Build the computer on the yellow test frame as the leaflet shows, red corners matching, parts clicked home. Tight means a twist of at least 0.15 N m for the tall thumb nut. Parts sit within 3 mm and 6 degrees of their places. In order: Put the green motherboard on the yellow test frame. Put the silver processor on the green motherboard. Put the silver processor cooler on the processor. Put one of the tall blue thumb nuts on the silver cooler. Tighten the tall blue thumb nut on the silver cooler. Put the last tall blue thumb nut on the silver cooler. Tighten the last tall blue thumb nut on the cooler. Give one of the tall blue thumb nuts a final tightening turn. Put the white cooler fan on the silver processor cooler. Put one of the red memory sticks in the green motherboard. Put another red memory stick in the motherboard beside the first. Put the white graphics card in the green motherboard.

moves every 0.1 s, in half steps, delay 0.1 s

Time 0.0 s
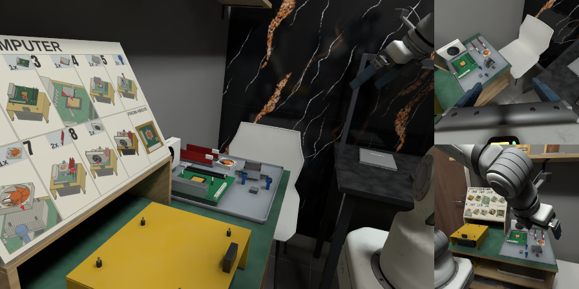C519 R594519434465576555584499555110e579438325

hold
R485504503500492497500
R462510507501478490500
R437514512500462484500
R420518513501452480500
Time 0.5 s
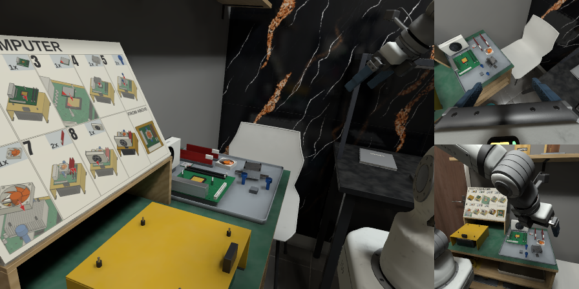C519 R590520435464577552580496560110e580438326

R413520510503448479500
R410520504503446479500
R408520500504446480500
R409518496504446480500
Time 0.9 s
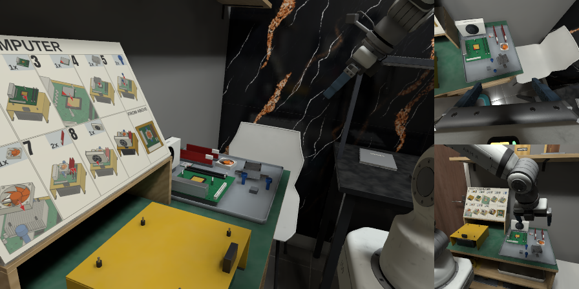C519 R571524436459583537547484587110e581438331

R410516491506446481500
R411516484506446481500
R412516480507446482500
R413514476509444484500
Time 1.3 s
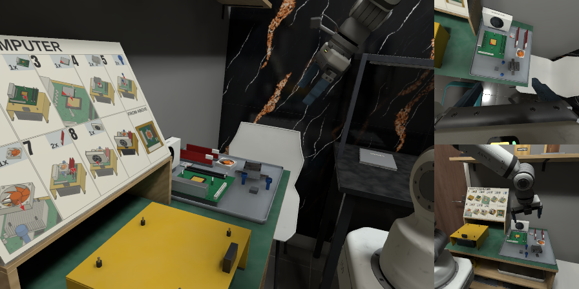C519 R552528434460588525508476597110e581438335

R415512470509444484500
R418510464509446484500
R421506456510446485500
R423504452512446486500
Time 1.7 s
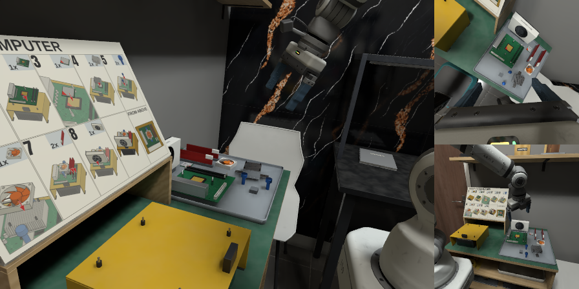C519 R537530429462591516472472592110e579438338

R428504449512446486500
R432502444512446486500
R436500440513444488500
R440498435515444489500
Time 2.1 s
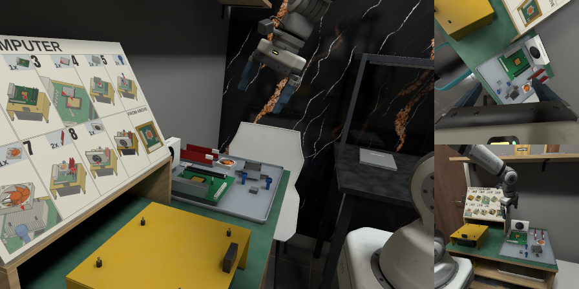C519 R520531416468594510432470567110e577438336

R445496432515446489500
R449494430515446489500
R456494428515446489500
R462494425516446490500
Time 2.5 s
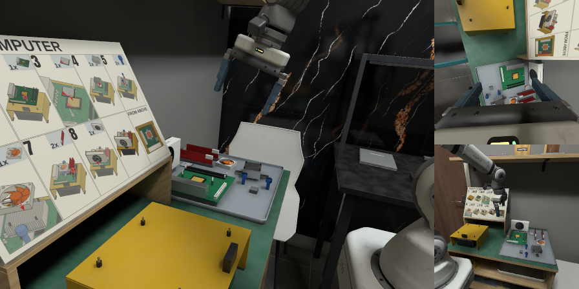C519 R509530402472596509410471532110e578438332

R467490422516444490500
R473488421515444492500
R477490422516446493500
R483490422516446493500
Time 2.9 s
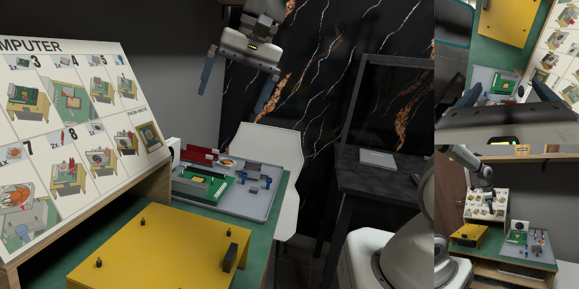C519 R503529388475596510403475496110e583438327

R488488421518446494500
R495488422518446494500
R500490423518446494500
R503490426520446496500
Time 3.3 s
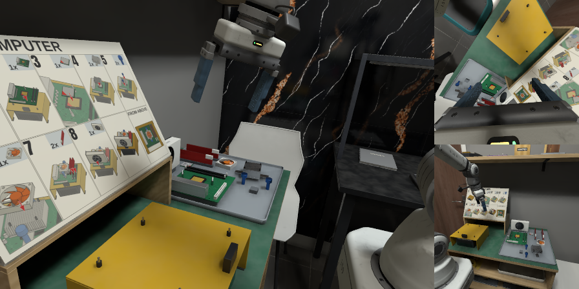C519 R501527370475596514414485452110e591438323

R506490429518446497500
R510490433518448497500
R510490443515456497500
R509494455513464498500
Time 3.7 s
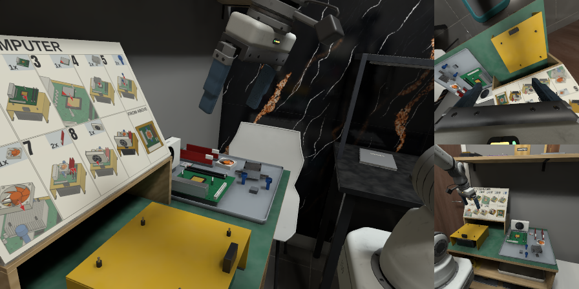C519 R503525356471594518438496422110e602440322

R506496471508476499500
hold
hold
hold
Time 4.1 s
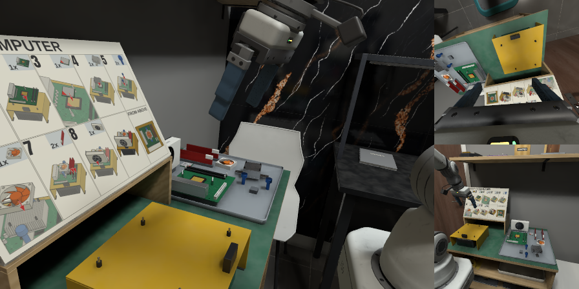C519 R504524351469593518450500414110e608442323

R500500500
hold
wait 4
R500506500e500508500
R500518500e500518500
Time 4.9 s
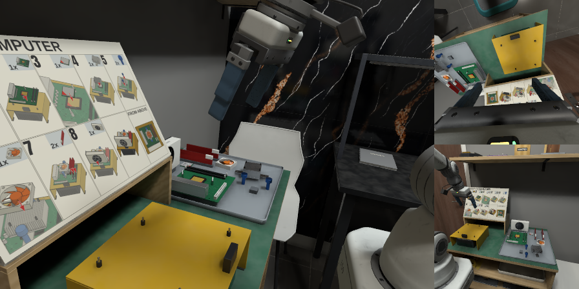C519 R504524351469593518449500414110e608442323

R500532500e500532500
R500542500e500540500
R500552500e497544500
R500554500e497544500
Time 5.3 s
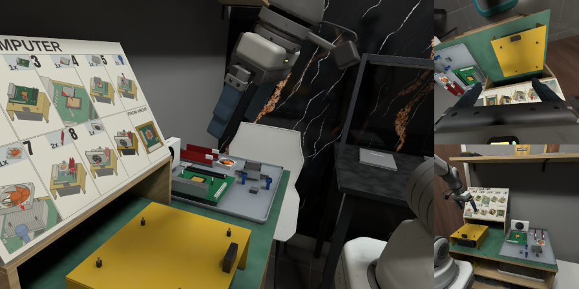C519 R504530351469593518449500414110e608447323

R500550500e497544500
R500544500e500544500
R500542500e500544500
R500544500e500544500
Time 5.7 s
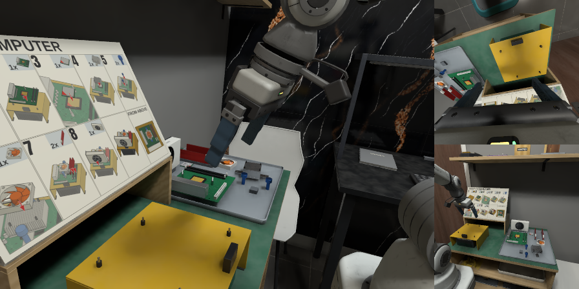C519 R504542351469593518449500414110e607456323

R500544500e500544500
R502544501e500544500
R500542500e501544498
R500542500e501544498
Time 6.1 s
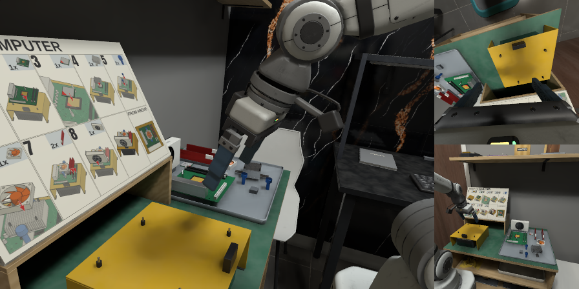C519 R504551351469593518449500414110e607465323

R500542500e500544500
R500542500e500544500
R500544500e500544500
R500542500e500544500
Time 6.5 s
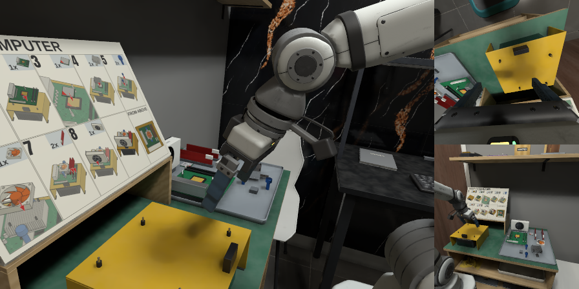C519 R504560351469593518449500414110e608474323

R500536500e503544500
R500524500e504540498
R500512500e504522498
hold
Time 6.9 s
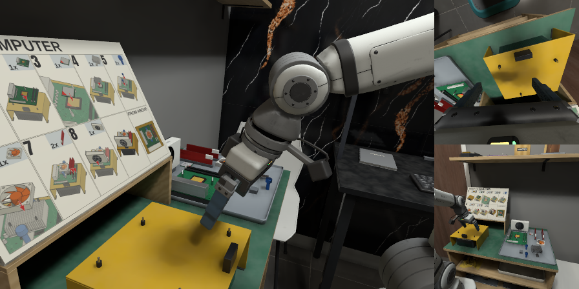C519 R504567351469593518450500414110e608483323

hold
hold
hold
R488480524500498500460
R473462550500498500460
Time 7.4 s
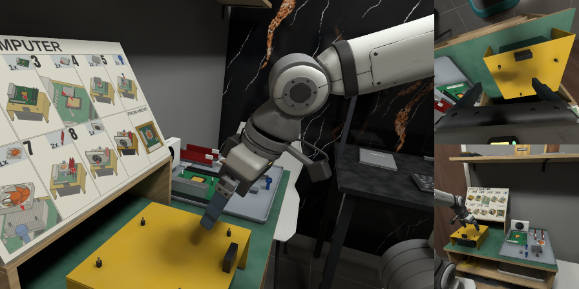C519 R504567351469593518449500414110e608484323

R458460574502498501460
R450472586502496501460
R446478594502494504460
R445482595502494504460
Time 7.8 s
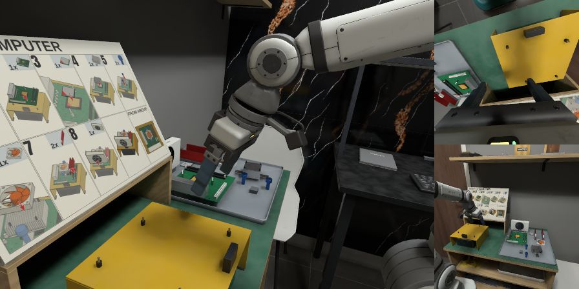C519 R496559364468593518451500413086e598482322

R448484595502494504465
R449484596503496503500
R455482599505496504500
R462480599503494505500
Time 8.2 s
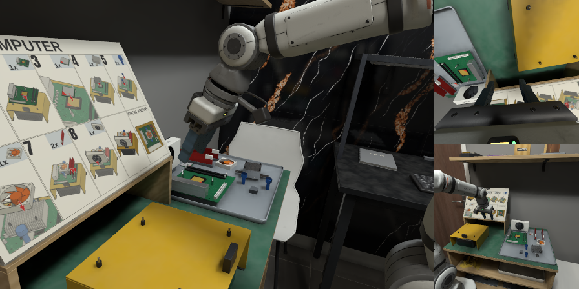C519 R485556384465592517455499411050e582480328

R474478604503494505500
R487476605502494504500
R502480605502496504500
R516494601502496504500
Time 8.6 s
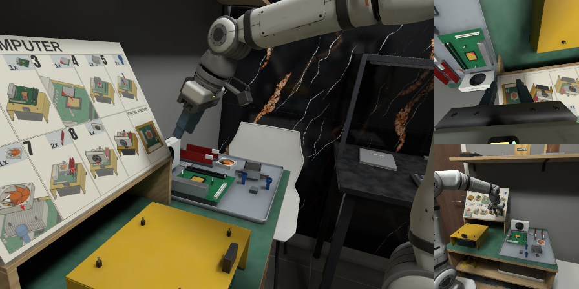C519 R479551405462591516459499409042e571481337

R519532582505494504500
R515570560505494504500
R507596532502494504500
R503604515502496504500
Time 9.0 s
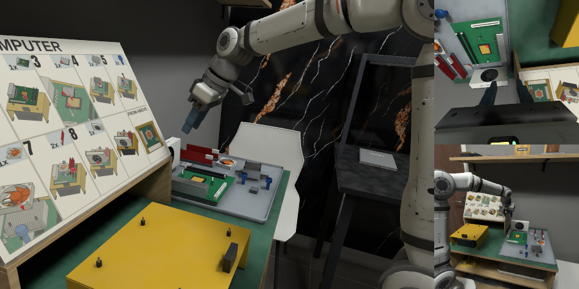C519 R482554421459590516463500407042e566483346

R502600504502496501500
R501592498502498501500
R501576498
R501560498
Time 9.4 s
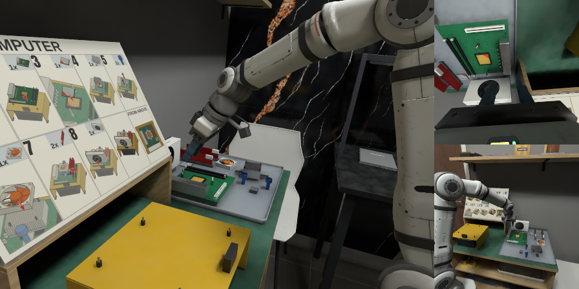C519 R482575424457589515466500406042e561485352

R500544500
R500532500500498500500
R501518498
hold
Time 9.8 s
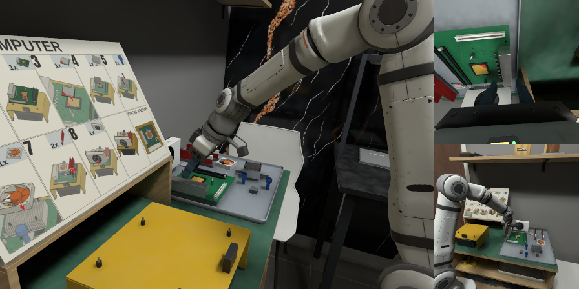C519 R482587424456589516466500406042e558486355

hold
hold
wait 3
R500514497
R500528497
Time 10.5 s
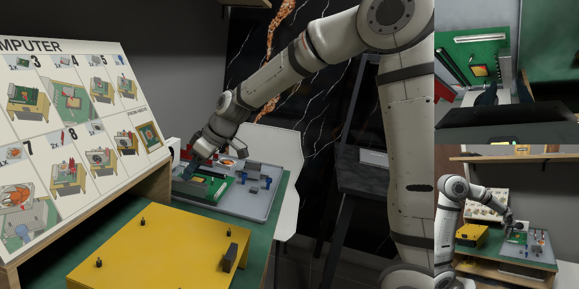C519 R482588424456588516466500406042e558487356

R500536497
R501532498
R501524498
R500516500
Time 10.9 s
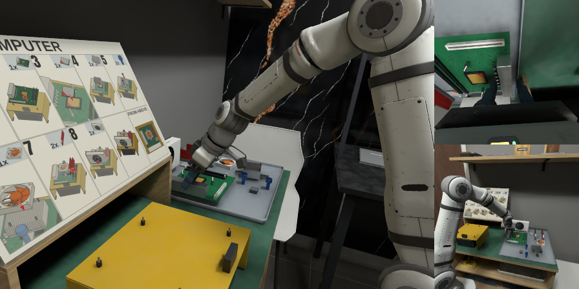C519 R482594424456589515466500406042e556488358

R500508500
hold
hold
R500500500500500500460
R500500500500500500460
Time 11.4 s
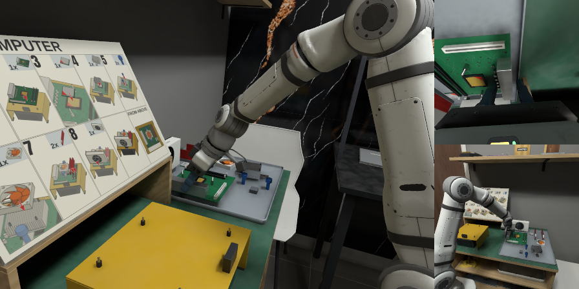C519 R482596424456589515466500406042e555488359

R500500500500500500460
hold
hold
hold
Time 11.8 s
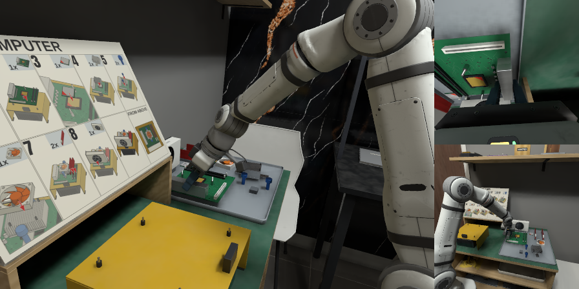C519 R482596424456589515466500406025e555488359

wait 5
R500488500
R503472500
R507444498
R514418496
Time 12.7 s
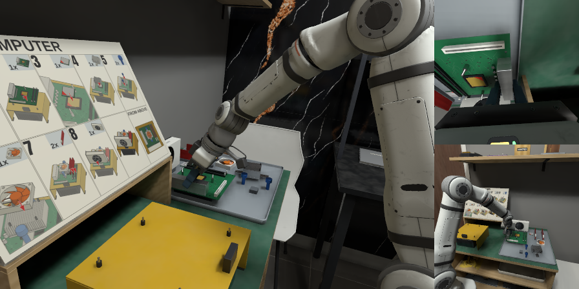C519 R482594423456589515466499406025e556488358

R522400493
R529394491
R530392489
R530392486
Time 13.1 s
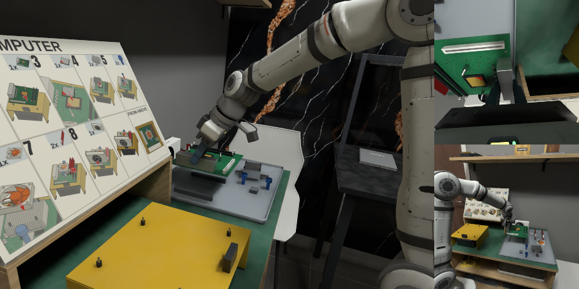C519 R487573422456589515466499406025e564484349

R528394477
R525402461
R515420436
R503446413
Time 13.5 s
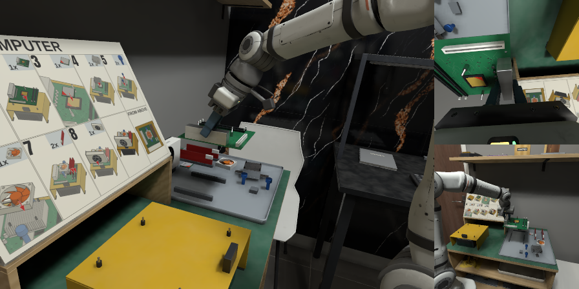C519 R493553416456589515466499406025e573481338

R489478399
R480502394500500500500
R476516393
R475522394
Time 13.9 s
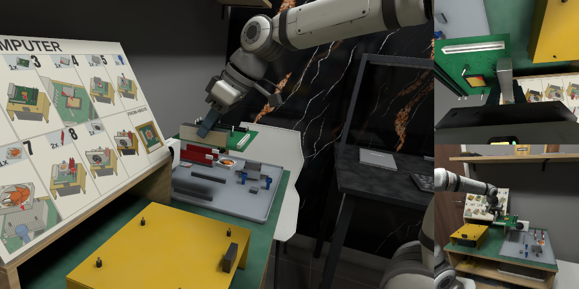C519 R491550395456589516466500406025e583480327

R473524396
R472524394
R473524393
R475524394
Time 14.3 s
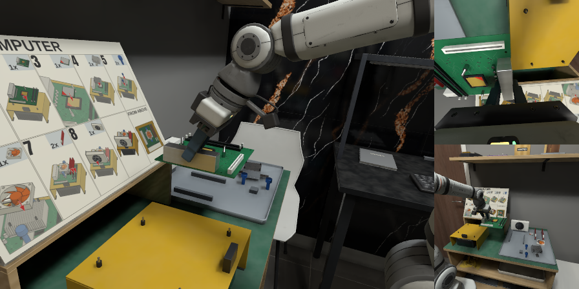C519 R486554376456589516466500406025e590481323

R473526396
R472526394
R473526393
R475526394
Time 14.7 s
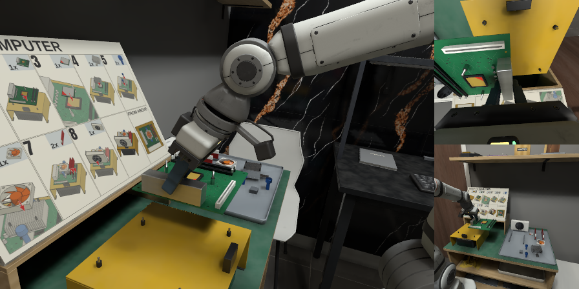C519 R480560352456589516466500406025e592481326

R475526403
R478524412
R480522428
R486522443
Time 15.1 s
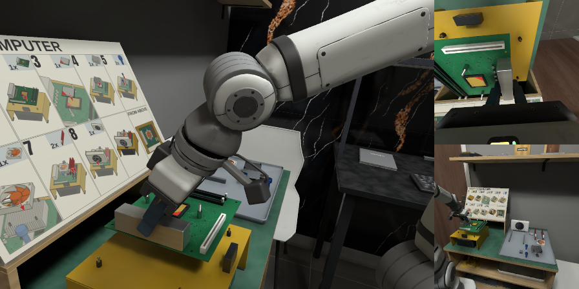C519 R476566333456589515466499406025e588480329

R492524469
R499524489
R501516498
hold
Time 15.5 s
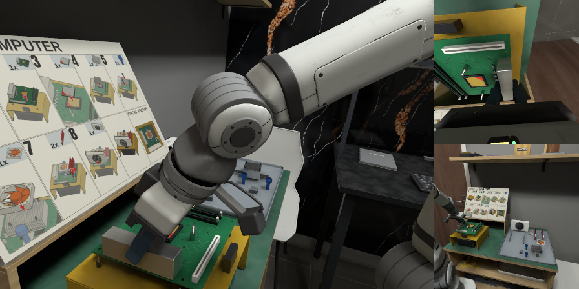C519 R474571327456589515466499406025e583480329

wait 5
R499498502
R496502502
R496506502
R499506502
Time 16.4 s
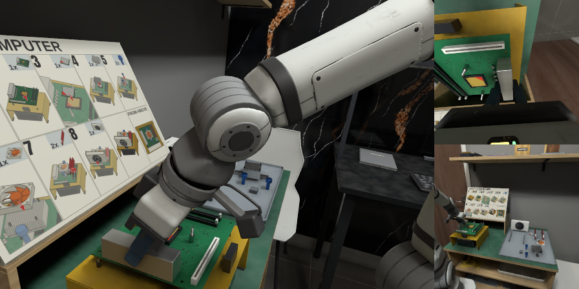C519 R474572327456589515466499406025e582480329

R502506501
R502506501
R500506500
R500504500
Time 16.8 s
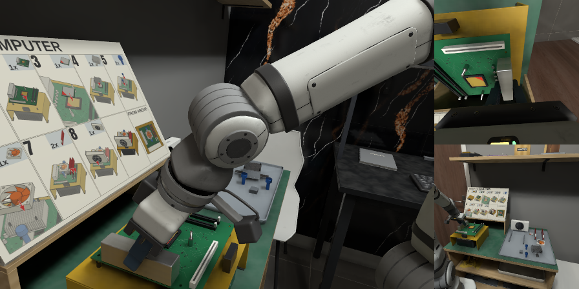C519 R474573327456589515466499406025e581480328

R500506500
R500508500
hold
R502500501
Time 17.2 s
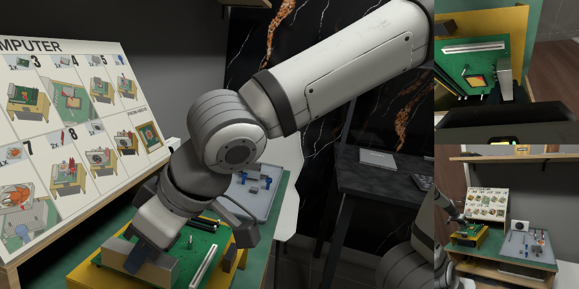C519 R473575327456589515466499406025e580480328

hold
hold
R500502500500500500529
hold
hold
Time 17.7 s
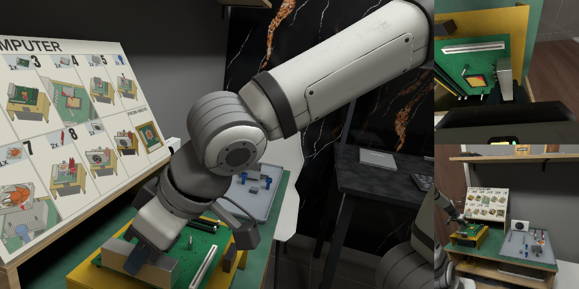C519 R473575327456589515466499406025e580480328

hold
hold
hold
hold
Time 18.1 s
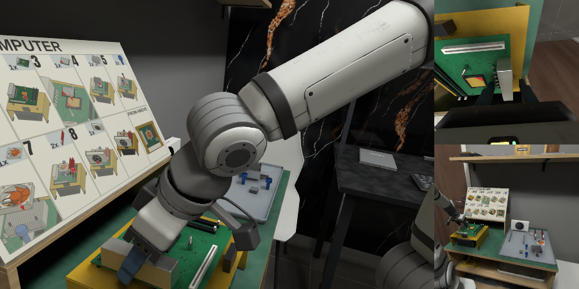C519 R473575327456589515466499406054e580480328

hold
R500480500
R502460504
R512448526
R521454552
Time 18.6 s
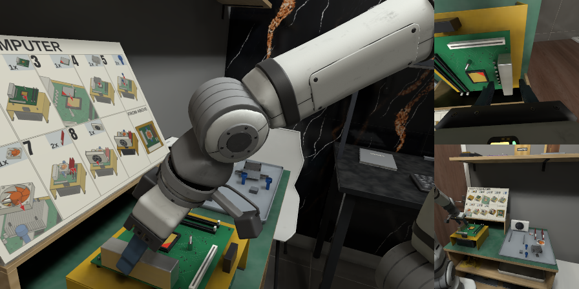C519 R474570328456589515466499406054e582480329

R531482571
R533514575503500500500
R523540554
R511552528
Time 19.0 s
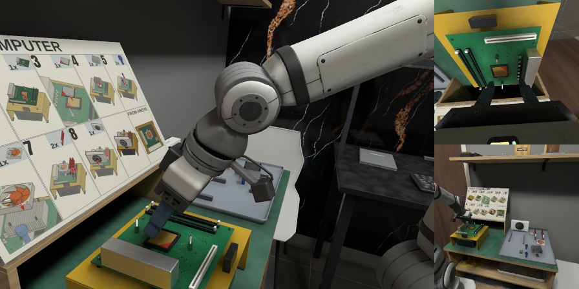C519 R480569342456588516466500406054e590481328

R502550510
R502538504
R500526500
R500518500
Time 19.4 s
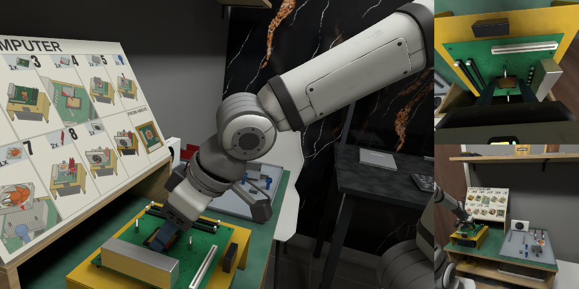C519 R480578344456588516466500406054e586480328

R500514500
R500516500500500500500
R500520500
R500522500
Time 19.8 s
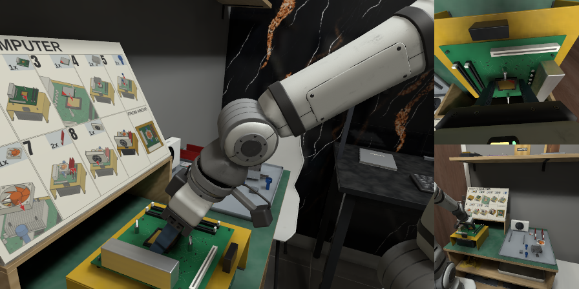C519 R480579344455588516466500406054e586480328

hold
hold
R500510500498500496492
R500498500
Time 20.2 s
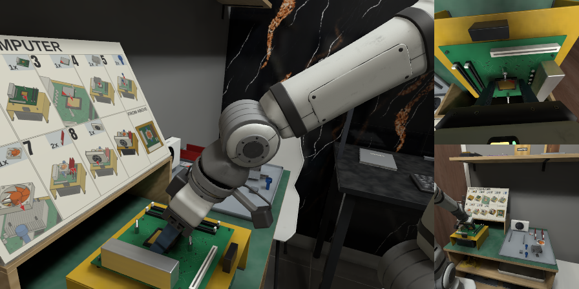C519 R480579344454587516466499406054e586480328

R500484500500500497500
R500470506
R504460532500502500500
R509464563500506497500
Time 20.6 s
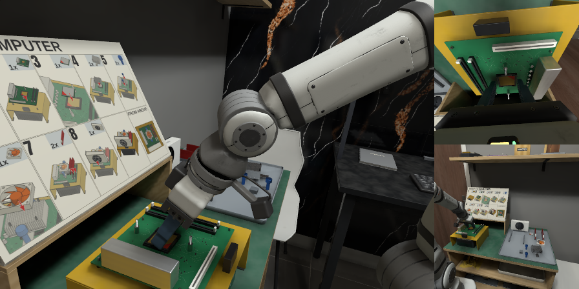C519 R480576344456588516466500406046e587481328

R513478593498516496500
R518492608498524493500
R519502616497530492500
R519506616495536490500
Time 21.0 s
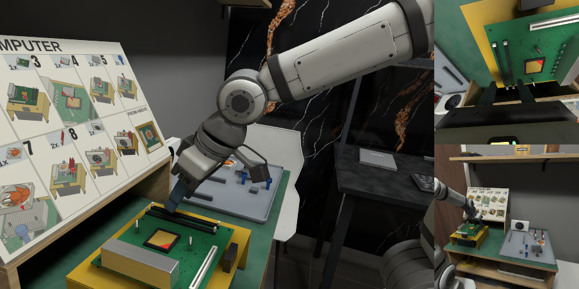C519 R483571364461590519455499411046e587480327

R521508618493538489500
R520508618493540489500
R521508618493540489500
R520508615492540491500
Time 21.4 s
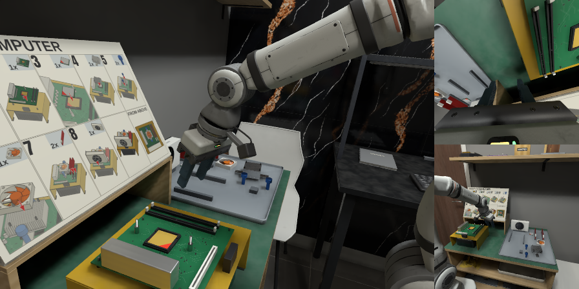C519 R487573388473594523433499426046e577480331

R520508615492538491500
R520508615492538491500
R520508612492540493500
R520508612491540495500
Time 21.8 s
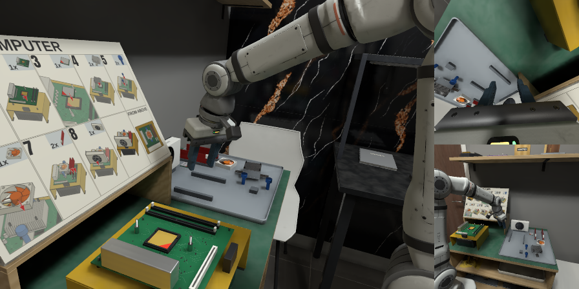C519 R491574411485596522415499447046e566482341

R520508612491540495500
R519508613490538494500
R519508611488538495500
R519508611490538497500
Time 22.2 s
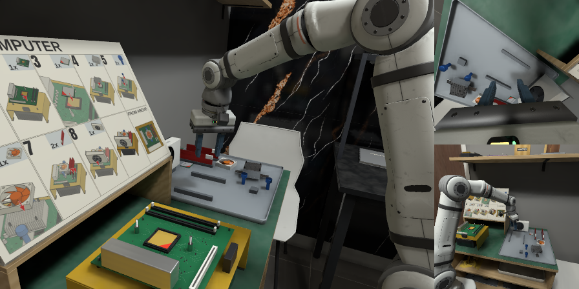C519 R494575431494598518405499469046e556487356

R516508611491538498500
R511510610490538499500
R499516609489538501500
R483522603489538501500
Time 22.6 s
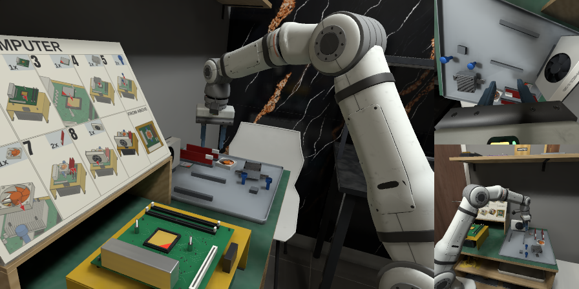C519 R497577457499600510400499500046e549497374

R456532589489536501500
R433540569490534502500
R423546547493526502500
R424548530496518502500
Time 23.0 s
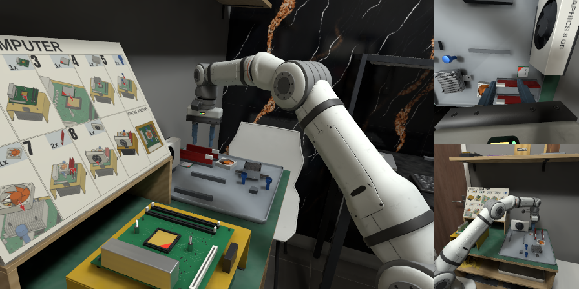C519 R487583474500600501403500525046e539517394

R442548519499510502500
R461548512
R482540506
R493530502
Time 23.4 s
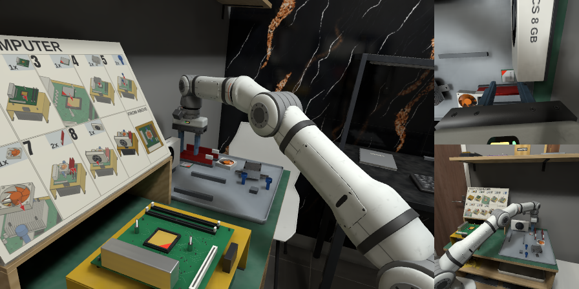C519 R477593478500600500405500531046e530535402

R500518500
hold
hold
hold
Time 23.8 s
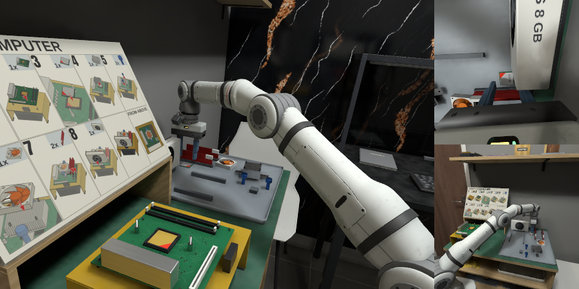C519 R476597478500600500405500531046e530536403

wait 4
R500512500500504500500
R500524500500506500500
R500530500
R500526500500502500500
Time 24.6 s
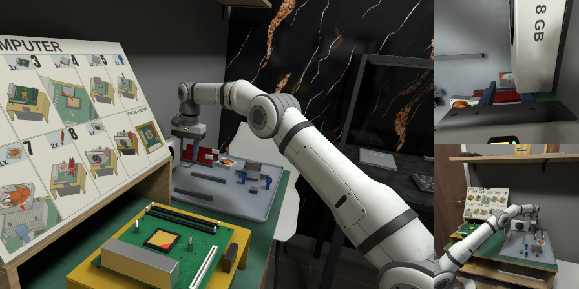C519 R476599478500600500406500533046e530536403

R500520500
R500514500
R500506500
hold
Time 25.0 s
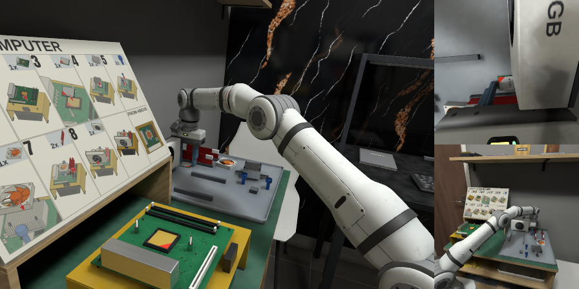C519 R476603478500600500406500534046e530537403

R500500500
hold
R500500500500500500460
R500498500500500500460
R501498498500500500460
R501498498500500500460
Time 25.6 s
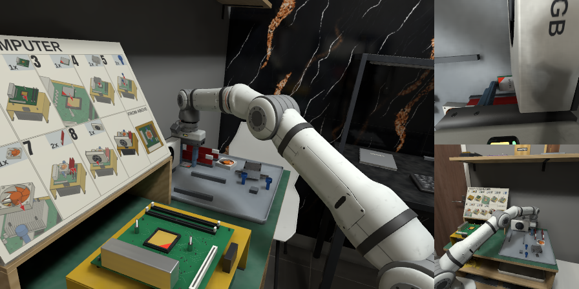C519 R476604478500600500406500534042e530537403

R500500500500500500466
hold
hold
hold
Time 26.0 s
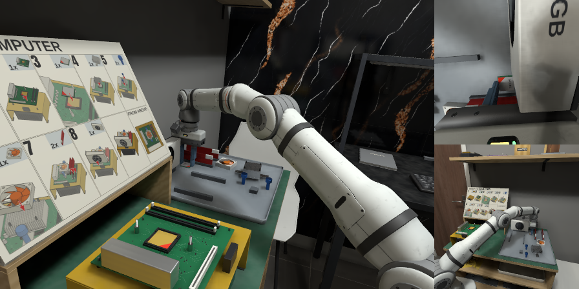C519 R476604478500600500406500534033e530537403

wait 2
R500488500
R501472498
R507444498
R514422496
R522404493
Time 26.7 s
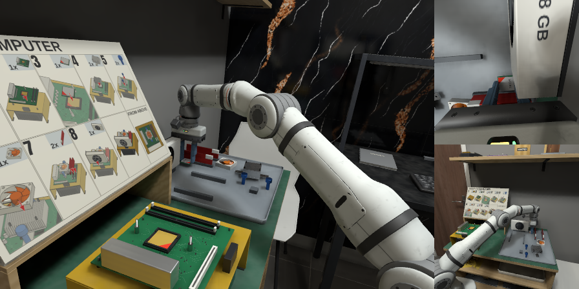C519 R477598478500600500406500534033e530535402

R528396489
R532394488
R531396485
R532398475
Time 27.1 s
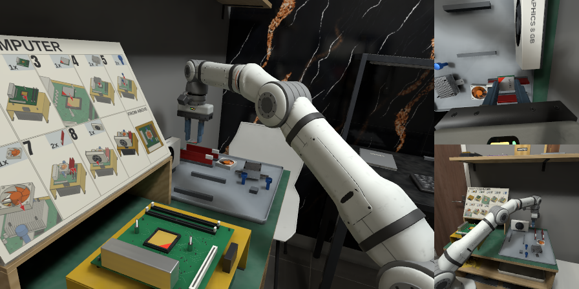C519 R482578476499600500406499534033e534528400

R530402462
R524418439
R513440417
R505468399
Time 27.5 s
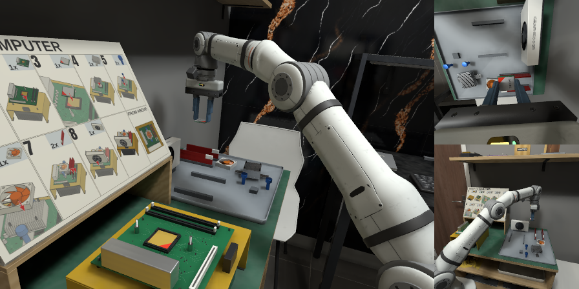C519 R488558468499600500406499534033e539516392

R497490392
R491506390
R489512390
R489514390
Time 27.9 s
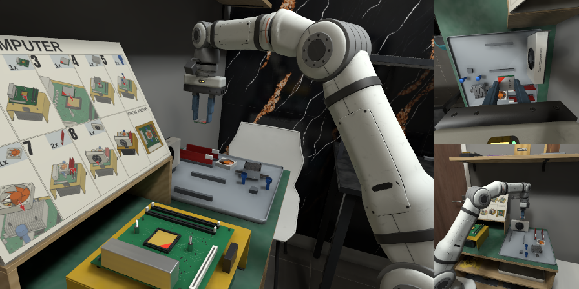C519 R488555447500600500406500534033e545499374

R490514392
R490514392
R490516392
R489516390
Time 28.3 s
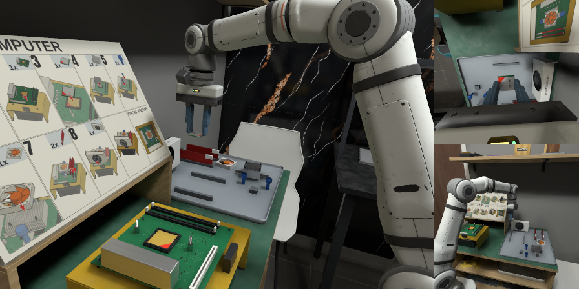C519 R486558427500600500406500534033e551490359

R489516390
R489514390
R490514392
R490516392
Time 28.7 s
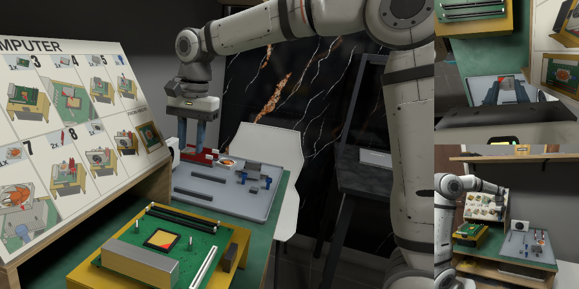C519 R484562404500600500406500534033e556485347

R490516392
R489516390
R489516390
R489516390
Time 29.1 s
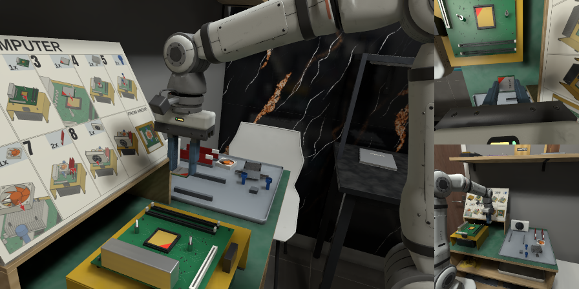C519 R482566378500600500406500534033e561483338

R490516392
R489516399
R491516408
R493516425
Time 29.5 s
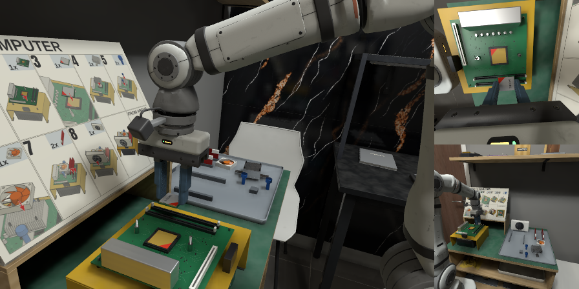C519 R480569356500600500406500534033e565482333

R494516442
R496520468
R499524489
R500518500
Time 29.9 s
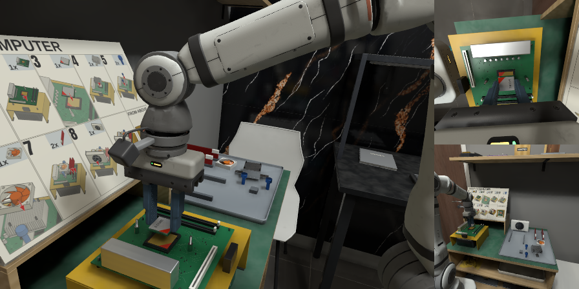C519 R479573344500600500406500534033e564482331

hold
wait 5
R500500500
R500502500
R500504500
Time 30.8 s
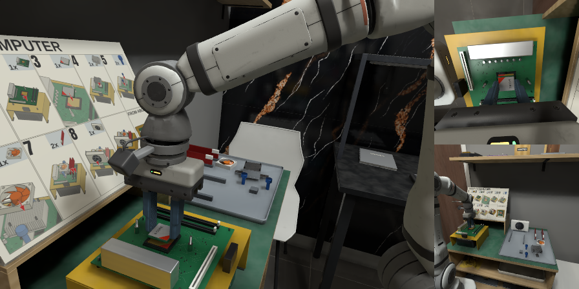C519 R479575344500600500406500534033e563482331

R500506500
R500506500
R500506500
R500504500
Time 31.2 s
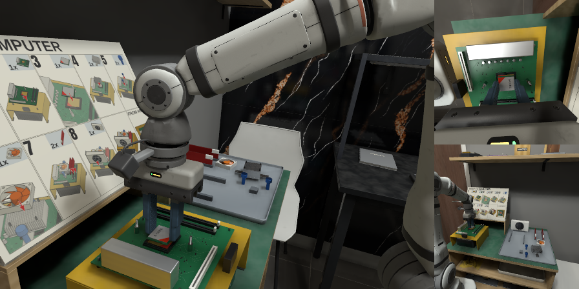C519 R479576344500600500406500534033e563482331

R500504500
R500504500
R500506500
hold
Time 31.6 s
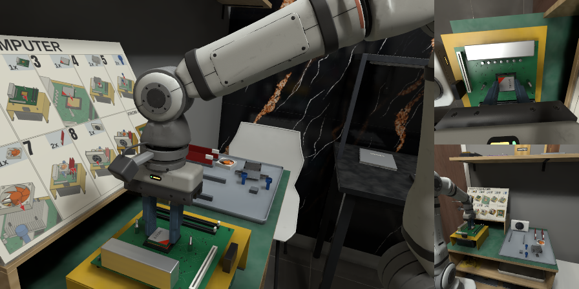C519 R479578344500600500406500534033e562482331

R500504500
hold
hold
R500500500500502500510
R500500500500502500509
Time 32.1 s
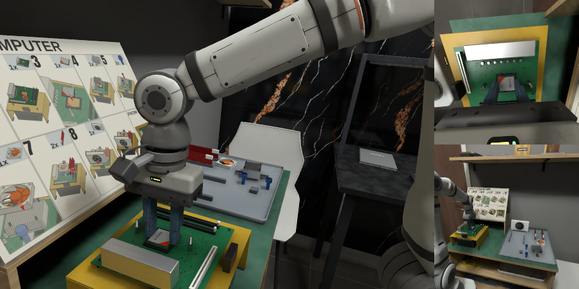C519 R479578344500600500406500534033e562482331

R500500500500500500500
hold
hold
hold
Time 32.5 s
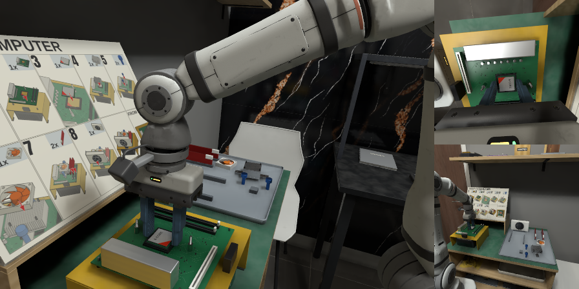C519 R479578344500600500406500534042e562482331

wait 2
R500484500
R503470505
R515462531500496500500
R529470562503490500500
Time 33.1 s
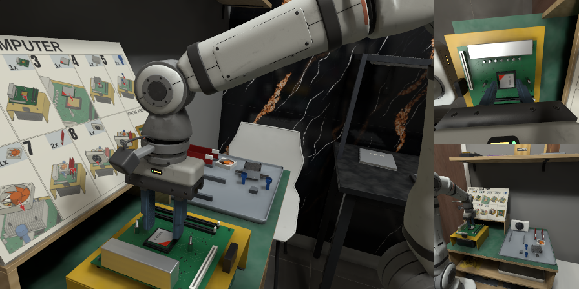C519 R479575344500600500406500534042e564482331

R541484588507478498500
R548498601511468496500
R551508609514458496500
R551512612515452497500
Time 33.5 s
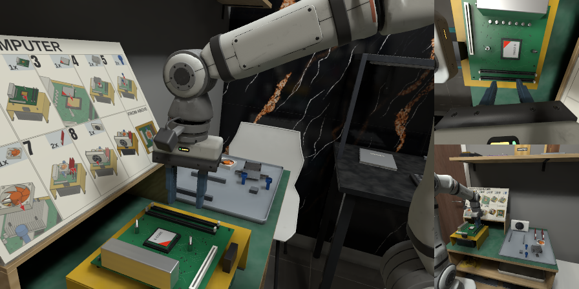C519 R487571360500600504402499520042e569481332

R551514612517450499500
R550516611517450499500
R548514610517448502500
R548514610517448504500
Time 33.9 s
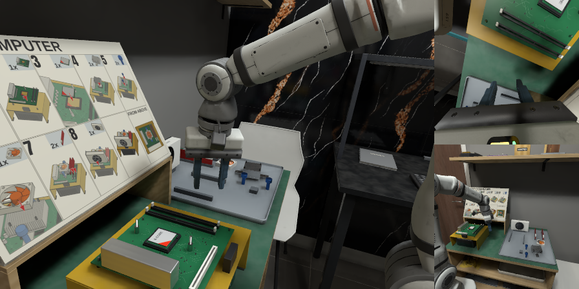C519 R498575386497599515402500482042e572481333

R548512613516450506500
R547514611516450506500
R545514610516450506500
R547514608515450507500
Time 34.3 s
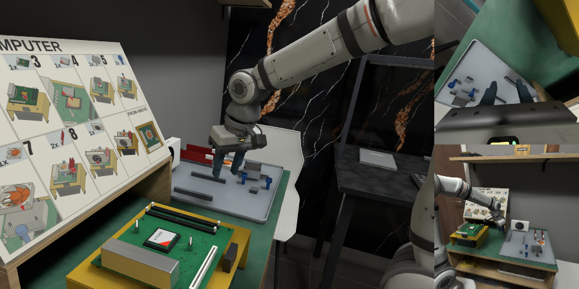C519 R506577406487597521412499452042e574481335

R547514608513450509500
R547514608514450512500
R547514606512450513500
R547514606510450513500
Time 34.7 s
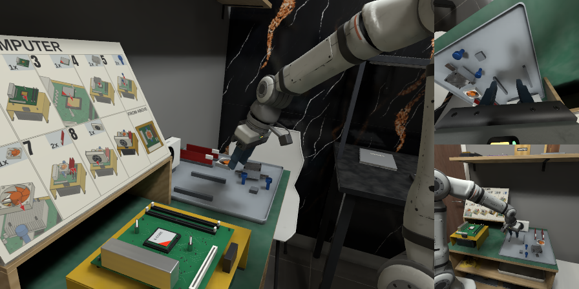C519 R516580430470593523438499421042e572482344

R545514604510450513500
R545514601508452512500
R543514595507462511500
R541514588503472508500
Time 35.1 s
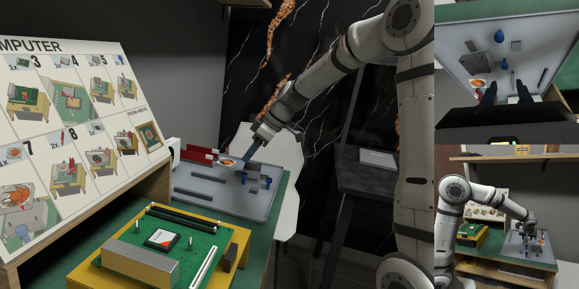C519 R526582452455588514469500405042e572486362

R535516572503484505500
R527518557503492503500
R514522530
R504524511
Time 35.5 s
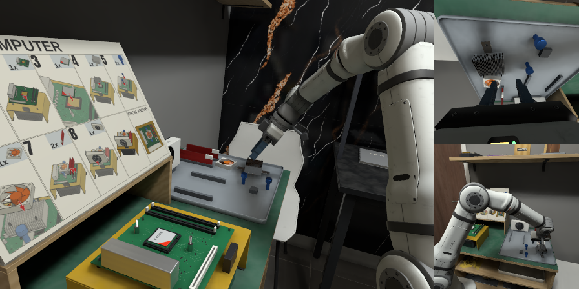C519 R532586466451586511479500402042e573493377

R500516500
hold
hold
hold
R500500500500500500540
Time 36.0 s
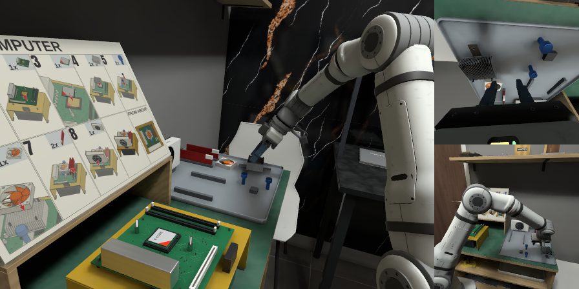C519 R532589466451586511479500402042e573495380

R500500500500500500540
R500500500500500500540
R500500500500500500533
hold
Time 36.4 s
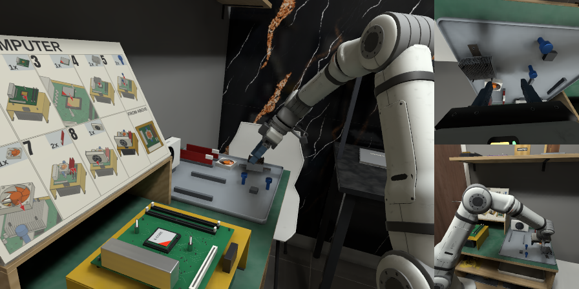C519 R532589466451586511479500402062e573495380

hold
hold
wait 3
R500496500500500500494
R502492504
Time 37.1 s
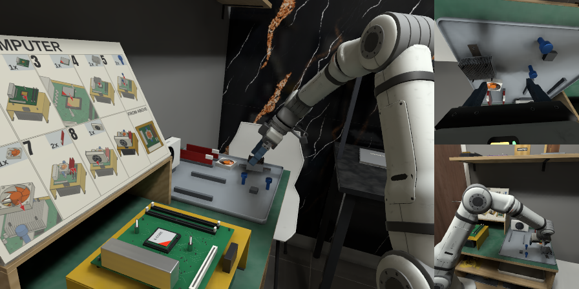C519 R532589466451586511479500402086e573495380

R507486522
R513484540500500503500
R518486552
R518490555502498504500
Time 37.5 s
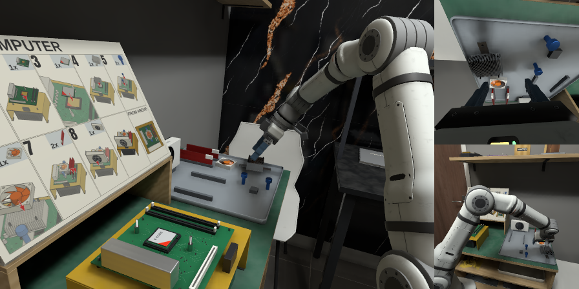C519 R533586470450586511479500402080e574496382

R515498550502498504500
R512506539
R507514522
R502522507
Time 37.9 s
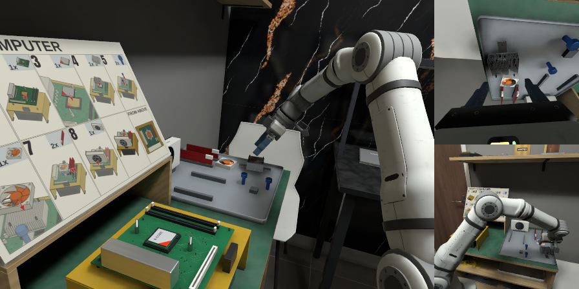C519 R537585481448585511480500402080e575501389

R500516500
hold
hold
hold
hold
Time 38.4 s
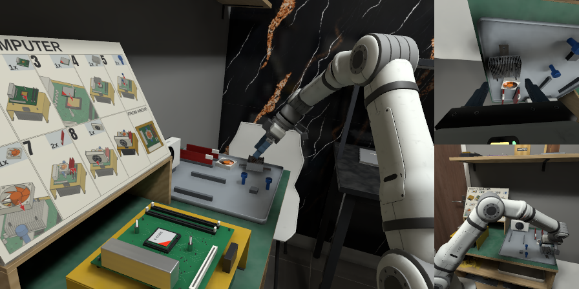C519 R537588481448585511480501402080e575502391

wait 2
R500518500
R500534500
R500542500
R500534500
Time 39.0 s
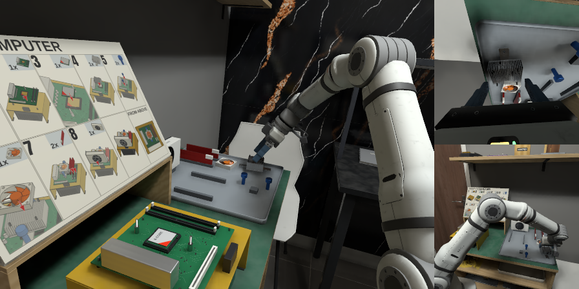C519 R537593482448585511480500402080e575503392

R500526500
R500520500
R500510500
hold
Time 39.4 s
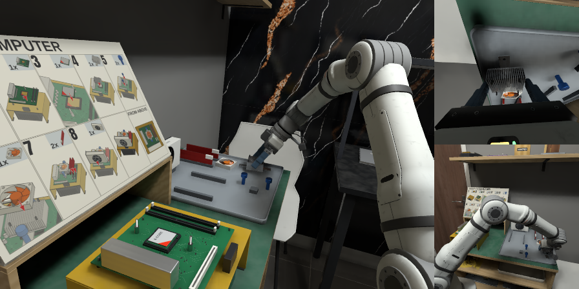C519 R537598481448585511480500402080e575505394

R500500500
hold
R500500500500500500460
R500500500500500500460
R500500500500500500460
R500498500500500500460
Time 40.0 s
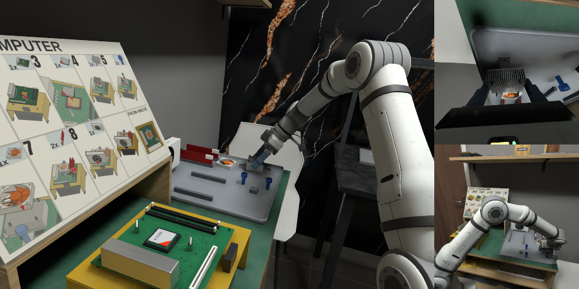C519 R537598482448585511480501402072e575505394

R500498500500500500490
R500498500500500500490
R500498500500500500490
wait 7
R501498498
hold
hold
hold
R500484500
R500466497
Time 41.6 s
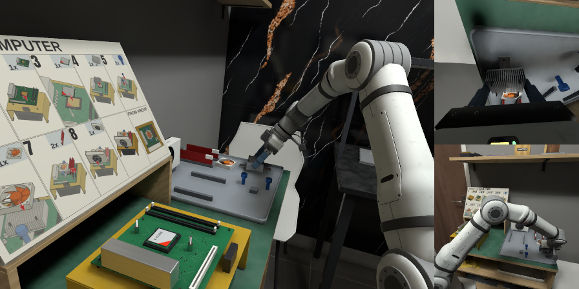C519 R537598481448585511480500402072e575505394

R493444484
R484432463
R471434436500502500500
R463448413
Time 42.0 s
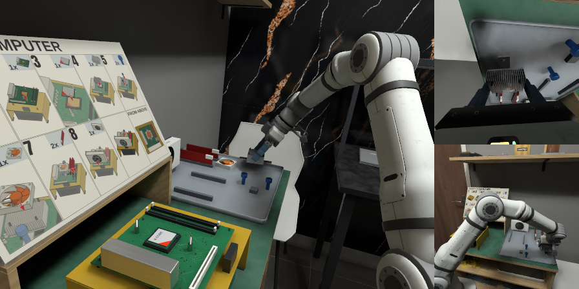C519 R535589478448585511480501402072e575500388

R457464403499502502500
R455472399499502502500
R454478397500502500500
R455480396500504500500
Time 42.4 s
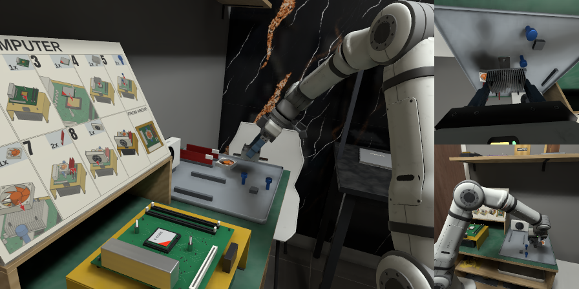C519 R527581459448585512478500402072e573490371

R455480396
R455480396498502499500
R455480396498502499500
R455480396499504502500
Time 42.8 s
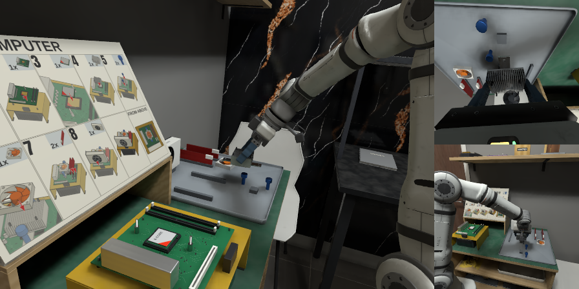C519 R518577437449585514476501403072e573483352

R455480396499504502500
R454480397
R454480397500502500500
R455480396500504500500
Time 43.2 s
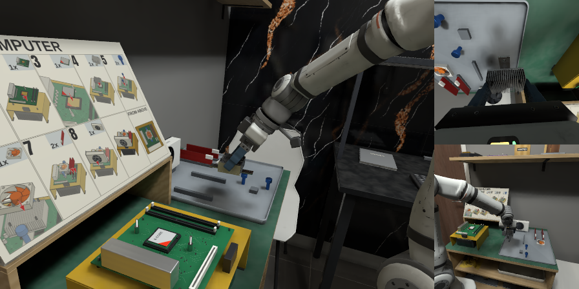C519 R508573415449585515473500404072e577480335

R455480396
R454480397499502502500
R454480397499502502500
R455480396500502500500
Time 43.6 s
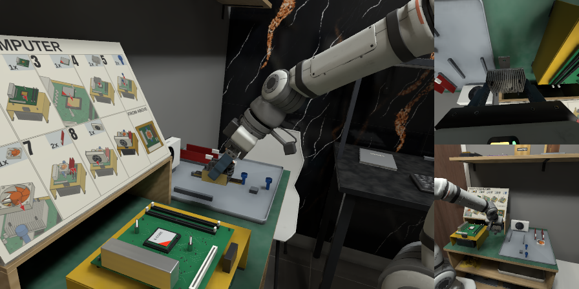C519 R499570394450585516470501404072e585480323

R453480394500504500500
R454480394
R452480396497502500500
R454480397497502500500
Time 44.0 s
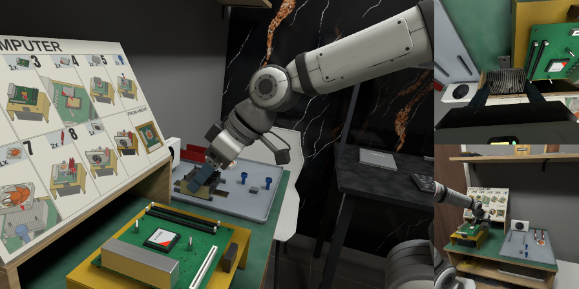C519 R490566372450585518468501405072e594481321

R455482401
R459486410500502500500
R466492426
R473498443
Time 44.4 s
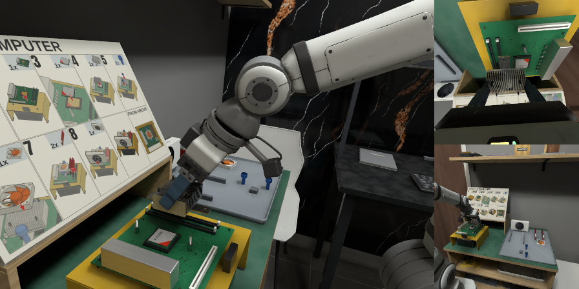C519 R483563354451585518467500406072e596481326

R485510469
R493518489
R500516500
hold
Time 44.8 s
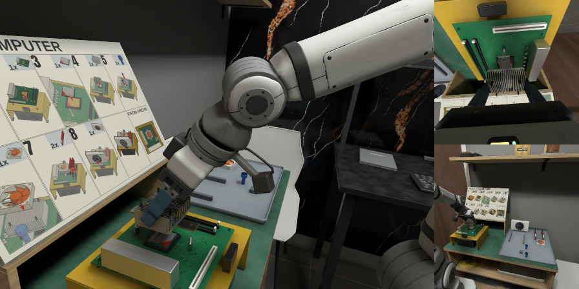C519 R478564345451585518466500406072e592481327

hold
hold
hold
hold
R500500500
hold
hold
R500498500
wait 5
R500502500
R500506500
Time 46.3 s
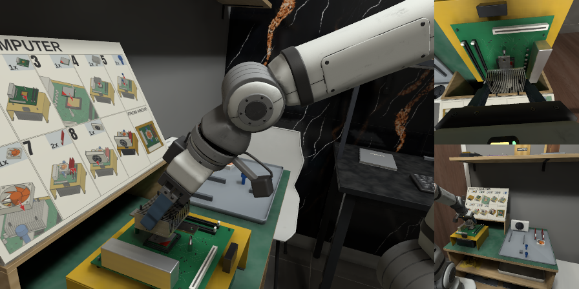C519 R478566345451585518466500406072e592481327

R500510500
R500510500
R500510500
R500510500
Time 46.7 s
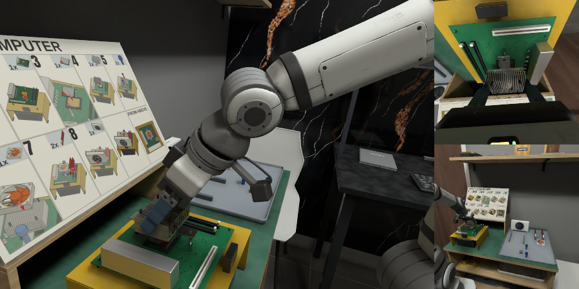C519 R478568345451585518466500406072e591481328

R500510500
R500510500
R500510500
R500510500
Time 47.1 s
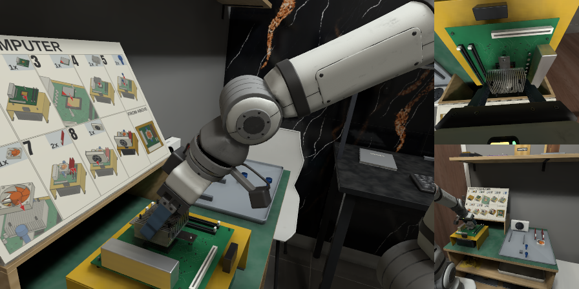C519 R478570345451585518466500406072e590481328

R500508500
hold
R503502500
R503502500500500500500
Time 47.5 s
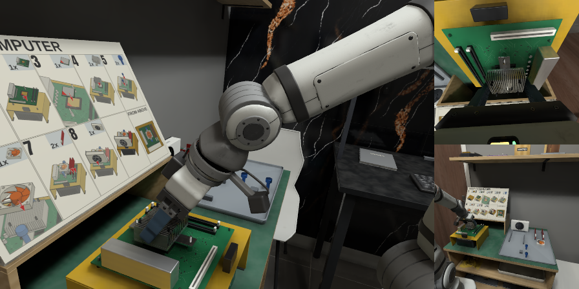C519 R478572345450585518466500406072e589480328

hold
R500502500
R500498500500500500500
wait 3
R500500500500500500510
hold
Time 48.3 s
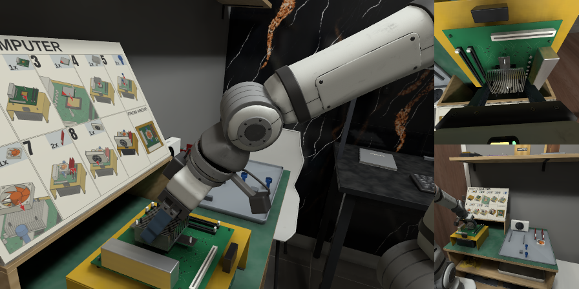C519 R478572345450585518466500406072e589481328

hold
hold
R500494500
R500480500
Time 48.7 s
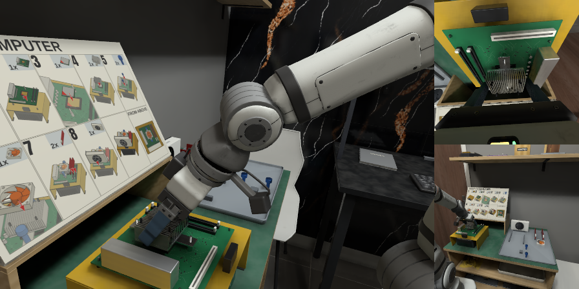C519 R478572345450585518466500406082e589481328

R500466500
R500460500
R500464500
hold
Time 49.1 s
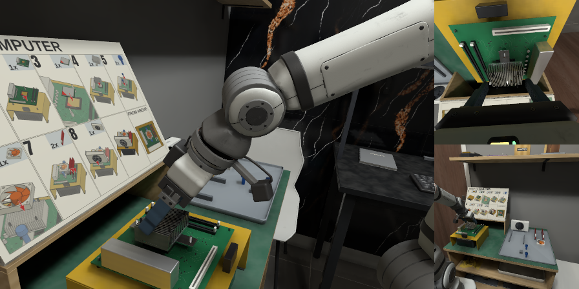C519 R478567345450585518466500406082e592481327

R500494500
hold
hold
R507488532500498497460
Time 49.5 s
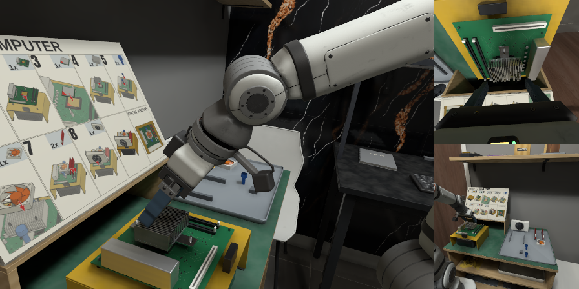C519 R478564345450585518466500406082e593481327

R517480567498498496460
R524490595497494492460
R528508603496492489460
R528520608495490485464
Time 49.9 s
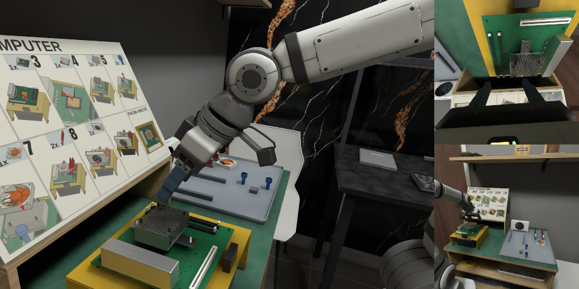C519 R481561356452587516469500405069e593481325

R531524611496488483500
R531524611497488482500
R531526611497488482500
R535526609497488482500
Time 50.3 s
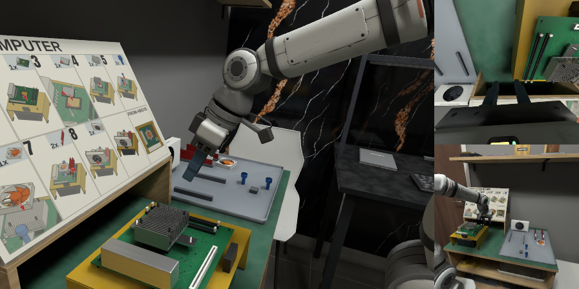C519 R487565378461592509477500403033e583480327

R540528608497488482500
R544526606498490480500
R549526605498490480500
R555528602498488480500
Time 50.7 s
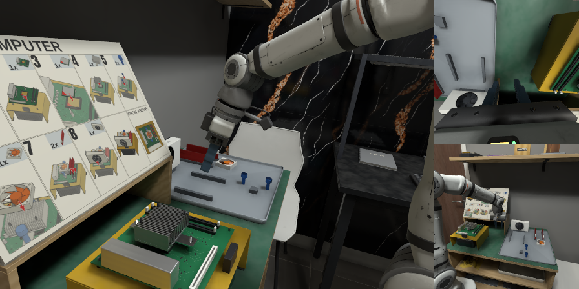C519 R494570400472596504485500401033e572481338

R559528600500488482500
R560526599500488482500
R564526597500488482500
R566528596501488480500
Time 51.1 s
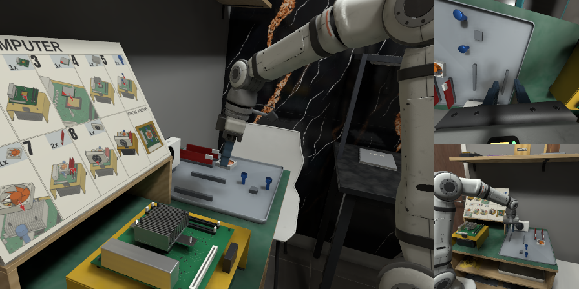C519 R506575421484599501494500400033e565484351

R567530594501490480500
R561530589500492484500
R553534580500494487500
R540538561501496493500
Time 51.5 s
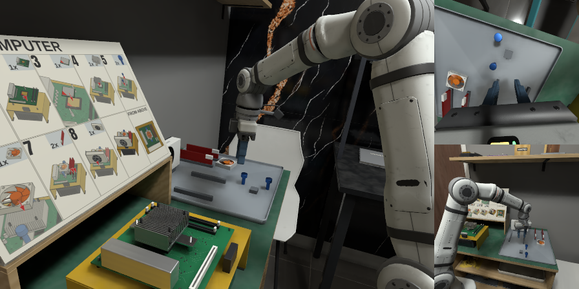C519 R520582443497600499502499400033e562489365

R527540539501498496500
R514536520
R505528507
R500516500
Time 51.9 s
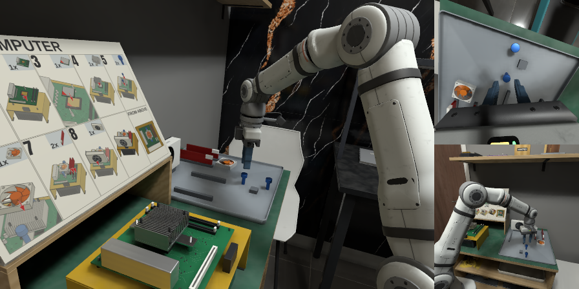C519 R525589450500600500503500400033e560493373

R500506500
hold
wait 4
R498512499
R498524499
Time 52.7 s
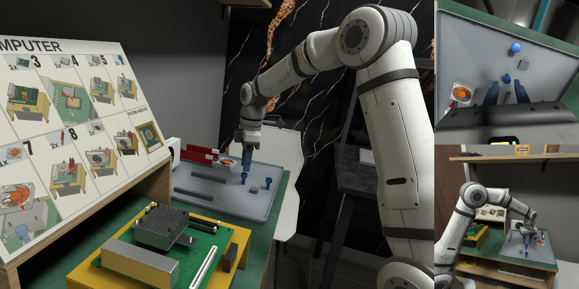C519 R525591450500600500503500400033e560494374

R498530499
R500524500
R501518498
R501514498
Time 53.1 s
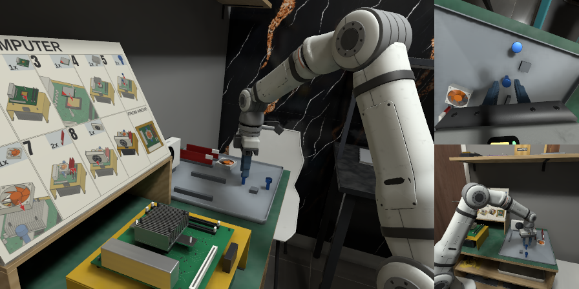C519 R525596450500600500503500400033e559495376

R500508500
hold
hold
hold
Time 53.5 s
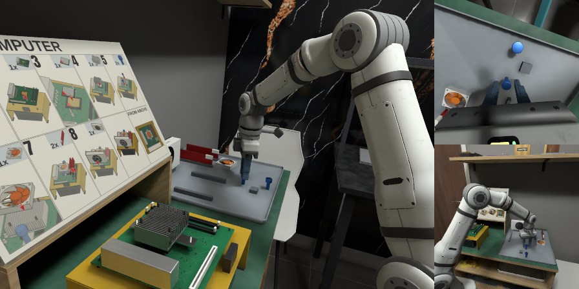C519 R525598450500600500503500400033e559495376

R500500500500498500467
hold
R500500500500500500500
hold
hold
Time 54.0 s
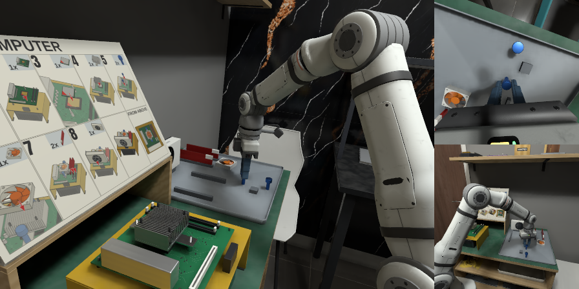C519 R525598450500600500503500400020e559495377

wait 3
R500484500
R498470496
R484460473500494500500
R470462446500484500500
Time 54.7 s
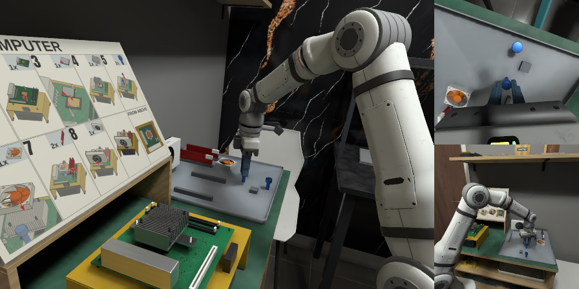C519 R525595449500600500503500400020e559494375

R457460424500468500500
R451458416500450500500
R446460412500436500500
R448460410499428502500
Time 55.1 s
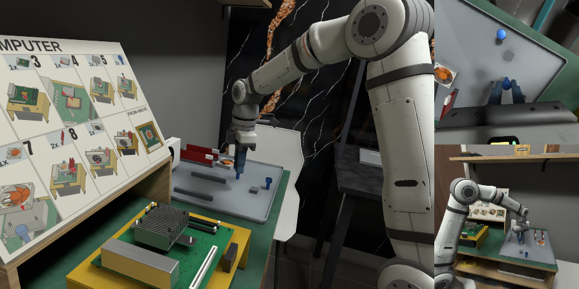C519 R518588438500600500520500402020e560489364

R449462409497424500500
R448460410497424500500
R448462410500424500500
R448462410500424500500
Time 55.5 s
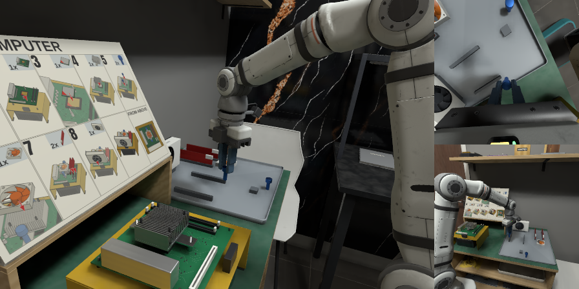C519 R506579417500600500571500429020e561485352

R449462409499424502500
R448462410497424500500
R448460410497424500500
R448462410500424500500
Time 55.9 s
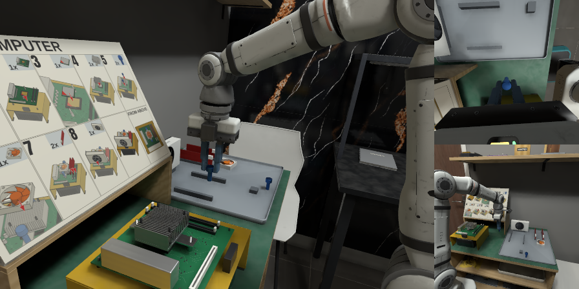C519 R496571398500600500597500477020e563483343

R448462410499424502500
R448462410499424502500
R448462410497426500500
R448462410498426499500
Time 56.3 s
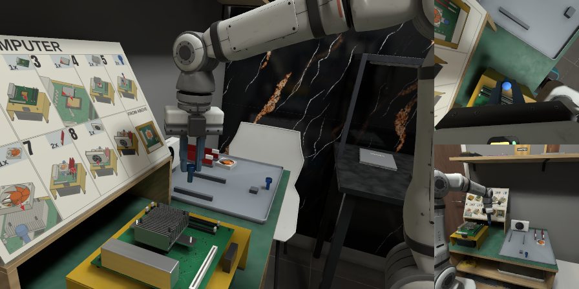C519 R485563380500600500595500531020e564482338

R446464409499426502500
R446470409499428502500
R452482414499442502500
R456498425498460499500
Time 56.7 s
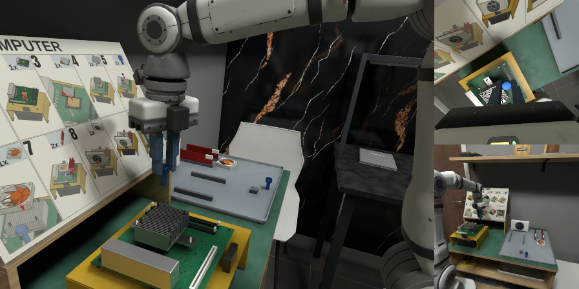C519 R476557363500600500571500571020e561482334

R467520446498478499500
R480536467499490502500
R493538486499496502500
R498530496
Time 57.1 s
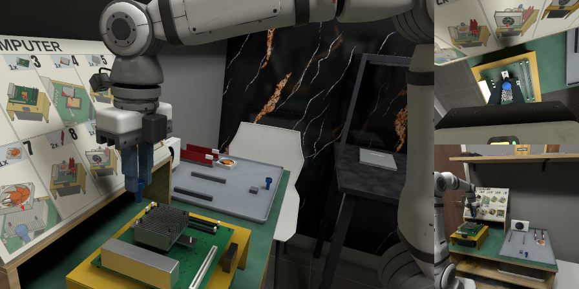C519 R468559349500600500550500587020e557483333

R497516500
hold
R502500501
hold
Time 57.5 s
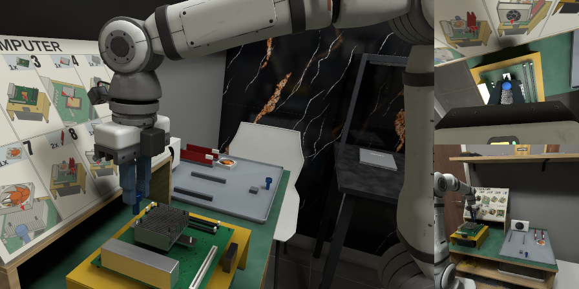C519 R467563348500600500549500587020e555484333

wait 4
R500502500
R501504498
R500508497
R498508499
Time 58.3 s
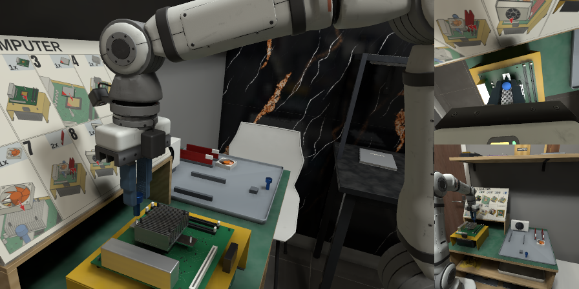C519 R468564348500600500549500587020e556484333

R500510500
R502508501
R500508500
R500508500
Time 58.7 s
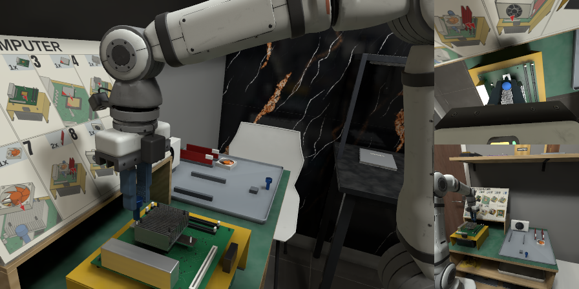C519 R467566348500600500549500587020e555484333

R500510500
R500510500
R500508500
hold
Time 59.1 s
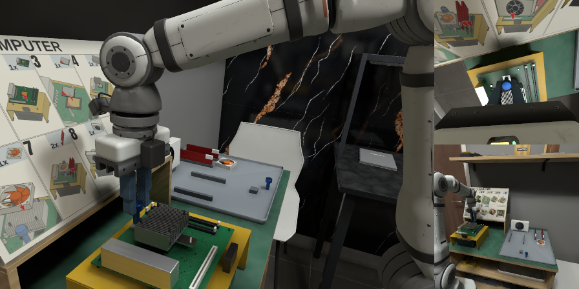C519 R467568348500600500549500587020e555484333

R500500500
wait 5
R500500500500550500500
R500500500500598500500
R500500500500622500500
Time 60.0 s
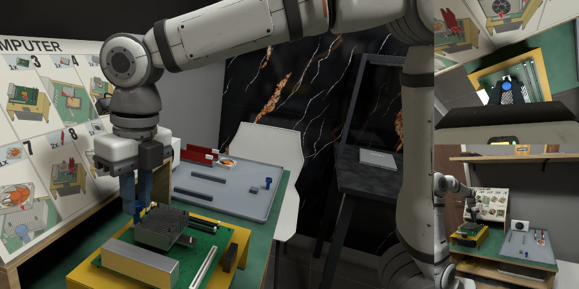C519 R467568348500600500568500574020e555484333

R500500500500624500500
R500500500500624500500
R500500500502624501500
R502500501500624500500
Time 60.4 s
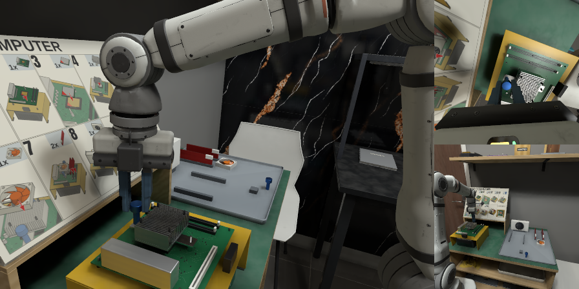C519 R467568348500600500600500495020e554484333

R502500501500624500500
R502500501500624500500
R502500501500624500500
R502500501500622500500
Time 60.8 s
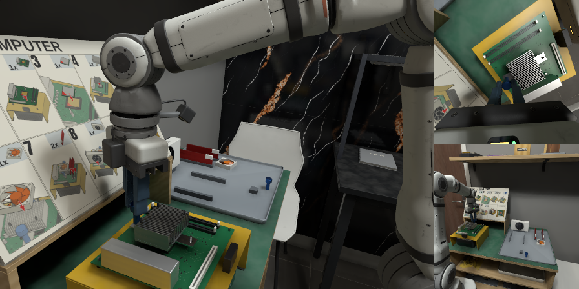C519 R467568348500600500559500419020e555484333

R503498500500622500500
R503498500500624500500
R503498500500624500500
R503498500500624500500
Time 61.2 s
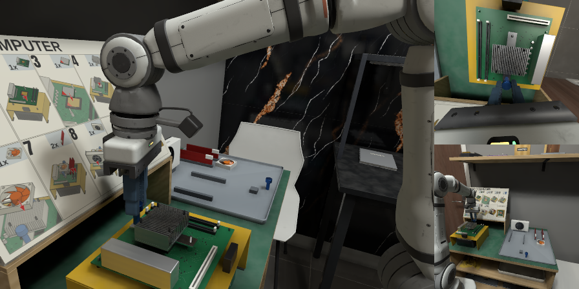C519 R467568348499600500486500401020e555484333

R503498500500624500500
R501498498500624500500
R501498498500624500500
R501498498500624500500
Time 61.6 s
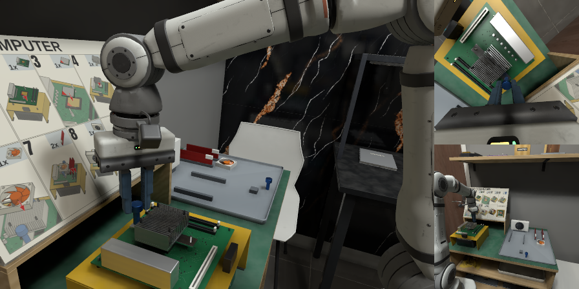C519 R467568348500600500409500458020e555484333

R501498498500624500500
R501498498500624500500
R501498498500624500500
R501498498500624500500
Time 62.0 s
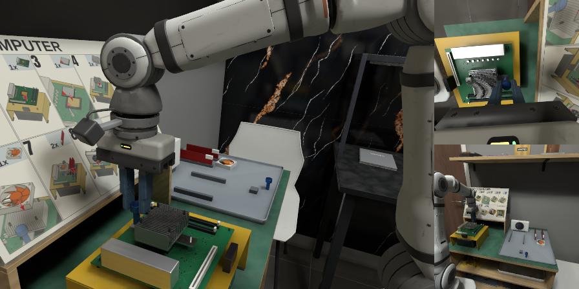C519 R467568348500600500410500544020e555484333

R501498498500624500500
R501498498500624500500
R500498500500616500500
R500498500500574500500
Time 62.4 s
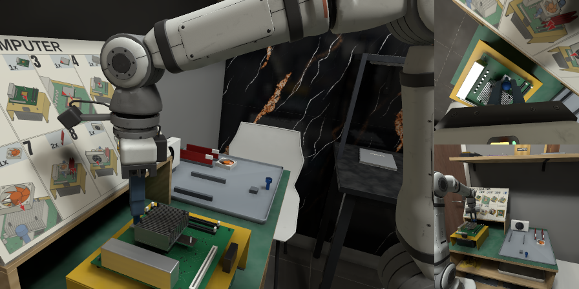C519 R467568348500600500467500594020e555484333

R500498500500530500500
hold
hold
R500498500500490500510
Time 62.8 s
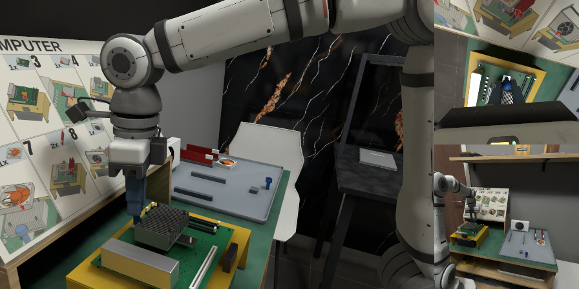C519 R467568348500600500500500600020e555484333

R500498500500474500507
R500498500500436500500
R500498500500398500500
R500500500500378500500
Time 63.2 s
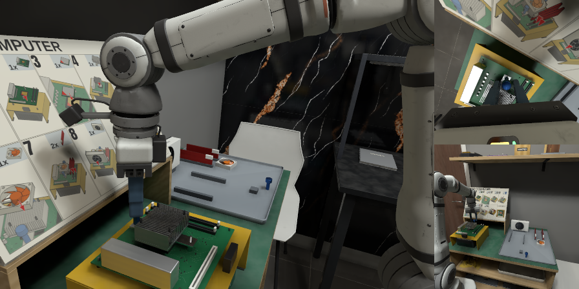C519 R467568348500600500469500595027e555484333

R500500500500374500500
R500500500500374500500
R500500500498374499500
R500500500498376499500
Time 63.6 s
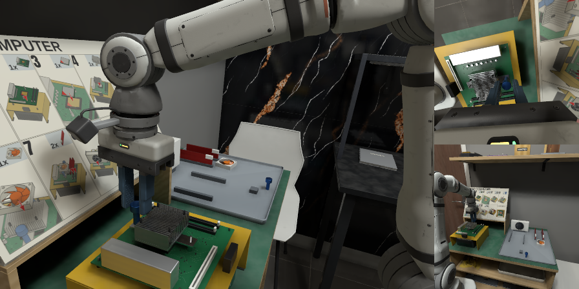C519 R467568348500600500406500535027e555484333

R500500500500376500500
R501500498500374500500
R501500498500374500500
R500500500500374500500
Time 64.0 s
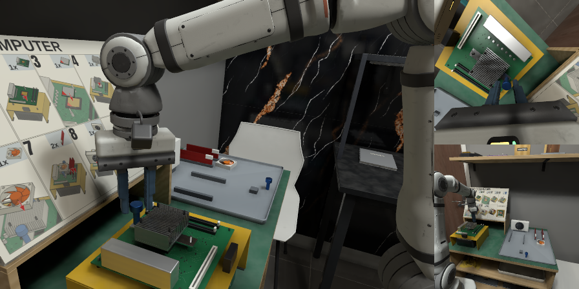C519 R467568348500600500409500458027e555484333

R502500501500374500500
R502498501500374500500
R500500500500376500500
R500500500500376500500
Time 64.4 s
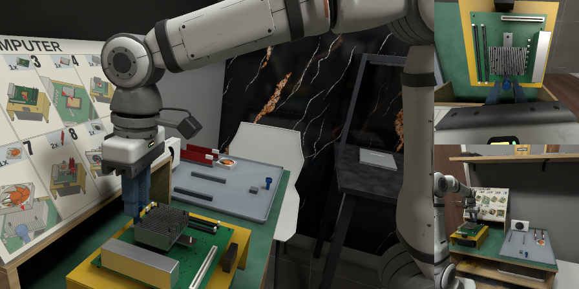C519 R468568348500600500487500401027e555484333

R500500500500374500500
R500498500500374500500
R500500500500374500500
R500500500500376500500
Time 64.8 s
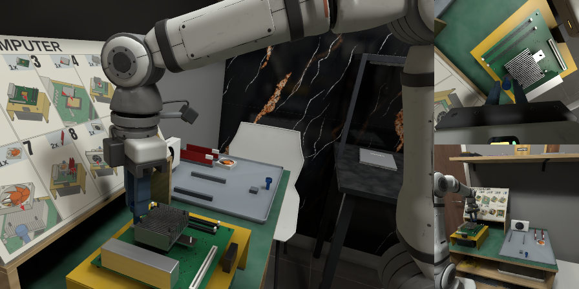C519 R468568348500600500569500428027e555484333

R500500500500376500500
R500498500500374500500
R500500500500374500500
R500500500500374500500
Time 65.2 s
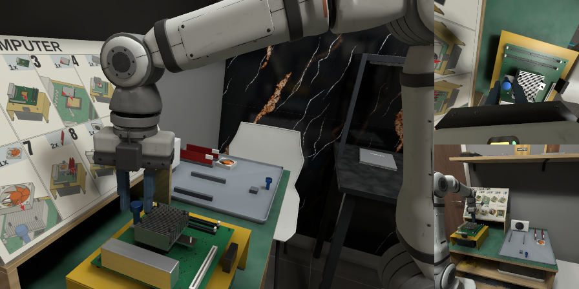C519 R468568348500600500600500498027e555484333

R500500500500374500500
R500500500500374500500
R500500500500384500500
R500500500499426502500
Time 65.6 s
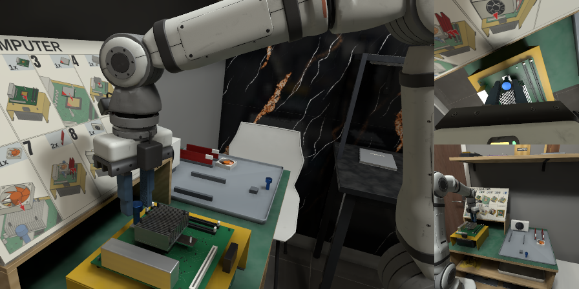C519 R467568348500600500563500577027e554484333

R500498500499470502500
hold
hold
R500500500500510500488
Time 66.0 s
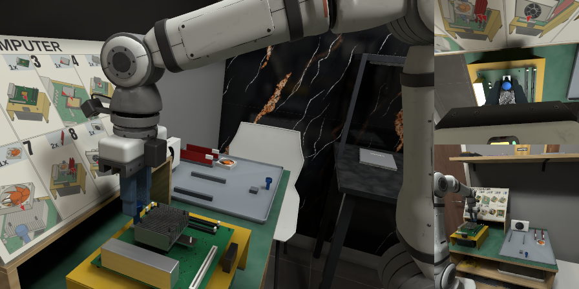C519 R467568348500600500534501594027e555484333

R500500500500528500500
R500500500500566500500
R500500500500602500500
R500500500500620500500
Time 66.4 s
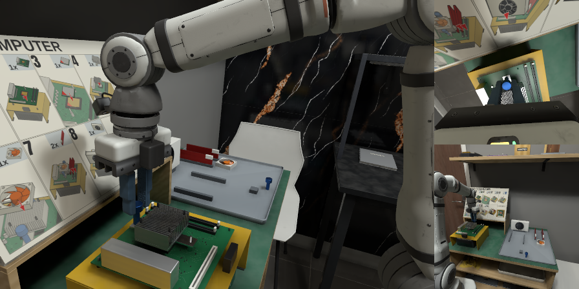C519 R467568348500600500563501578020e555484333

R500500500501624498500
R500500500501626498493
R500500500500626500504
R500500500500626500500
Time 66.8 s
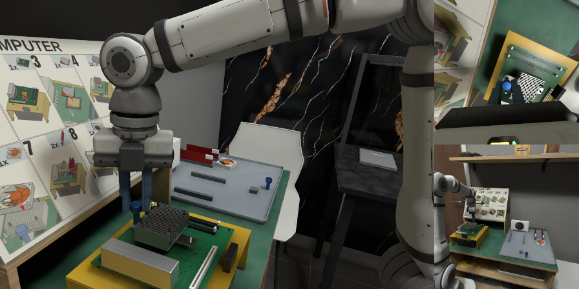C519 R467568348500600500600500500020e555484333

R500500500500626500500
R500500500500626500500
R500500500500626500500
R500500500500626500500
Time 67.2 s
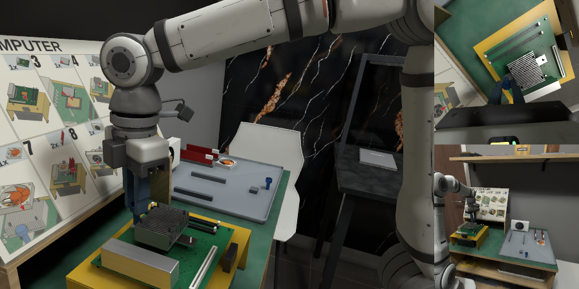C519 R467568348500600500571500429020e555484333

R501500498500626500500
R501500498500624500500
R501500498500624500500
R501500498500626500500
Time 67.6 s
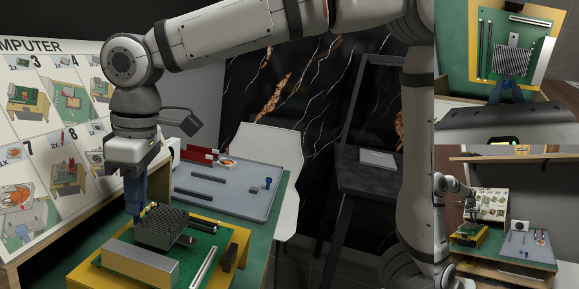C519 R467568348500600500478500402020e555484333

R501500498500626500500
R501500498500626500500
R501500498500626500500
R501500498500626500500
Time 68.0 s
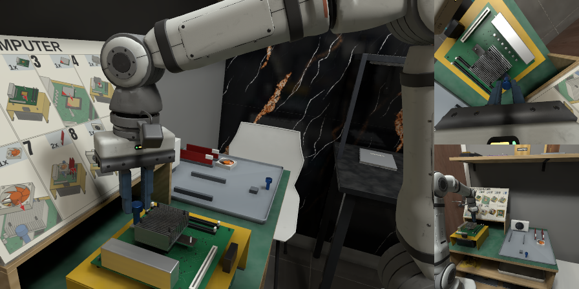C519 R467568348500600500410500457020e555484333

R501500498500626500500
R501500498500626500500
R501500498500624500500
R501500498500624500500
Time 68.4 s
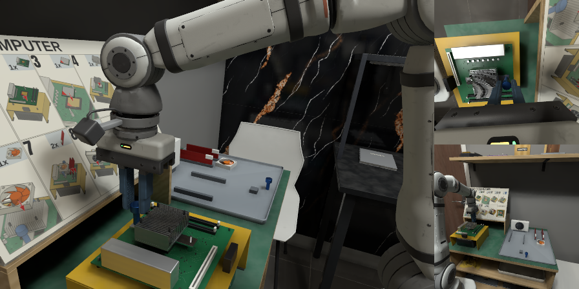C519 R467568348500600500410500544020e555484333

R501500498500626500500
R501500498500626500500
R500500500500618500500
R500498500500576500500
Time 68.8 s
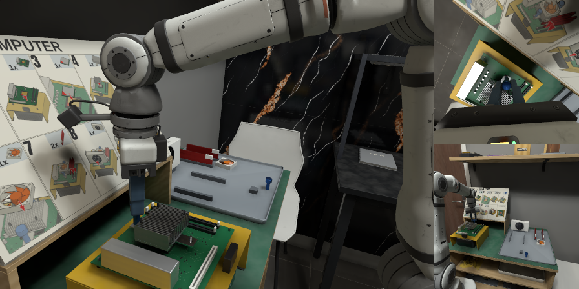C519 R467568348500600500477500597020e555484333

R500498500500530500500
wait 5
R501498498
hold
hold
R501498498500490500510
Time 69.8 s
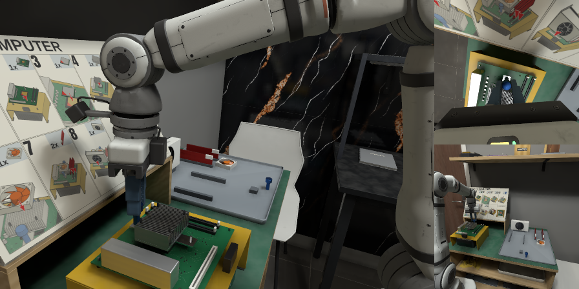C519 R467568348500600500500500600020e555484333

R501498498500474500506
R501498498500436500500
R500498500500398500500
R500500500500378500500
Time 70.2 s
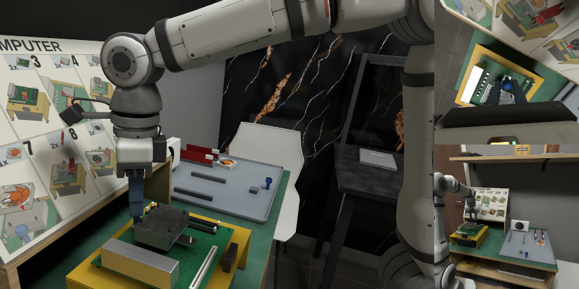C519 R468568348500600500478500598026e555484333

R500500500500376500500
R500500500500374500500
R500500500498374499500
R500500500498374499500
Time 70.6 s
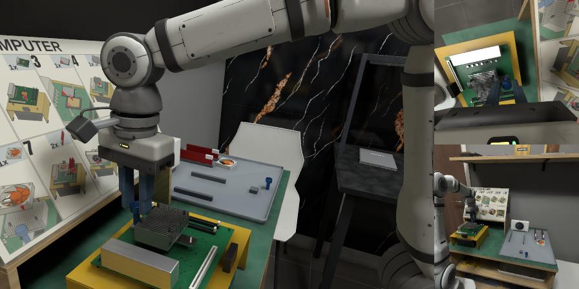C519 R467568348499600500406500535026e555484333

R500500500500376500500
R502498501500376500500
R502498501500374500500
R500500500500374500500
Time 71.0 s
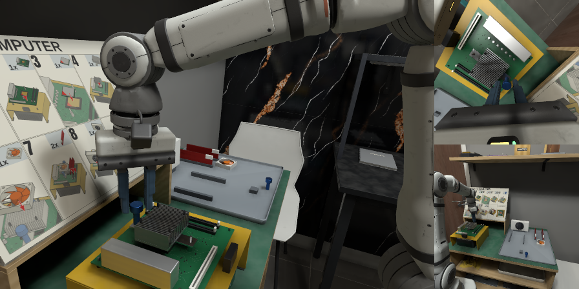C519 R468568348500600500409500459026e555484333

R500500500500374500500
R500500500500374500500
R500500500500374500500
R500500500500376500500
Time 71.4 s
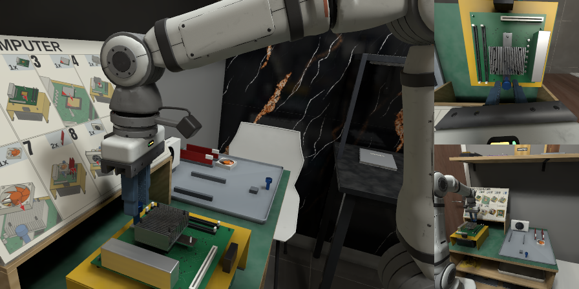C519 R467568348500600500487500401026e555484333

R500500500500376500500
R500500500500374500500
R500500500500374500500
R500498500500374500500
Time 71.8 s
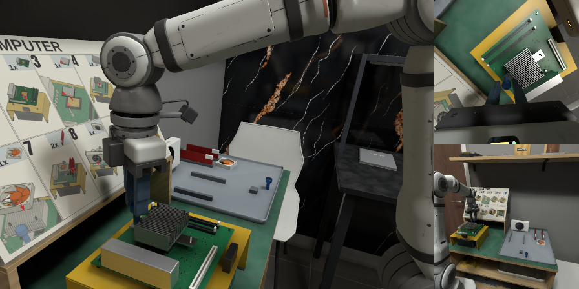C519 R467568348500600500569500428026e555484333

R500498500500374500500
R500500500500374500500
R500500500500376500500
R500500500500376500500
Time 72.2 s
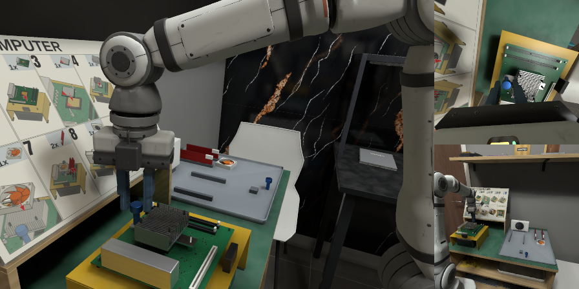C519 R467568348500600500600500498026e555484333

R500500500500374500500
R500500500500374500500
R500500500500382500500
R500500500499424502500
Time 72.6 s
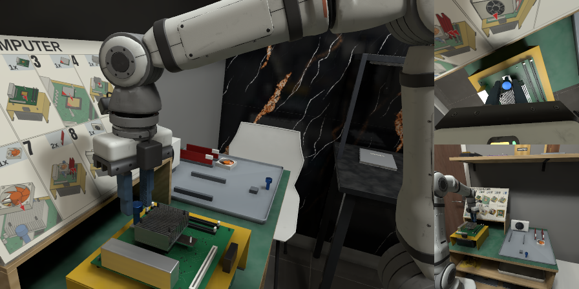C519 R467568348500600500555500583026e554484333

hold
R502498501500496500500
hold
R500500500500502500488
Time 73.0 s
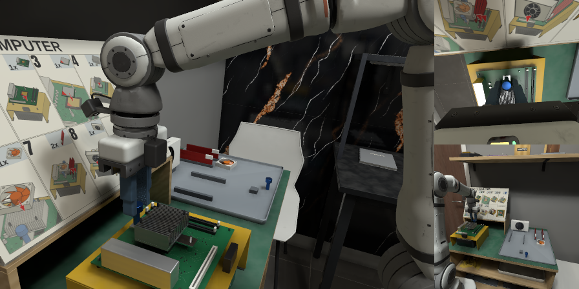C519 R467568348500600500535500594026e555484333

R500500500500510500500
R500500500500526500500
R500500500500564500500
R500500500500602500500
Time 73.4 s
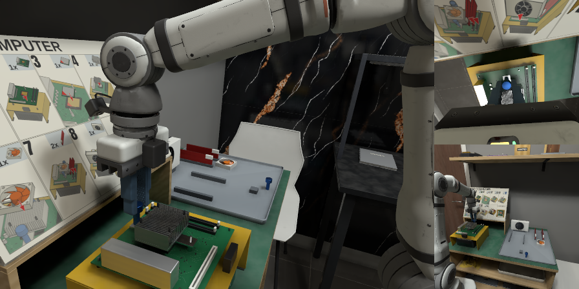C519 R467568348500600500547500588020e555484333

R500500500500620500494
R500500500500624500500
R500500500500626500500
R500500500500626500500
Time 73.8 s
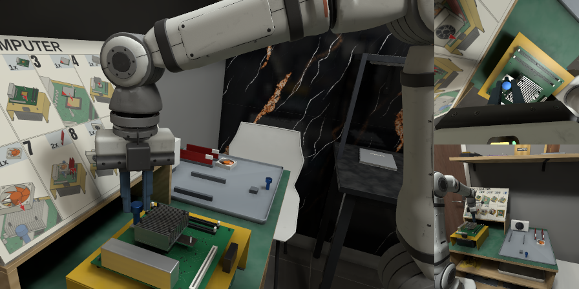C519 R467568348500600500597500523019e555484333

R500498500500626500500
R500498500500626500500
R500498500500626500500
R501498498500626500500
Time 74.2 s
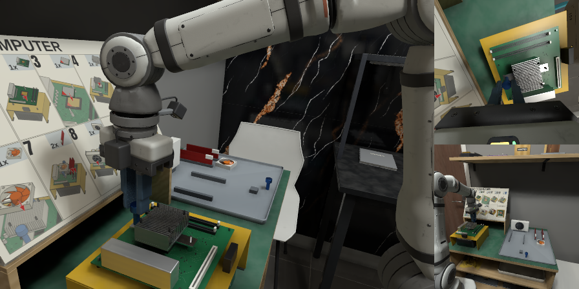C519 R467568348500600500578500438019e555484333

R503498500500624500500
R503498500500624500500
R501498498500626500500
R501498498500626500500
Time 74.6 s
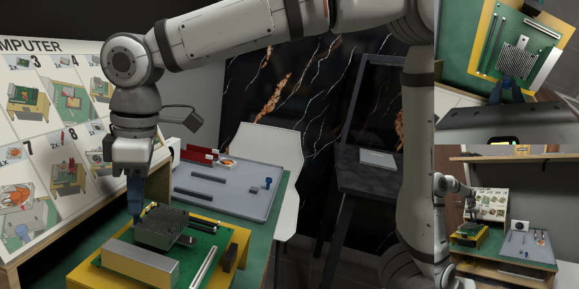C519 R467568348499600500501500400019e555484333

R501498498500626500500
R501498498500626500500
R501498498500626500500
R501498498500624500500
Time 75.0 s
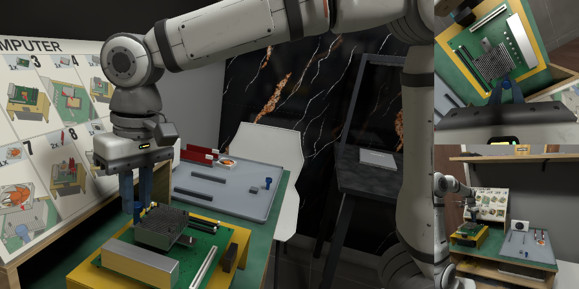C519 R467568348500600500422500437019e555484333

R501498498500624500500
R501498498500626500500
R501498498500626500500
R501498498500626500500
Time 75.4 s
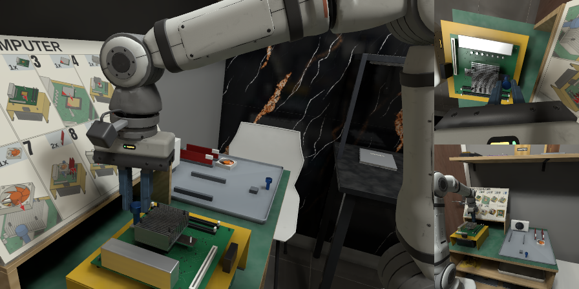C519 R467568348500600500402500522019e555484333

R501498498500626500500
R501498498500626500500
R501498498500624500500
R501498498500616500500
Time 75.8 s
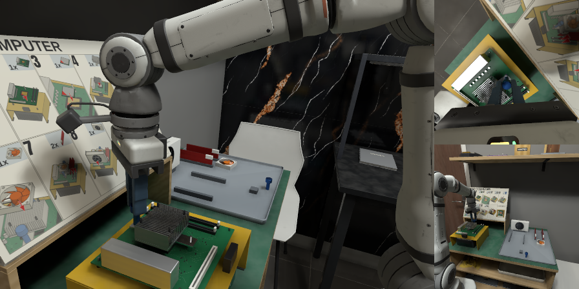C519 R467568348500600500447500585019e555484333

R500498500500576500500
hold
R500498500500506500500
hold
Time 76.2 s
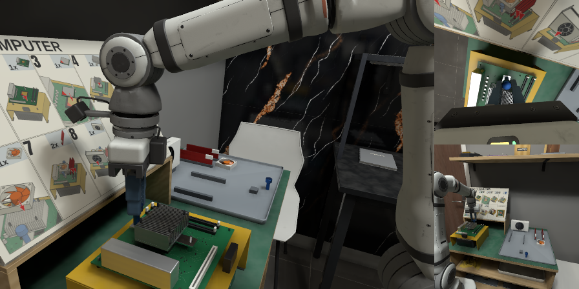C519 R467568348500600500499500600019e554484333

hold
R500498500500490500510
R500498500500472500507
R500498500500434500500
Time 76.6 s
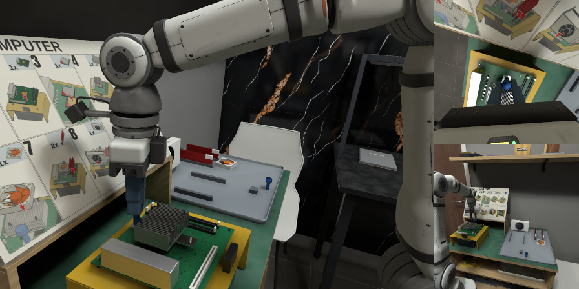C519 R467568348500600500495500600025e554484333

R501500498500398500500
R501500498500380500500
R500500500500376500500
R500500500500374500500
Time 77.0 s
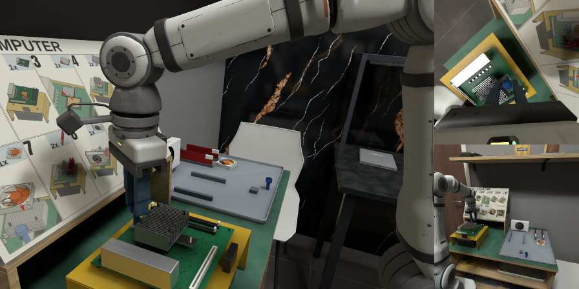C519 R468568348500600500431500572026e555484333

R500500500498374499500
R500500500498374499500
R499500502500376500500
R500500500500376500500
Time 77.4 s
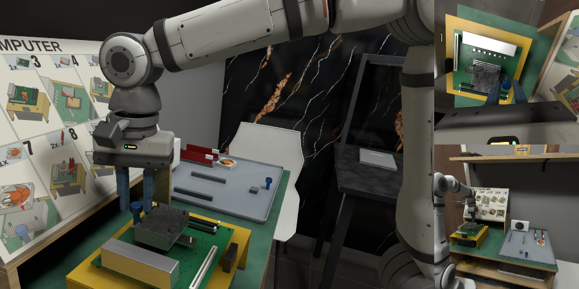C519 R467568348500600500400500490026e554484333

R503498500500374500500
R500500500498374499500
R500500500500374500500
R500500500500374500500
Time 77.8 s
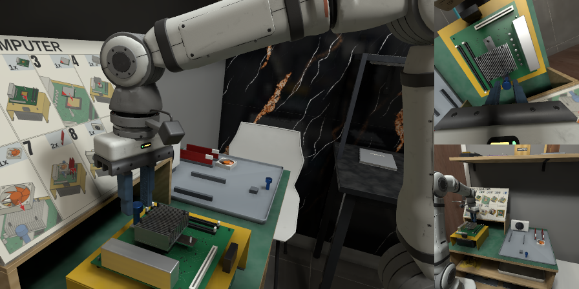C519 R467568348500600500445500416026e555484333

R500498500500374500500
R500498500500376500500
R500500500500376500500
R503500500500374500500
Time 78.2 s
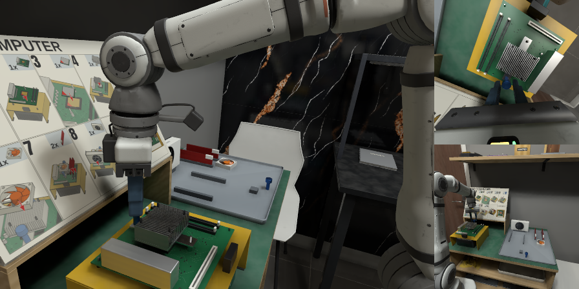C519 R467568348500600500531500405026e555484333

R500500500500374500500
R500500500500374500500
R500500500500376500500
R500500500500376500500
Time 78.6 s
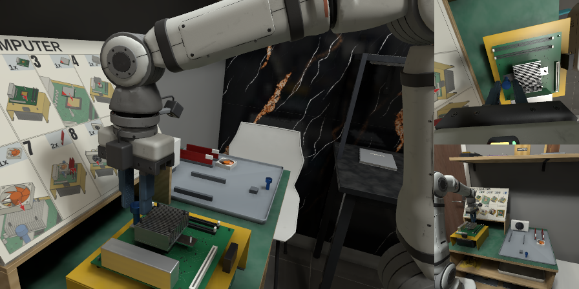C519 R467568348500600500589500455026e555484333

R500500500500374500500
R500500500500374500500
R500498500500374500500
R500498500500374500500
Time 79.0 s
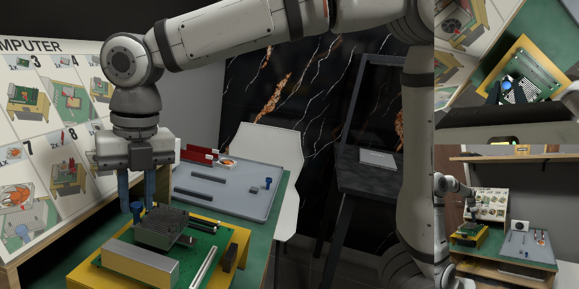C519 R468568348500600500586500552026e555484333

R500500500500384500500
R500500500500426500500
R500500500500470500500
hold
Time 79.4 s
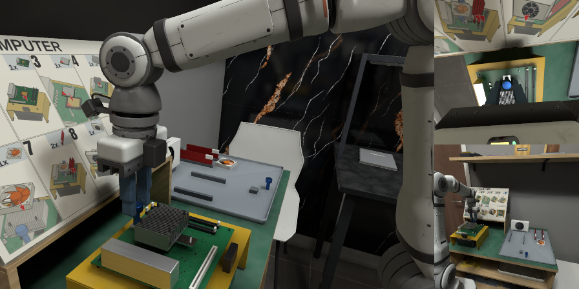C519 R467568348500600500535500594026e555484333

hold
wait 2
R500500500500510500488
R500500500500526500500
R500500500500564500500
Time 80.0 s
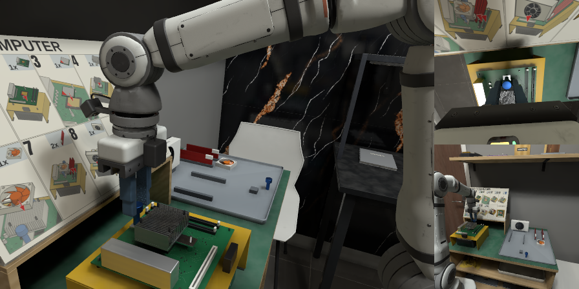C519 R467568348500600500537500593026e555484333

R500500500500602500500
R500500500500622500500
R500500500500624500494
R500500500502626501500
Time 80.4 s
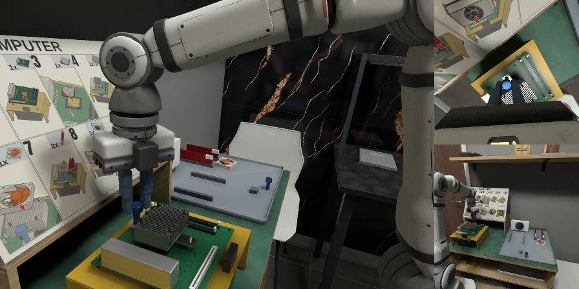C519 R467568348500600500584500554020e554484333

R500500500502626501500
R500498500500626500500
R500498500500624500500
R503498500500626500500
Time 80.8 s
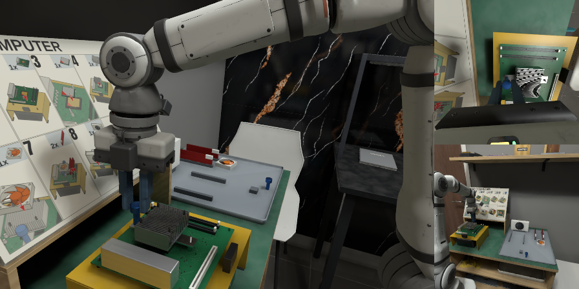C519 R467568348500600500595500467019e555484333

R503498500500626500500
R503498500500626500500
R503498500500624500500
R503498500500624500500
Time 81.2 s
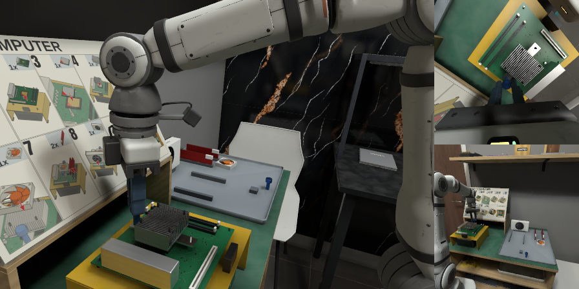C519 R467568348500600500534500406019e555484333

R503498500500626500500
R501498498500626500500
R501498498500626500500
R501498498500626500500
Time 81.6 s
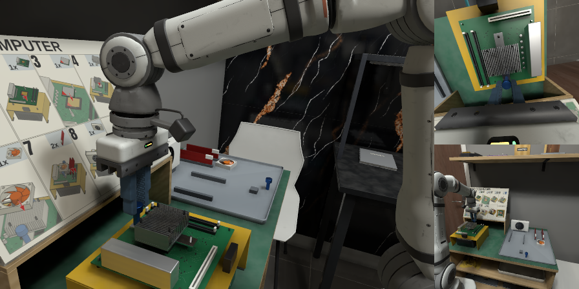C519 R467568348500600500447500415019e555484333

R501498498500626500500
R501498498500626500500
R501498498500624500500
R501498498500624500500
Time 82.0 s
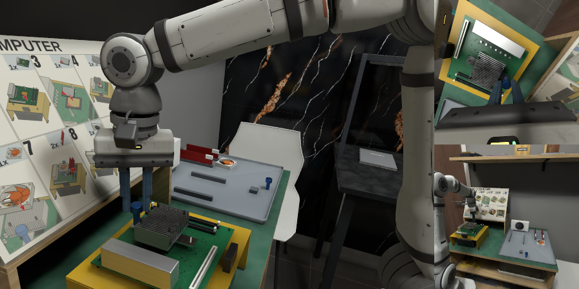C519 R467568348500600500401500488019e555484333

R501498498500626500500
R501498498500626500500
R501498498500626500500
R501498498500626500500
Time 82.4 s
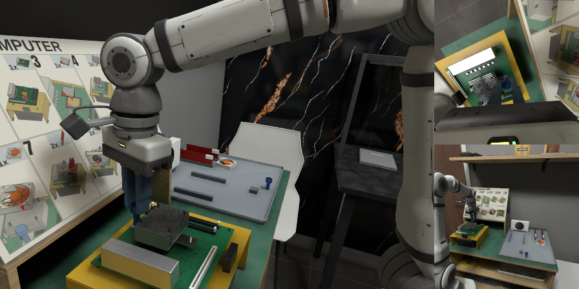C519 R467568348500600500421500562019e555484333

R501498498500616500500
R501498498500576500500
hold
hold
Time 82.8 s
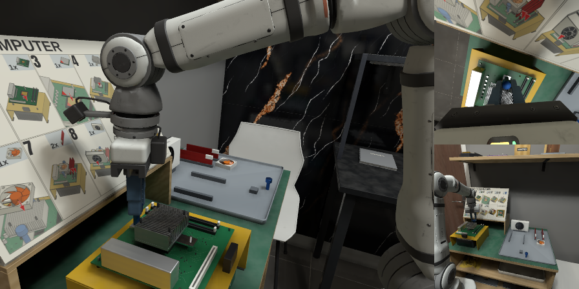C519 R467568348500600500497500600019e555484333

hold
R500498500500500500510
R500498500500500500509
hold
hold
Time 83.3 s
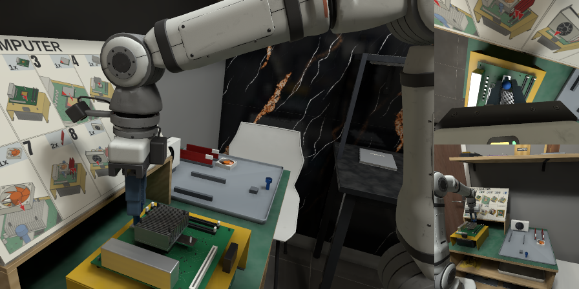C519 R467568348500600500500500600026e555484333

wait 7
R501502498
hold
R500500500
hold
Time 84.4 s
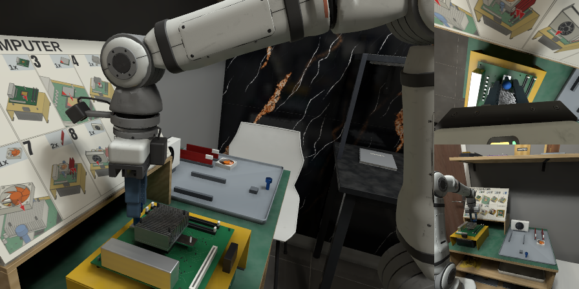C519 R468568348500600500499500600028e555484333

R500496500500500500505
R500484500
R505470504500498500500
R520468525500492500500
R539474549500482500500
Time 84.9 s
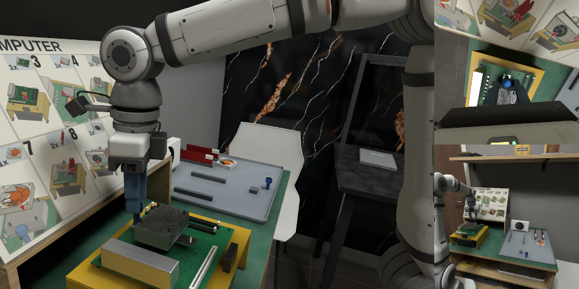C519 R468565348500600500499500600033e556483333

R556488569500460500500
R564504579500438500500
R568516584500422500500
R569520585501412498500
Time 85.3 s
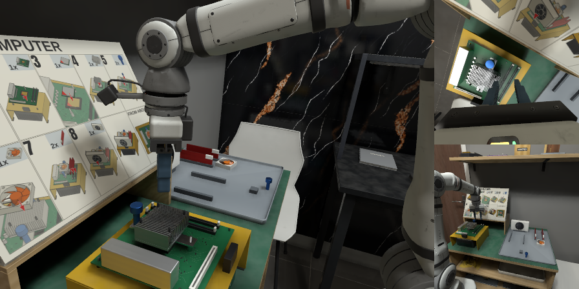C519 R478562361500600500473500596033e563482334

R569520585501408498500
R569520585501406498500
R569522585501406498500
R569522585501406498500
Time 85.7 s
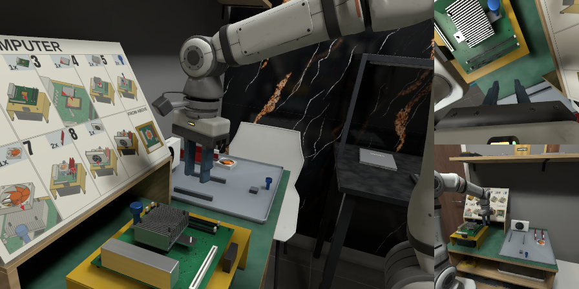C519 R490566377500600500426500567033e569481335

R568522587500406500500
R569522585500406500500
R569522585501406498500
R569522585501406498500
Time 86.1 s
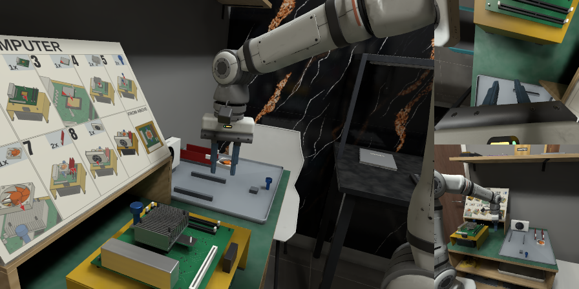C519 R506571396499600499400499498033e570481338

R568522587501406498500
R568520587501406498500
R569520585501406498500
R569522585500406500500
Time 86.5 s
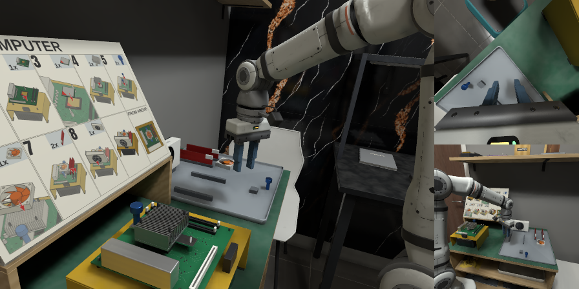C519 R520575414500600500423500436033e569482345

R568524587502408501500
R566526586503412500500
R563528577501430498500
R556530569501450498500
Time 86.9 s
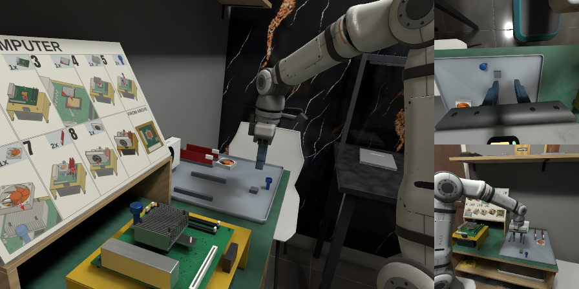C519 R534580431499600500478500403033e569484355

R543534555501470498500
R528536538501484498500
R513536519
R503530505
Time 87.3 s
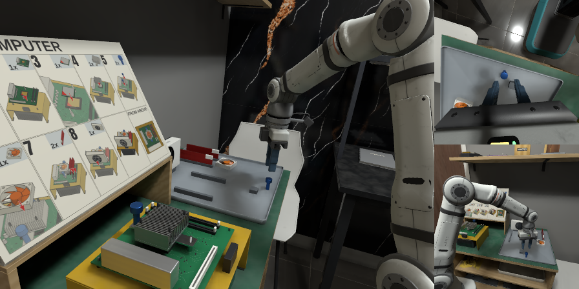C519 R543586442500600500502500400033e569488365

R500518500
hold
hold
hold
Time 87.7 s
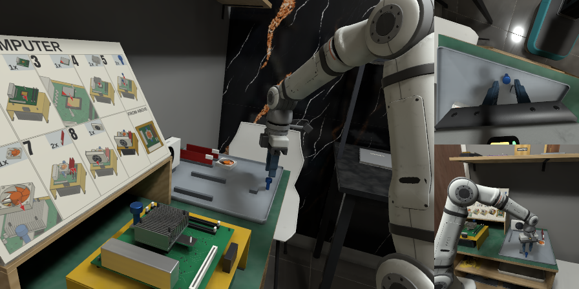C519 R544591444500600500503500400033e569489367

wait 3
R498512499
R498522499
R500528500
R500526500
R500520500
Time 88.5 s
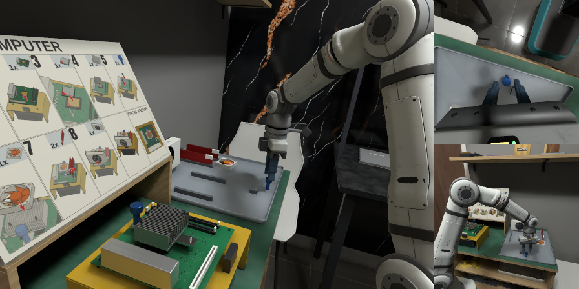C519 R543595444500600500503500400033e568489368

R500512500
R500506500
hold
hold
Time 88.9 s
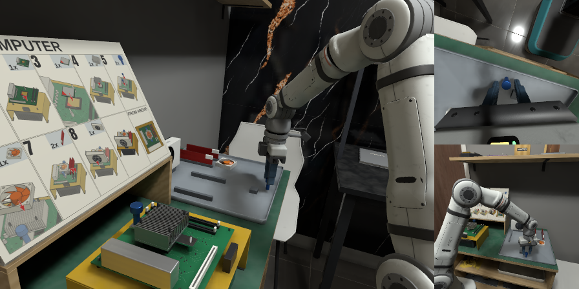C519 R543598444500600500503500400033e568490370

hold
R500500500500500500467
hold
hold
hold
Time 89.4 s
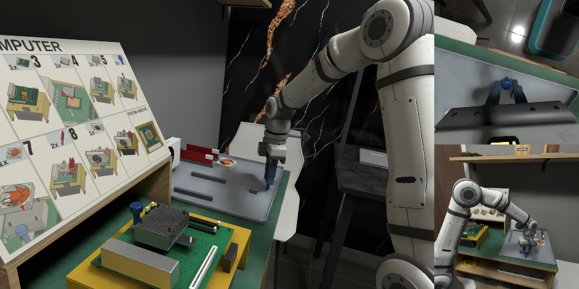C519 R543598444500600500503500400021e568490370

hold
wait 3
R500484500
R498470496
R487460473502494501500
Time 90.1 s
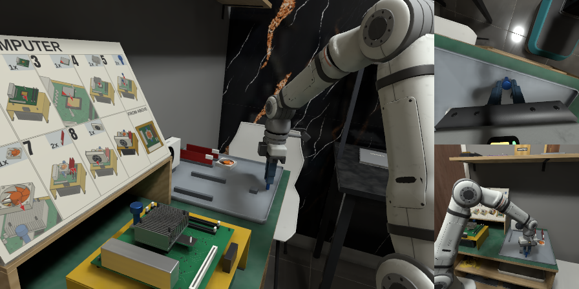C519 R543597444500600500503500400020e568490369

R472460444500486500500
R460460421500468500500
R453460413500450500500
R453460410499434502500
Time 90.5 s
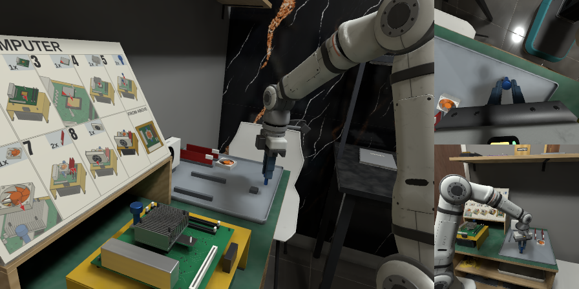C519 R538589434500600501515501401020e569486359

R453460407497426500500
R453462407497424500500
R452462406498424499500
R452462409499424502500
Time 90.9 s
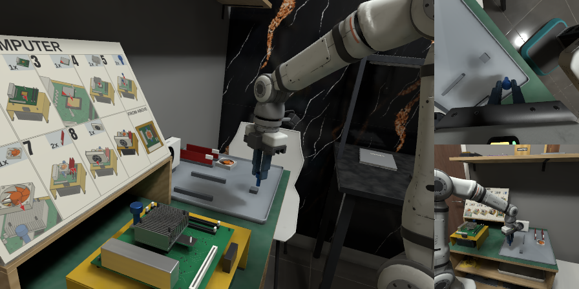C519 R530582417500600500555500416020e572482344

R452462409499424502500
R452460409499424502500
R452460406498422499500
R452462406497422500500
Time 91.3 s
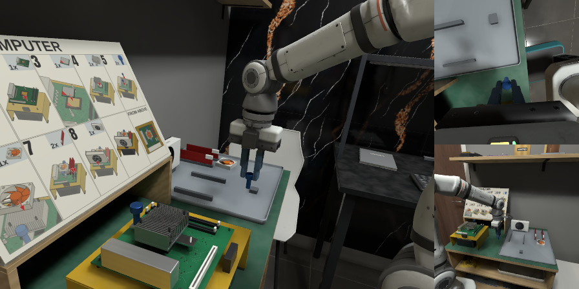C519 R521574398500600501590500456020e577480332

R450462407497424500500
R452462409499424502500
R450462407499422502500
R452462406497422500500
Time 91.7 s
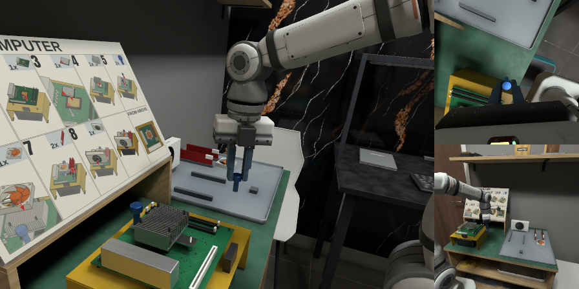C519 R510565377500600501599500517020e583480327

R452462406497424500500
R452464406499426502500
R450468407499428502500
R452482412498442499500
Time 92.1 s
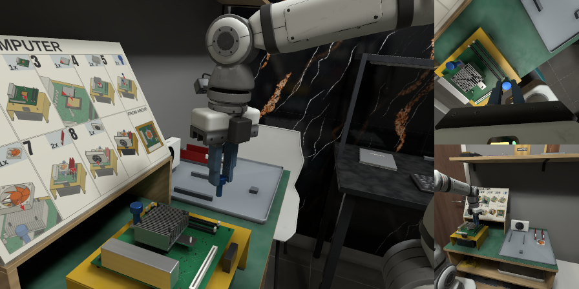C519 R500558357500600501576500565020e585480327

R457498421498458499500
R470520443497476500500
R482534466499488502500
R492538485
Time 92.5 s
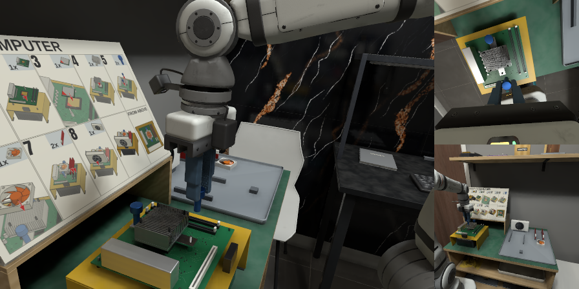C519 R493556343500600501552499585020e581480328

R497530495
R498518499
hold
hold
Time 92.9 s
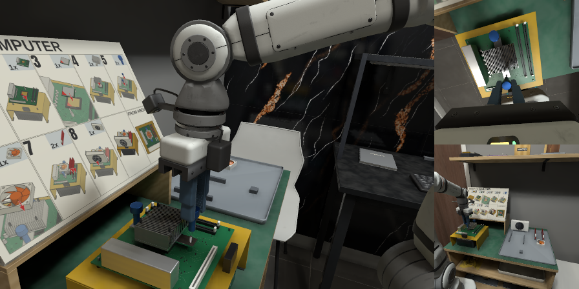C519 R491563340500600500549500587020e579480329

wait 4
R500502500
R500506503
R500508503
R500508500
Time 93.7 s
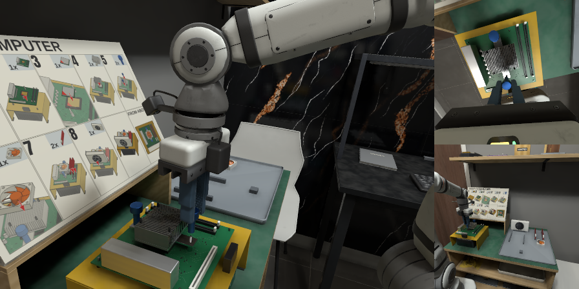C519 R491564340500600500550500587020e579480329

R500508500
R500508500
R500508500
R500508500
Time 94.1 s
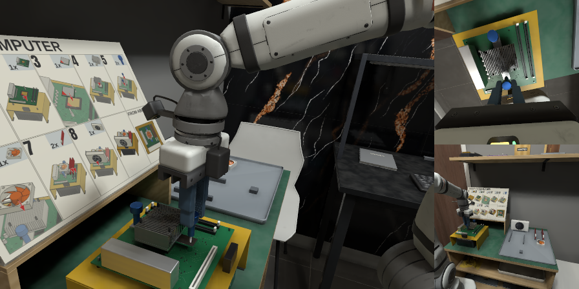C519 R491566340500600500550500587020e578480329

R500510500
R500510500
R500508500
hold
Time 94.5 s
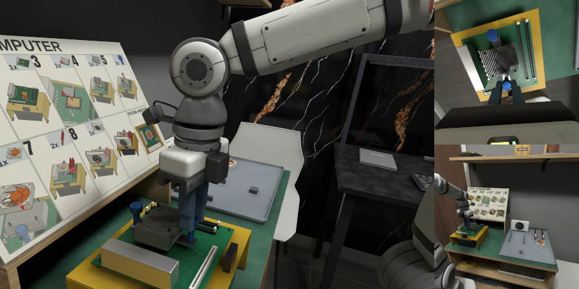C519 R491568340500600500550500587020e578480329

R500500500
hold
hold
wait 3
R502500501500548500500
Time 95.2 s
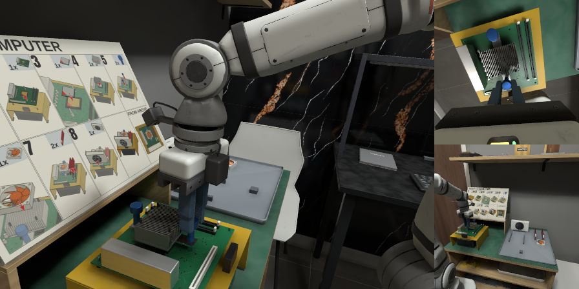C519 R491568340500600500550500587020e578480329

R502500501500598500500
R502500501500620500500
R502500501500622500500
R502500501500624500500
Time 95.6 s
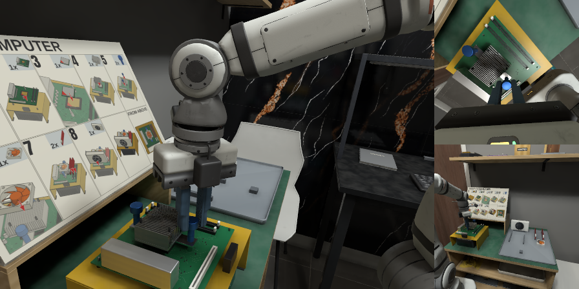C519 R491568340500600500592500539020e578480329

R502500501500624500500
R502500501500624500500
R502500501500624500500
R502500501500622500500
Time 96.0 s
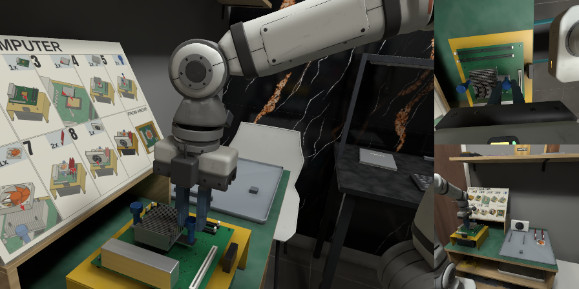C519 R491568340500600500593500464020e578480329

R502500501500622500500
R503498503500624500500
R503498503500624500500
R502498501500624500500
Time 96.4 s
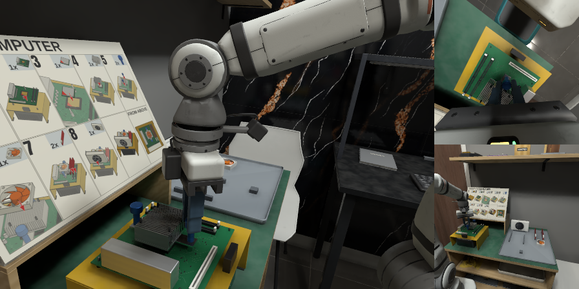C519 R491568340500600500521500402020e578480329

R503498500500624500500
R503498500500624500500
R503498500500622500500
R503498500500622500500
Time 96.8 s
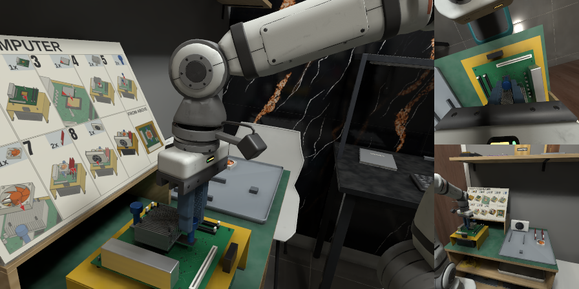C519 R491568340500600500438500422020e578480329

R503498500500622500500
R503498500500624500500
R503498500500624500500
R503498500500624500500
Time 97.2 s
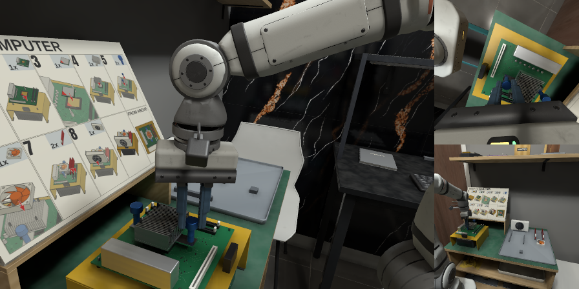C519 R491568340500600500401500486020e578480329

R501498498500622500500
R501498498500622500500
R500498500500622500500
R500498500500624500500
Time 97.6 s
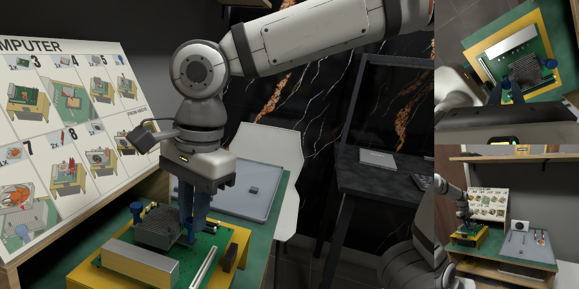C519 R491568340500600500426500568020e578480329

R500498500500616500500
R500498500500574500500
R500498500500528500500
hold
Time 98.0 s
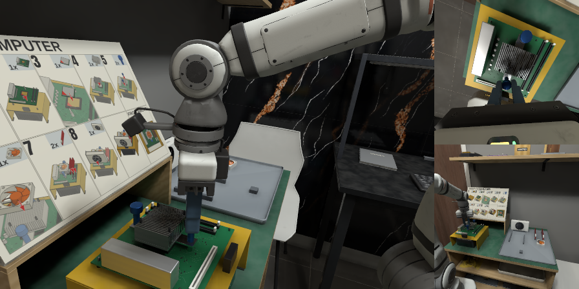C519 R491568340500600500494500600020e578480329

hold
R500498500500490500510
R500498500500474500506
R500498500500436500500
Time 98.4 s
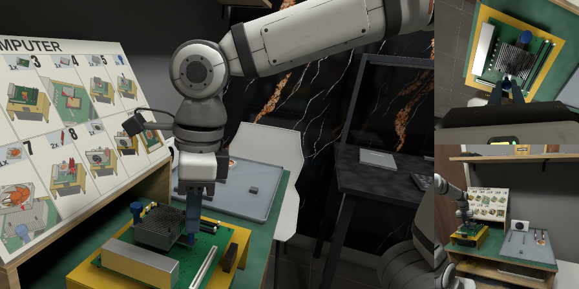C519 R491568340500600500489500599020e578480329

R500500500500400500500
R500500500500380500500
R502500501500374500500
R502500501500374500500
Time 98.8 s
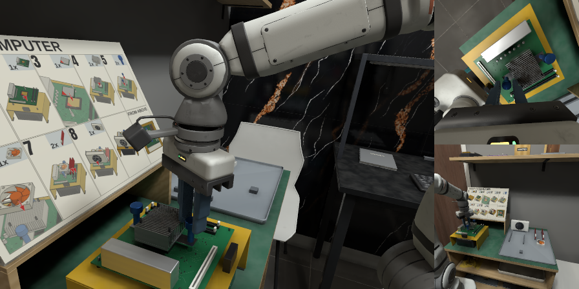C519 R491568340500600500427500569026e578480329

R500500500500374500500
R500500500500374500500
R500500500500376500500
R500500500500376500500
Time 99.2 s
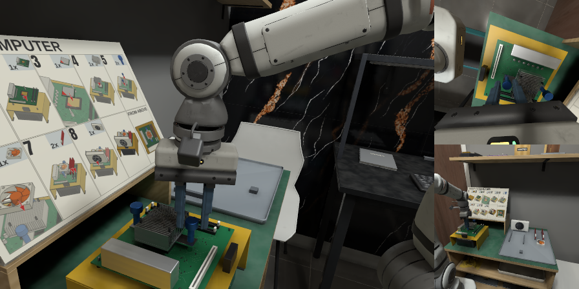C519 R491568340499600500400499496026e578480329

R500498500501374498500
R500498500501374498500
R500500500500376500500
R500500500498376499500
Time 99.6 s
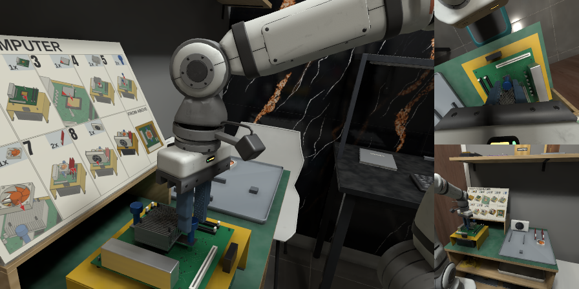C519 R491568340500600500449500414026e578480329

R500500500500374500500
R500500500500374500500
R500500500500374500500
R500500500500376500500
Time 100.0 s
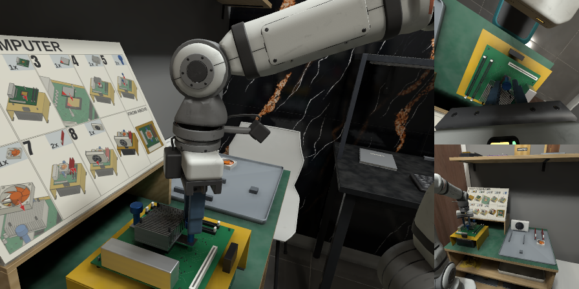C519 R491568340500600500536500407026e578480329

R500500500500376500500
R500500500500374500500
R500500500500374500500
R500500500500374500500
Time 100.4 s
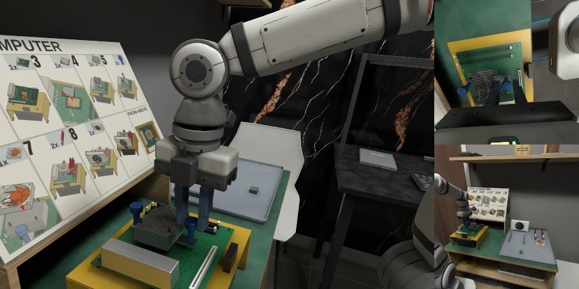C519 R491568340500600500595500470026e578480329

R500498500500376500500
R500498500500376500500
R500500500500374500500
R503500500500374500500
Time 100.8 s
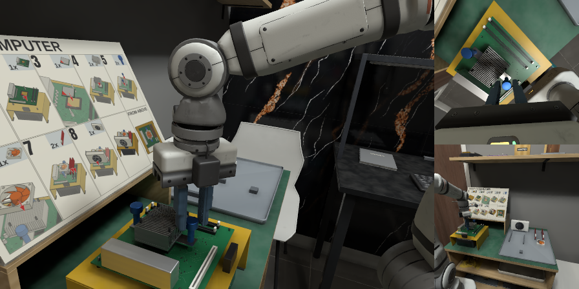C519 R491568340500600500583500555026e577480329

R500500500500384500500
R500500500499426502500
R500500500499470502500
hold
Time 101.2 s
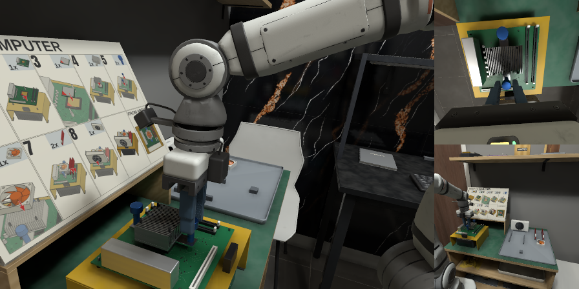C519 R491568340500600500531500595026e578480329

hold
R500500500500510500489
R500500500500526500500
R500500500500564500500
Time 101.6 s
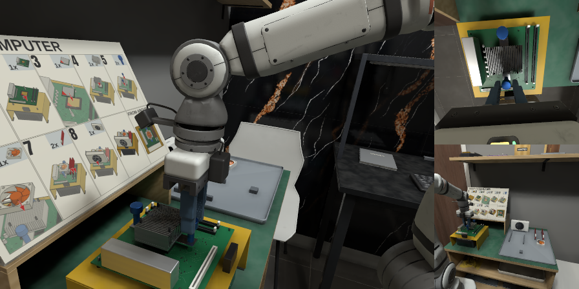C519 R491568340500600500533501595026e578480329

R499500502500602500500
R499500502501622498500
R500500503501626498493
R500500503500626500504
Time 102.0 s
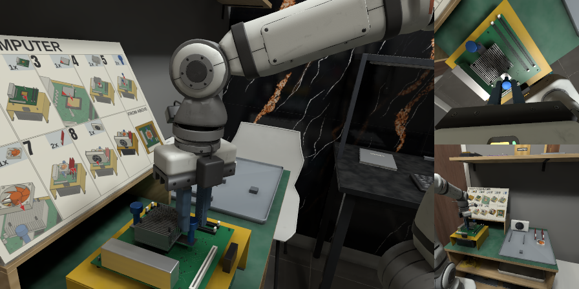C519 R491568340500600500588500548020e578480329

R500500503500626500500
R500500503500626500500
R502498504501628498500
R503498503501628498500
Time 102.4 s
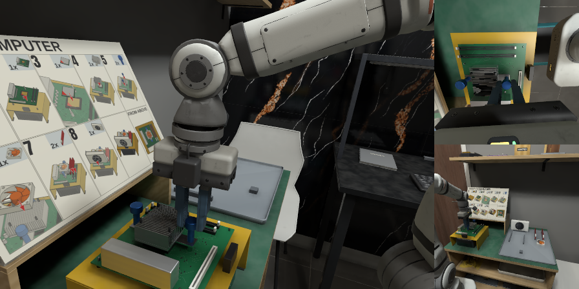C519 R491568340499600499592500462020e578480329

R503498503501626498500
R503498503501626498500
R503498503500626500500
R504498501500626500500
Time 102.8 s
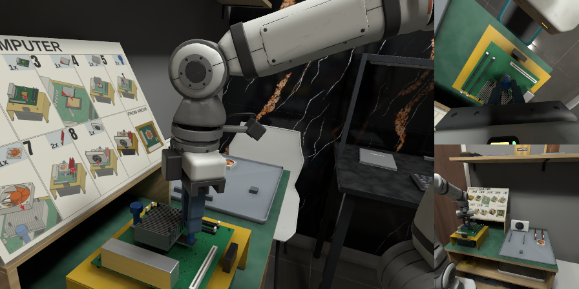C519 R491568340499600500538500407020e578480329

R504498501500626500500
R504498501498626499500
R503498500498626499500
R503498500498626499500
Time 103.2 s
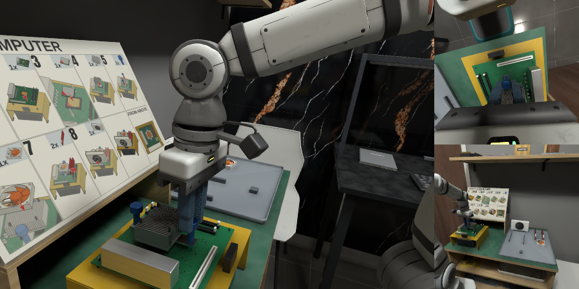C519 R491568340499600500442500419020e578480329

R503498500500626500500
R503498500500626500500
R503498500500626500500
R501498498500626500500
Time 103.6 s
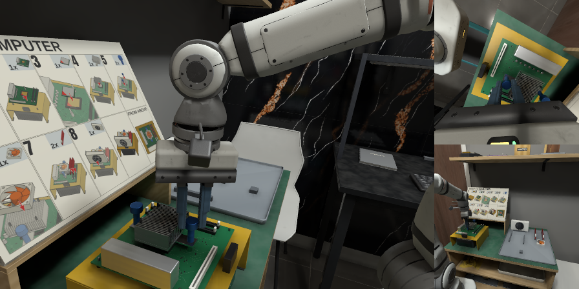C519 R491568340500600500401500483020e578480329

R501498498500626500500
R501498498500626500500
R501498498500626500500
R500498500500626500500
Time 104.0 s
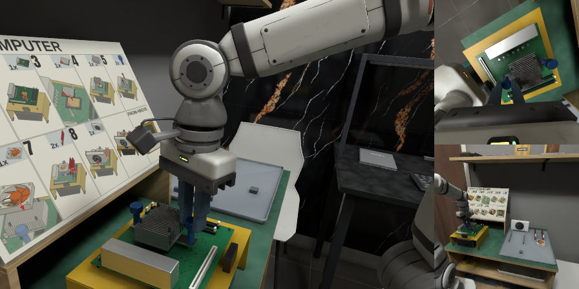C519 R491568340500600500426500567020e578480329

R500498500500618500500
R500498500500576500500
R500498500500530500500
hold
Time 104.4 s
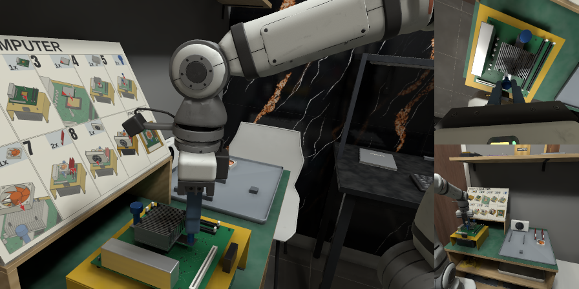C519 R491568340500600500495500600020e578480329

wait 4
R499496502
hold
hold
R499496502500490500510
R499496502500474500506
R499496502499436502500
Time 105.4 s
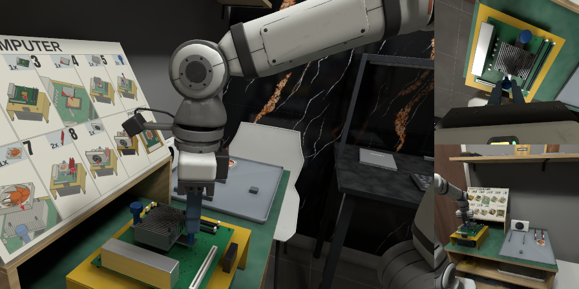C519 R491568340500600500491500600020e578480329

R499496502499398502500
R500500500500378500500
R501500498500374500500
R501500498500374500500
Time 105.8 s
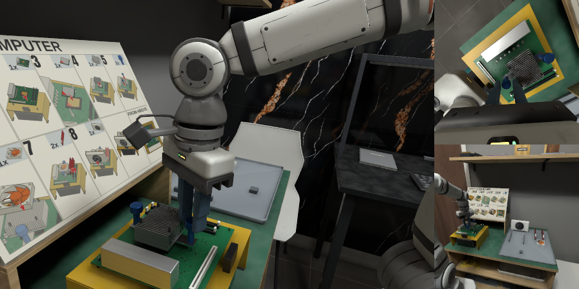C519 R491568340500600500428500569026e578480329

R502500501500374500500
R500500500500374500500
R500500500500376500500
R500500500500376500500
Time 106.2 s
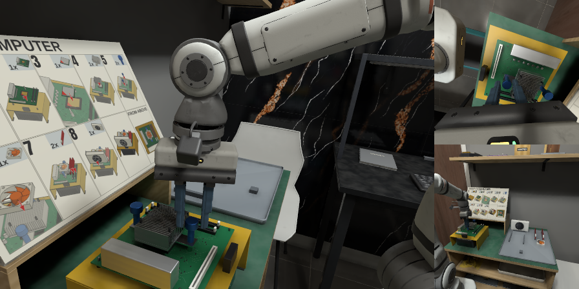C519 R491568340500600500400500497026e578480329

R500500500500374500500
R500500500500374500500
R500500500500374500500
R500500500500374500500
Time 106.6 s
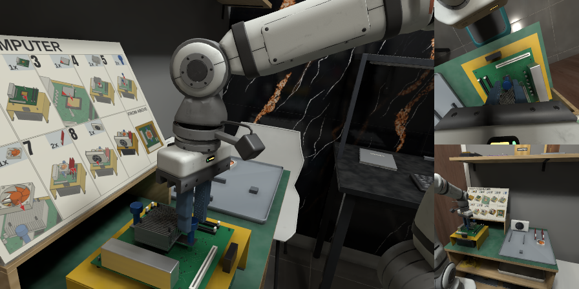C519 R491568340500600500449499414026e578480329

R500500500500376500500
R500498500500376500500
R500498500500374500500
R500500500500374500500
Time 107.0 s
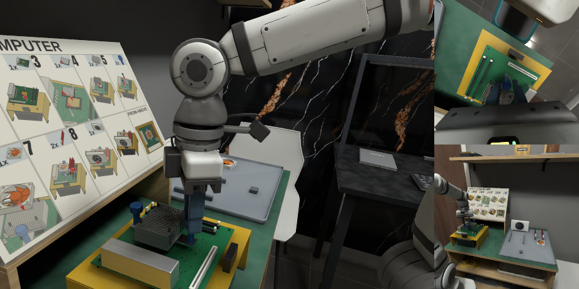C519 R491568340500600499524500403026e578480329

R500500500500374500500
R500500500502374501500
R500500500502374501500
R500500500500376500500
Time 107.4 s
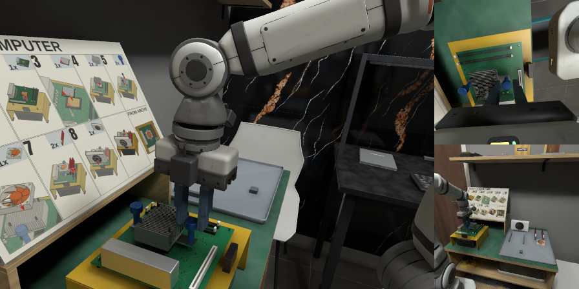C519 R491568340500600500591500459026e578480329

R500500500500376500500
R500500500500374500500
R502498501500374500500
R500498500500374500500
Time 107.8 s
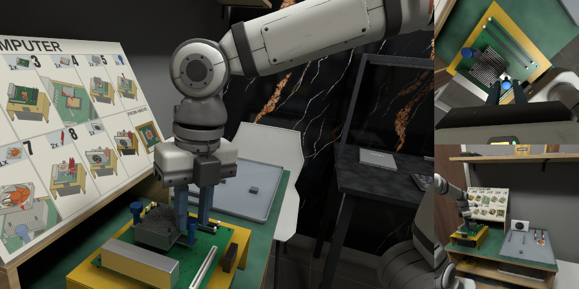C519 R491568340500600500583500556026e578480329

R500500500500384500500
R500500500500424500500
R500500500500470500500
hold
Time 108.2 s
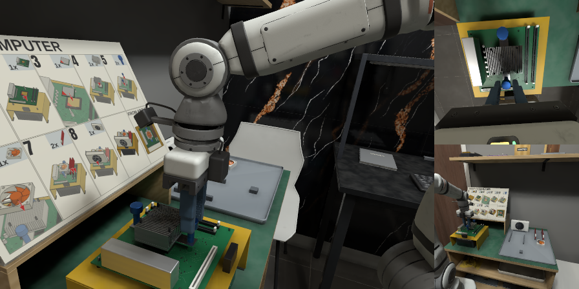C519 R491568340500600500531500595026e578480329

hold
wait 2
R500502500
hold
hold
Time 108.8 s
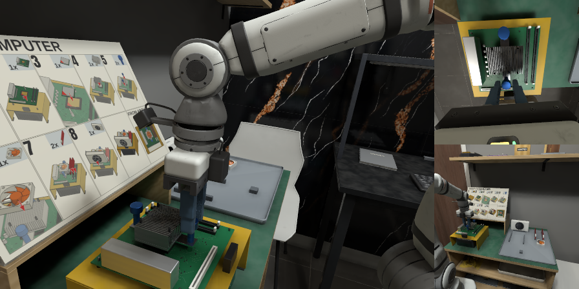C519 R491568340500600500531500595026e578480329

hold
R500498500500510500488
R500500500500526500500
R500500500500564500500
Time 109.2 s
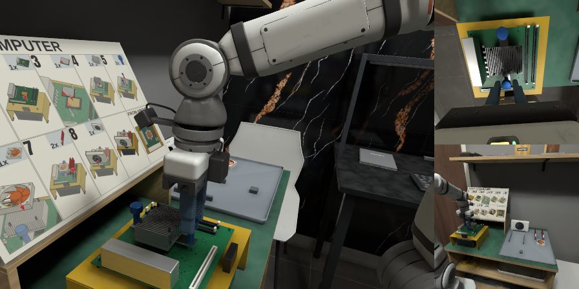C519 R491568340500600500533500594026e578480329

R500500500500600500500
R502500501500620500500
R502500501500626500500
R502500501500626500493
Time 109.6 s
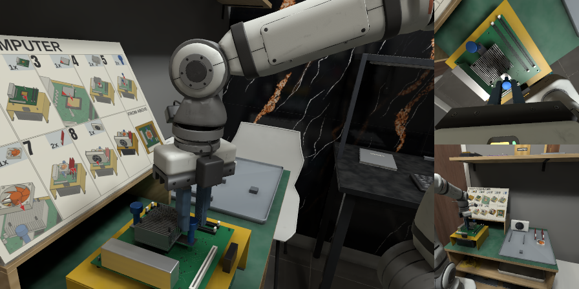C519 R491568340500600500588500548020e578480329

R502500501500626500504
R502500501500626500500
R502500501500626500500
R502500501500624500500
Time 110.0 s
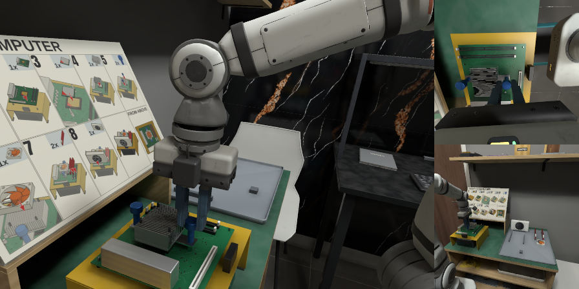C519 R491568340500600500592500461020e578480329

R502500501500624500500
R502500501500626500500
R502498501500626500500
R502498501500626500500
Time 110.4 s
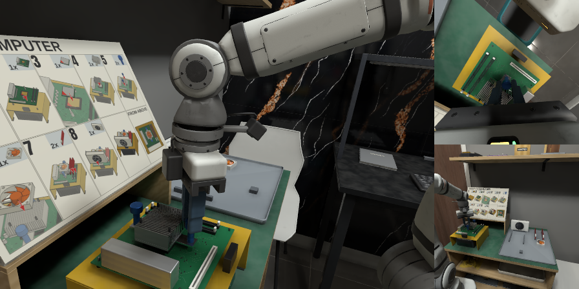C519 R491568340499600500527500404020e578480329

R502498501500626500500
R502498501500626500500
R502498501500624500500
R503498500500624500500
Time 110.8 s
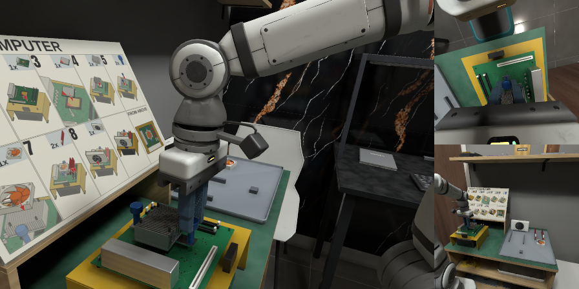C519 R491568340499600500442500419020e578480329

R503498500500626500500
R503498500500626500500
R502498501500626500500
R502498501500626500500
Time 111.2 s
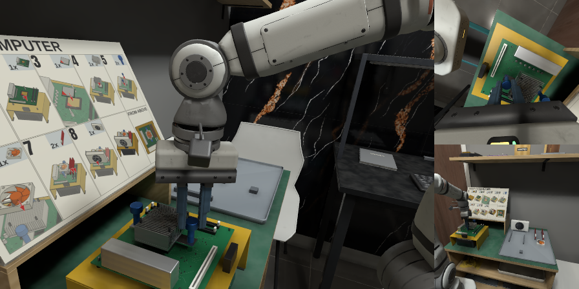C519 R491568340500600500401500484020e578480329

R502498501500624500500
R502498501500624500500
R500498500500626500500
R500498500500626500500
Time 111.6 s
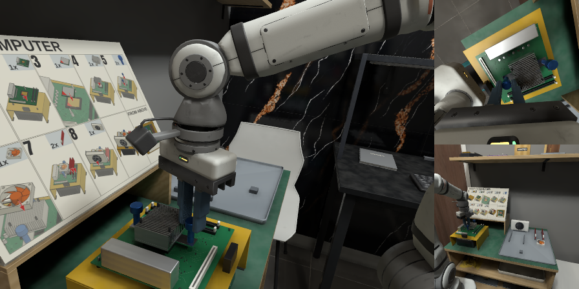C519 R491568340500600500425500566020e578480329

R500498500500618500500
R500498500500576500500
R502498501500530500500
hold
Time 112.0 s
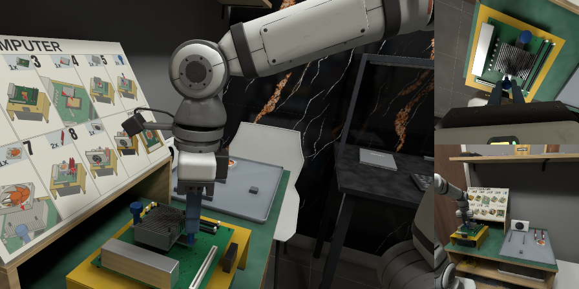C519 R491568340500600500494500600020e578480329

hold
R502498501500490500510
R502498501500472500506
R502498501500434500500
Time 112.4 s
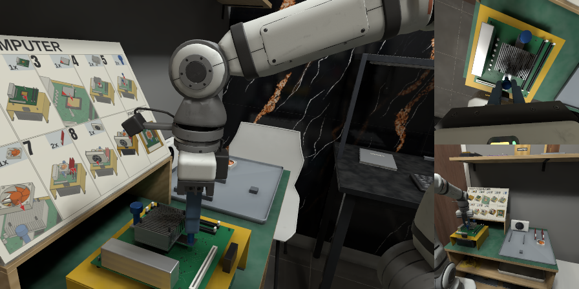C519 R491568340500600500493500600020e578480329

R500500500500398500500
R498500499500380500500
R500500500500376500500
R500500500500374500500
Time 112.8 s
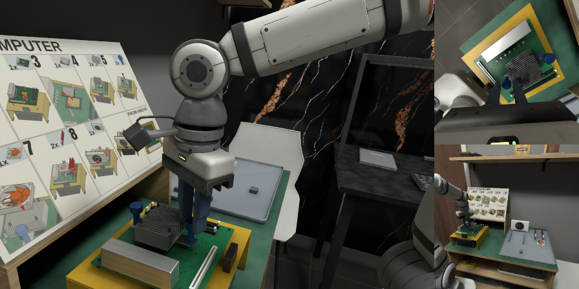C519 R491568340500600500435500576026e578480329

R500500500500374500500
R500500500500374500500
R500500500500374500500
R500500500500374500500
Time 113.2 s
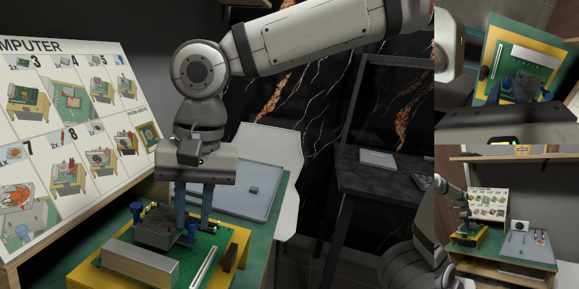C519 R491568340499600500401499486026e578480329

R500498500500376500500
R500498500500376500500
R500500500501374498500
R500500500501374498500
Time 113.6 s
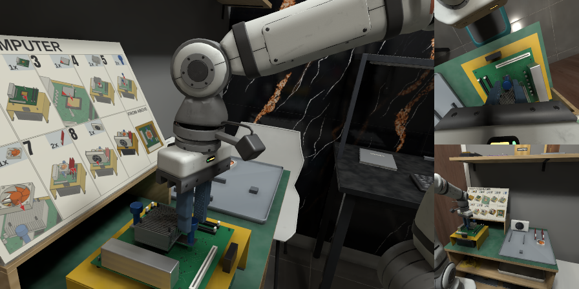C519 R491568340499600500440499420026e578480329

R500500500500374500500
R500500500500376500500
R500500500500376500500
R500500500500374500500
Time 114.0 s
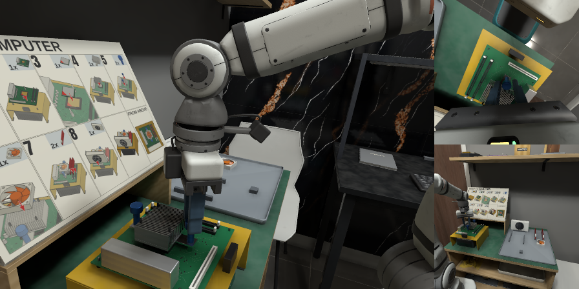C519 R491568340500600500535500407026e578480329

R502500501500374500500
R500500500500374500500
R500498500500376500500
R500498500500376500500
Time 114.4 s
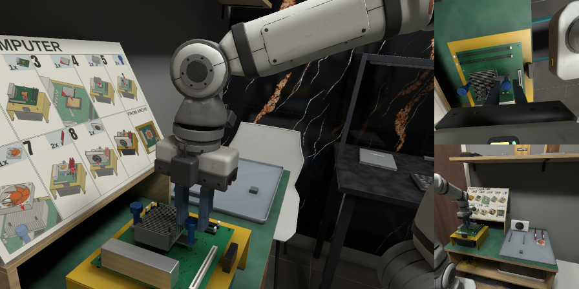C519 R491568340500600500591500459026e578480329

R500500500500374500500
R500500500500374500500
R500500500500374500500
R500500500500376500500
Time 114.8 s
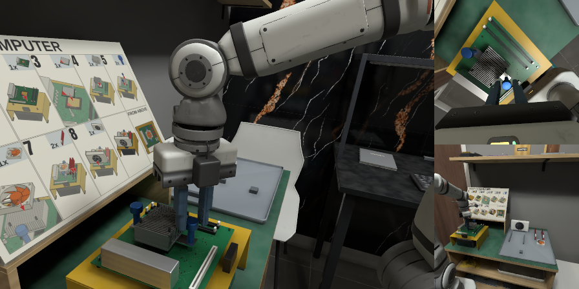C519 R491568340500600500583500556026e578480329

R500500500500384500500
R500500500500424500500
hold
hold
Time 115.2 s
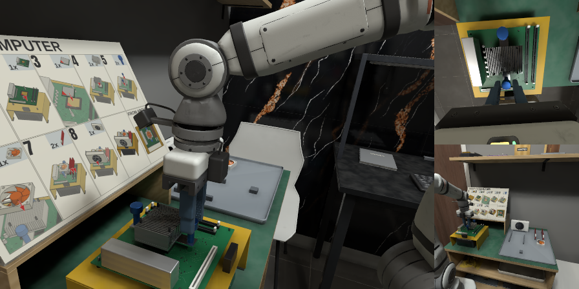C519 R491568340500600500531500595026e577480329

R500500500500500500500
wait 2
R500500500500510500488
R500500500500526500500
R500500500500564500500
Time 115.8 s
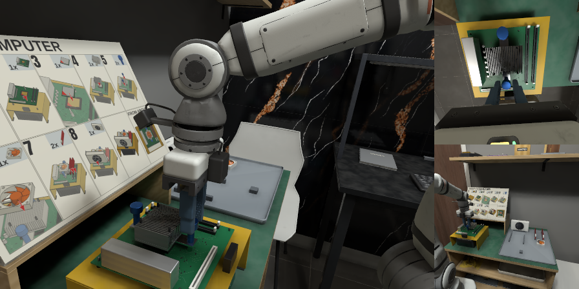C519 R491568340500600500535500594023e577480329

R502498501500602500500
R502498501502622501500
R502498501502626501493
R502498501500626500504
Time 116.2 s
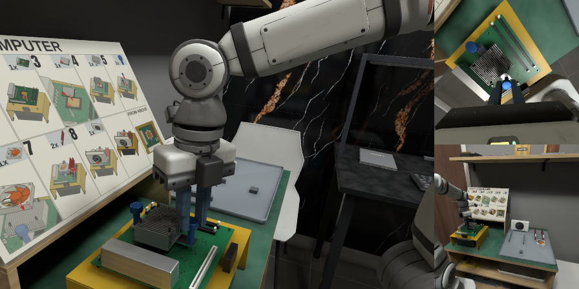C519 R491568340500600500588500548020e578480329

R502498501500626500500
R502498501500626500500
R502498501500626500500
R502498501500626500500
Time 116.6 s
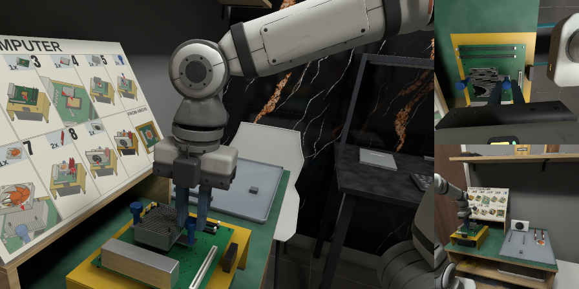C519 R491568340500600500592500461020e578480329

R502498501500624500500
R502498501500624500500
R502498501500626500500
R502498501500626500500
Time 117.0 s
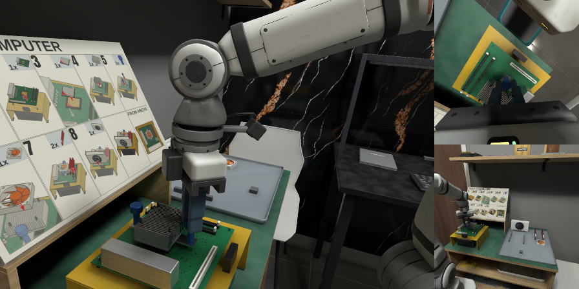C519 R491568340500600500528500404020e578480329

R502498501500626500500
R502498501500626500500
R502498501500626500500
R502498501500626500500
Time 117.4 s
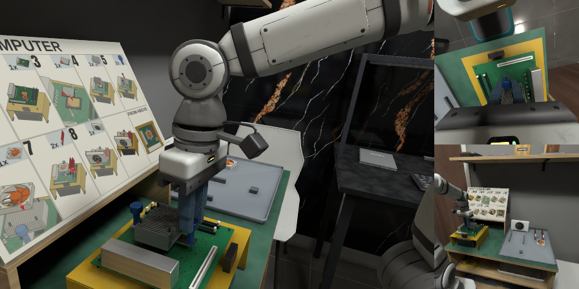C519 R491568340500600500442500419020e578480329

R502498501500626500500
R502498501500626500500
R502498501500626500500
R502498501500626500500
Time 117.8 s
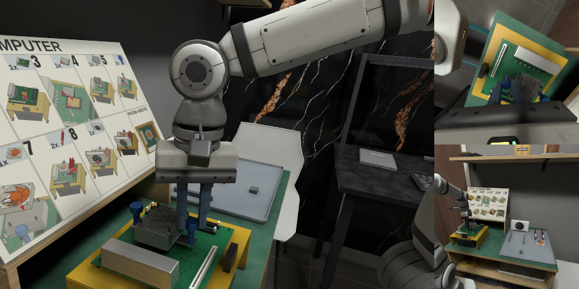C519 R491568340500600500400500495020e578480329

R502498501500624500500
R502498501500624500500
R502498501500626500500
R502498501500626500500
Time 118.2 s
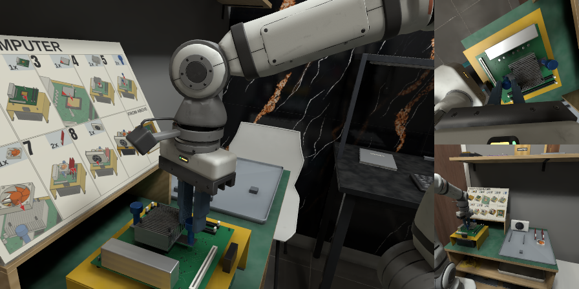C519 R491568340500600500425500567020e578480329

R502498501500618500500
R502498501500576500500
R502498501500530500500
hold
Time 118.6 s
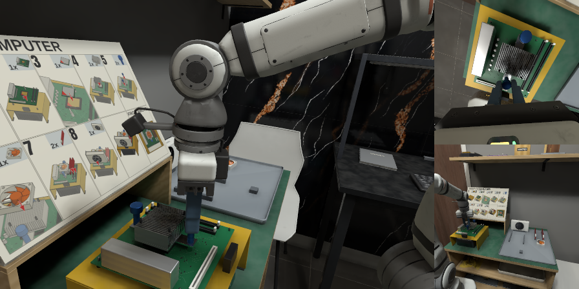C519 R491568340500600500494500600020e578480329

hold
R502498501500490500510
R502498501500472500506
R502498501500434500500
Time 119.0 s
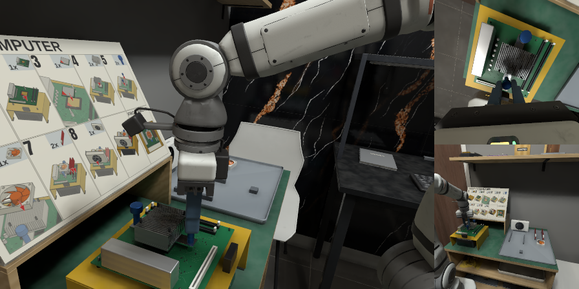C519 R491568340500600500491500600021e578480329

R500498500500398500500
R498500499500378500500
R500500500500374500500
R500500500500374500500
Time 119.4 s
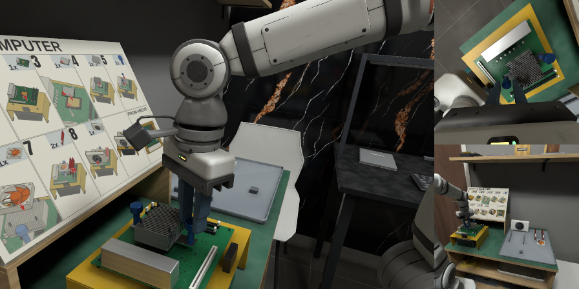C519 R491568340500600500435500576026e578480329

R500498500500376500500
R500500500500376500500
R500500500500374500500
R500500500500374500500
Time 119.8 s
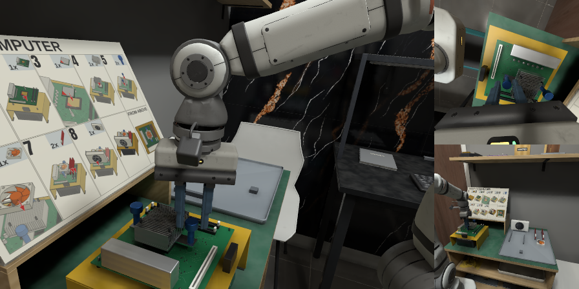C519 R491568340499600500401499486026e578480329

R500498500500374500500
R500500500501376498500
R500500500501376498500
R500500500500374500500
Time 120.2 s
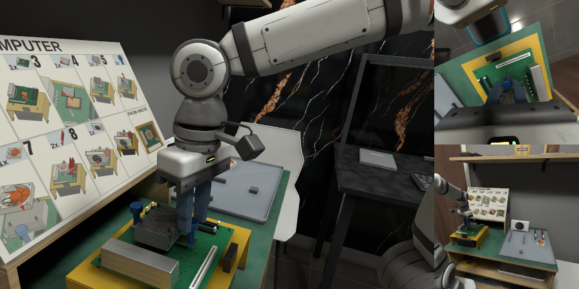C519 R491568340500600500440500420026e578480329

R500500500500374500500
R500500500500374500500
R500500500500374500500
R500498500500376500500
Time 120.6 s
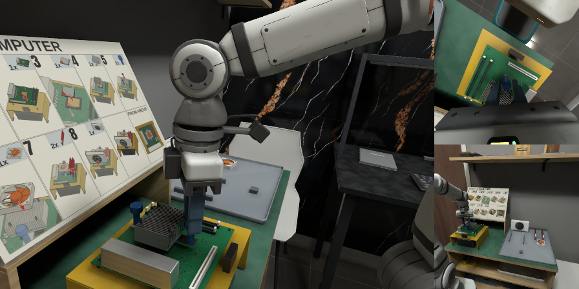C519 R491568340500600500536500407026e578480329

R500498500500376500500
R500500500500374500500
R502500501500374500500
R500500500500374500500
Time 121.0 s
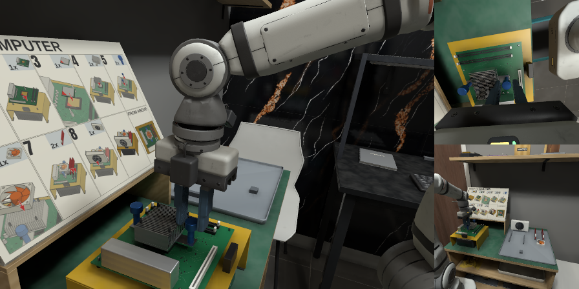C519 R491568340500600500591500459026e578480329

R500500500500374500500
R500500500500374500500
R500500500500376500500
R500500500500376500500
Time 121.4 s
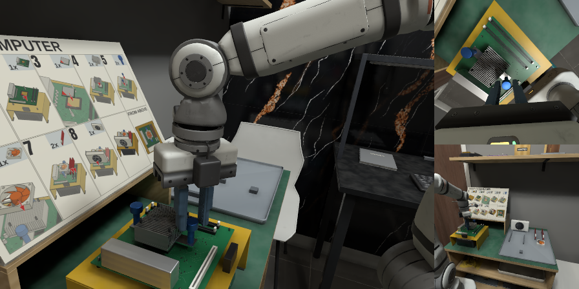C519 R491568340500600500589500546026e578480329

R500500500500382500500
R500500500500424500500
R500498500500470500500
R500500500
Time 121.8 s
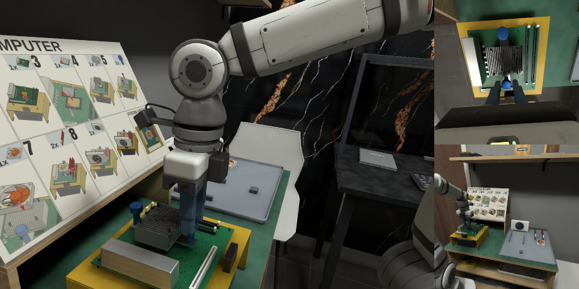C519 R491568340500600500531500595026e577480329

hold
R500500500500502500483
R500500500500510500500
R500500500500526500500
R500500500500562500500
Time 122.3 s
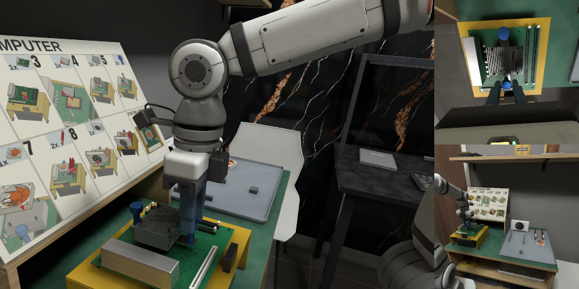C519 R491568340500600500531500595026e577480329

R502500501500596500500
R502500501500614500500
R502500501500618500500
R502500501500620500500
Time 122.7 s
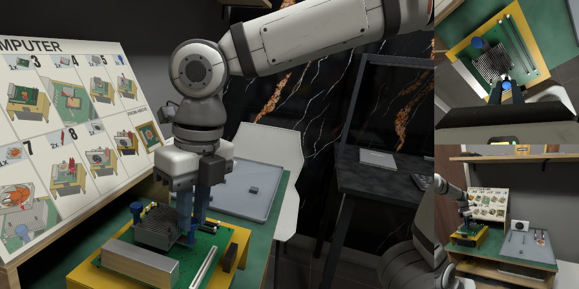C519 R491568340500600499580500560019e578480329

R502500501500618500500
R502500501501618498500
R502500501501618498500
R502498501500618500500
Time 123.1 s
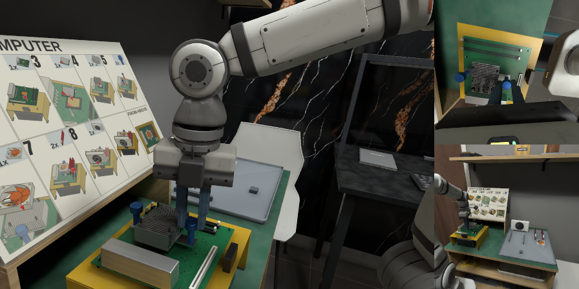C519 R491568340500600499598500480019e578480329

R502498501500618500500
R502498501500620500500
R502498501501620498500
R502498501501618498500
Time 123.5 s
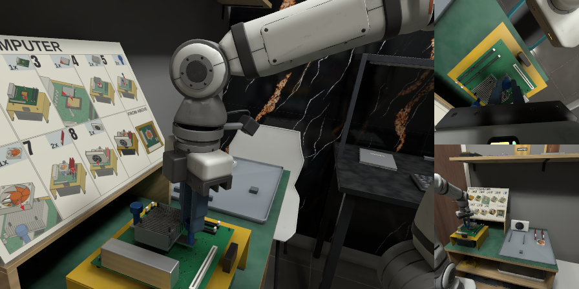C519 R491568340499600500550500413019e578480329

R502498501500618500500
R502498501500618500500
R502498501500618500500
R502498501500620500500
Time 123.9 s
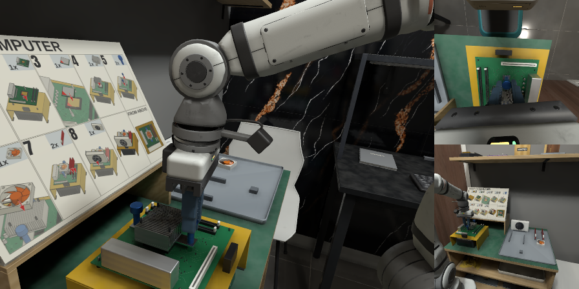C519 R491568340500600500478500402019e578480329

R502498501500620500500
R502498501500618500500
R502498501500618500500
R502498501500620500500
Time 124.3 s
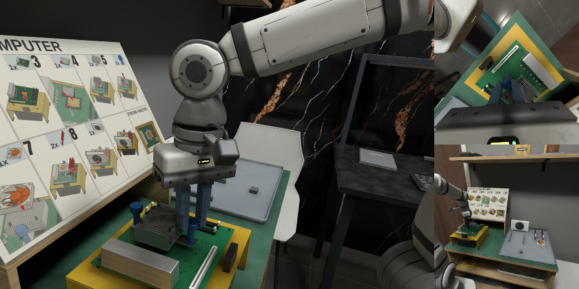C519 R491568340500600500412500452019e578480329

R502498501500620500500
R502498501500620500500
R502498501500620500500
R502498501500620500500
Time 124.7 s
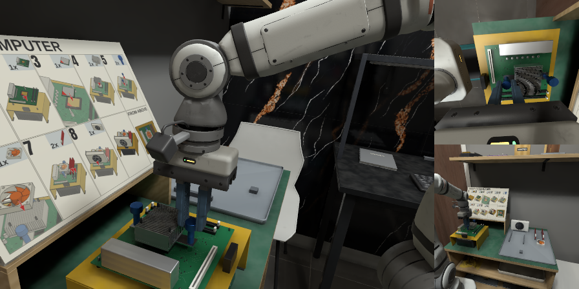C519 R491568340500600500410500543019e578480329

R500498500500614500500
R500498500500574500500
R500498500500530500500
hold
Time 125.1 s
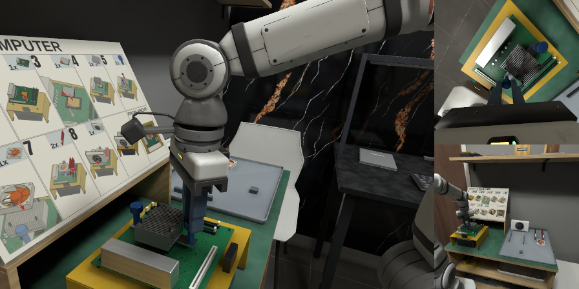C519 R491568340500600500458500591020e578480329

hold
hold
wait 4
R500498500500508500500
R500498500500514500500
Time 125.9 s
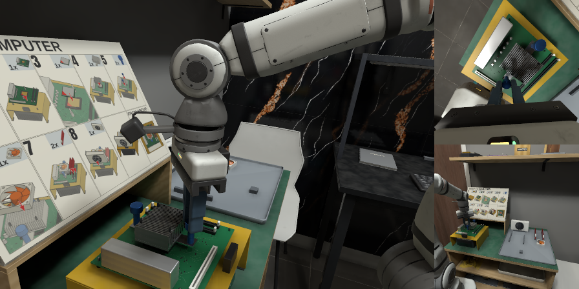C519 R491568340500600500463500593019e578480329

R500500500500498500500
hold
hold
hold
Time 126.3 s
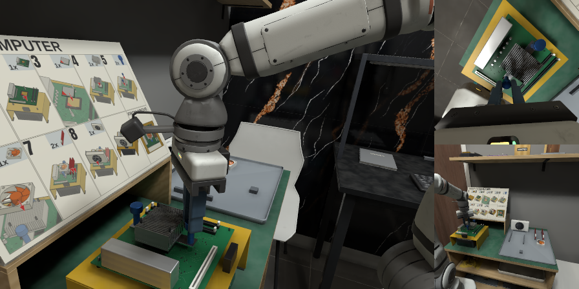C519 R491568340500600500463500593019e578480329

hold
R500500500500500500510
R500500500500500500509
hold
hold
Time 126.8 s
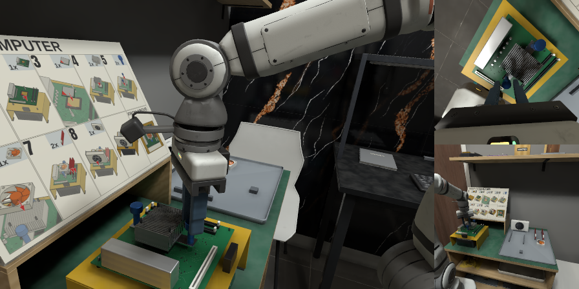C519 R491568340500600500463500593028e578480329

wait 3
R500484500
R499470502500494500500
R488472505500462500500
R474484509500426500500
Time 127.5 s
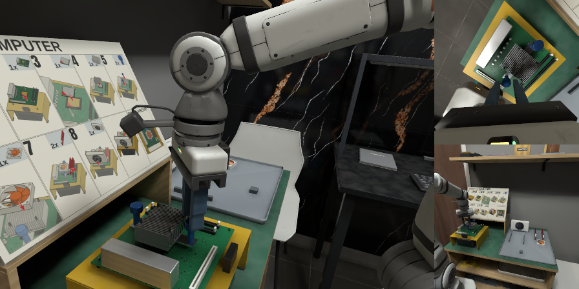C519 R491566340500600500463500593028e579480329

R470494511500402500500
R474496509500394500500
R477498509500392500500
R477500509500392500500
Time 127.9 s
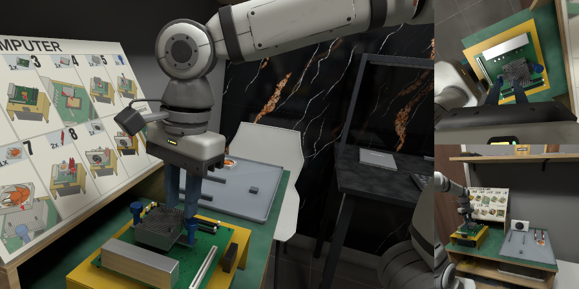C519 R486563342500600500421500561028e574480329

R478500510500392500500
R479500509500390500500
R478500507500390500500
R478500507500392500500
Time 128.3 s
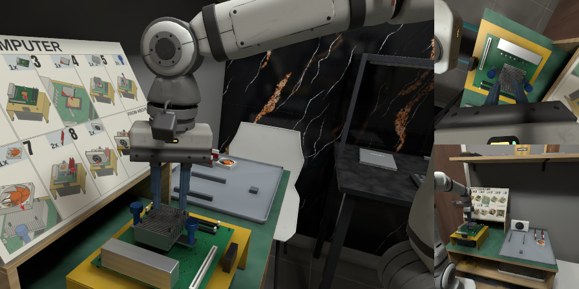C519 R481563344500600500402500478028e569481330

R478500507500392500500
R478500507500392500500
R477502509500392500500
R477500509500390500500
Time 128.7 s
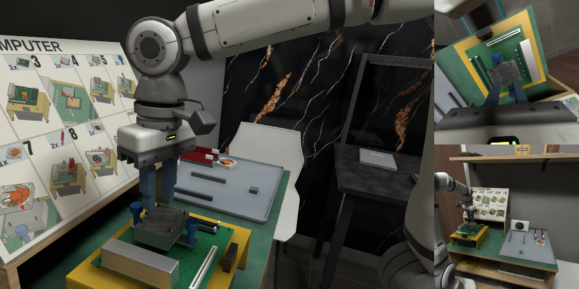C519 R477563345500600500438500421028e564482331

R477502509500390500500
R478502507500392500500
R474504509500400500500
R472510511500414500500
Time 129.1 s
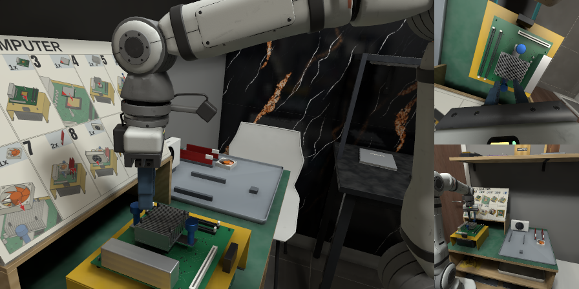C519 R472563347500600500511500401028e559483332

R479522509500448500500
R492530503502480501500
R500520500
R501508498
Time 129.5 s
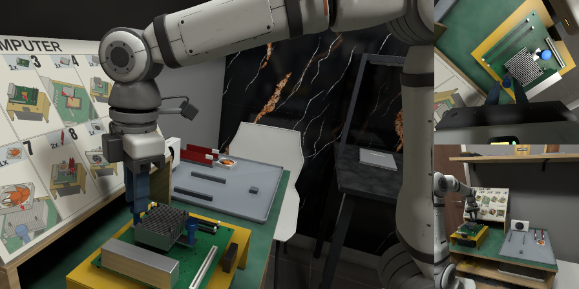C519 R467566348500600500558500418028e555484333

hold
hold
hold
R500500500500510500481
R500500500500526500500
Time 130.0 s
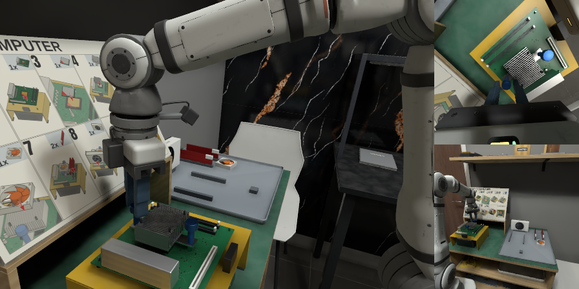C519 R468568348500600500558500419028e555484333

R500500500500564500500
R502498501500600500500
R503498500499618502500
R503498500499624502500
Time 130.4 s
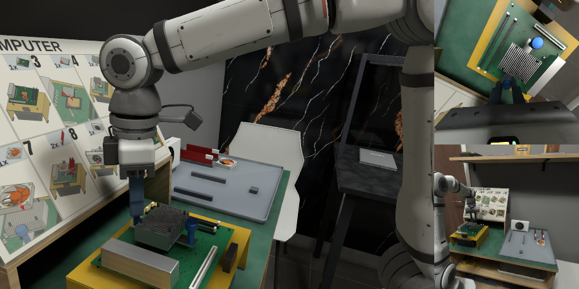C519 R467568348500600500520500402020e555484333

R503498500500624500500
R503498500498624499500
R503498500498624499500
R503498500500626500500
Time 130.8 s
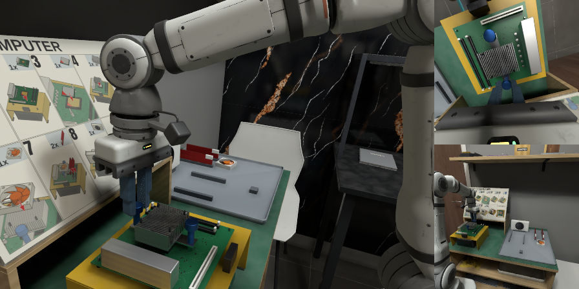C519 R467568348500600500438500422019e555484333

R503498500500626500500
R503498500500618500500
R503498500500576500500
R501498498500532500500
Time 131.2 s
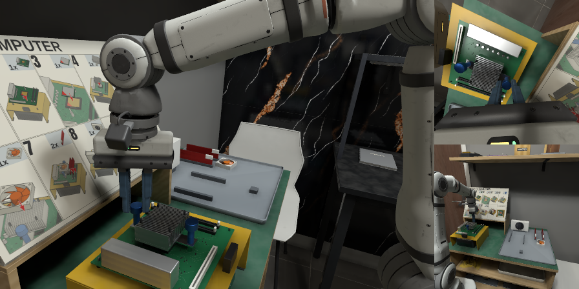C519 R467568348500600500400500497019e555484333

hold
hold
R503498500500502500510
R503498500500502500509
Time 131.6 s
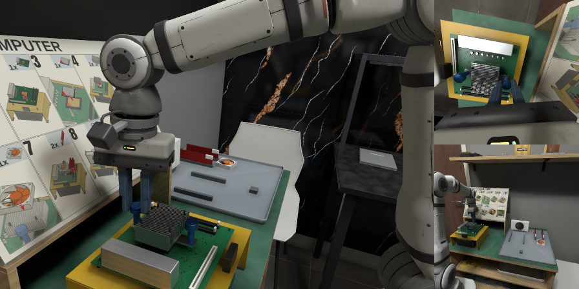C519 R467568348500600500401500510020e555484333

hold
hold
hold
hold
R500484500500500500540
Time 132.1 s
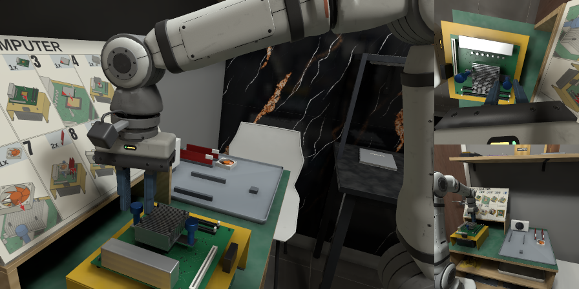C519 R468568348500600500401500511029e555484333

R500470506500498500540
R511466533500496500540
R523476565503494500539
R533494591506488500500
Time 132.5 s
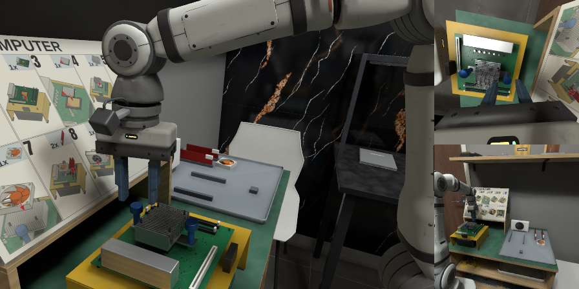C519 R468564351500600500400500510043e556483333

R537510605508480499500
R539522612514474499500
R539526612516470500500
R538526612516468500500
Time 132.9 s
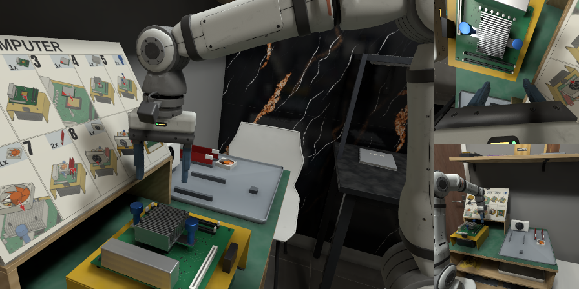C519 R475565371500600506400500497073e559483337

R537526613516468500500
R536526612516468503500
R537526611517466504500
R536526612517466504500
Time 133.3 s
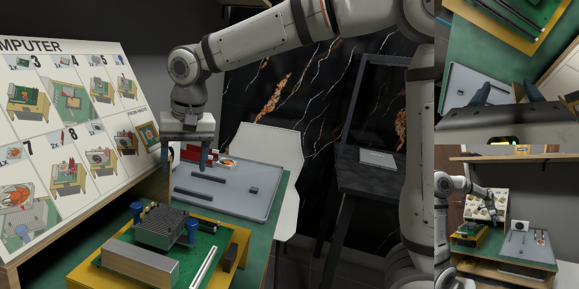C519 R483570394496599515403500475073e560483341

R536526612516468506500
R536526612515468507500
R536526612515468507500
R535526609515468507500
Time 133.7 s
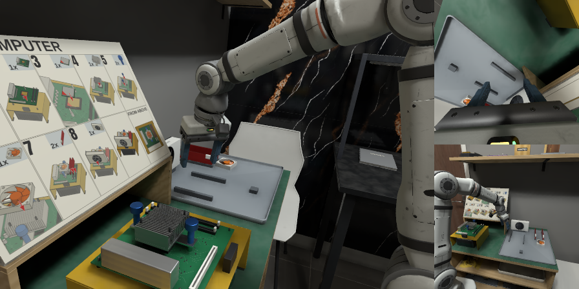C519 R489575414488597523410500456073e561484346

R534526611515468507500
R534526611513468509500
R533526610512468510500
R534526608512468510500
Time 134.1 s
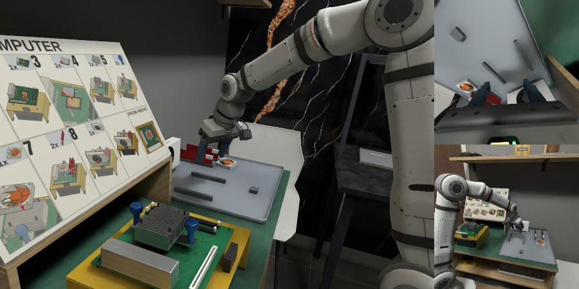C519 R497580440475593528425500434073e561486357

R534524608511468512500
R534526608511468512500
R535526606511470512500
R533524600508476509500
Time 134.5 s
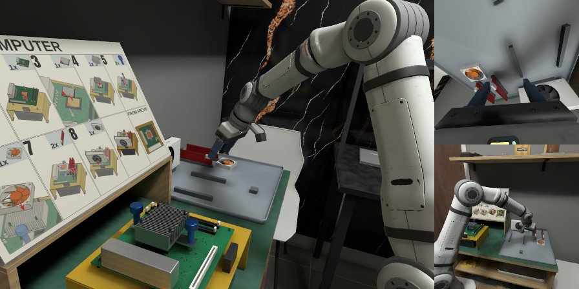C519 R504586462462588527442500419073e561492372

R531524590505484507500
R524524573505490504500
R518524555503496503500
R511524530
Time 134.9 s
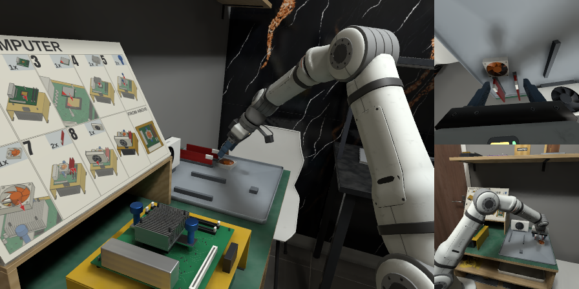C519 R510591481454585525453500412073e563501387

R505524512
R500516500
hold
hold
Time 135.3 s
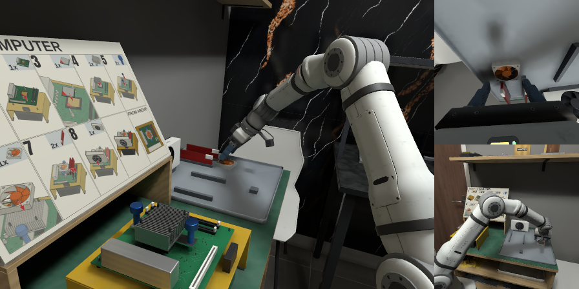C519 R511595485453585525454501411073e563505391

hold
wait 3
R500512500
R500524500
R498530499
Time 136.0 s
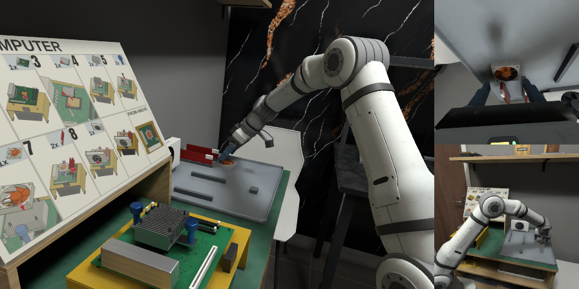C519 R511595485453585525453501412073e562505392

R500526500
R500520500
R500516500
hold
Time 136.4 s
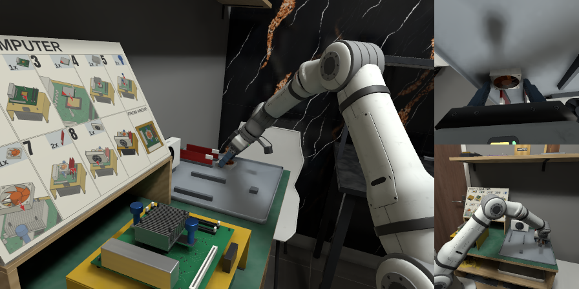C519 R511602485453585525453501412073e562507393

R500502500
hold
hold
R500500500500500500460
R500500500500500500460
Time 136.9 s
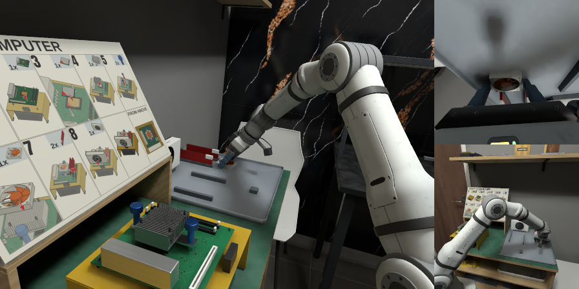C519 R511603485453585525453501412073e562507394

R500500500500500500460
R500500500500500500460
R500500500500500500490
R500500500500500500490
R500500500500500500490
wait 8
R500486500
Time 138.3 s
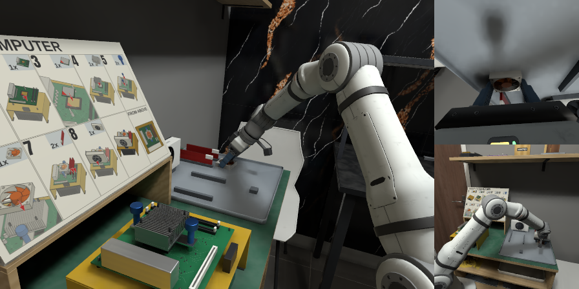C519 R511603485453585525453501412059e562507394

R505474497
R534470485
R560478467
R555476436500498500500
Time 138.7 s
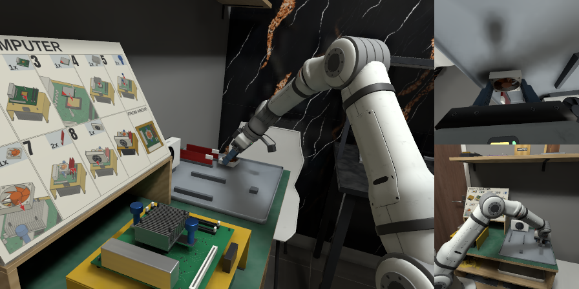C519 R515598483453585525453501412059e563505392

R526472409500496500500
R494468393
R476466390498496499500
R465466391
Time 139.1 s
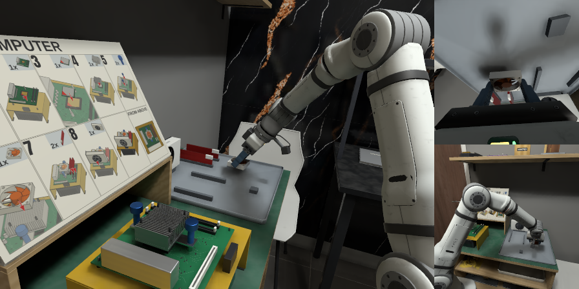C519 R520594467453584525455501411059e568494378

R462464394498496499500
R460464392499496502500
R460464392499496502500
R462464394500496500500
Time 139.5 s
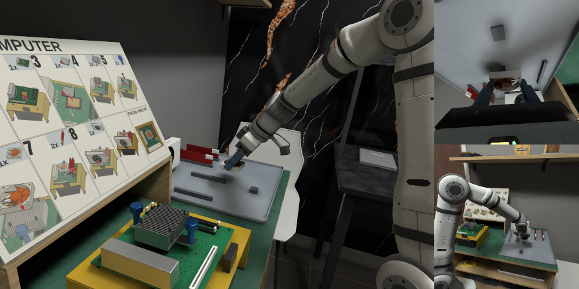C519 R512586442452585524457501410059e569486360

R462464394498494499500
R460466392
R460466392499496502500
R460464392499496502500
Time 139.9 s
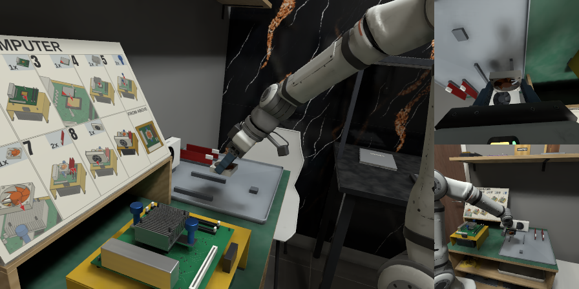C519 R504579420452585522459501409059e573481342

R462464394500496500500
R462464394498496499500
R460464392497494500500
R460464392
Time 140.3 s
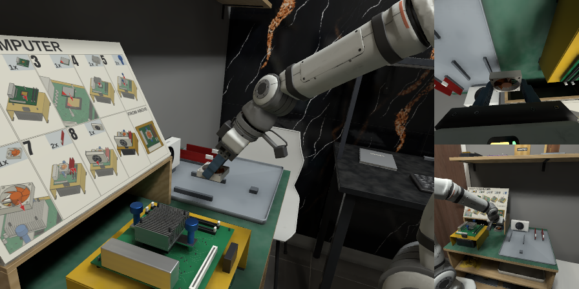C519 R497572398452585521462501408059e581480328

R460464392500496500500
R460464392500496500500
R460464392
R459466391499496502500
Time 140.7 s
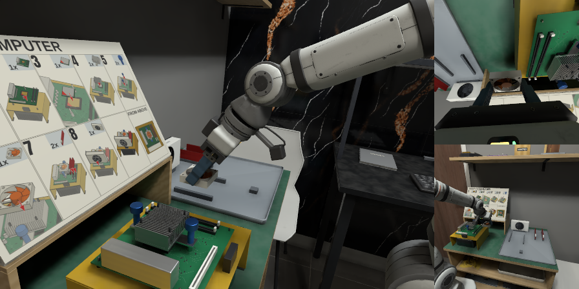C519 R489565376451585520464501407059e591481322

R459466391
R461472398499496502500
R464480406498496499500
R473496424
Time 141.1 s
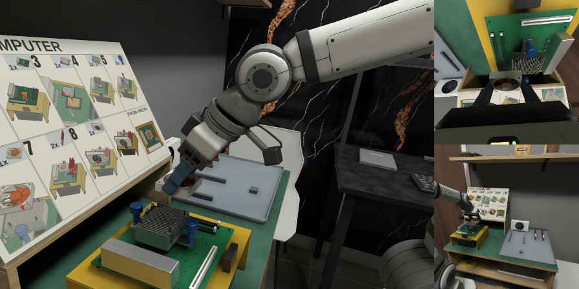C519 R482559355450585519466501406059e597482324

R477512444
R486522470
R495526488
R500516500
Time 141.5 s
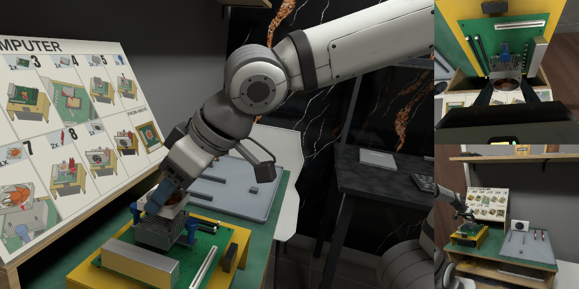C519 R478561345451585518467501406059e594481327

hold
R500500500
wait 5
R499502502500502503500
R499504502
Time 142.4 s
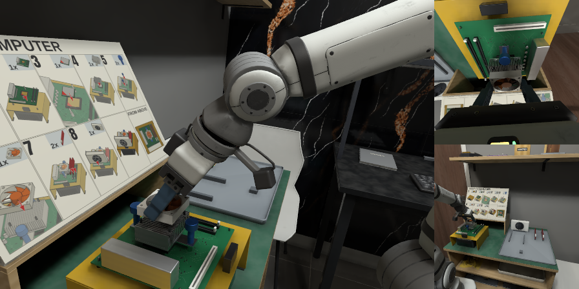C519 R478563345451585518467501406059e593481327

R499504502
hold
hold
hold
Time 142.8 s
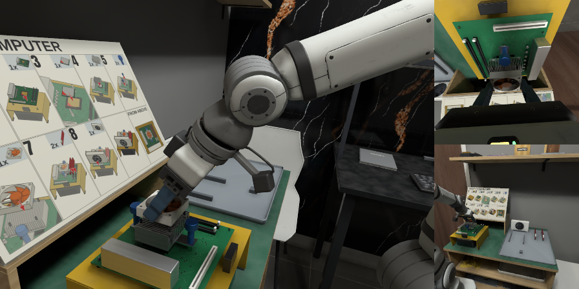C519 R478564345450585519466501406059e593481327

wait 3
R500500500
R501504498
R501506498
R501506498
R500506500
R500506500
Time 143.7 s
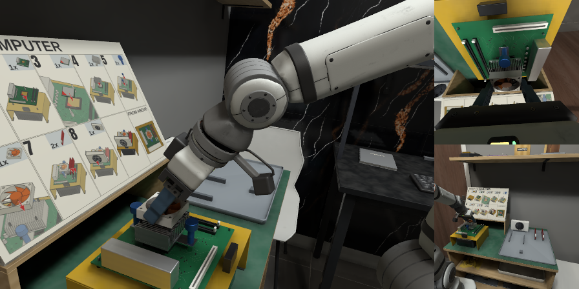C519 R478565345450584519466501406059e593481327

R500506500
R502506501
R502506501
R500506500
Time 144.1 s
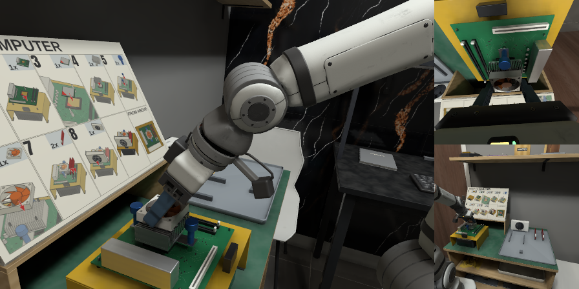C519 R478566345450584519466500406059e592481327

R500506500
hold
hold
R500506500
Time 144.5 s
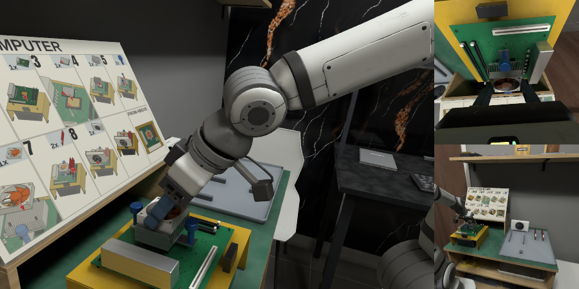C519 R478567345450584519466500406059e592481328

R500510500
R500514500
R500520500
R500522500
R500524500
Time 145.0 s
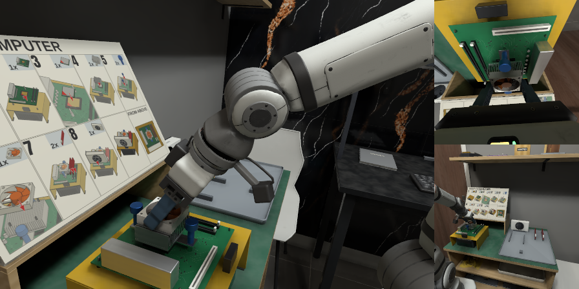C519 R478567345449584519466500406059e592481328

hold
R500522500
R500516500
R500508500
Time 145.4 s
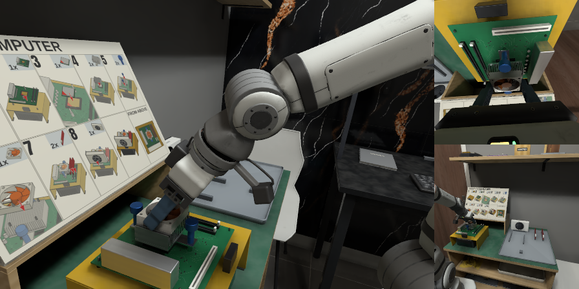C519 R478567345448584519466500406059e592481328

R500502500
R500496500
hold
R500494500
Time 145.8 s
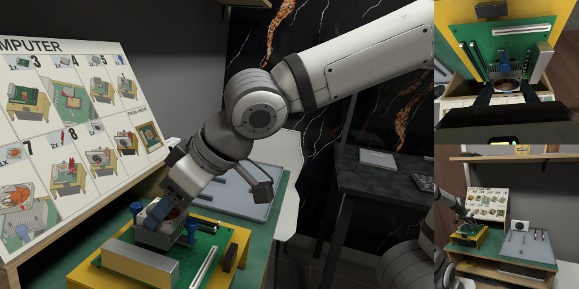C519 R478567345449584519466500406059e592481327

hold
hold
R500500500
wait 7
R500500500500500500511
hold
hold
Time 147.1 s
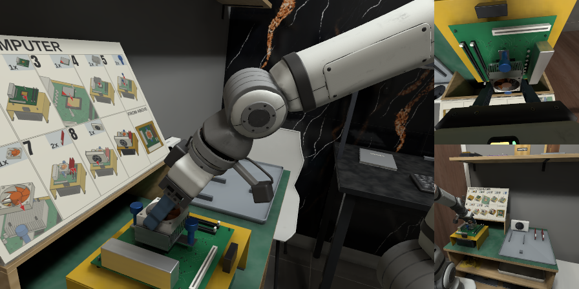C519 R478567345449584519466500406062e592481327

hold
R500496500
R500476500
R500460500
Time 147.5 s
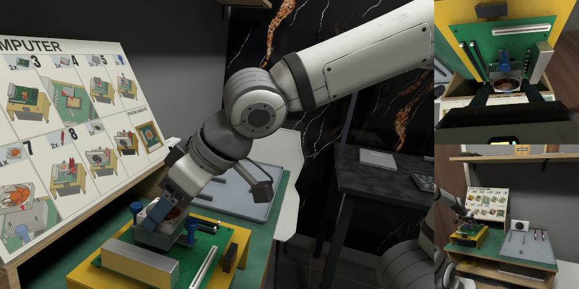C519 R478567345449584519466500406070e592481328

R503470500
R500488500498500499500
hold
hold
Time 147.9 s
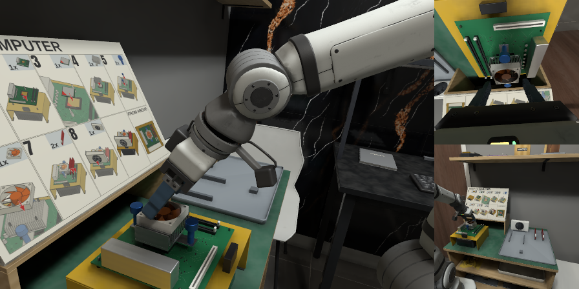C519 R478561345449584519466500406070e594481327

R505488531500500500460
R509478566500500500460
R514484594500500500460
R515500605500500500461
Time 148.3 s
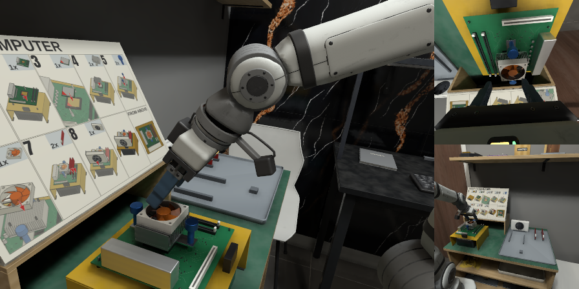C519 R479559351450585518466500406061e595481326

R517512612
R516516614
R516516614501502498500
R516516614
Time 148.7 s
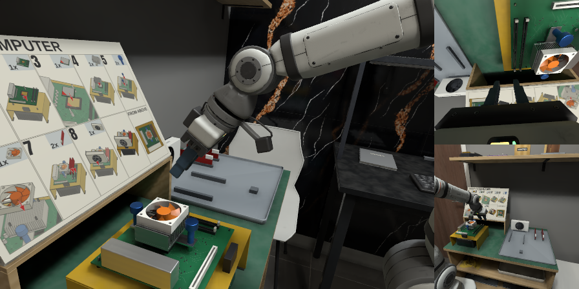C519 R482560373450585518466499406025e590481324

R517518612
R517518612
R517518612
R516518614501500498500
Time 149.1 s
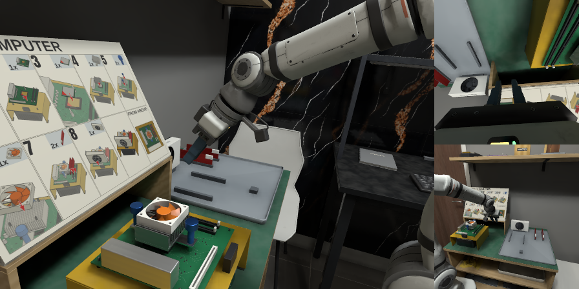C519 R485563393450585518466500406022e579480330

R517518612
R517518612
R516516611500502500500
R516518611498502499500
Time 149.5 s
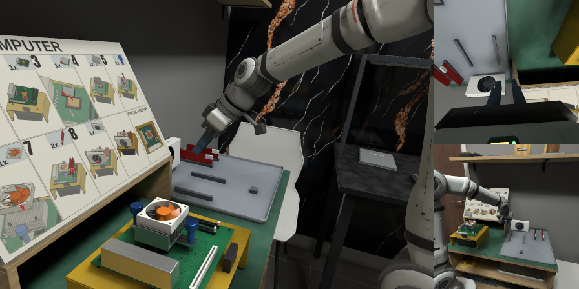C519 R488567419451585518466500406022e570482342

R516518611
R516518611501500498500
R517516609
R517516609
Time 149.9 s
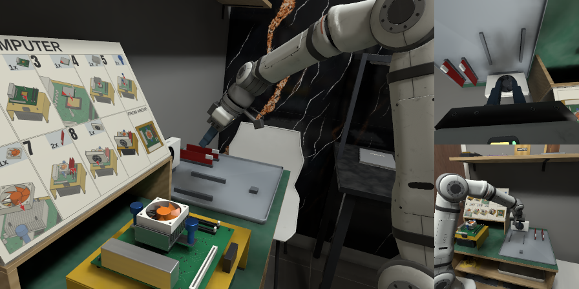C519 R491570442451586517466499406022e563486358

R516518611
R510520611
R499522609501502498500
R484524602
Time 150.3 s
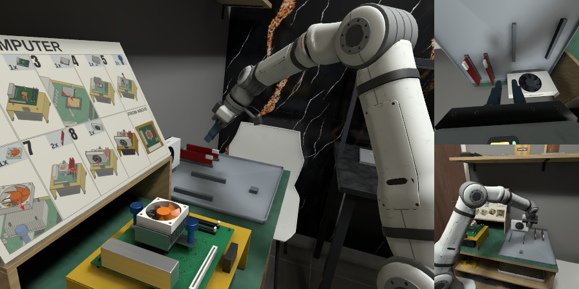C519 R494574465452586517466500406022e559495376

R461530580
R443536554500500500500
R447540528
R464544514
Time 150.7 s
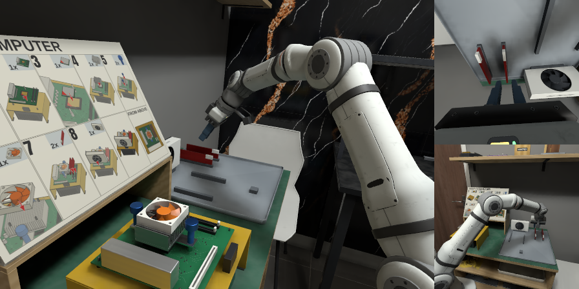C519 R487580482453586517466500406022e553507391

R483538504
R494530500
R501516498
hold
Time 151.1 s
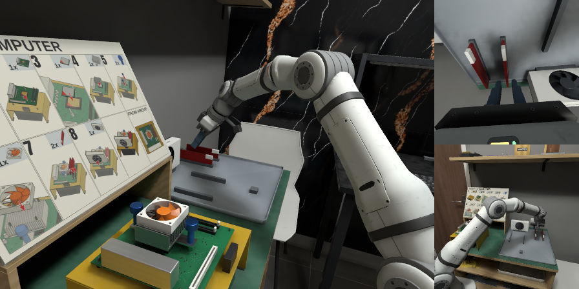C519 R482588484453586517465500406022e549512395

R500500500
hold
R500500500
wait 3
R500514500
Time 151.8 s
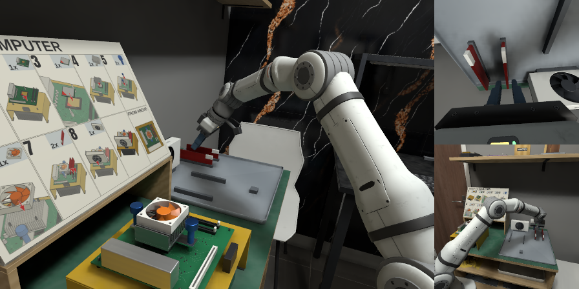C519 R482589484453586518465500406022e549512395

R500526500
R498534499
R498530499
R500524500
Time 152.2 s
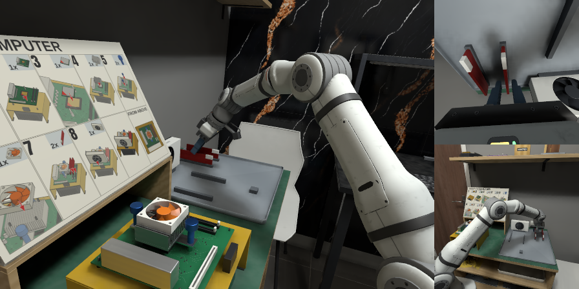C519 R482594484453586518465500406022e549513395

R502516501
hold
hold
R500500500
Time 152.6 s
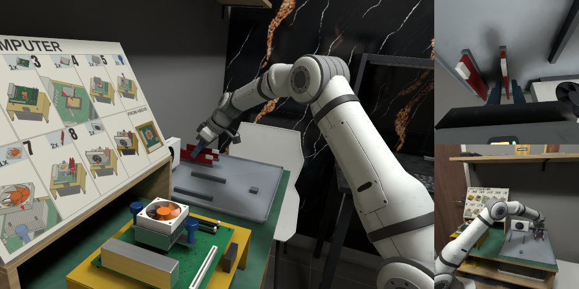C519 R482597484453586518465500406022e548514396

hold
R500500500500500500478
hold
hold
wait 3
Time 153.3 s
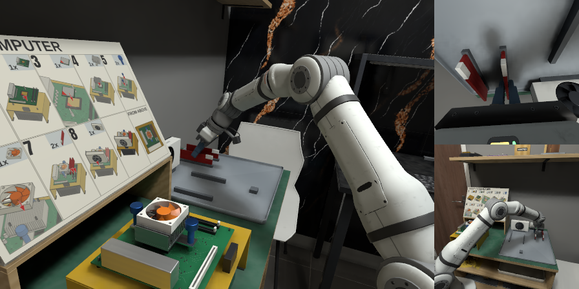C519 R482597484453586518465500406007e548514396

hold
hold
R500484500
R505470497
R534468487
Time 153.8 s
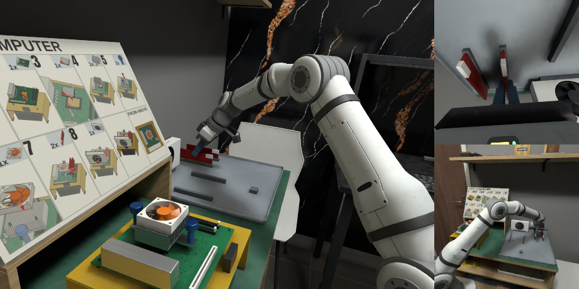C519 R482596484453586518465500406006e548514396

R566480475
R586488458
R585490441
R562486419
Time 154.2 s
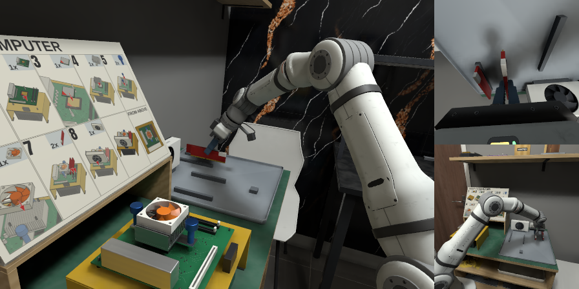C519 R496591478452586518465500406006e555506390

R535480401
R507476390
R491474387
R481474389499500502500
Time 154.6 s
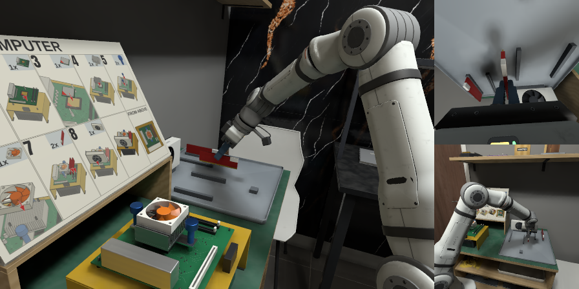C519 R502587458452586518465501406006e562494375

R479472390
R477472391
R477472391
R479474392
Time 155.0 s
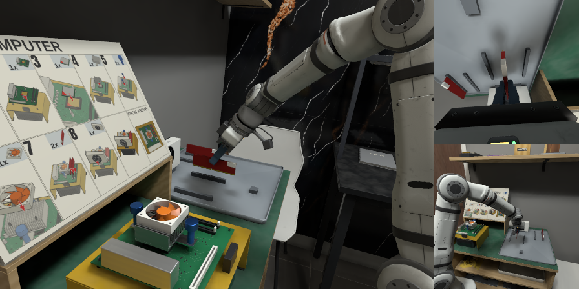C519 R498582435452586518465500406006e565486357

R480474391
R479472390
R479472390499498502500
R477472391
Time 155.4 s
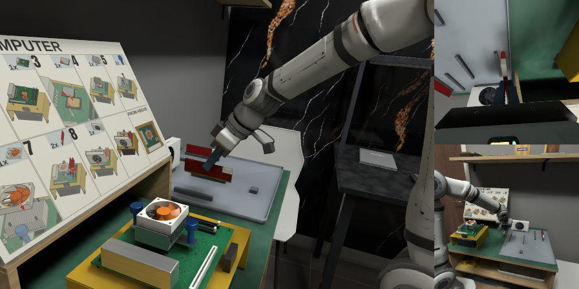C519 R494577412452586518465500406006e572481341

R477474391
R477474391
R479474390500500500500
R479472390
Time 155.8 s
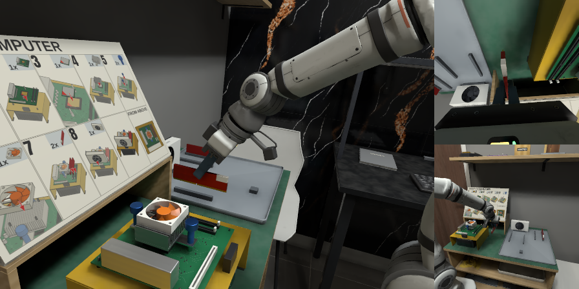C519 R490571390451585518465500406006e581480328

R477472391
R479476398499498502500
R480480407
R484486420
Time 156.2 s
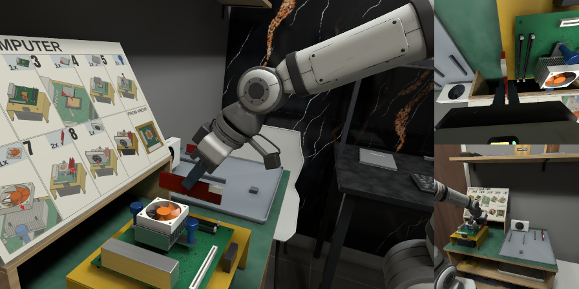C519 R486566368451585519465500406006e592481323

R487494439
R492508467
R496518489
R498516499
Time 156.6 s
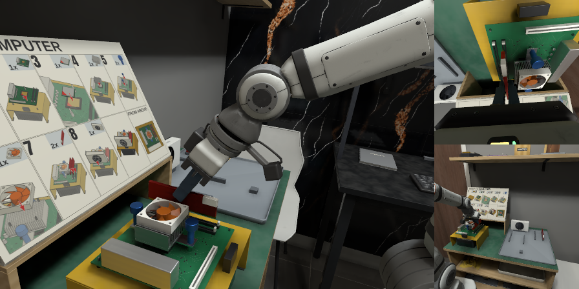C519 R484566357451585518466500406006e595481324

hold
R500500500
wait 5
R500502500
R500504500
R499508502
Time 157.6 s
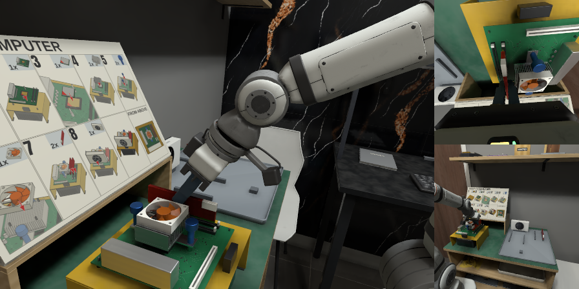C519 R484568357451585518466500406006e594481325

R499508502
R500508500
R501508498
R501508498
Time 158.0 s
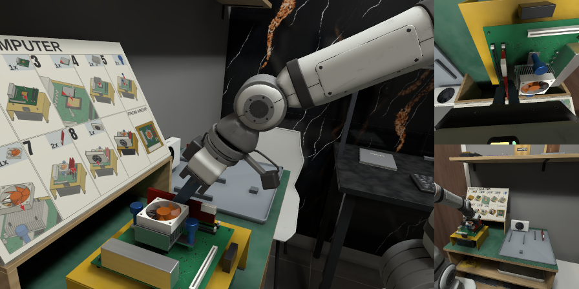C519 R484570357451585518466500406006e593481325

R500508500
R500508500
R500508500
R500506500
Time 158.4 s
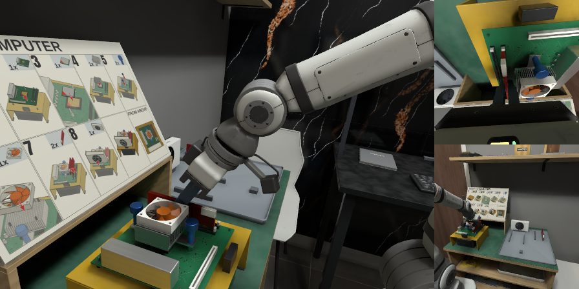C519 R484571357451585518466500406006e592481325

hold
hold
R500508500
R500514500500500497500
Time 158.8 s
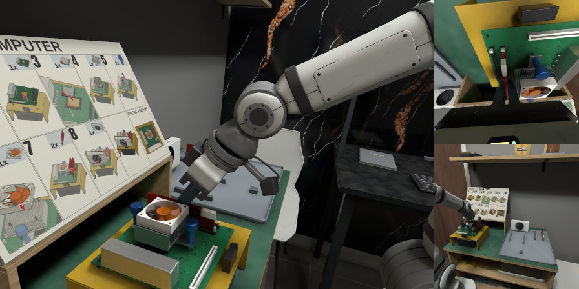C519 R484572357450585518465500406006e592481325

R500516500
R503518500
R503520500
R503520500498500496500
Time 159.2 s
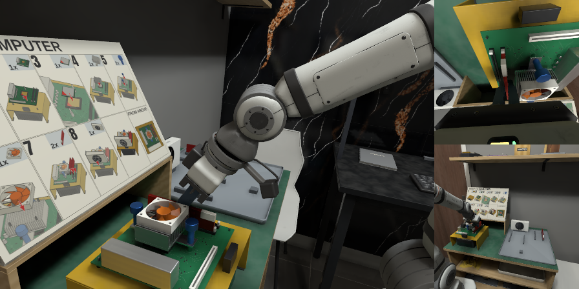C519 R484573357450585518465500406006e592481325

R503524500
hold
R504524498
R504520498
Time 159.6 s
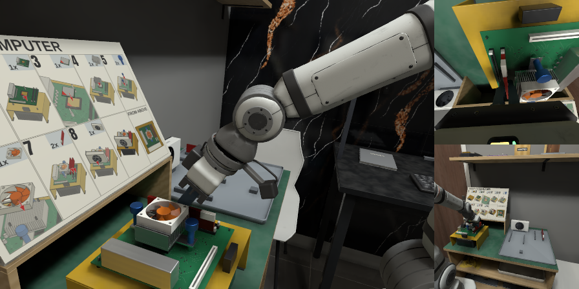C519 R483573357451585518465500406006e591481326

R503516500
R503508500
R500502500
R500496500
hold
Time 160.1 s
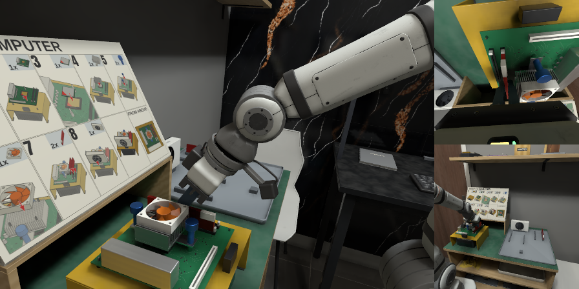C519 R483573357450585518465500406006e591481325

R500496500498500496500
hold
hold
R500500500
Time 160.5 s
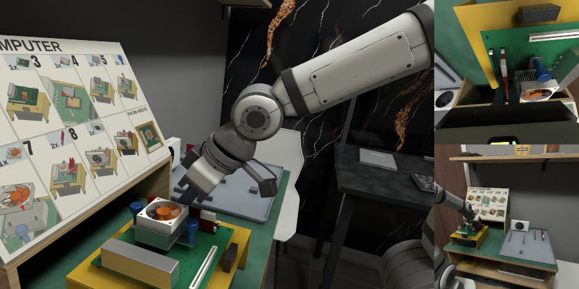C519 R483573357452586518465500406006e591481326

R500500500500500500500
hold
hold
R500500500500500500510
R500500500500500500508
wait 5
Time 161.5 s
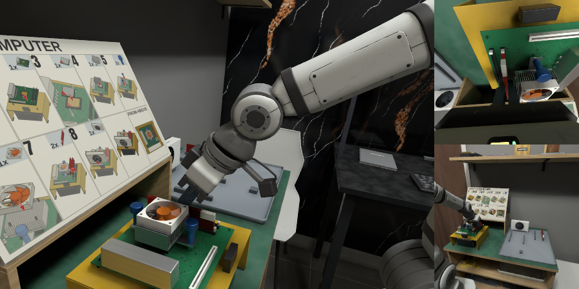C519 R483573357452586517465500406007e591481326

hold
hold
hold
R500474500
R500454506
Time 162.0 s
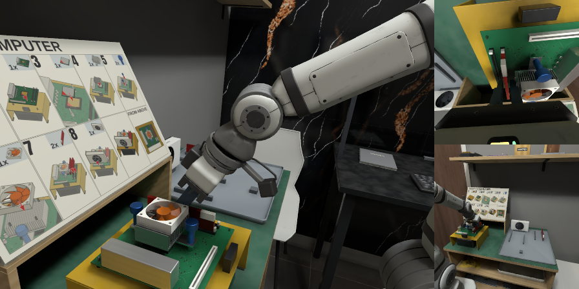C519 R483573357452586517465500406014e591481326

R502460538
R502486575
R502504602
R506510610501500498500
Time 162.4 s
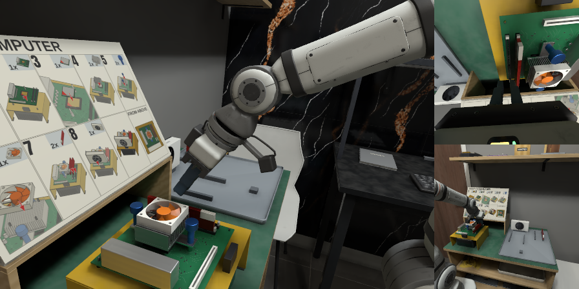C519 R484567367452586517465499406014e591481324

R505512615
R505514617
R505512617
R505512617
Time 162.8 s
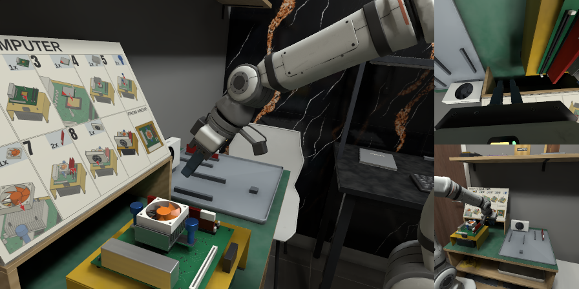C519 R484569391452586517466500406014e580480329

R505514615
R505514615
R506514616
R506514616
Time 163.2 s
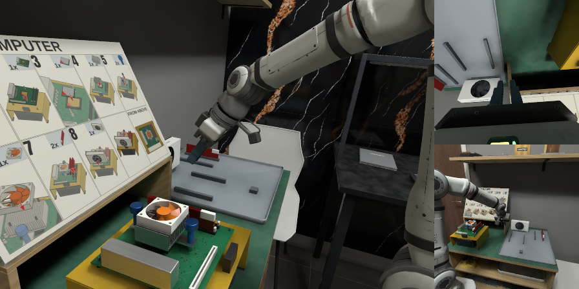C519 R485571411452586517466500406014e570482340

R503514616
R505512615
R505512615
R505512615
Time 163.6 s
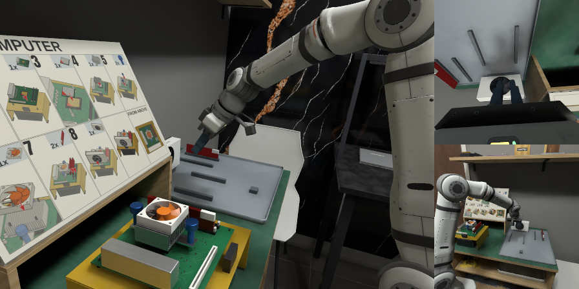C519 R486574438452586517466500406014e562486356

R505514615
R505514615
R506512613
R506512613
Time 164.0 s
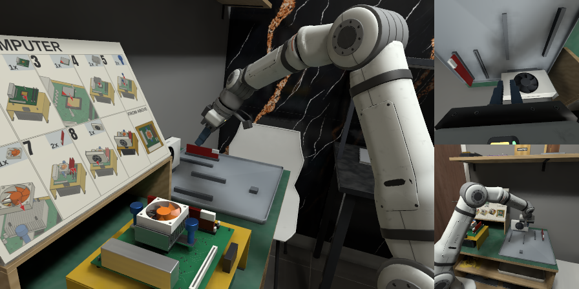C519 R487577462453586517465500406014e556494373

R506514613
R504516612
R504518606
R503522595
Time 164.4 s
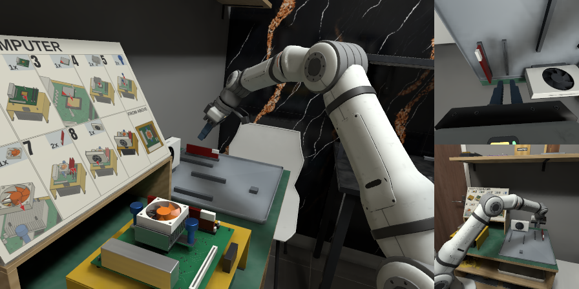C519 R487580486453586517466500406014e553507391

R503528571
R501534548
R502532525
R501528508500500500500
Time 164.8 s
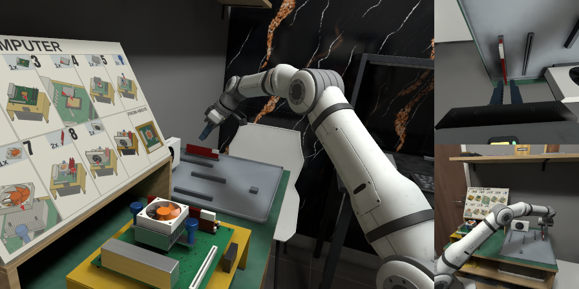C519 R488586499453586517465500406014e551521404

R500516500
hold
hold
hold
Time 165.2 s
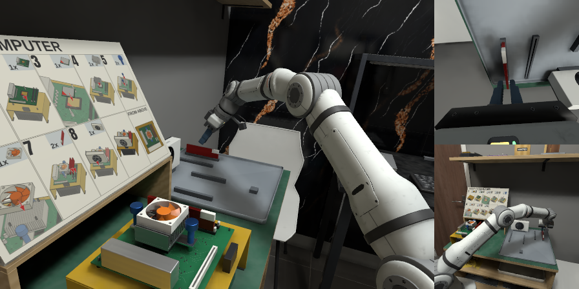C519 R488589500453586517466500406014e550523405

hold
hold
R500500500500500500508
hold
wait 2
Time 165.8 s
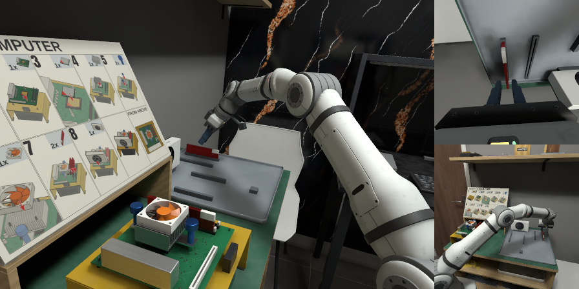C519 R488589500453586517466500406022e550523405

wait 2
R500512500
R498526499
R498534499
R500528500
R502520501
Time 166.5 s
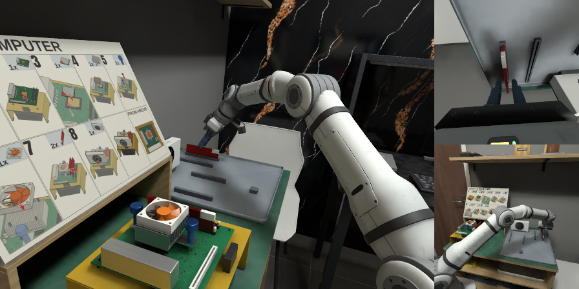C519 R488592500453586517466500406022e550524406

R500516500
hold
R501504498
hold
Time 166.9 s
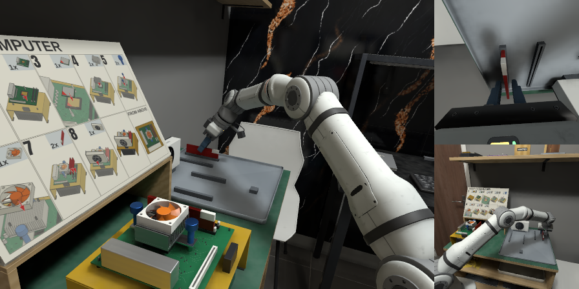C519 R487596500453586517466500406022e550525406

hold
R500498500500500500478
hold
hold
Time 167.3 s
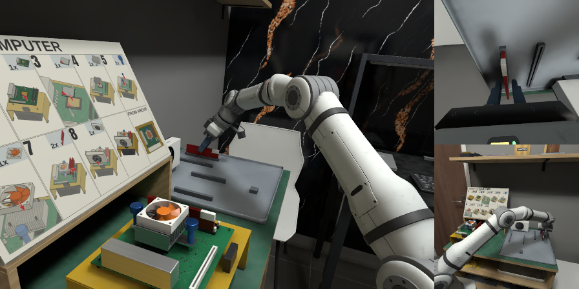C519 R488597500453586517466500406022e550525406

R500500500
hold
hold
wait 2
R500484500
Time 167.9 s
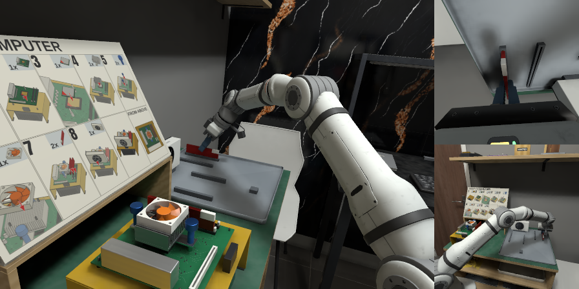C519 R488596500453586517466500406006e550525406

R504468498
R523452491
R550446482
R575452467
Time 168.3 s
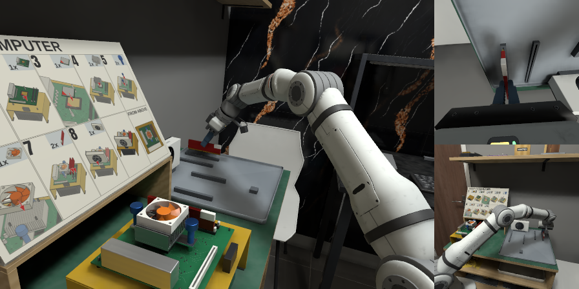C519 R491590498453586518465500406006e551522405

R588464452
R572472428
R545472407
R516476392500500500500
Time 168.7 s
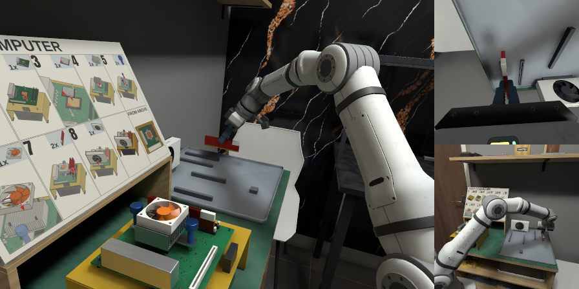C519 R505583489452586518465500406006e560508394

R497478390
R483480388
R477482388
R477482388
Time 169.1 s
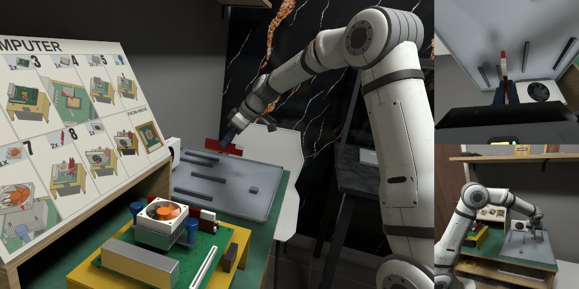C519 R506578464452586518465501406006e564494376

R477482388
R477482388499498502500
R476482390
R476480390
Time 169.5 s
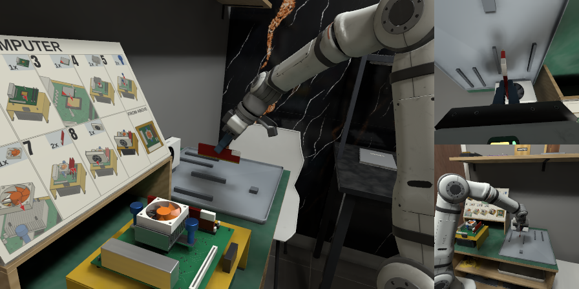C519 R501575441452586518465500406006e567486358

R476480387
R477482388
R477482388
R476482390
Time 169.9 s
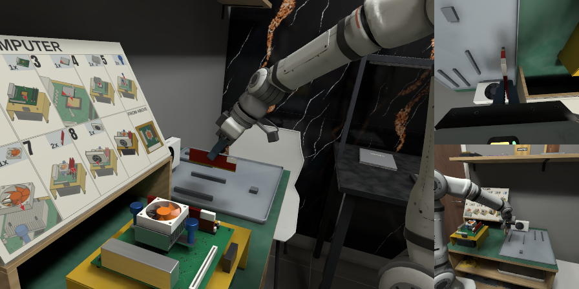C519 R496571417451586518465500406006e572481341

R477482388499500502500
R477482388
R476482387
R474480389
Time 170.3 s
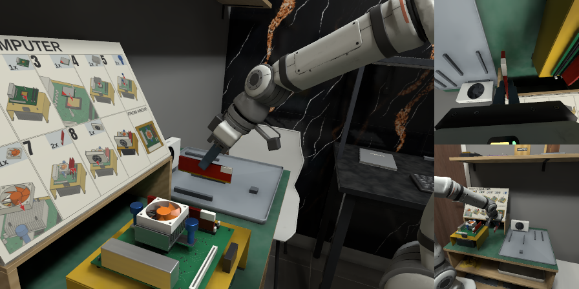C519 R492568394451585518465500406006e581480328

R476482390
R478484397
R478486405
R481492421
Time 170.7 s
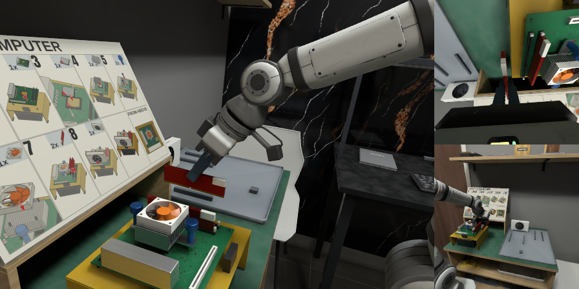C519 R487565372451585518465500406006e591481322

R487500439
R493512465
R498520487
R498516499
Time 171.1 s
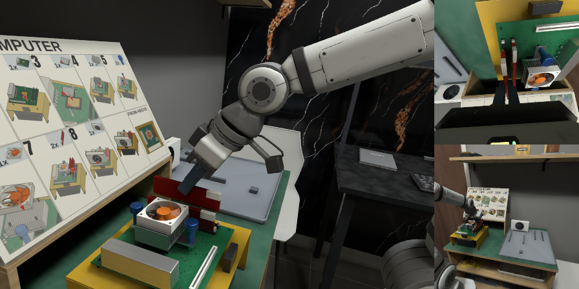C519 R485565362451585518465500406006e595481323

R499506502502500501500
R500500500
hold
R500500500
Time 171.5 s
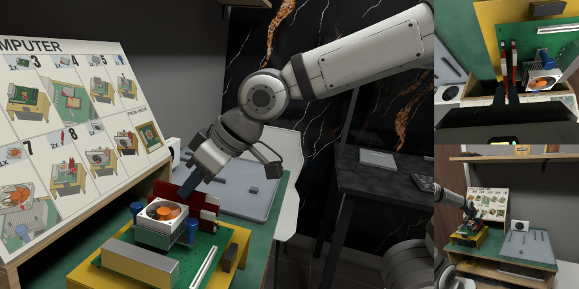C519 R485567362450585518466500406006e595481324

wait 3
R500502500
R500504500
R500508500
R500508500
R500510500
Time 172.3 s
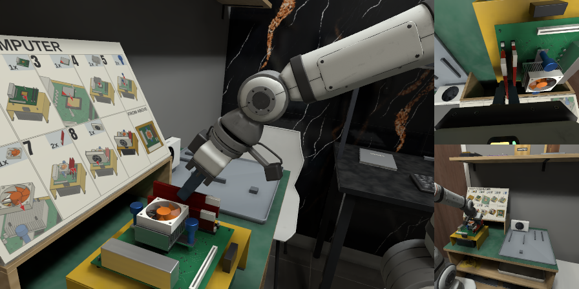C519 R485568362450585518466500406006e594481324

R500510500
R502510501
R502508501
R500508500
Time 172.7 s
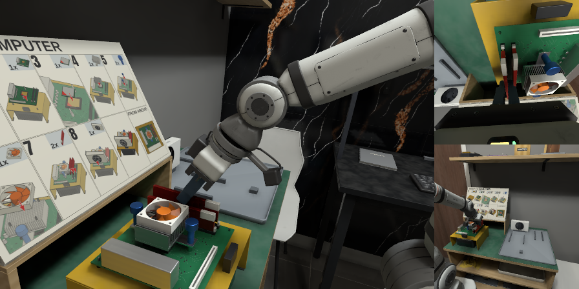C519 R485570362450585518466500406006e593481324

R500508500
R500506500
hold
hold
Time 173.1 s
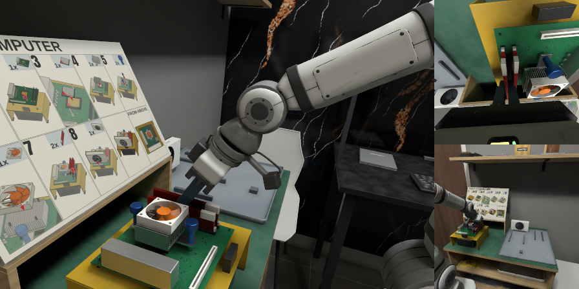C519 R485572362450585518465500406006e593481324

R500508500500500497500
R500514500
R500516500
R503518500
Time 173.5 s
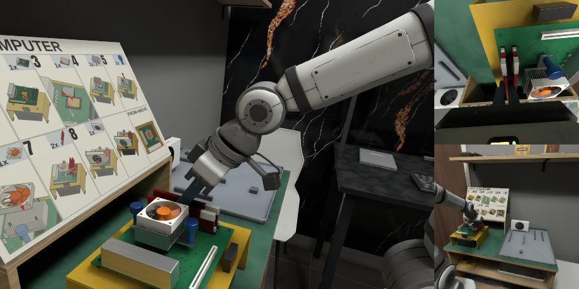C519 R485572362451585518465500406006e592481325

R503520500498500496500
R503520500
R503522500
R504524498
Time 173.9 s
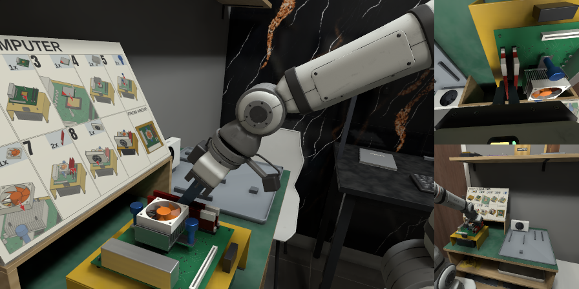C519 R485573362451585518465500406006e592481325

hold
hold
R503516500
R503508500
R500502500
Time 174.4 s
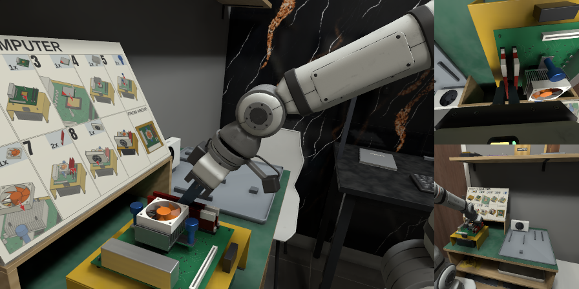C519 R485573362450585518465500406006e591481325

R500496500
hold
R500496500498500496500
hold
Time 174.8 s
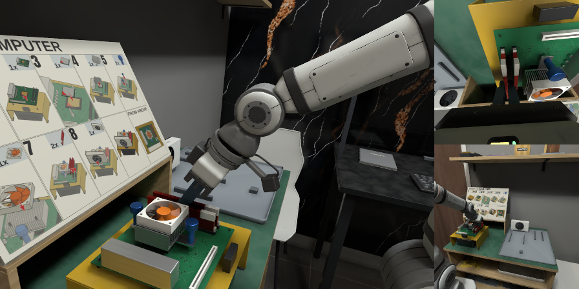C519 R485573362451586518465500406006e591481325

hold
R500500500
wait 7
R500500500500500500510
R500500500500500500507
hold
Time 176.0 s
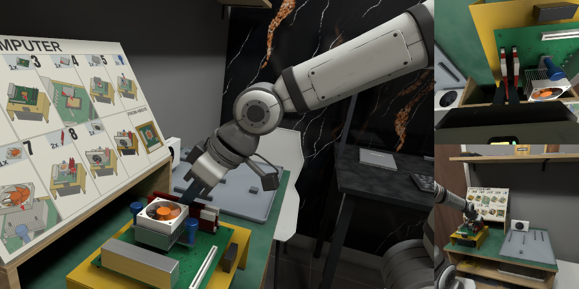C519 R485573362452586518465500406006e591481325

hold
hold
R500490500
R500474500
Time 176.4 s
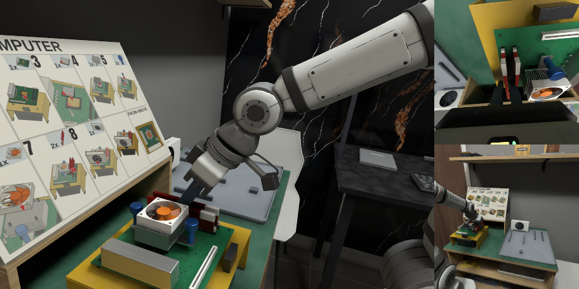C519 R485573362452586518465500406013e591481325

R500462500
R500462500
R500472500
hold
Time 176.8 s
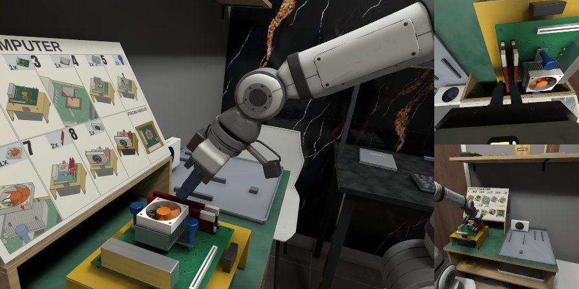C519 R485567362452586518465500406013e594481324

hold
hold
R497492534500494497540
R494486571498486496540
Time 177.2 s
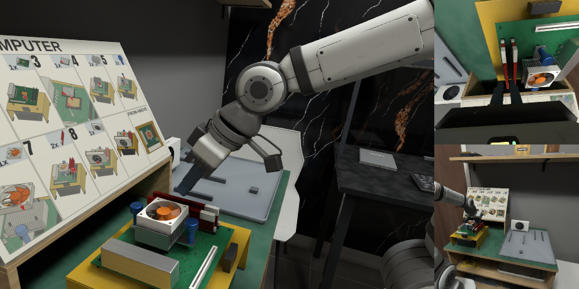C519 R485565362452586518465500406013e594481324

R492488596497472492540
R494492600496458486538
R494494605499448483500
R494498608500444482500
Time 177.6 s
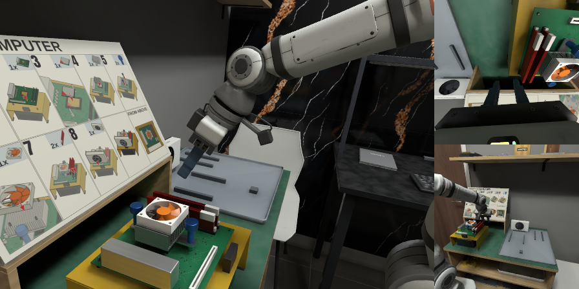C519 R484563379455589507483499401034e583480327

R496498607503444481500
R496496607506444481500
R496496607507444482500
R497496608507444482500
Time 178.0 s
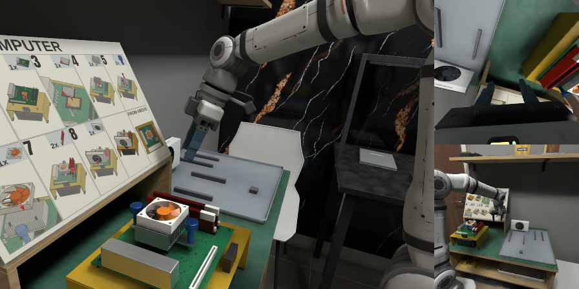C519 R482562401468594492523500403054e565483344

R494498608509444484500
R491498608511444484500
R481500608513446485500
R468502605515446486500
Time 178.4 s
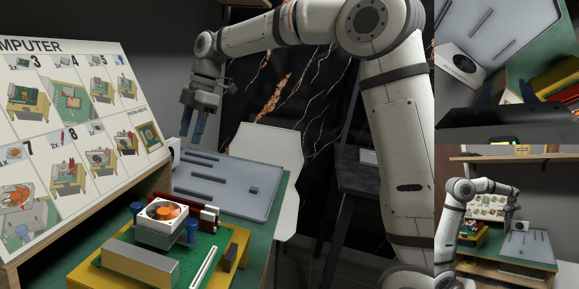C519 R481561420481597488556500417054e551491362

R448508592515444489500
R432514576516446490500
R421522556515454492500
R422528539512466495500
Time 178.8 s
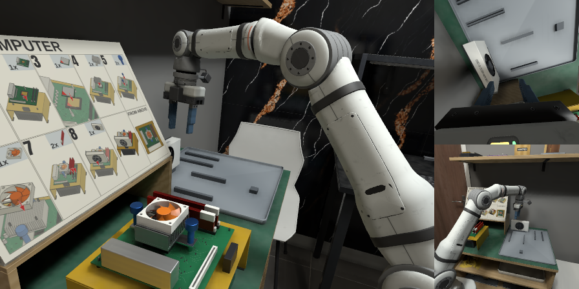C519 R471562443496600494586500449054e536506378

R438536523508478499500
R459540515504490501500
R479534506
R492530501
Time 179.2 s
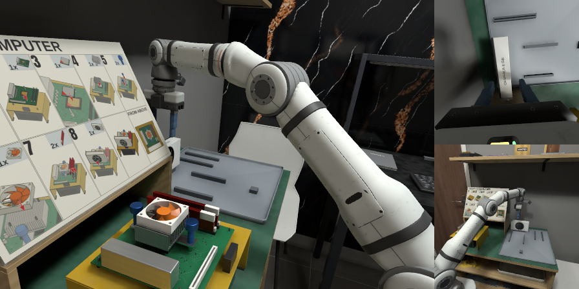C519 R459569449499600499594500465054e525519385

R498516499
hold
R500500500
hold
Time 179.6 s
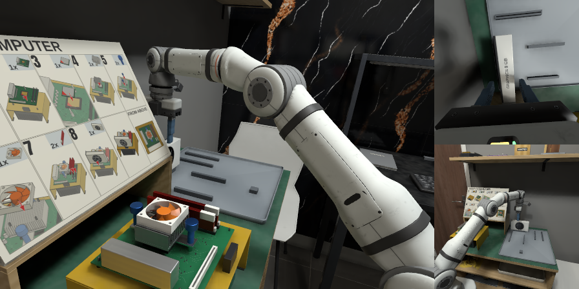C519 R458573449499600499594501465054e524520385

hold
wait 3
R502520501
R502540501
R502548501
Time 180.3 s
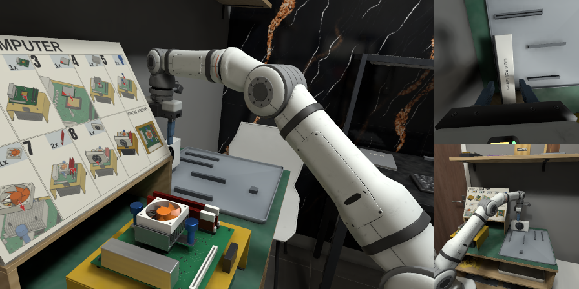C519 R458575449499600499594501465054e524520385

R500540500
R500530500
R500522500
R500512500
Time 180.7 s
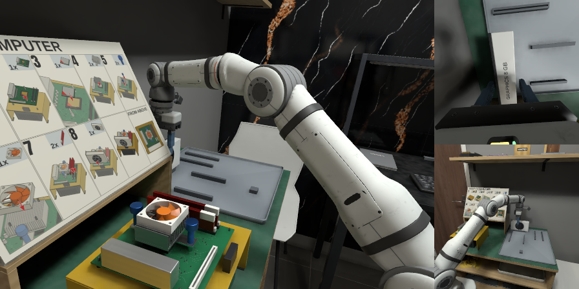C519 R458583449499600499594501465054e524520385

hold
hold
R500500500500498500460
R500500500500498500460
R500500500500500500460
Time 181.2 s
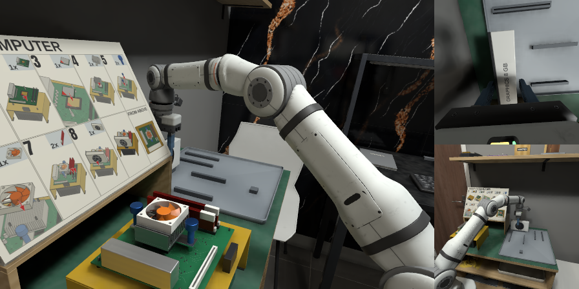C519 R458584449499600499594501466054e524520385

R500500500500500500460
R500500500500500500462
hold
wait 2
R500478500
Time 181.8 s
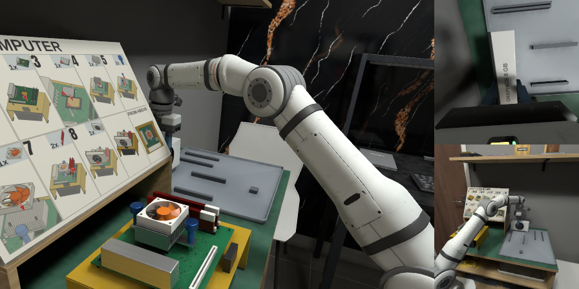C519 R458584449499600499594501466038e524520385

R504456498
R522434493
R544428485
R566428478
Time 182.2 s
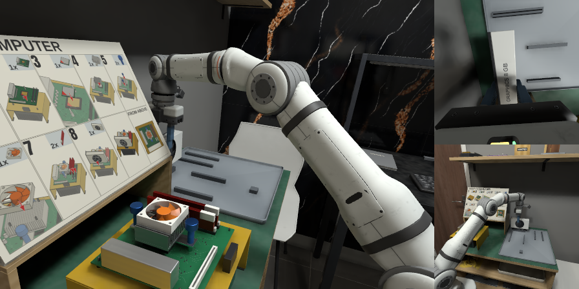C519 R460576448499600499594501466038e526518384

R581432470
R590438466
R591440465
R589444463
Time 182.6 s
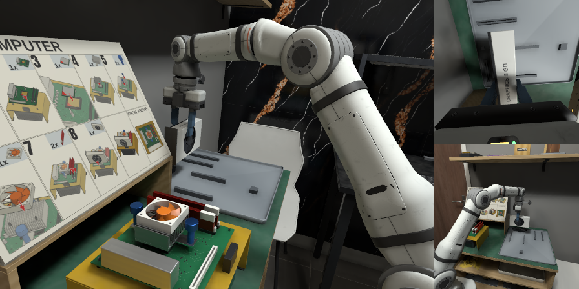C519 R477563442499600499594501466038e538503376

R589444458
R581446445
R571450432
R556456416
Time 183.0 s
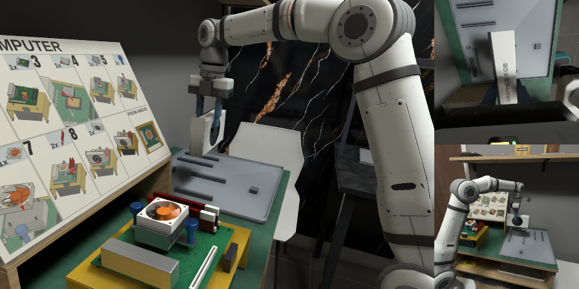C519 R495553432499600499594501466038e552491364

R541462406
R523470396
R509476392
R501480388
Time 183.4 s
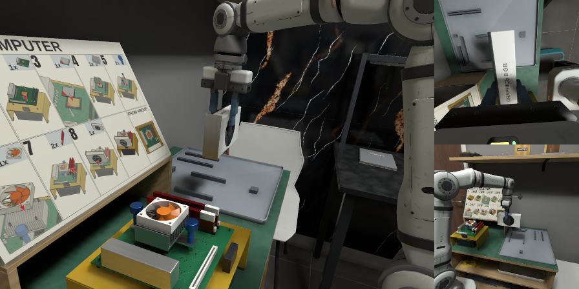C519 R502547416499600500594501466038e564483347

R498482388
R498482388
R497482390
R497482390
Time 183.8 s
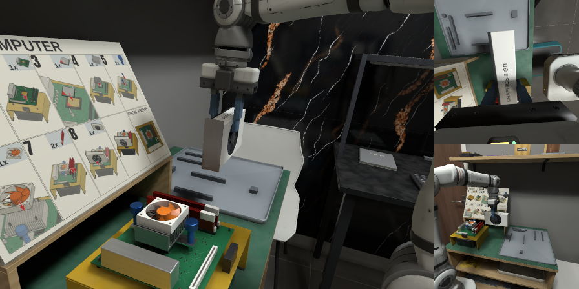C519 R502544393499600500594501466038e574481334

R496482388
R497482387
R497482387
R497482387
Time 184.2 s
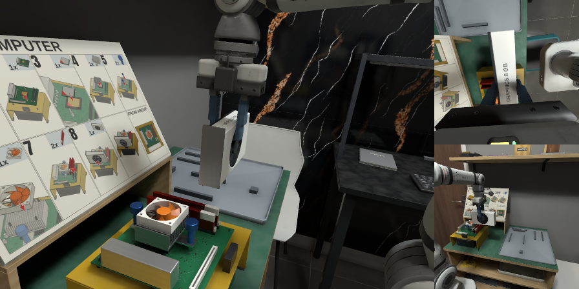C519 R502541367499600500594501466038e584480327

R497486387
R497496390
R497508392
R497530408
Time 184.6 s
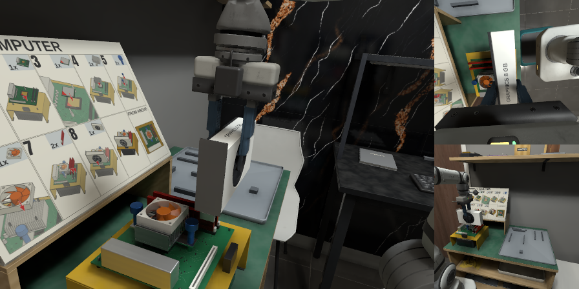C519 R502539345499600500594501466038e592481326

R497548429
R498556456
R498552477
R499542492
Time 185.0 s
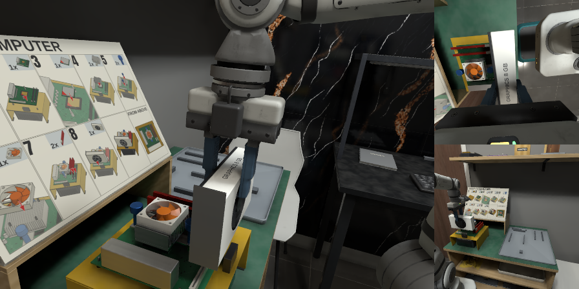C519 R502550332499600499594501466038e594481328

R498530499
R500514500
hold
hold
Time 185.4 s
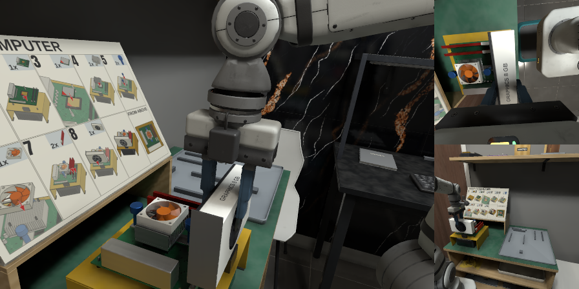C519 R502555332499600499594500466038e593481328

hold
hold
R500498500
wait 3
R502498501
R500502503
R500504503
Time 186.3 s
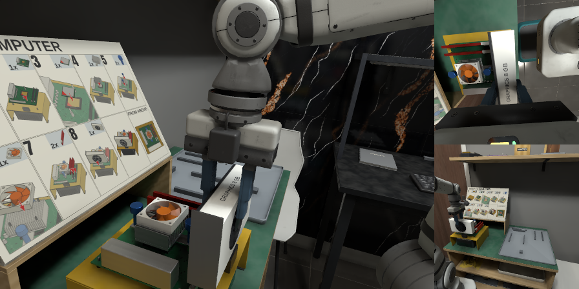C519 R502555332499600499594500466038e593481328

R500506500
R500506500
R502506501
R502506501
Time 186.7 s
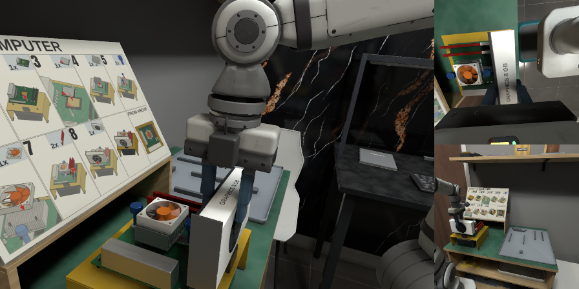C519 R502557332499600499594501466038e593481328

R500506500
R500506500
R500506500
R500504500
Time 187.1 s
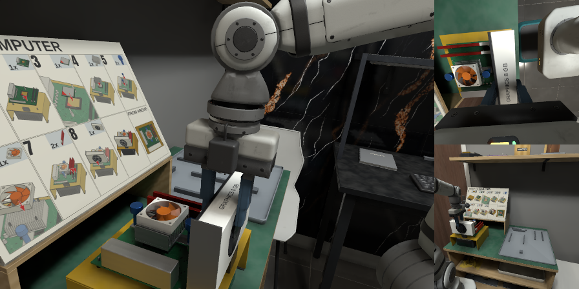C519 R502559332499600499594501466038e592481328

R500500500
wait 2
R500502500
R500506500
R500512500
R500516500
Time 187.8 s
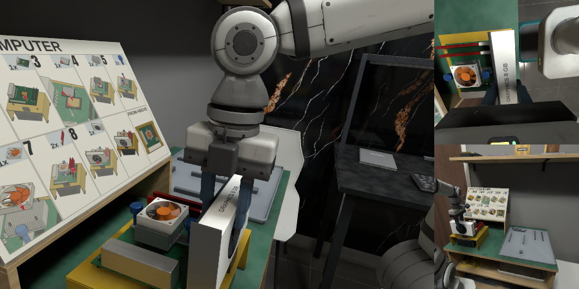C519 R502560332499600499594501466038e592481328

R500518500
R500520500
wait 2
R500514500
R500506500
R500500500
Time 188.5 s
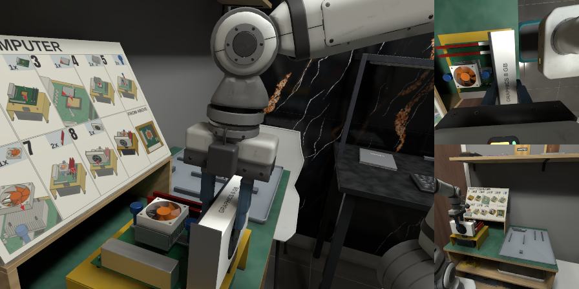C519 R502560332499600499594500466038e592481328

R500494500
hold
hold
R500496500500500500512
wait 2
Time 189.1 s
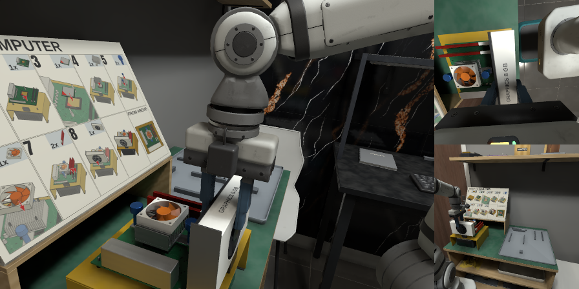C519 R502560332499600499594500466038e592481328

hold
hold
hold
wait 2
R502480501500500500540
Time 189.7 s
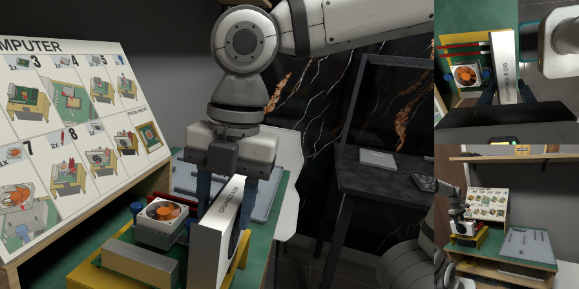C519 R502559332499600499594500466050e592481328

R502460501500500500540
R500450500500500500540
R499452504498504499540
R491458529493514502540
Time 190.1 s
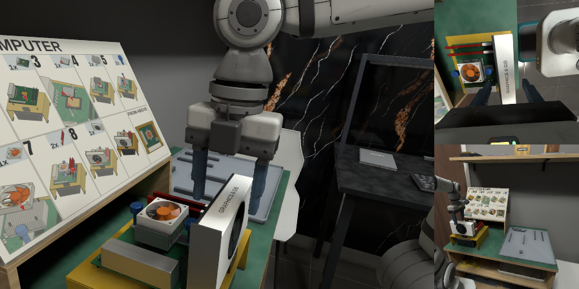C519 R502552332499600499594500466072e594481328

R482462558490530505533
R475464579485546508500
R476464587481558513500
R490464592480564517500
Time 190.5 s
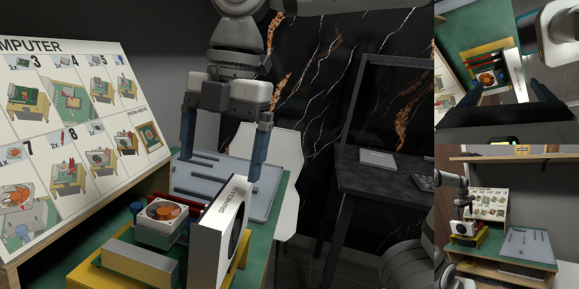C519 R498543344494599491583500444108e591481326

R504464590484564518500
R522464585486562520500
R534466577489558519500
R539474562493544515500
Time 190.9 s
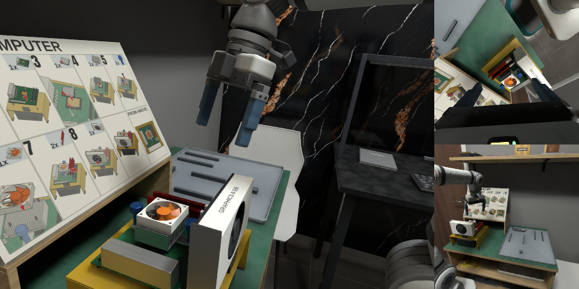C519 R500536362475596485549500413110e591481322

R533484547498526509500
R518494528500512503500
hold
hold
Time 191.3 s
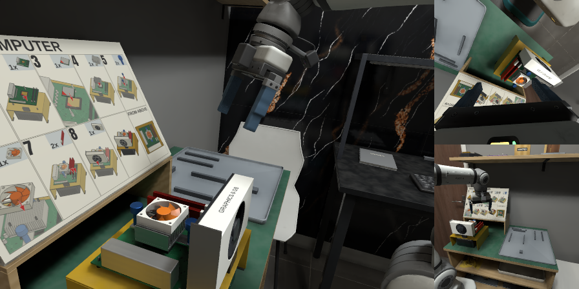C519 R505533371467594488533500406110e594482317

R500502500
hold
hold
hold
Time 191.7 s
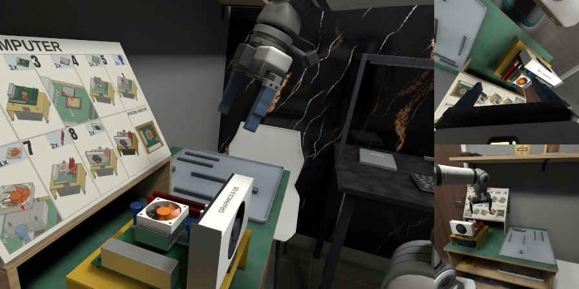C519 R505533371467594488534500406110e594482317

hold
hold
hold
hold
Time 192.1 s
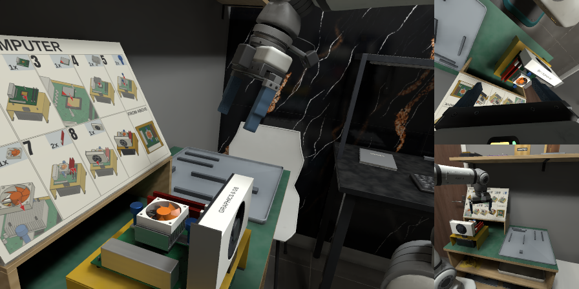C519 R505533371467594488534500406110e594482317

hold
hold
hold
hold
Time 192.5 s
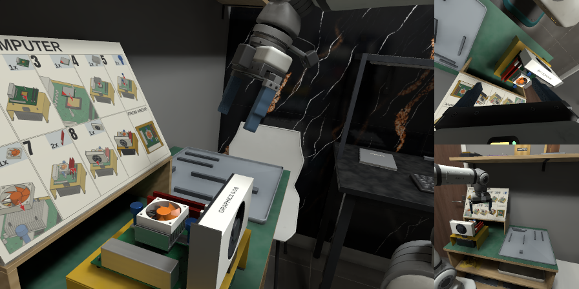C519 R505533371467594488534500406110e594482317

done
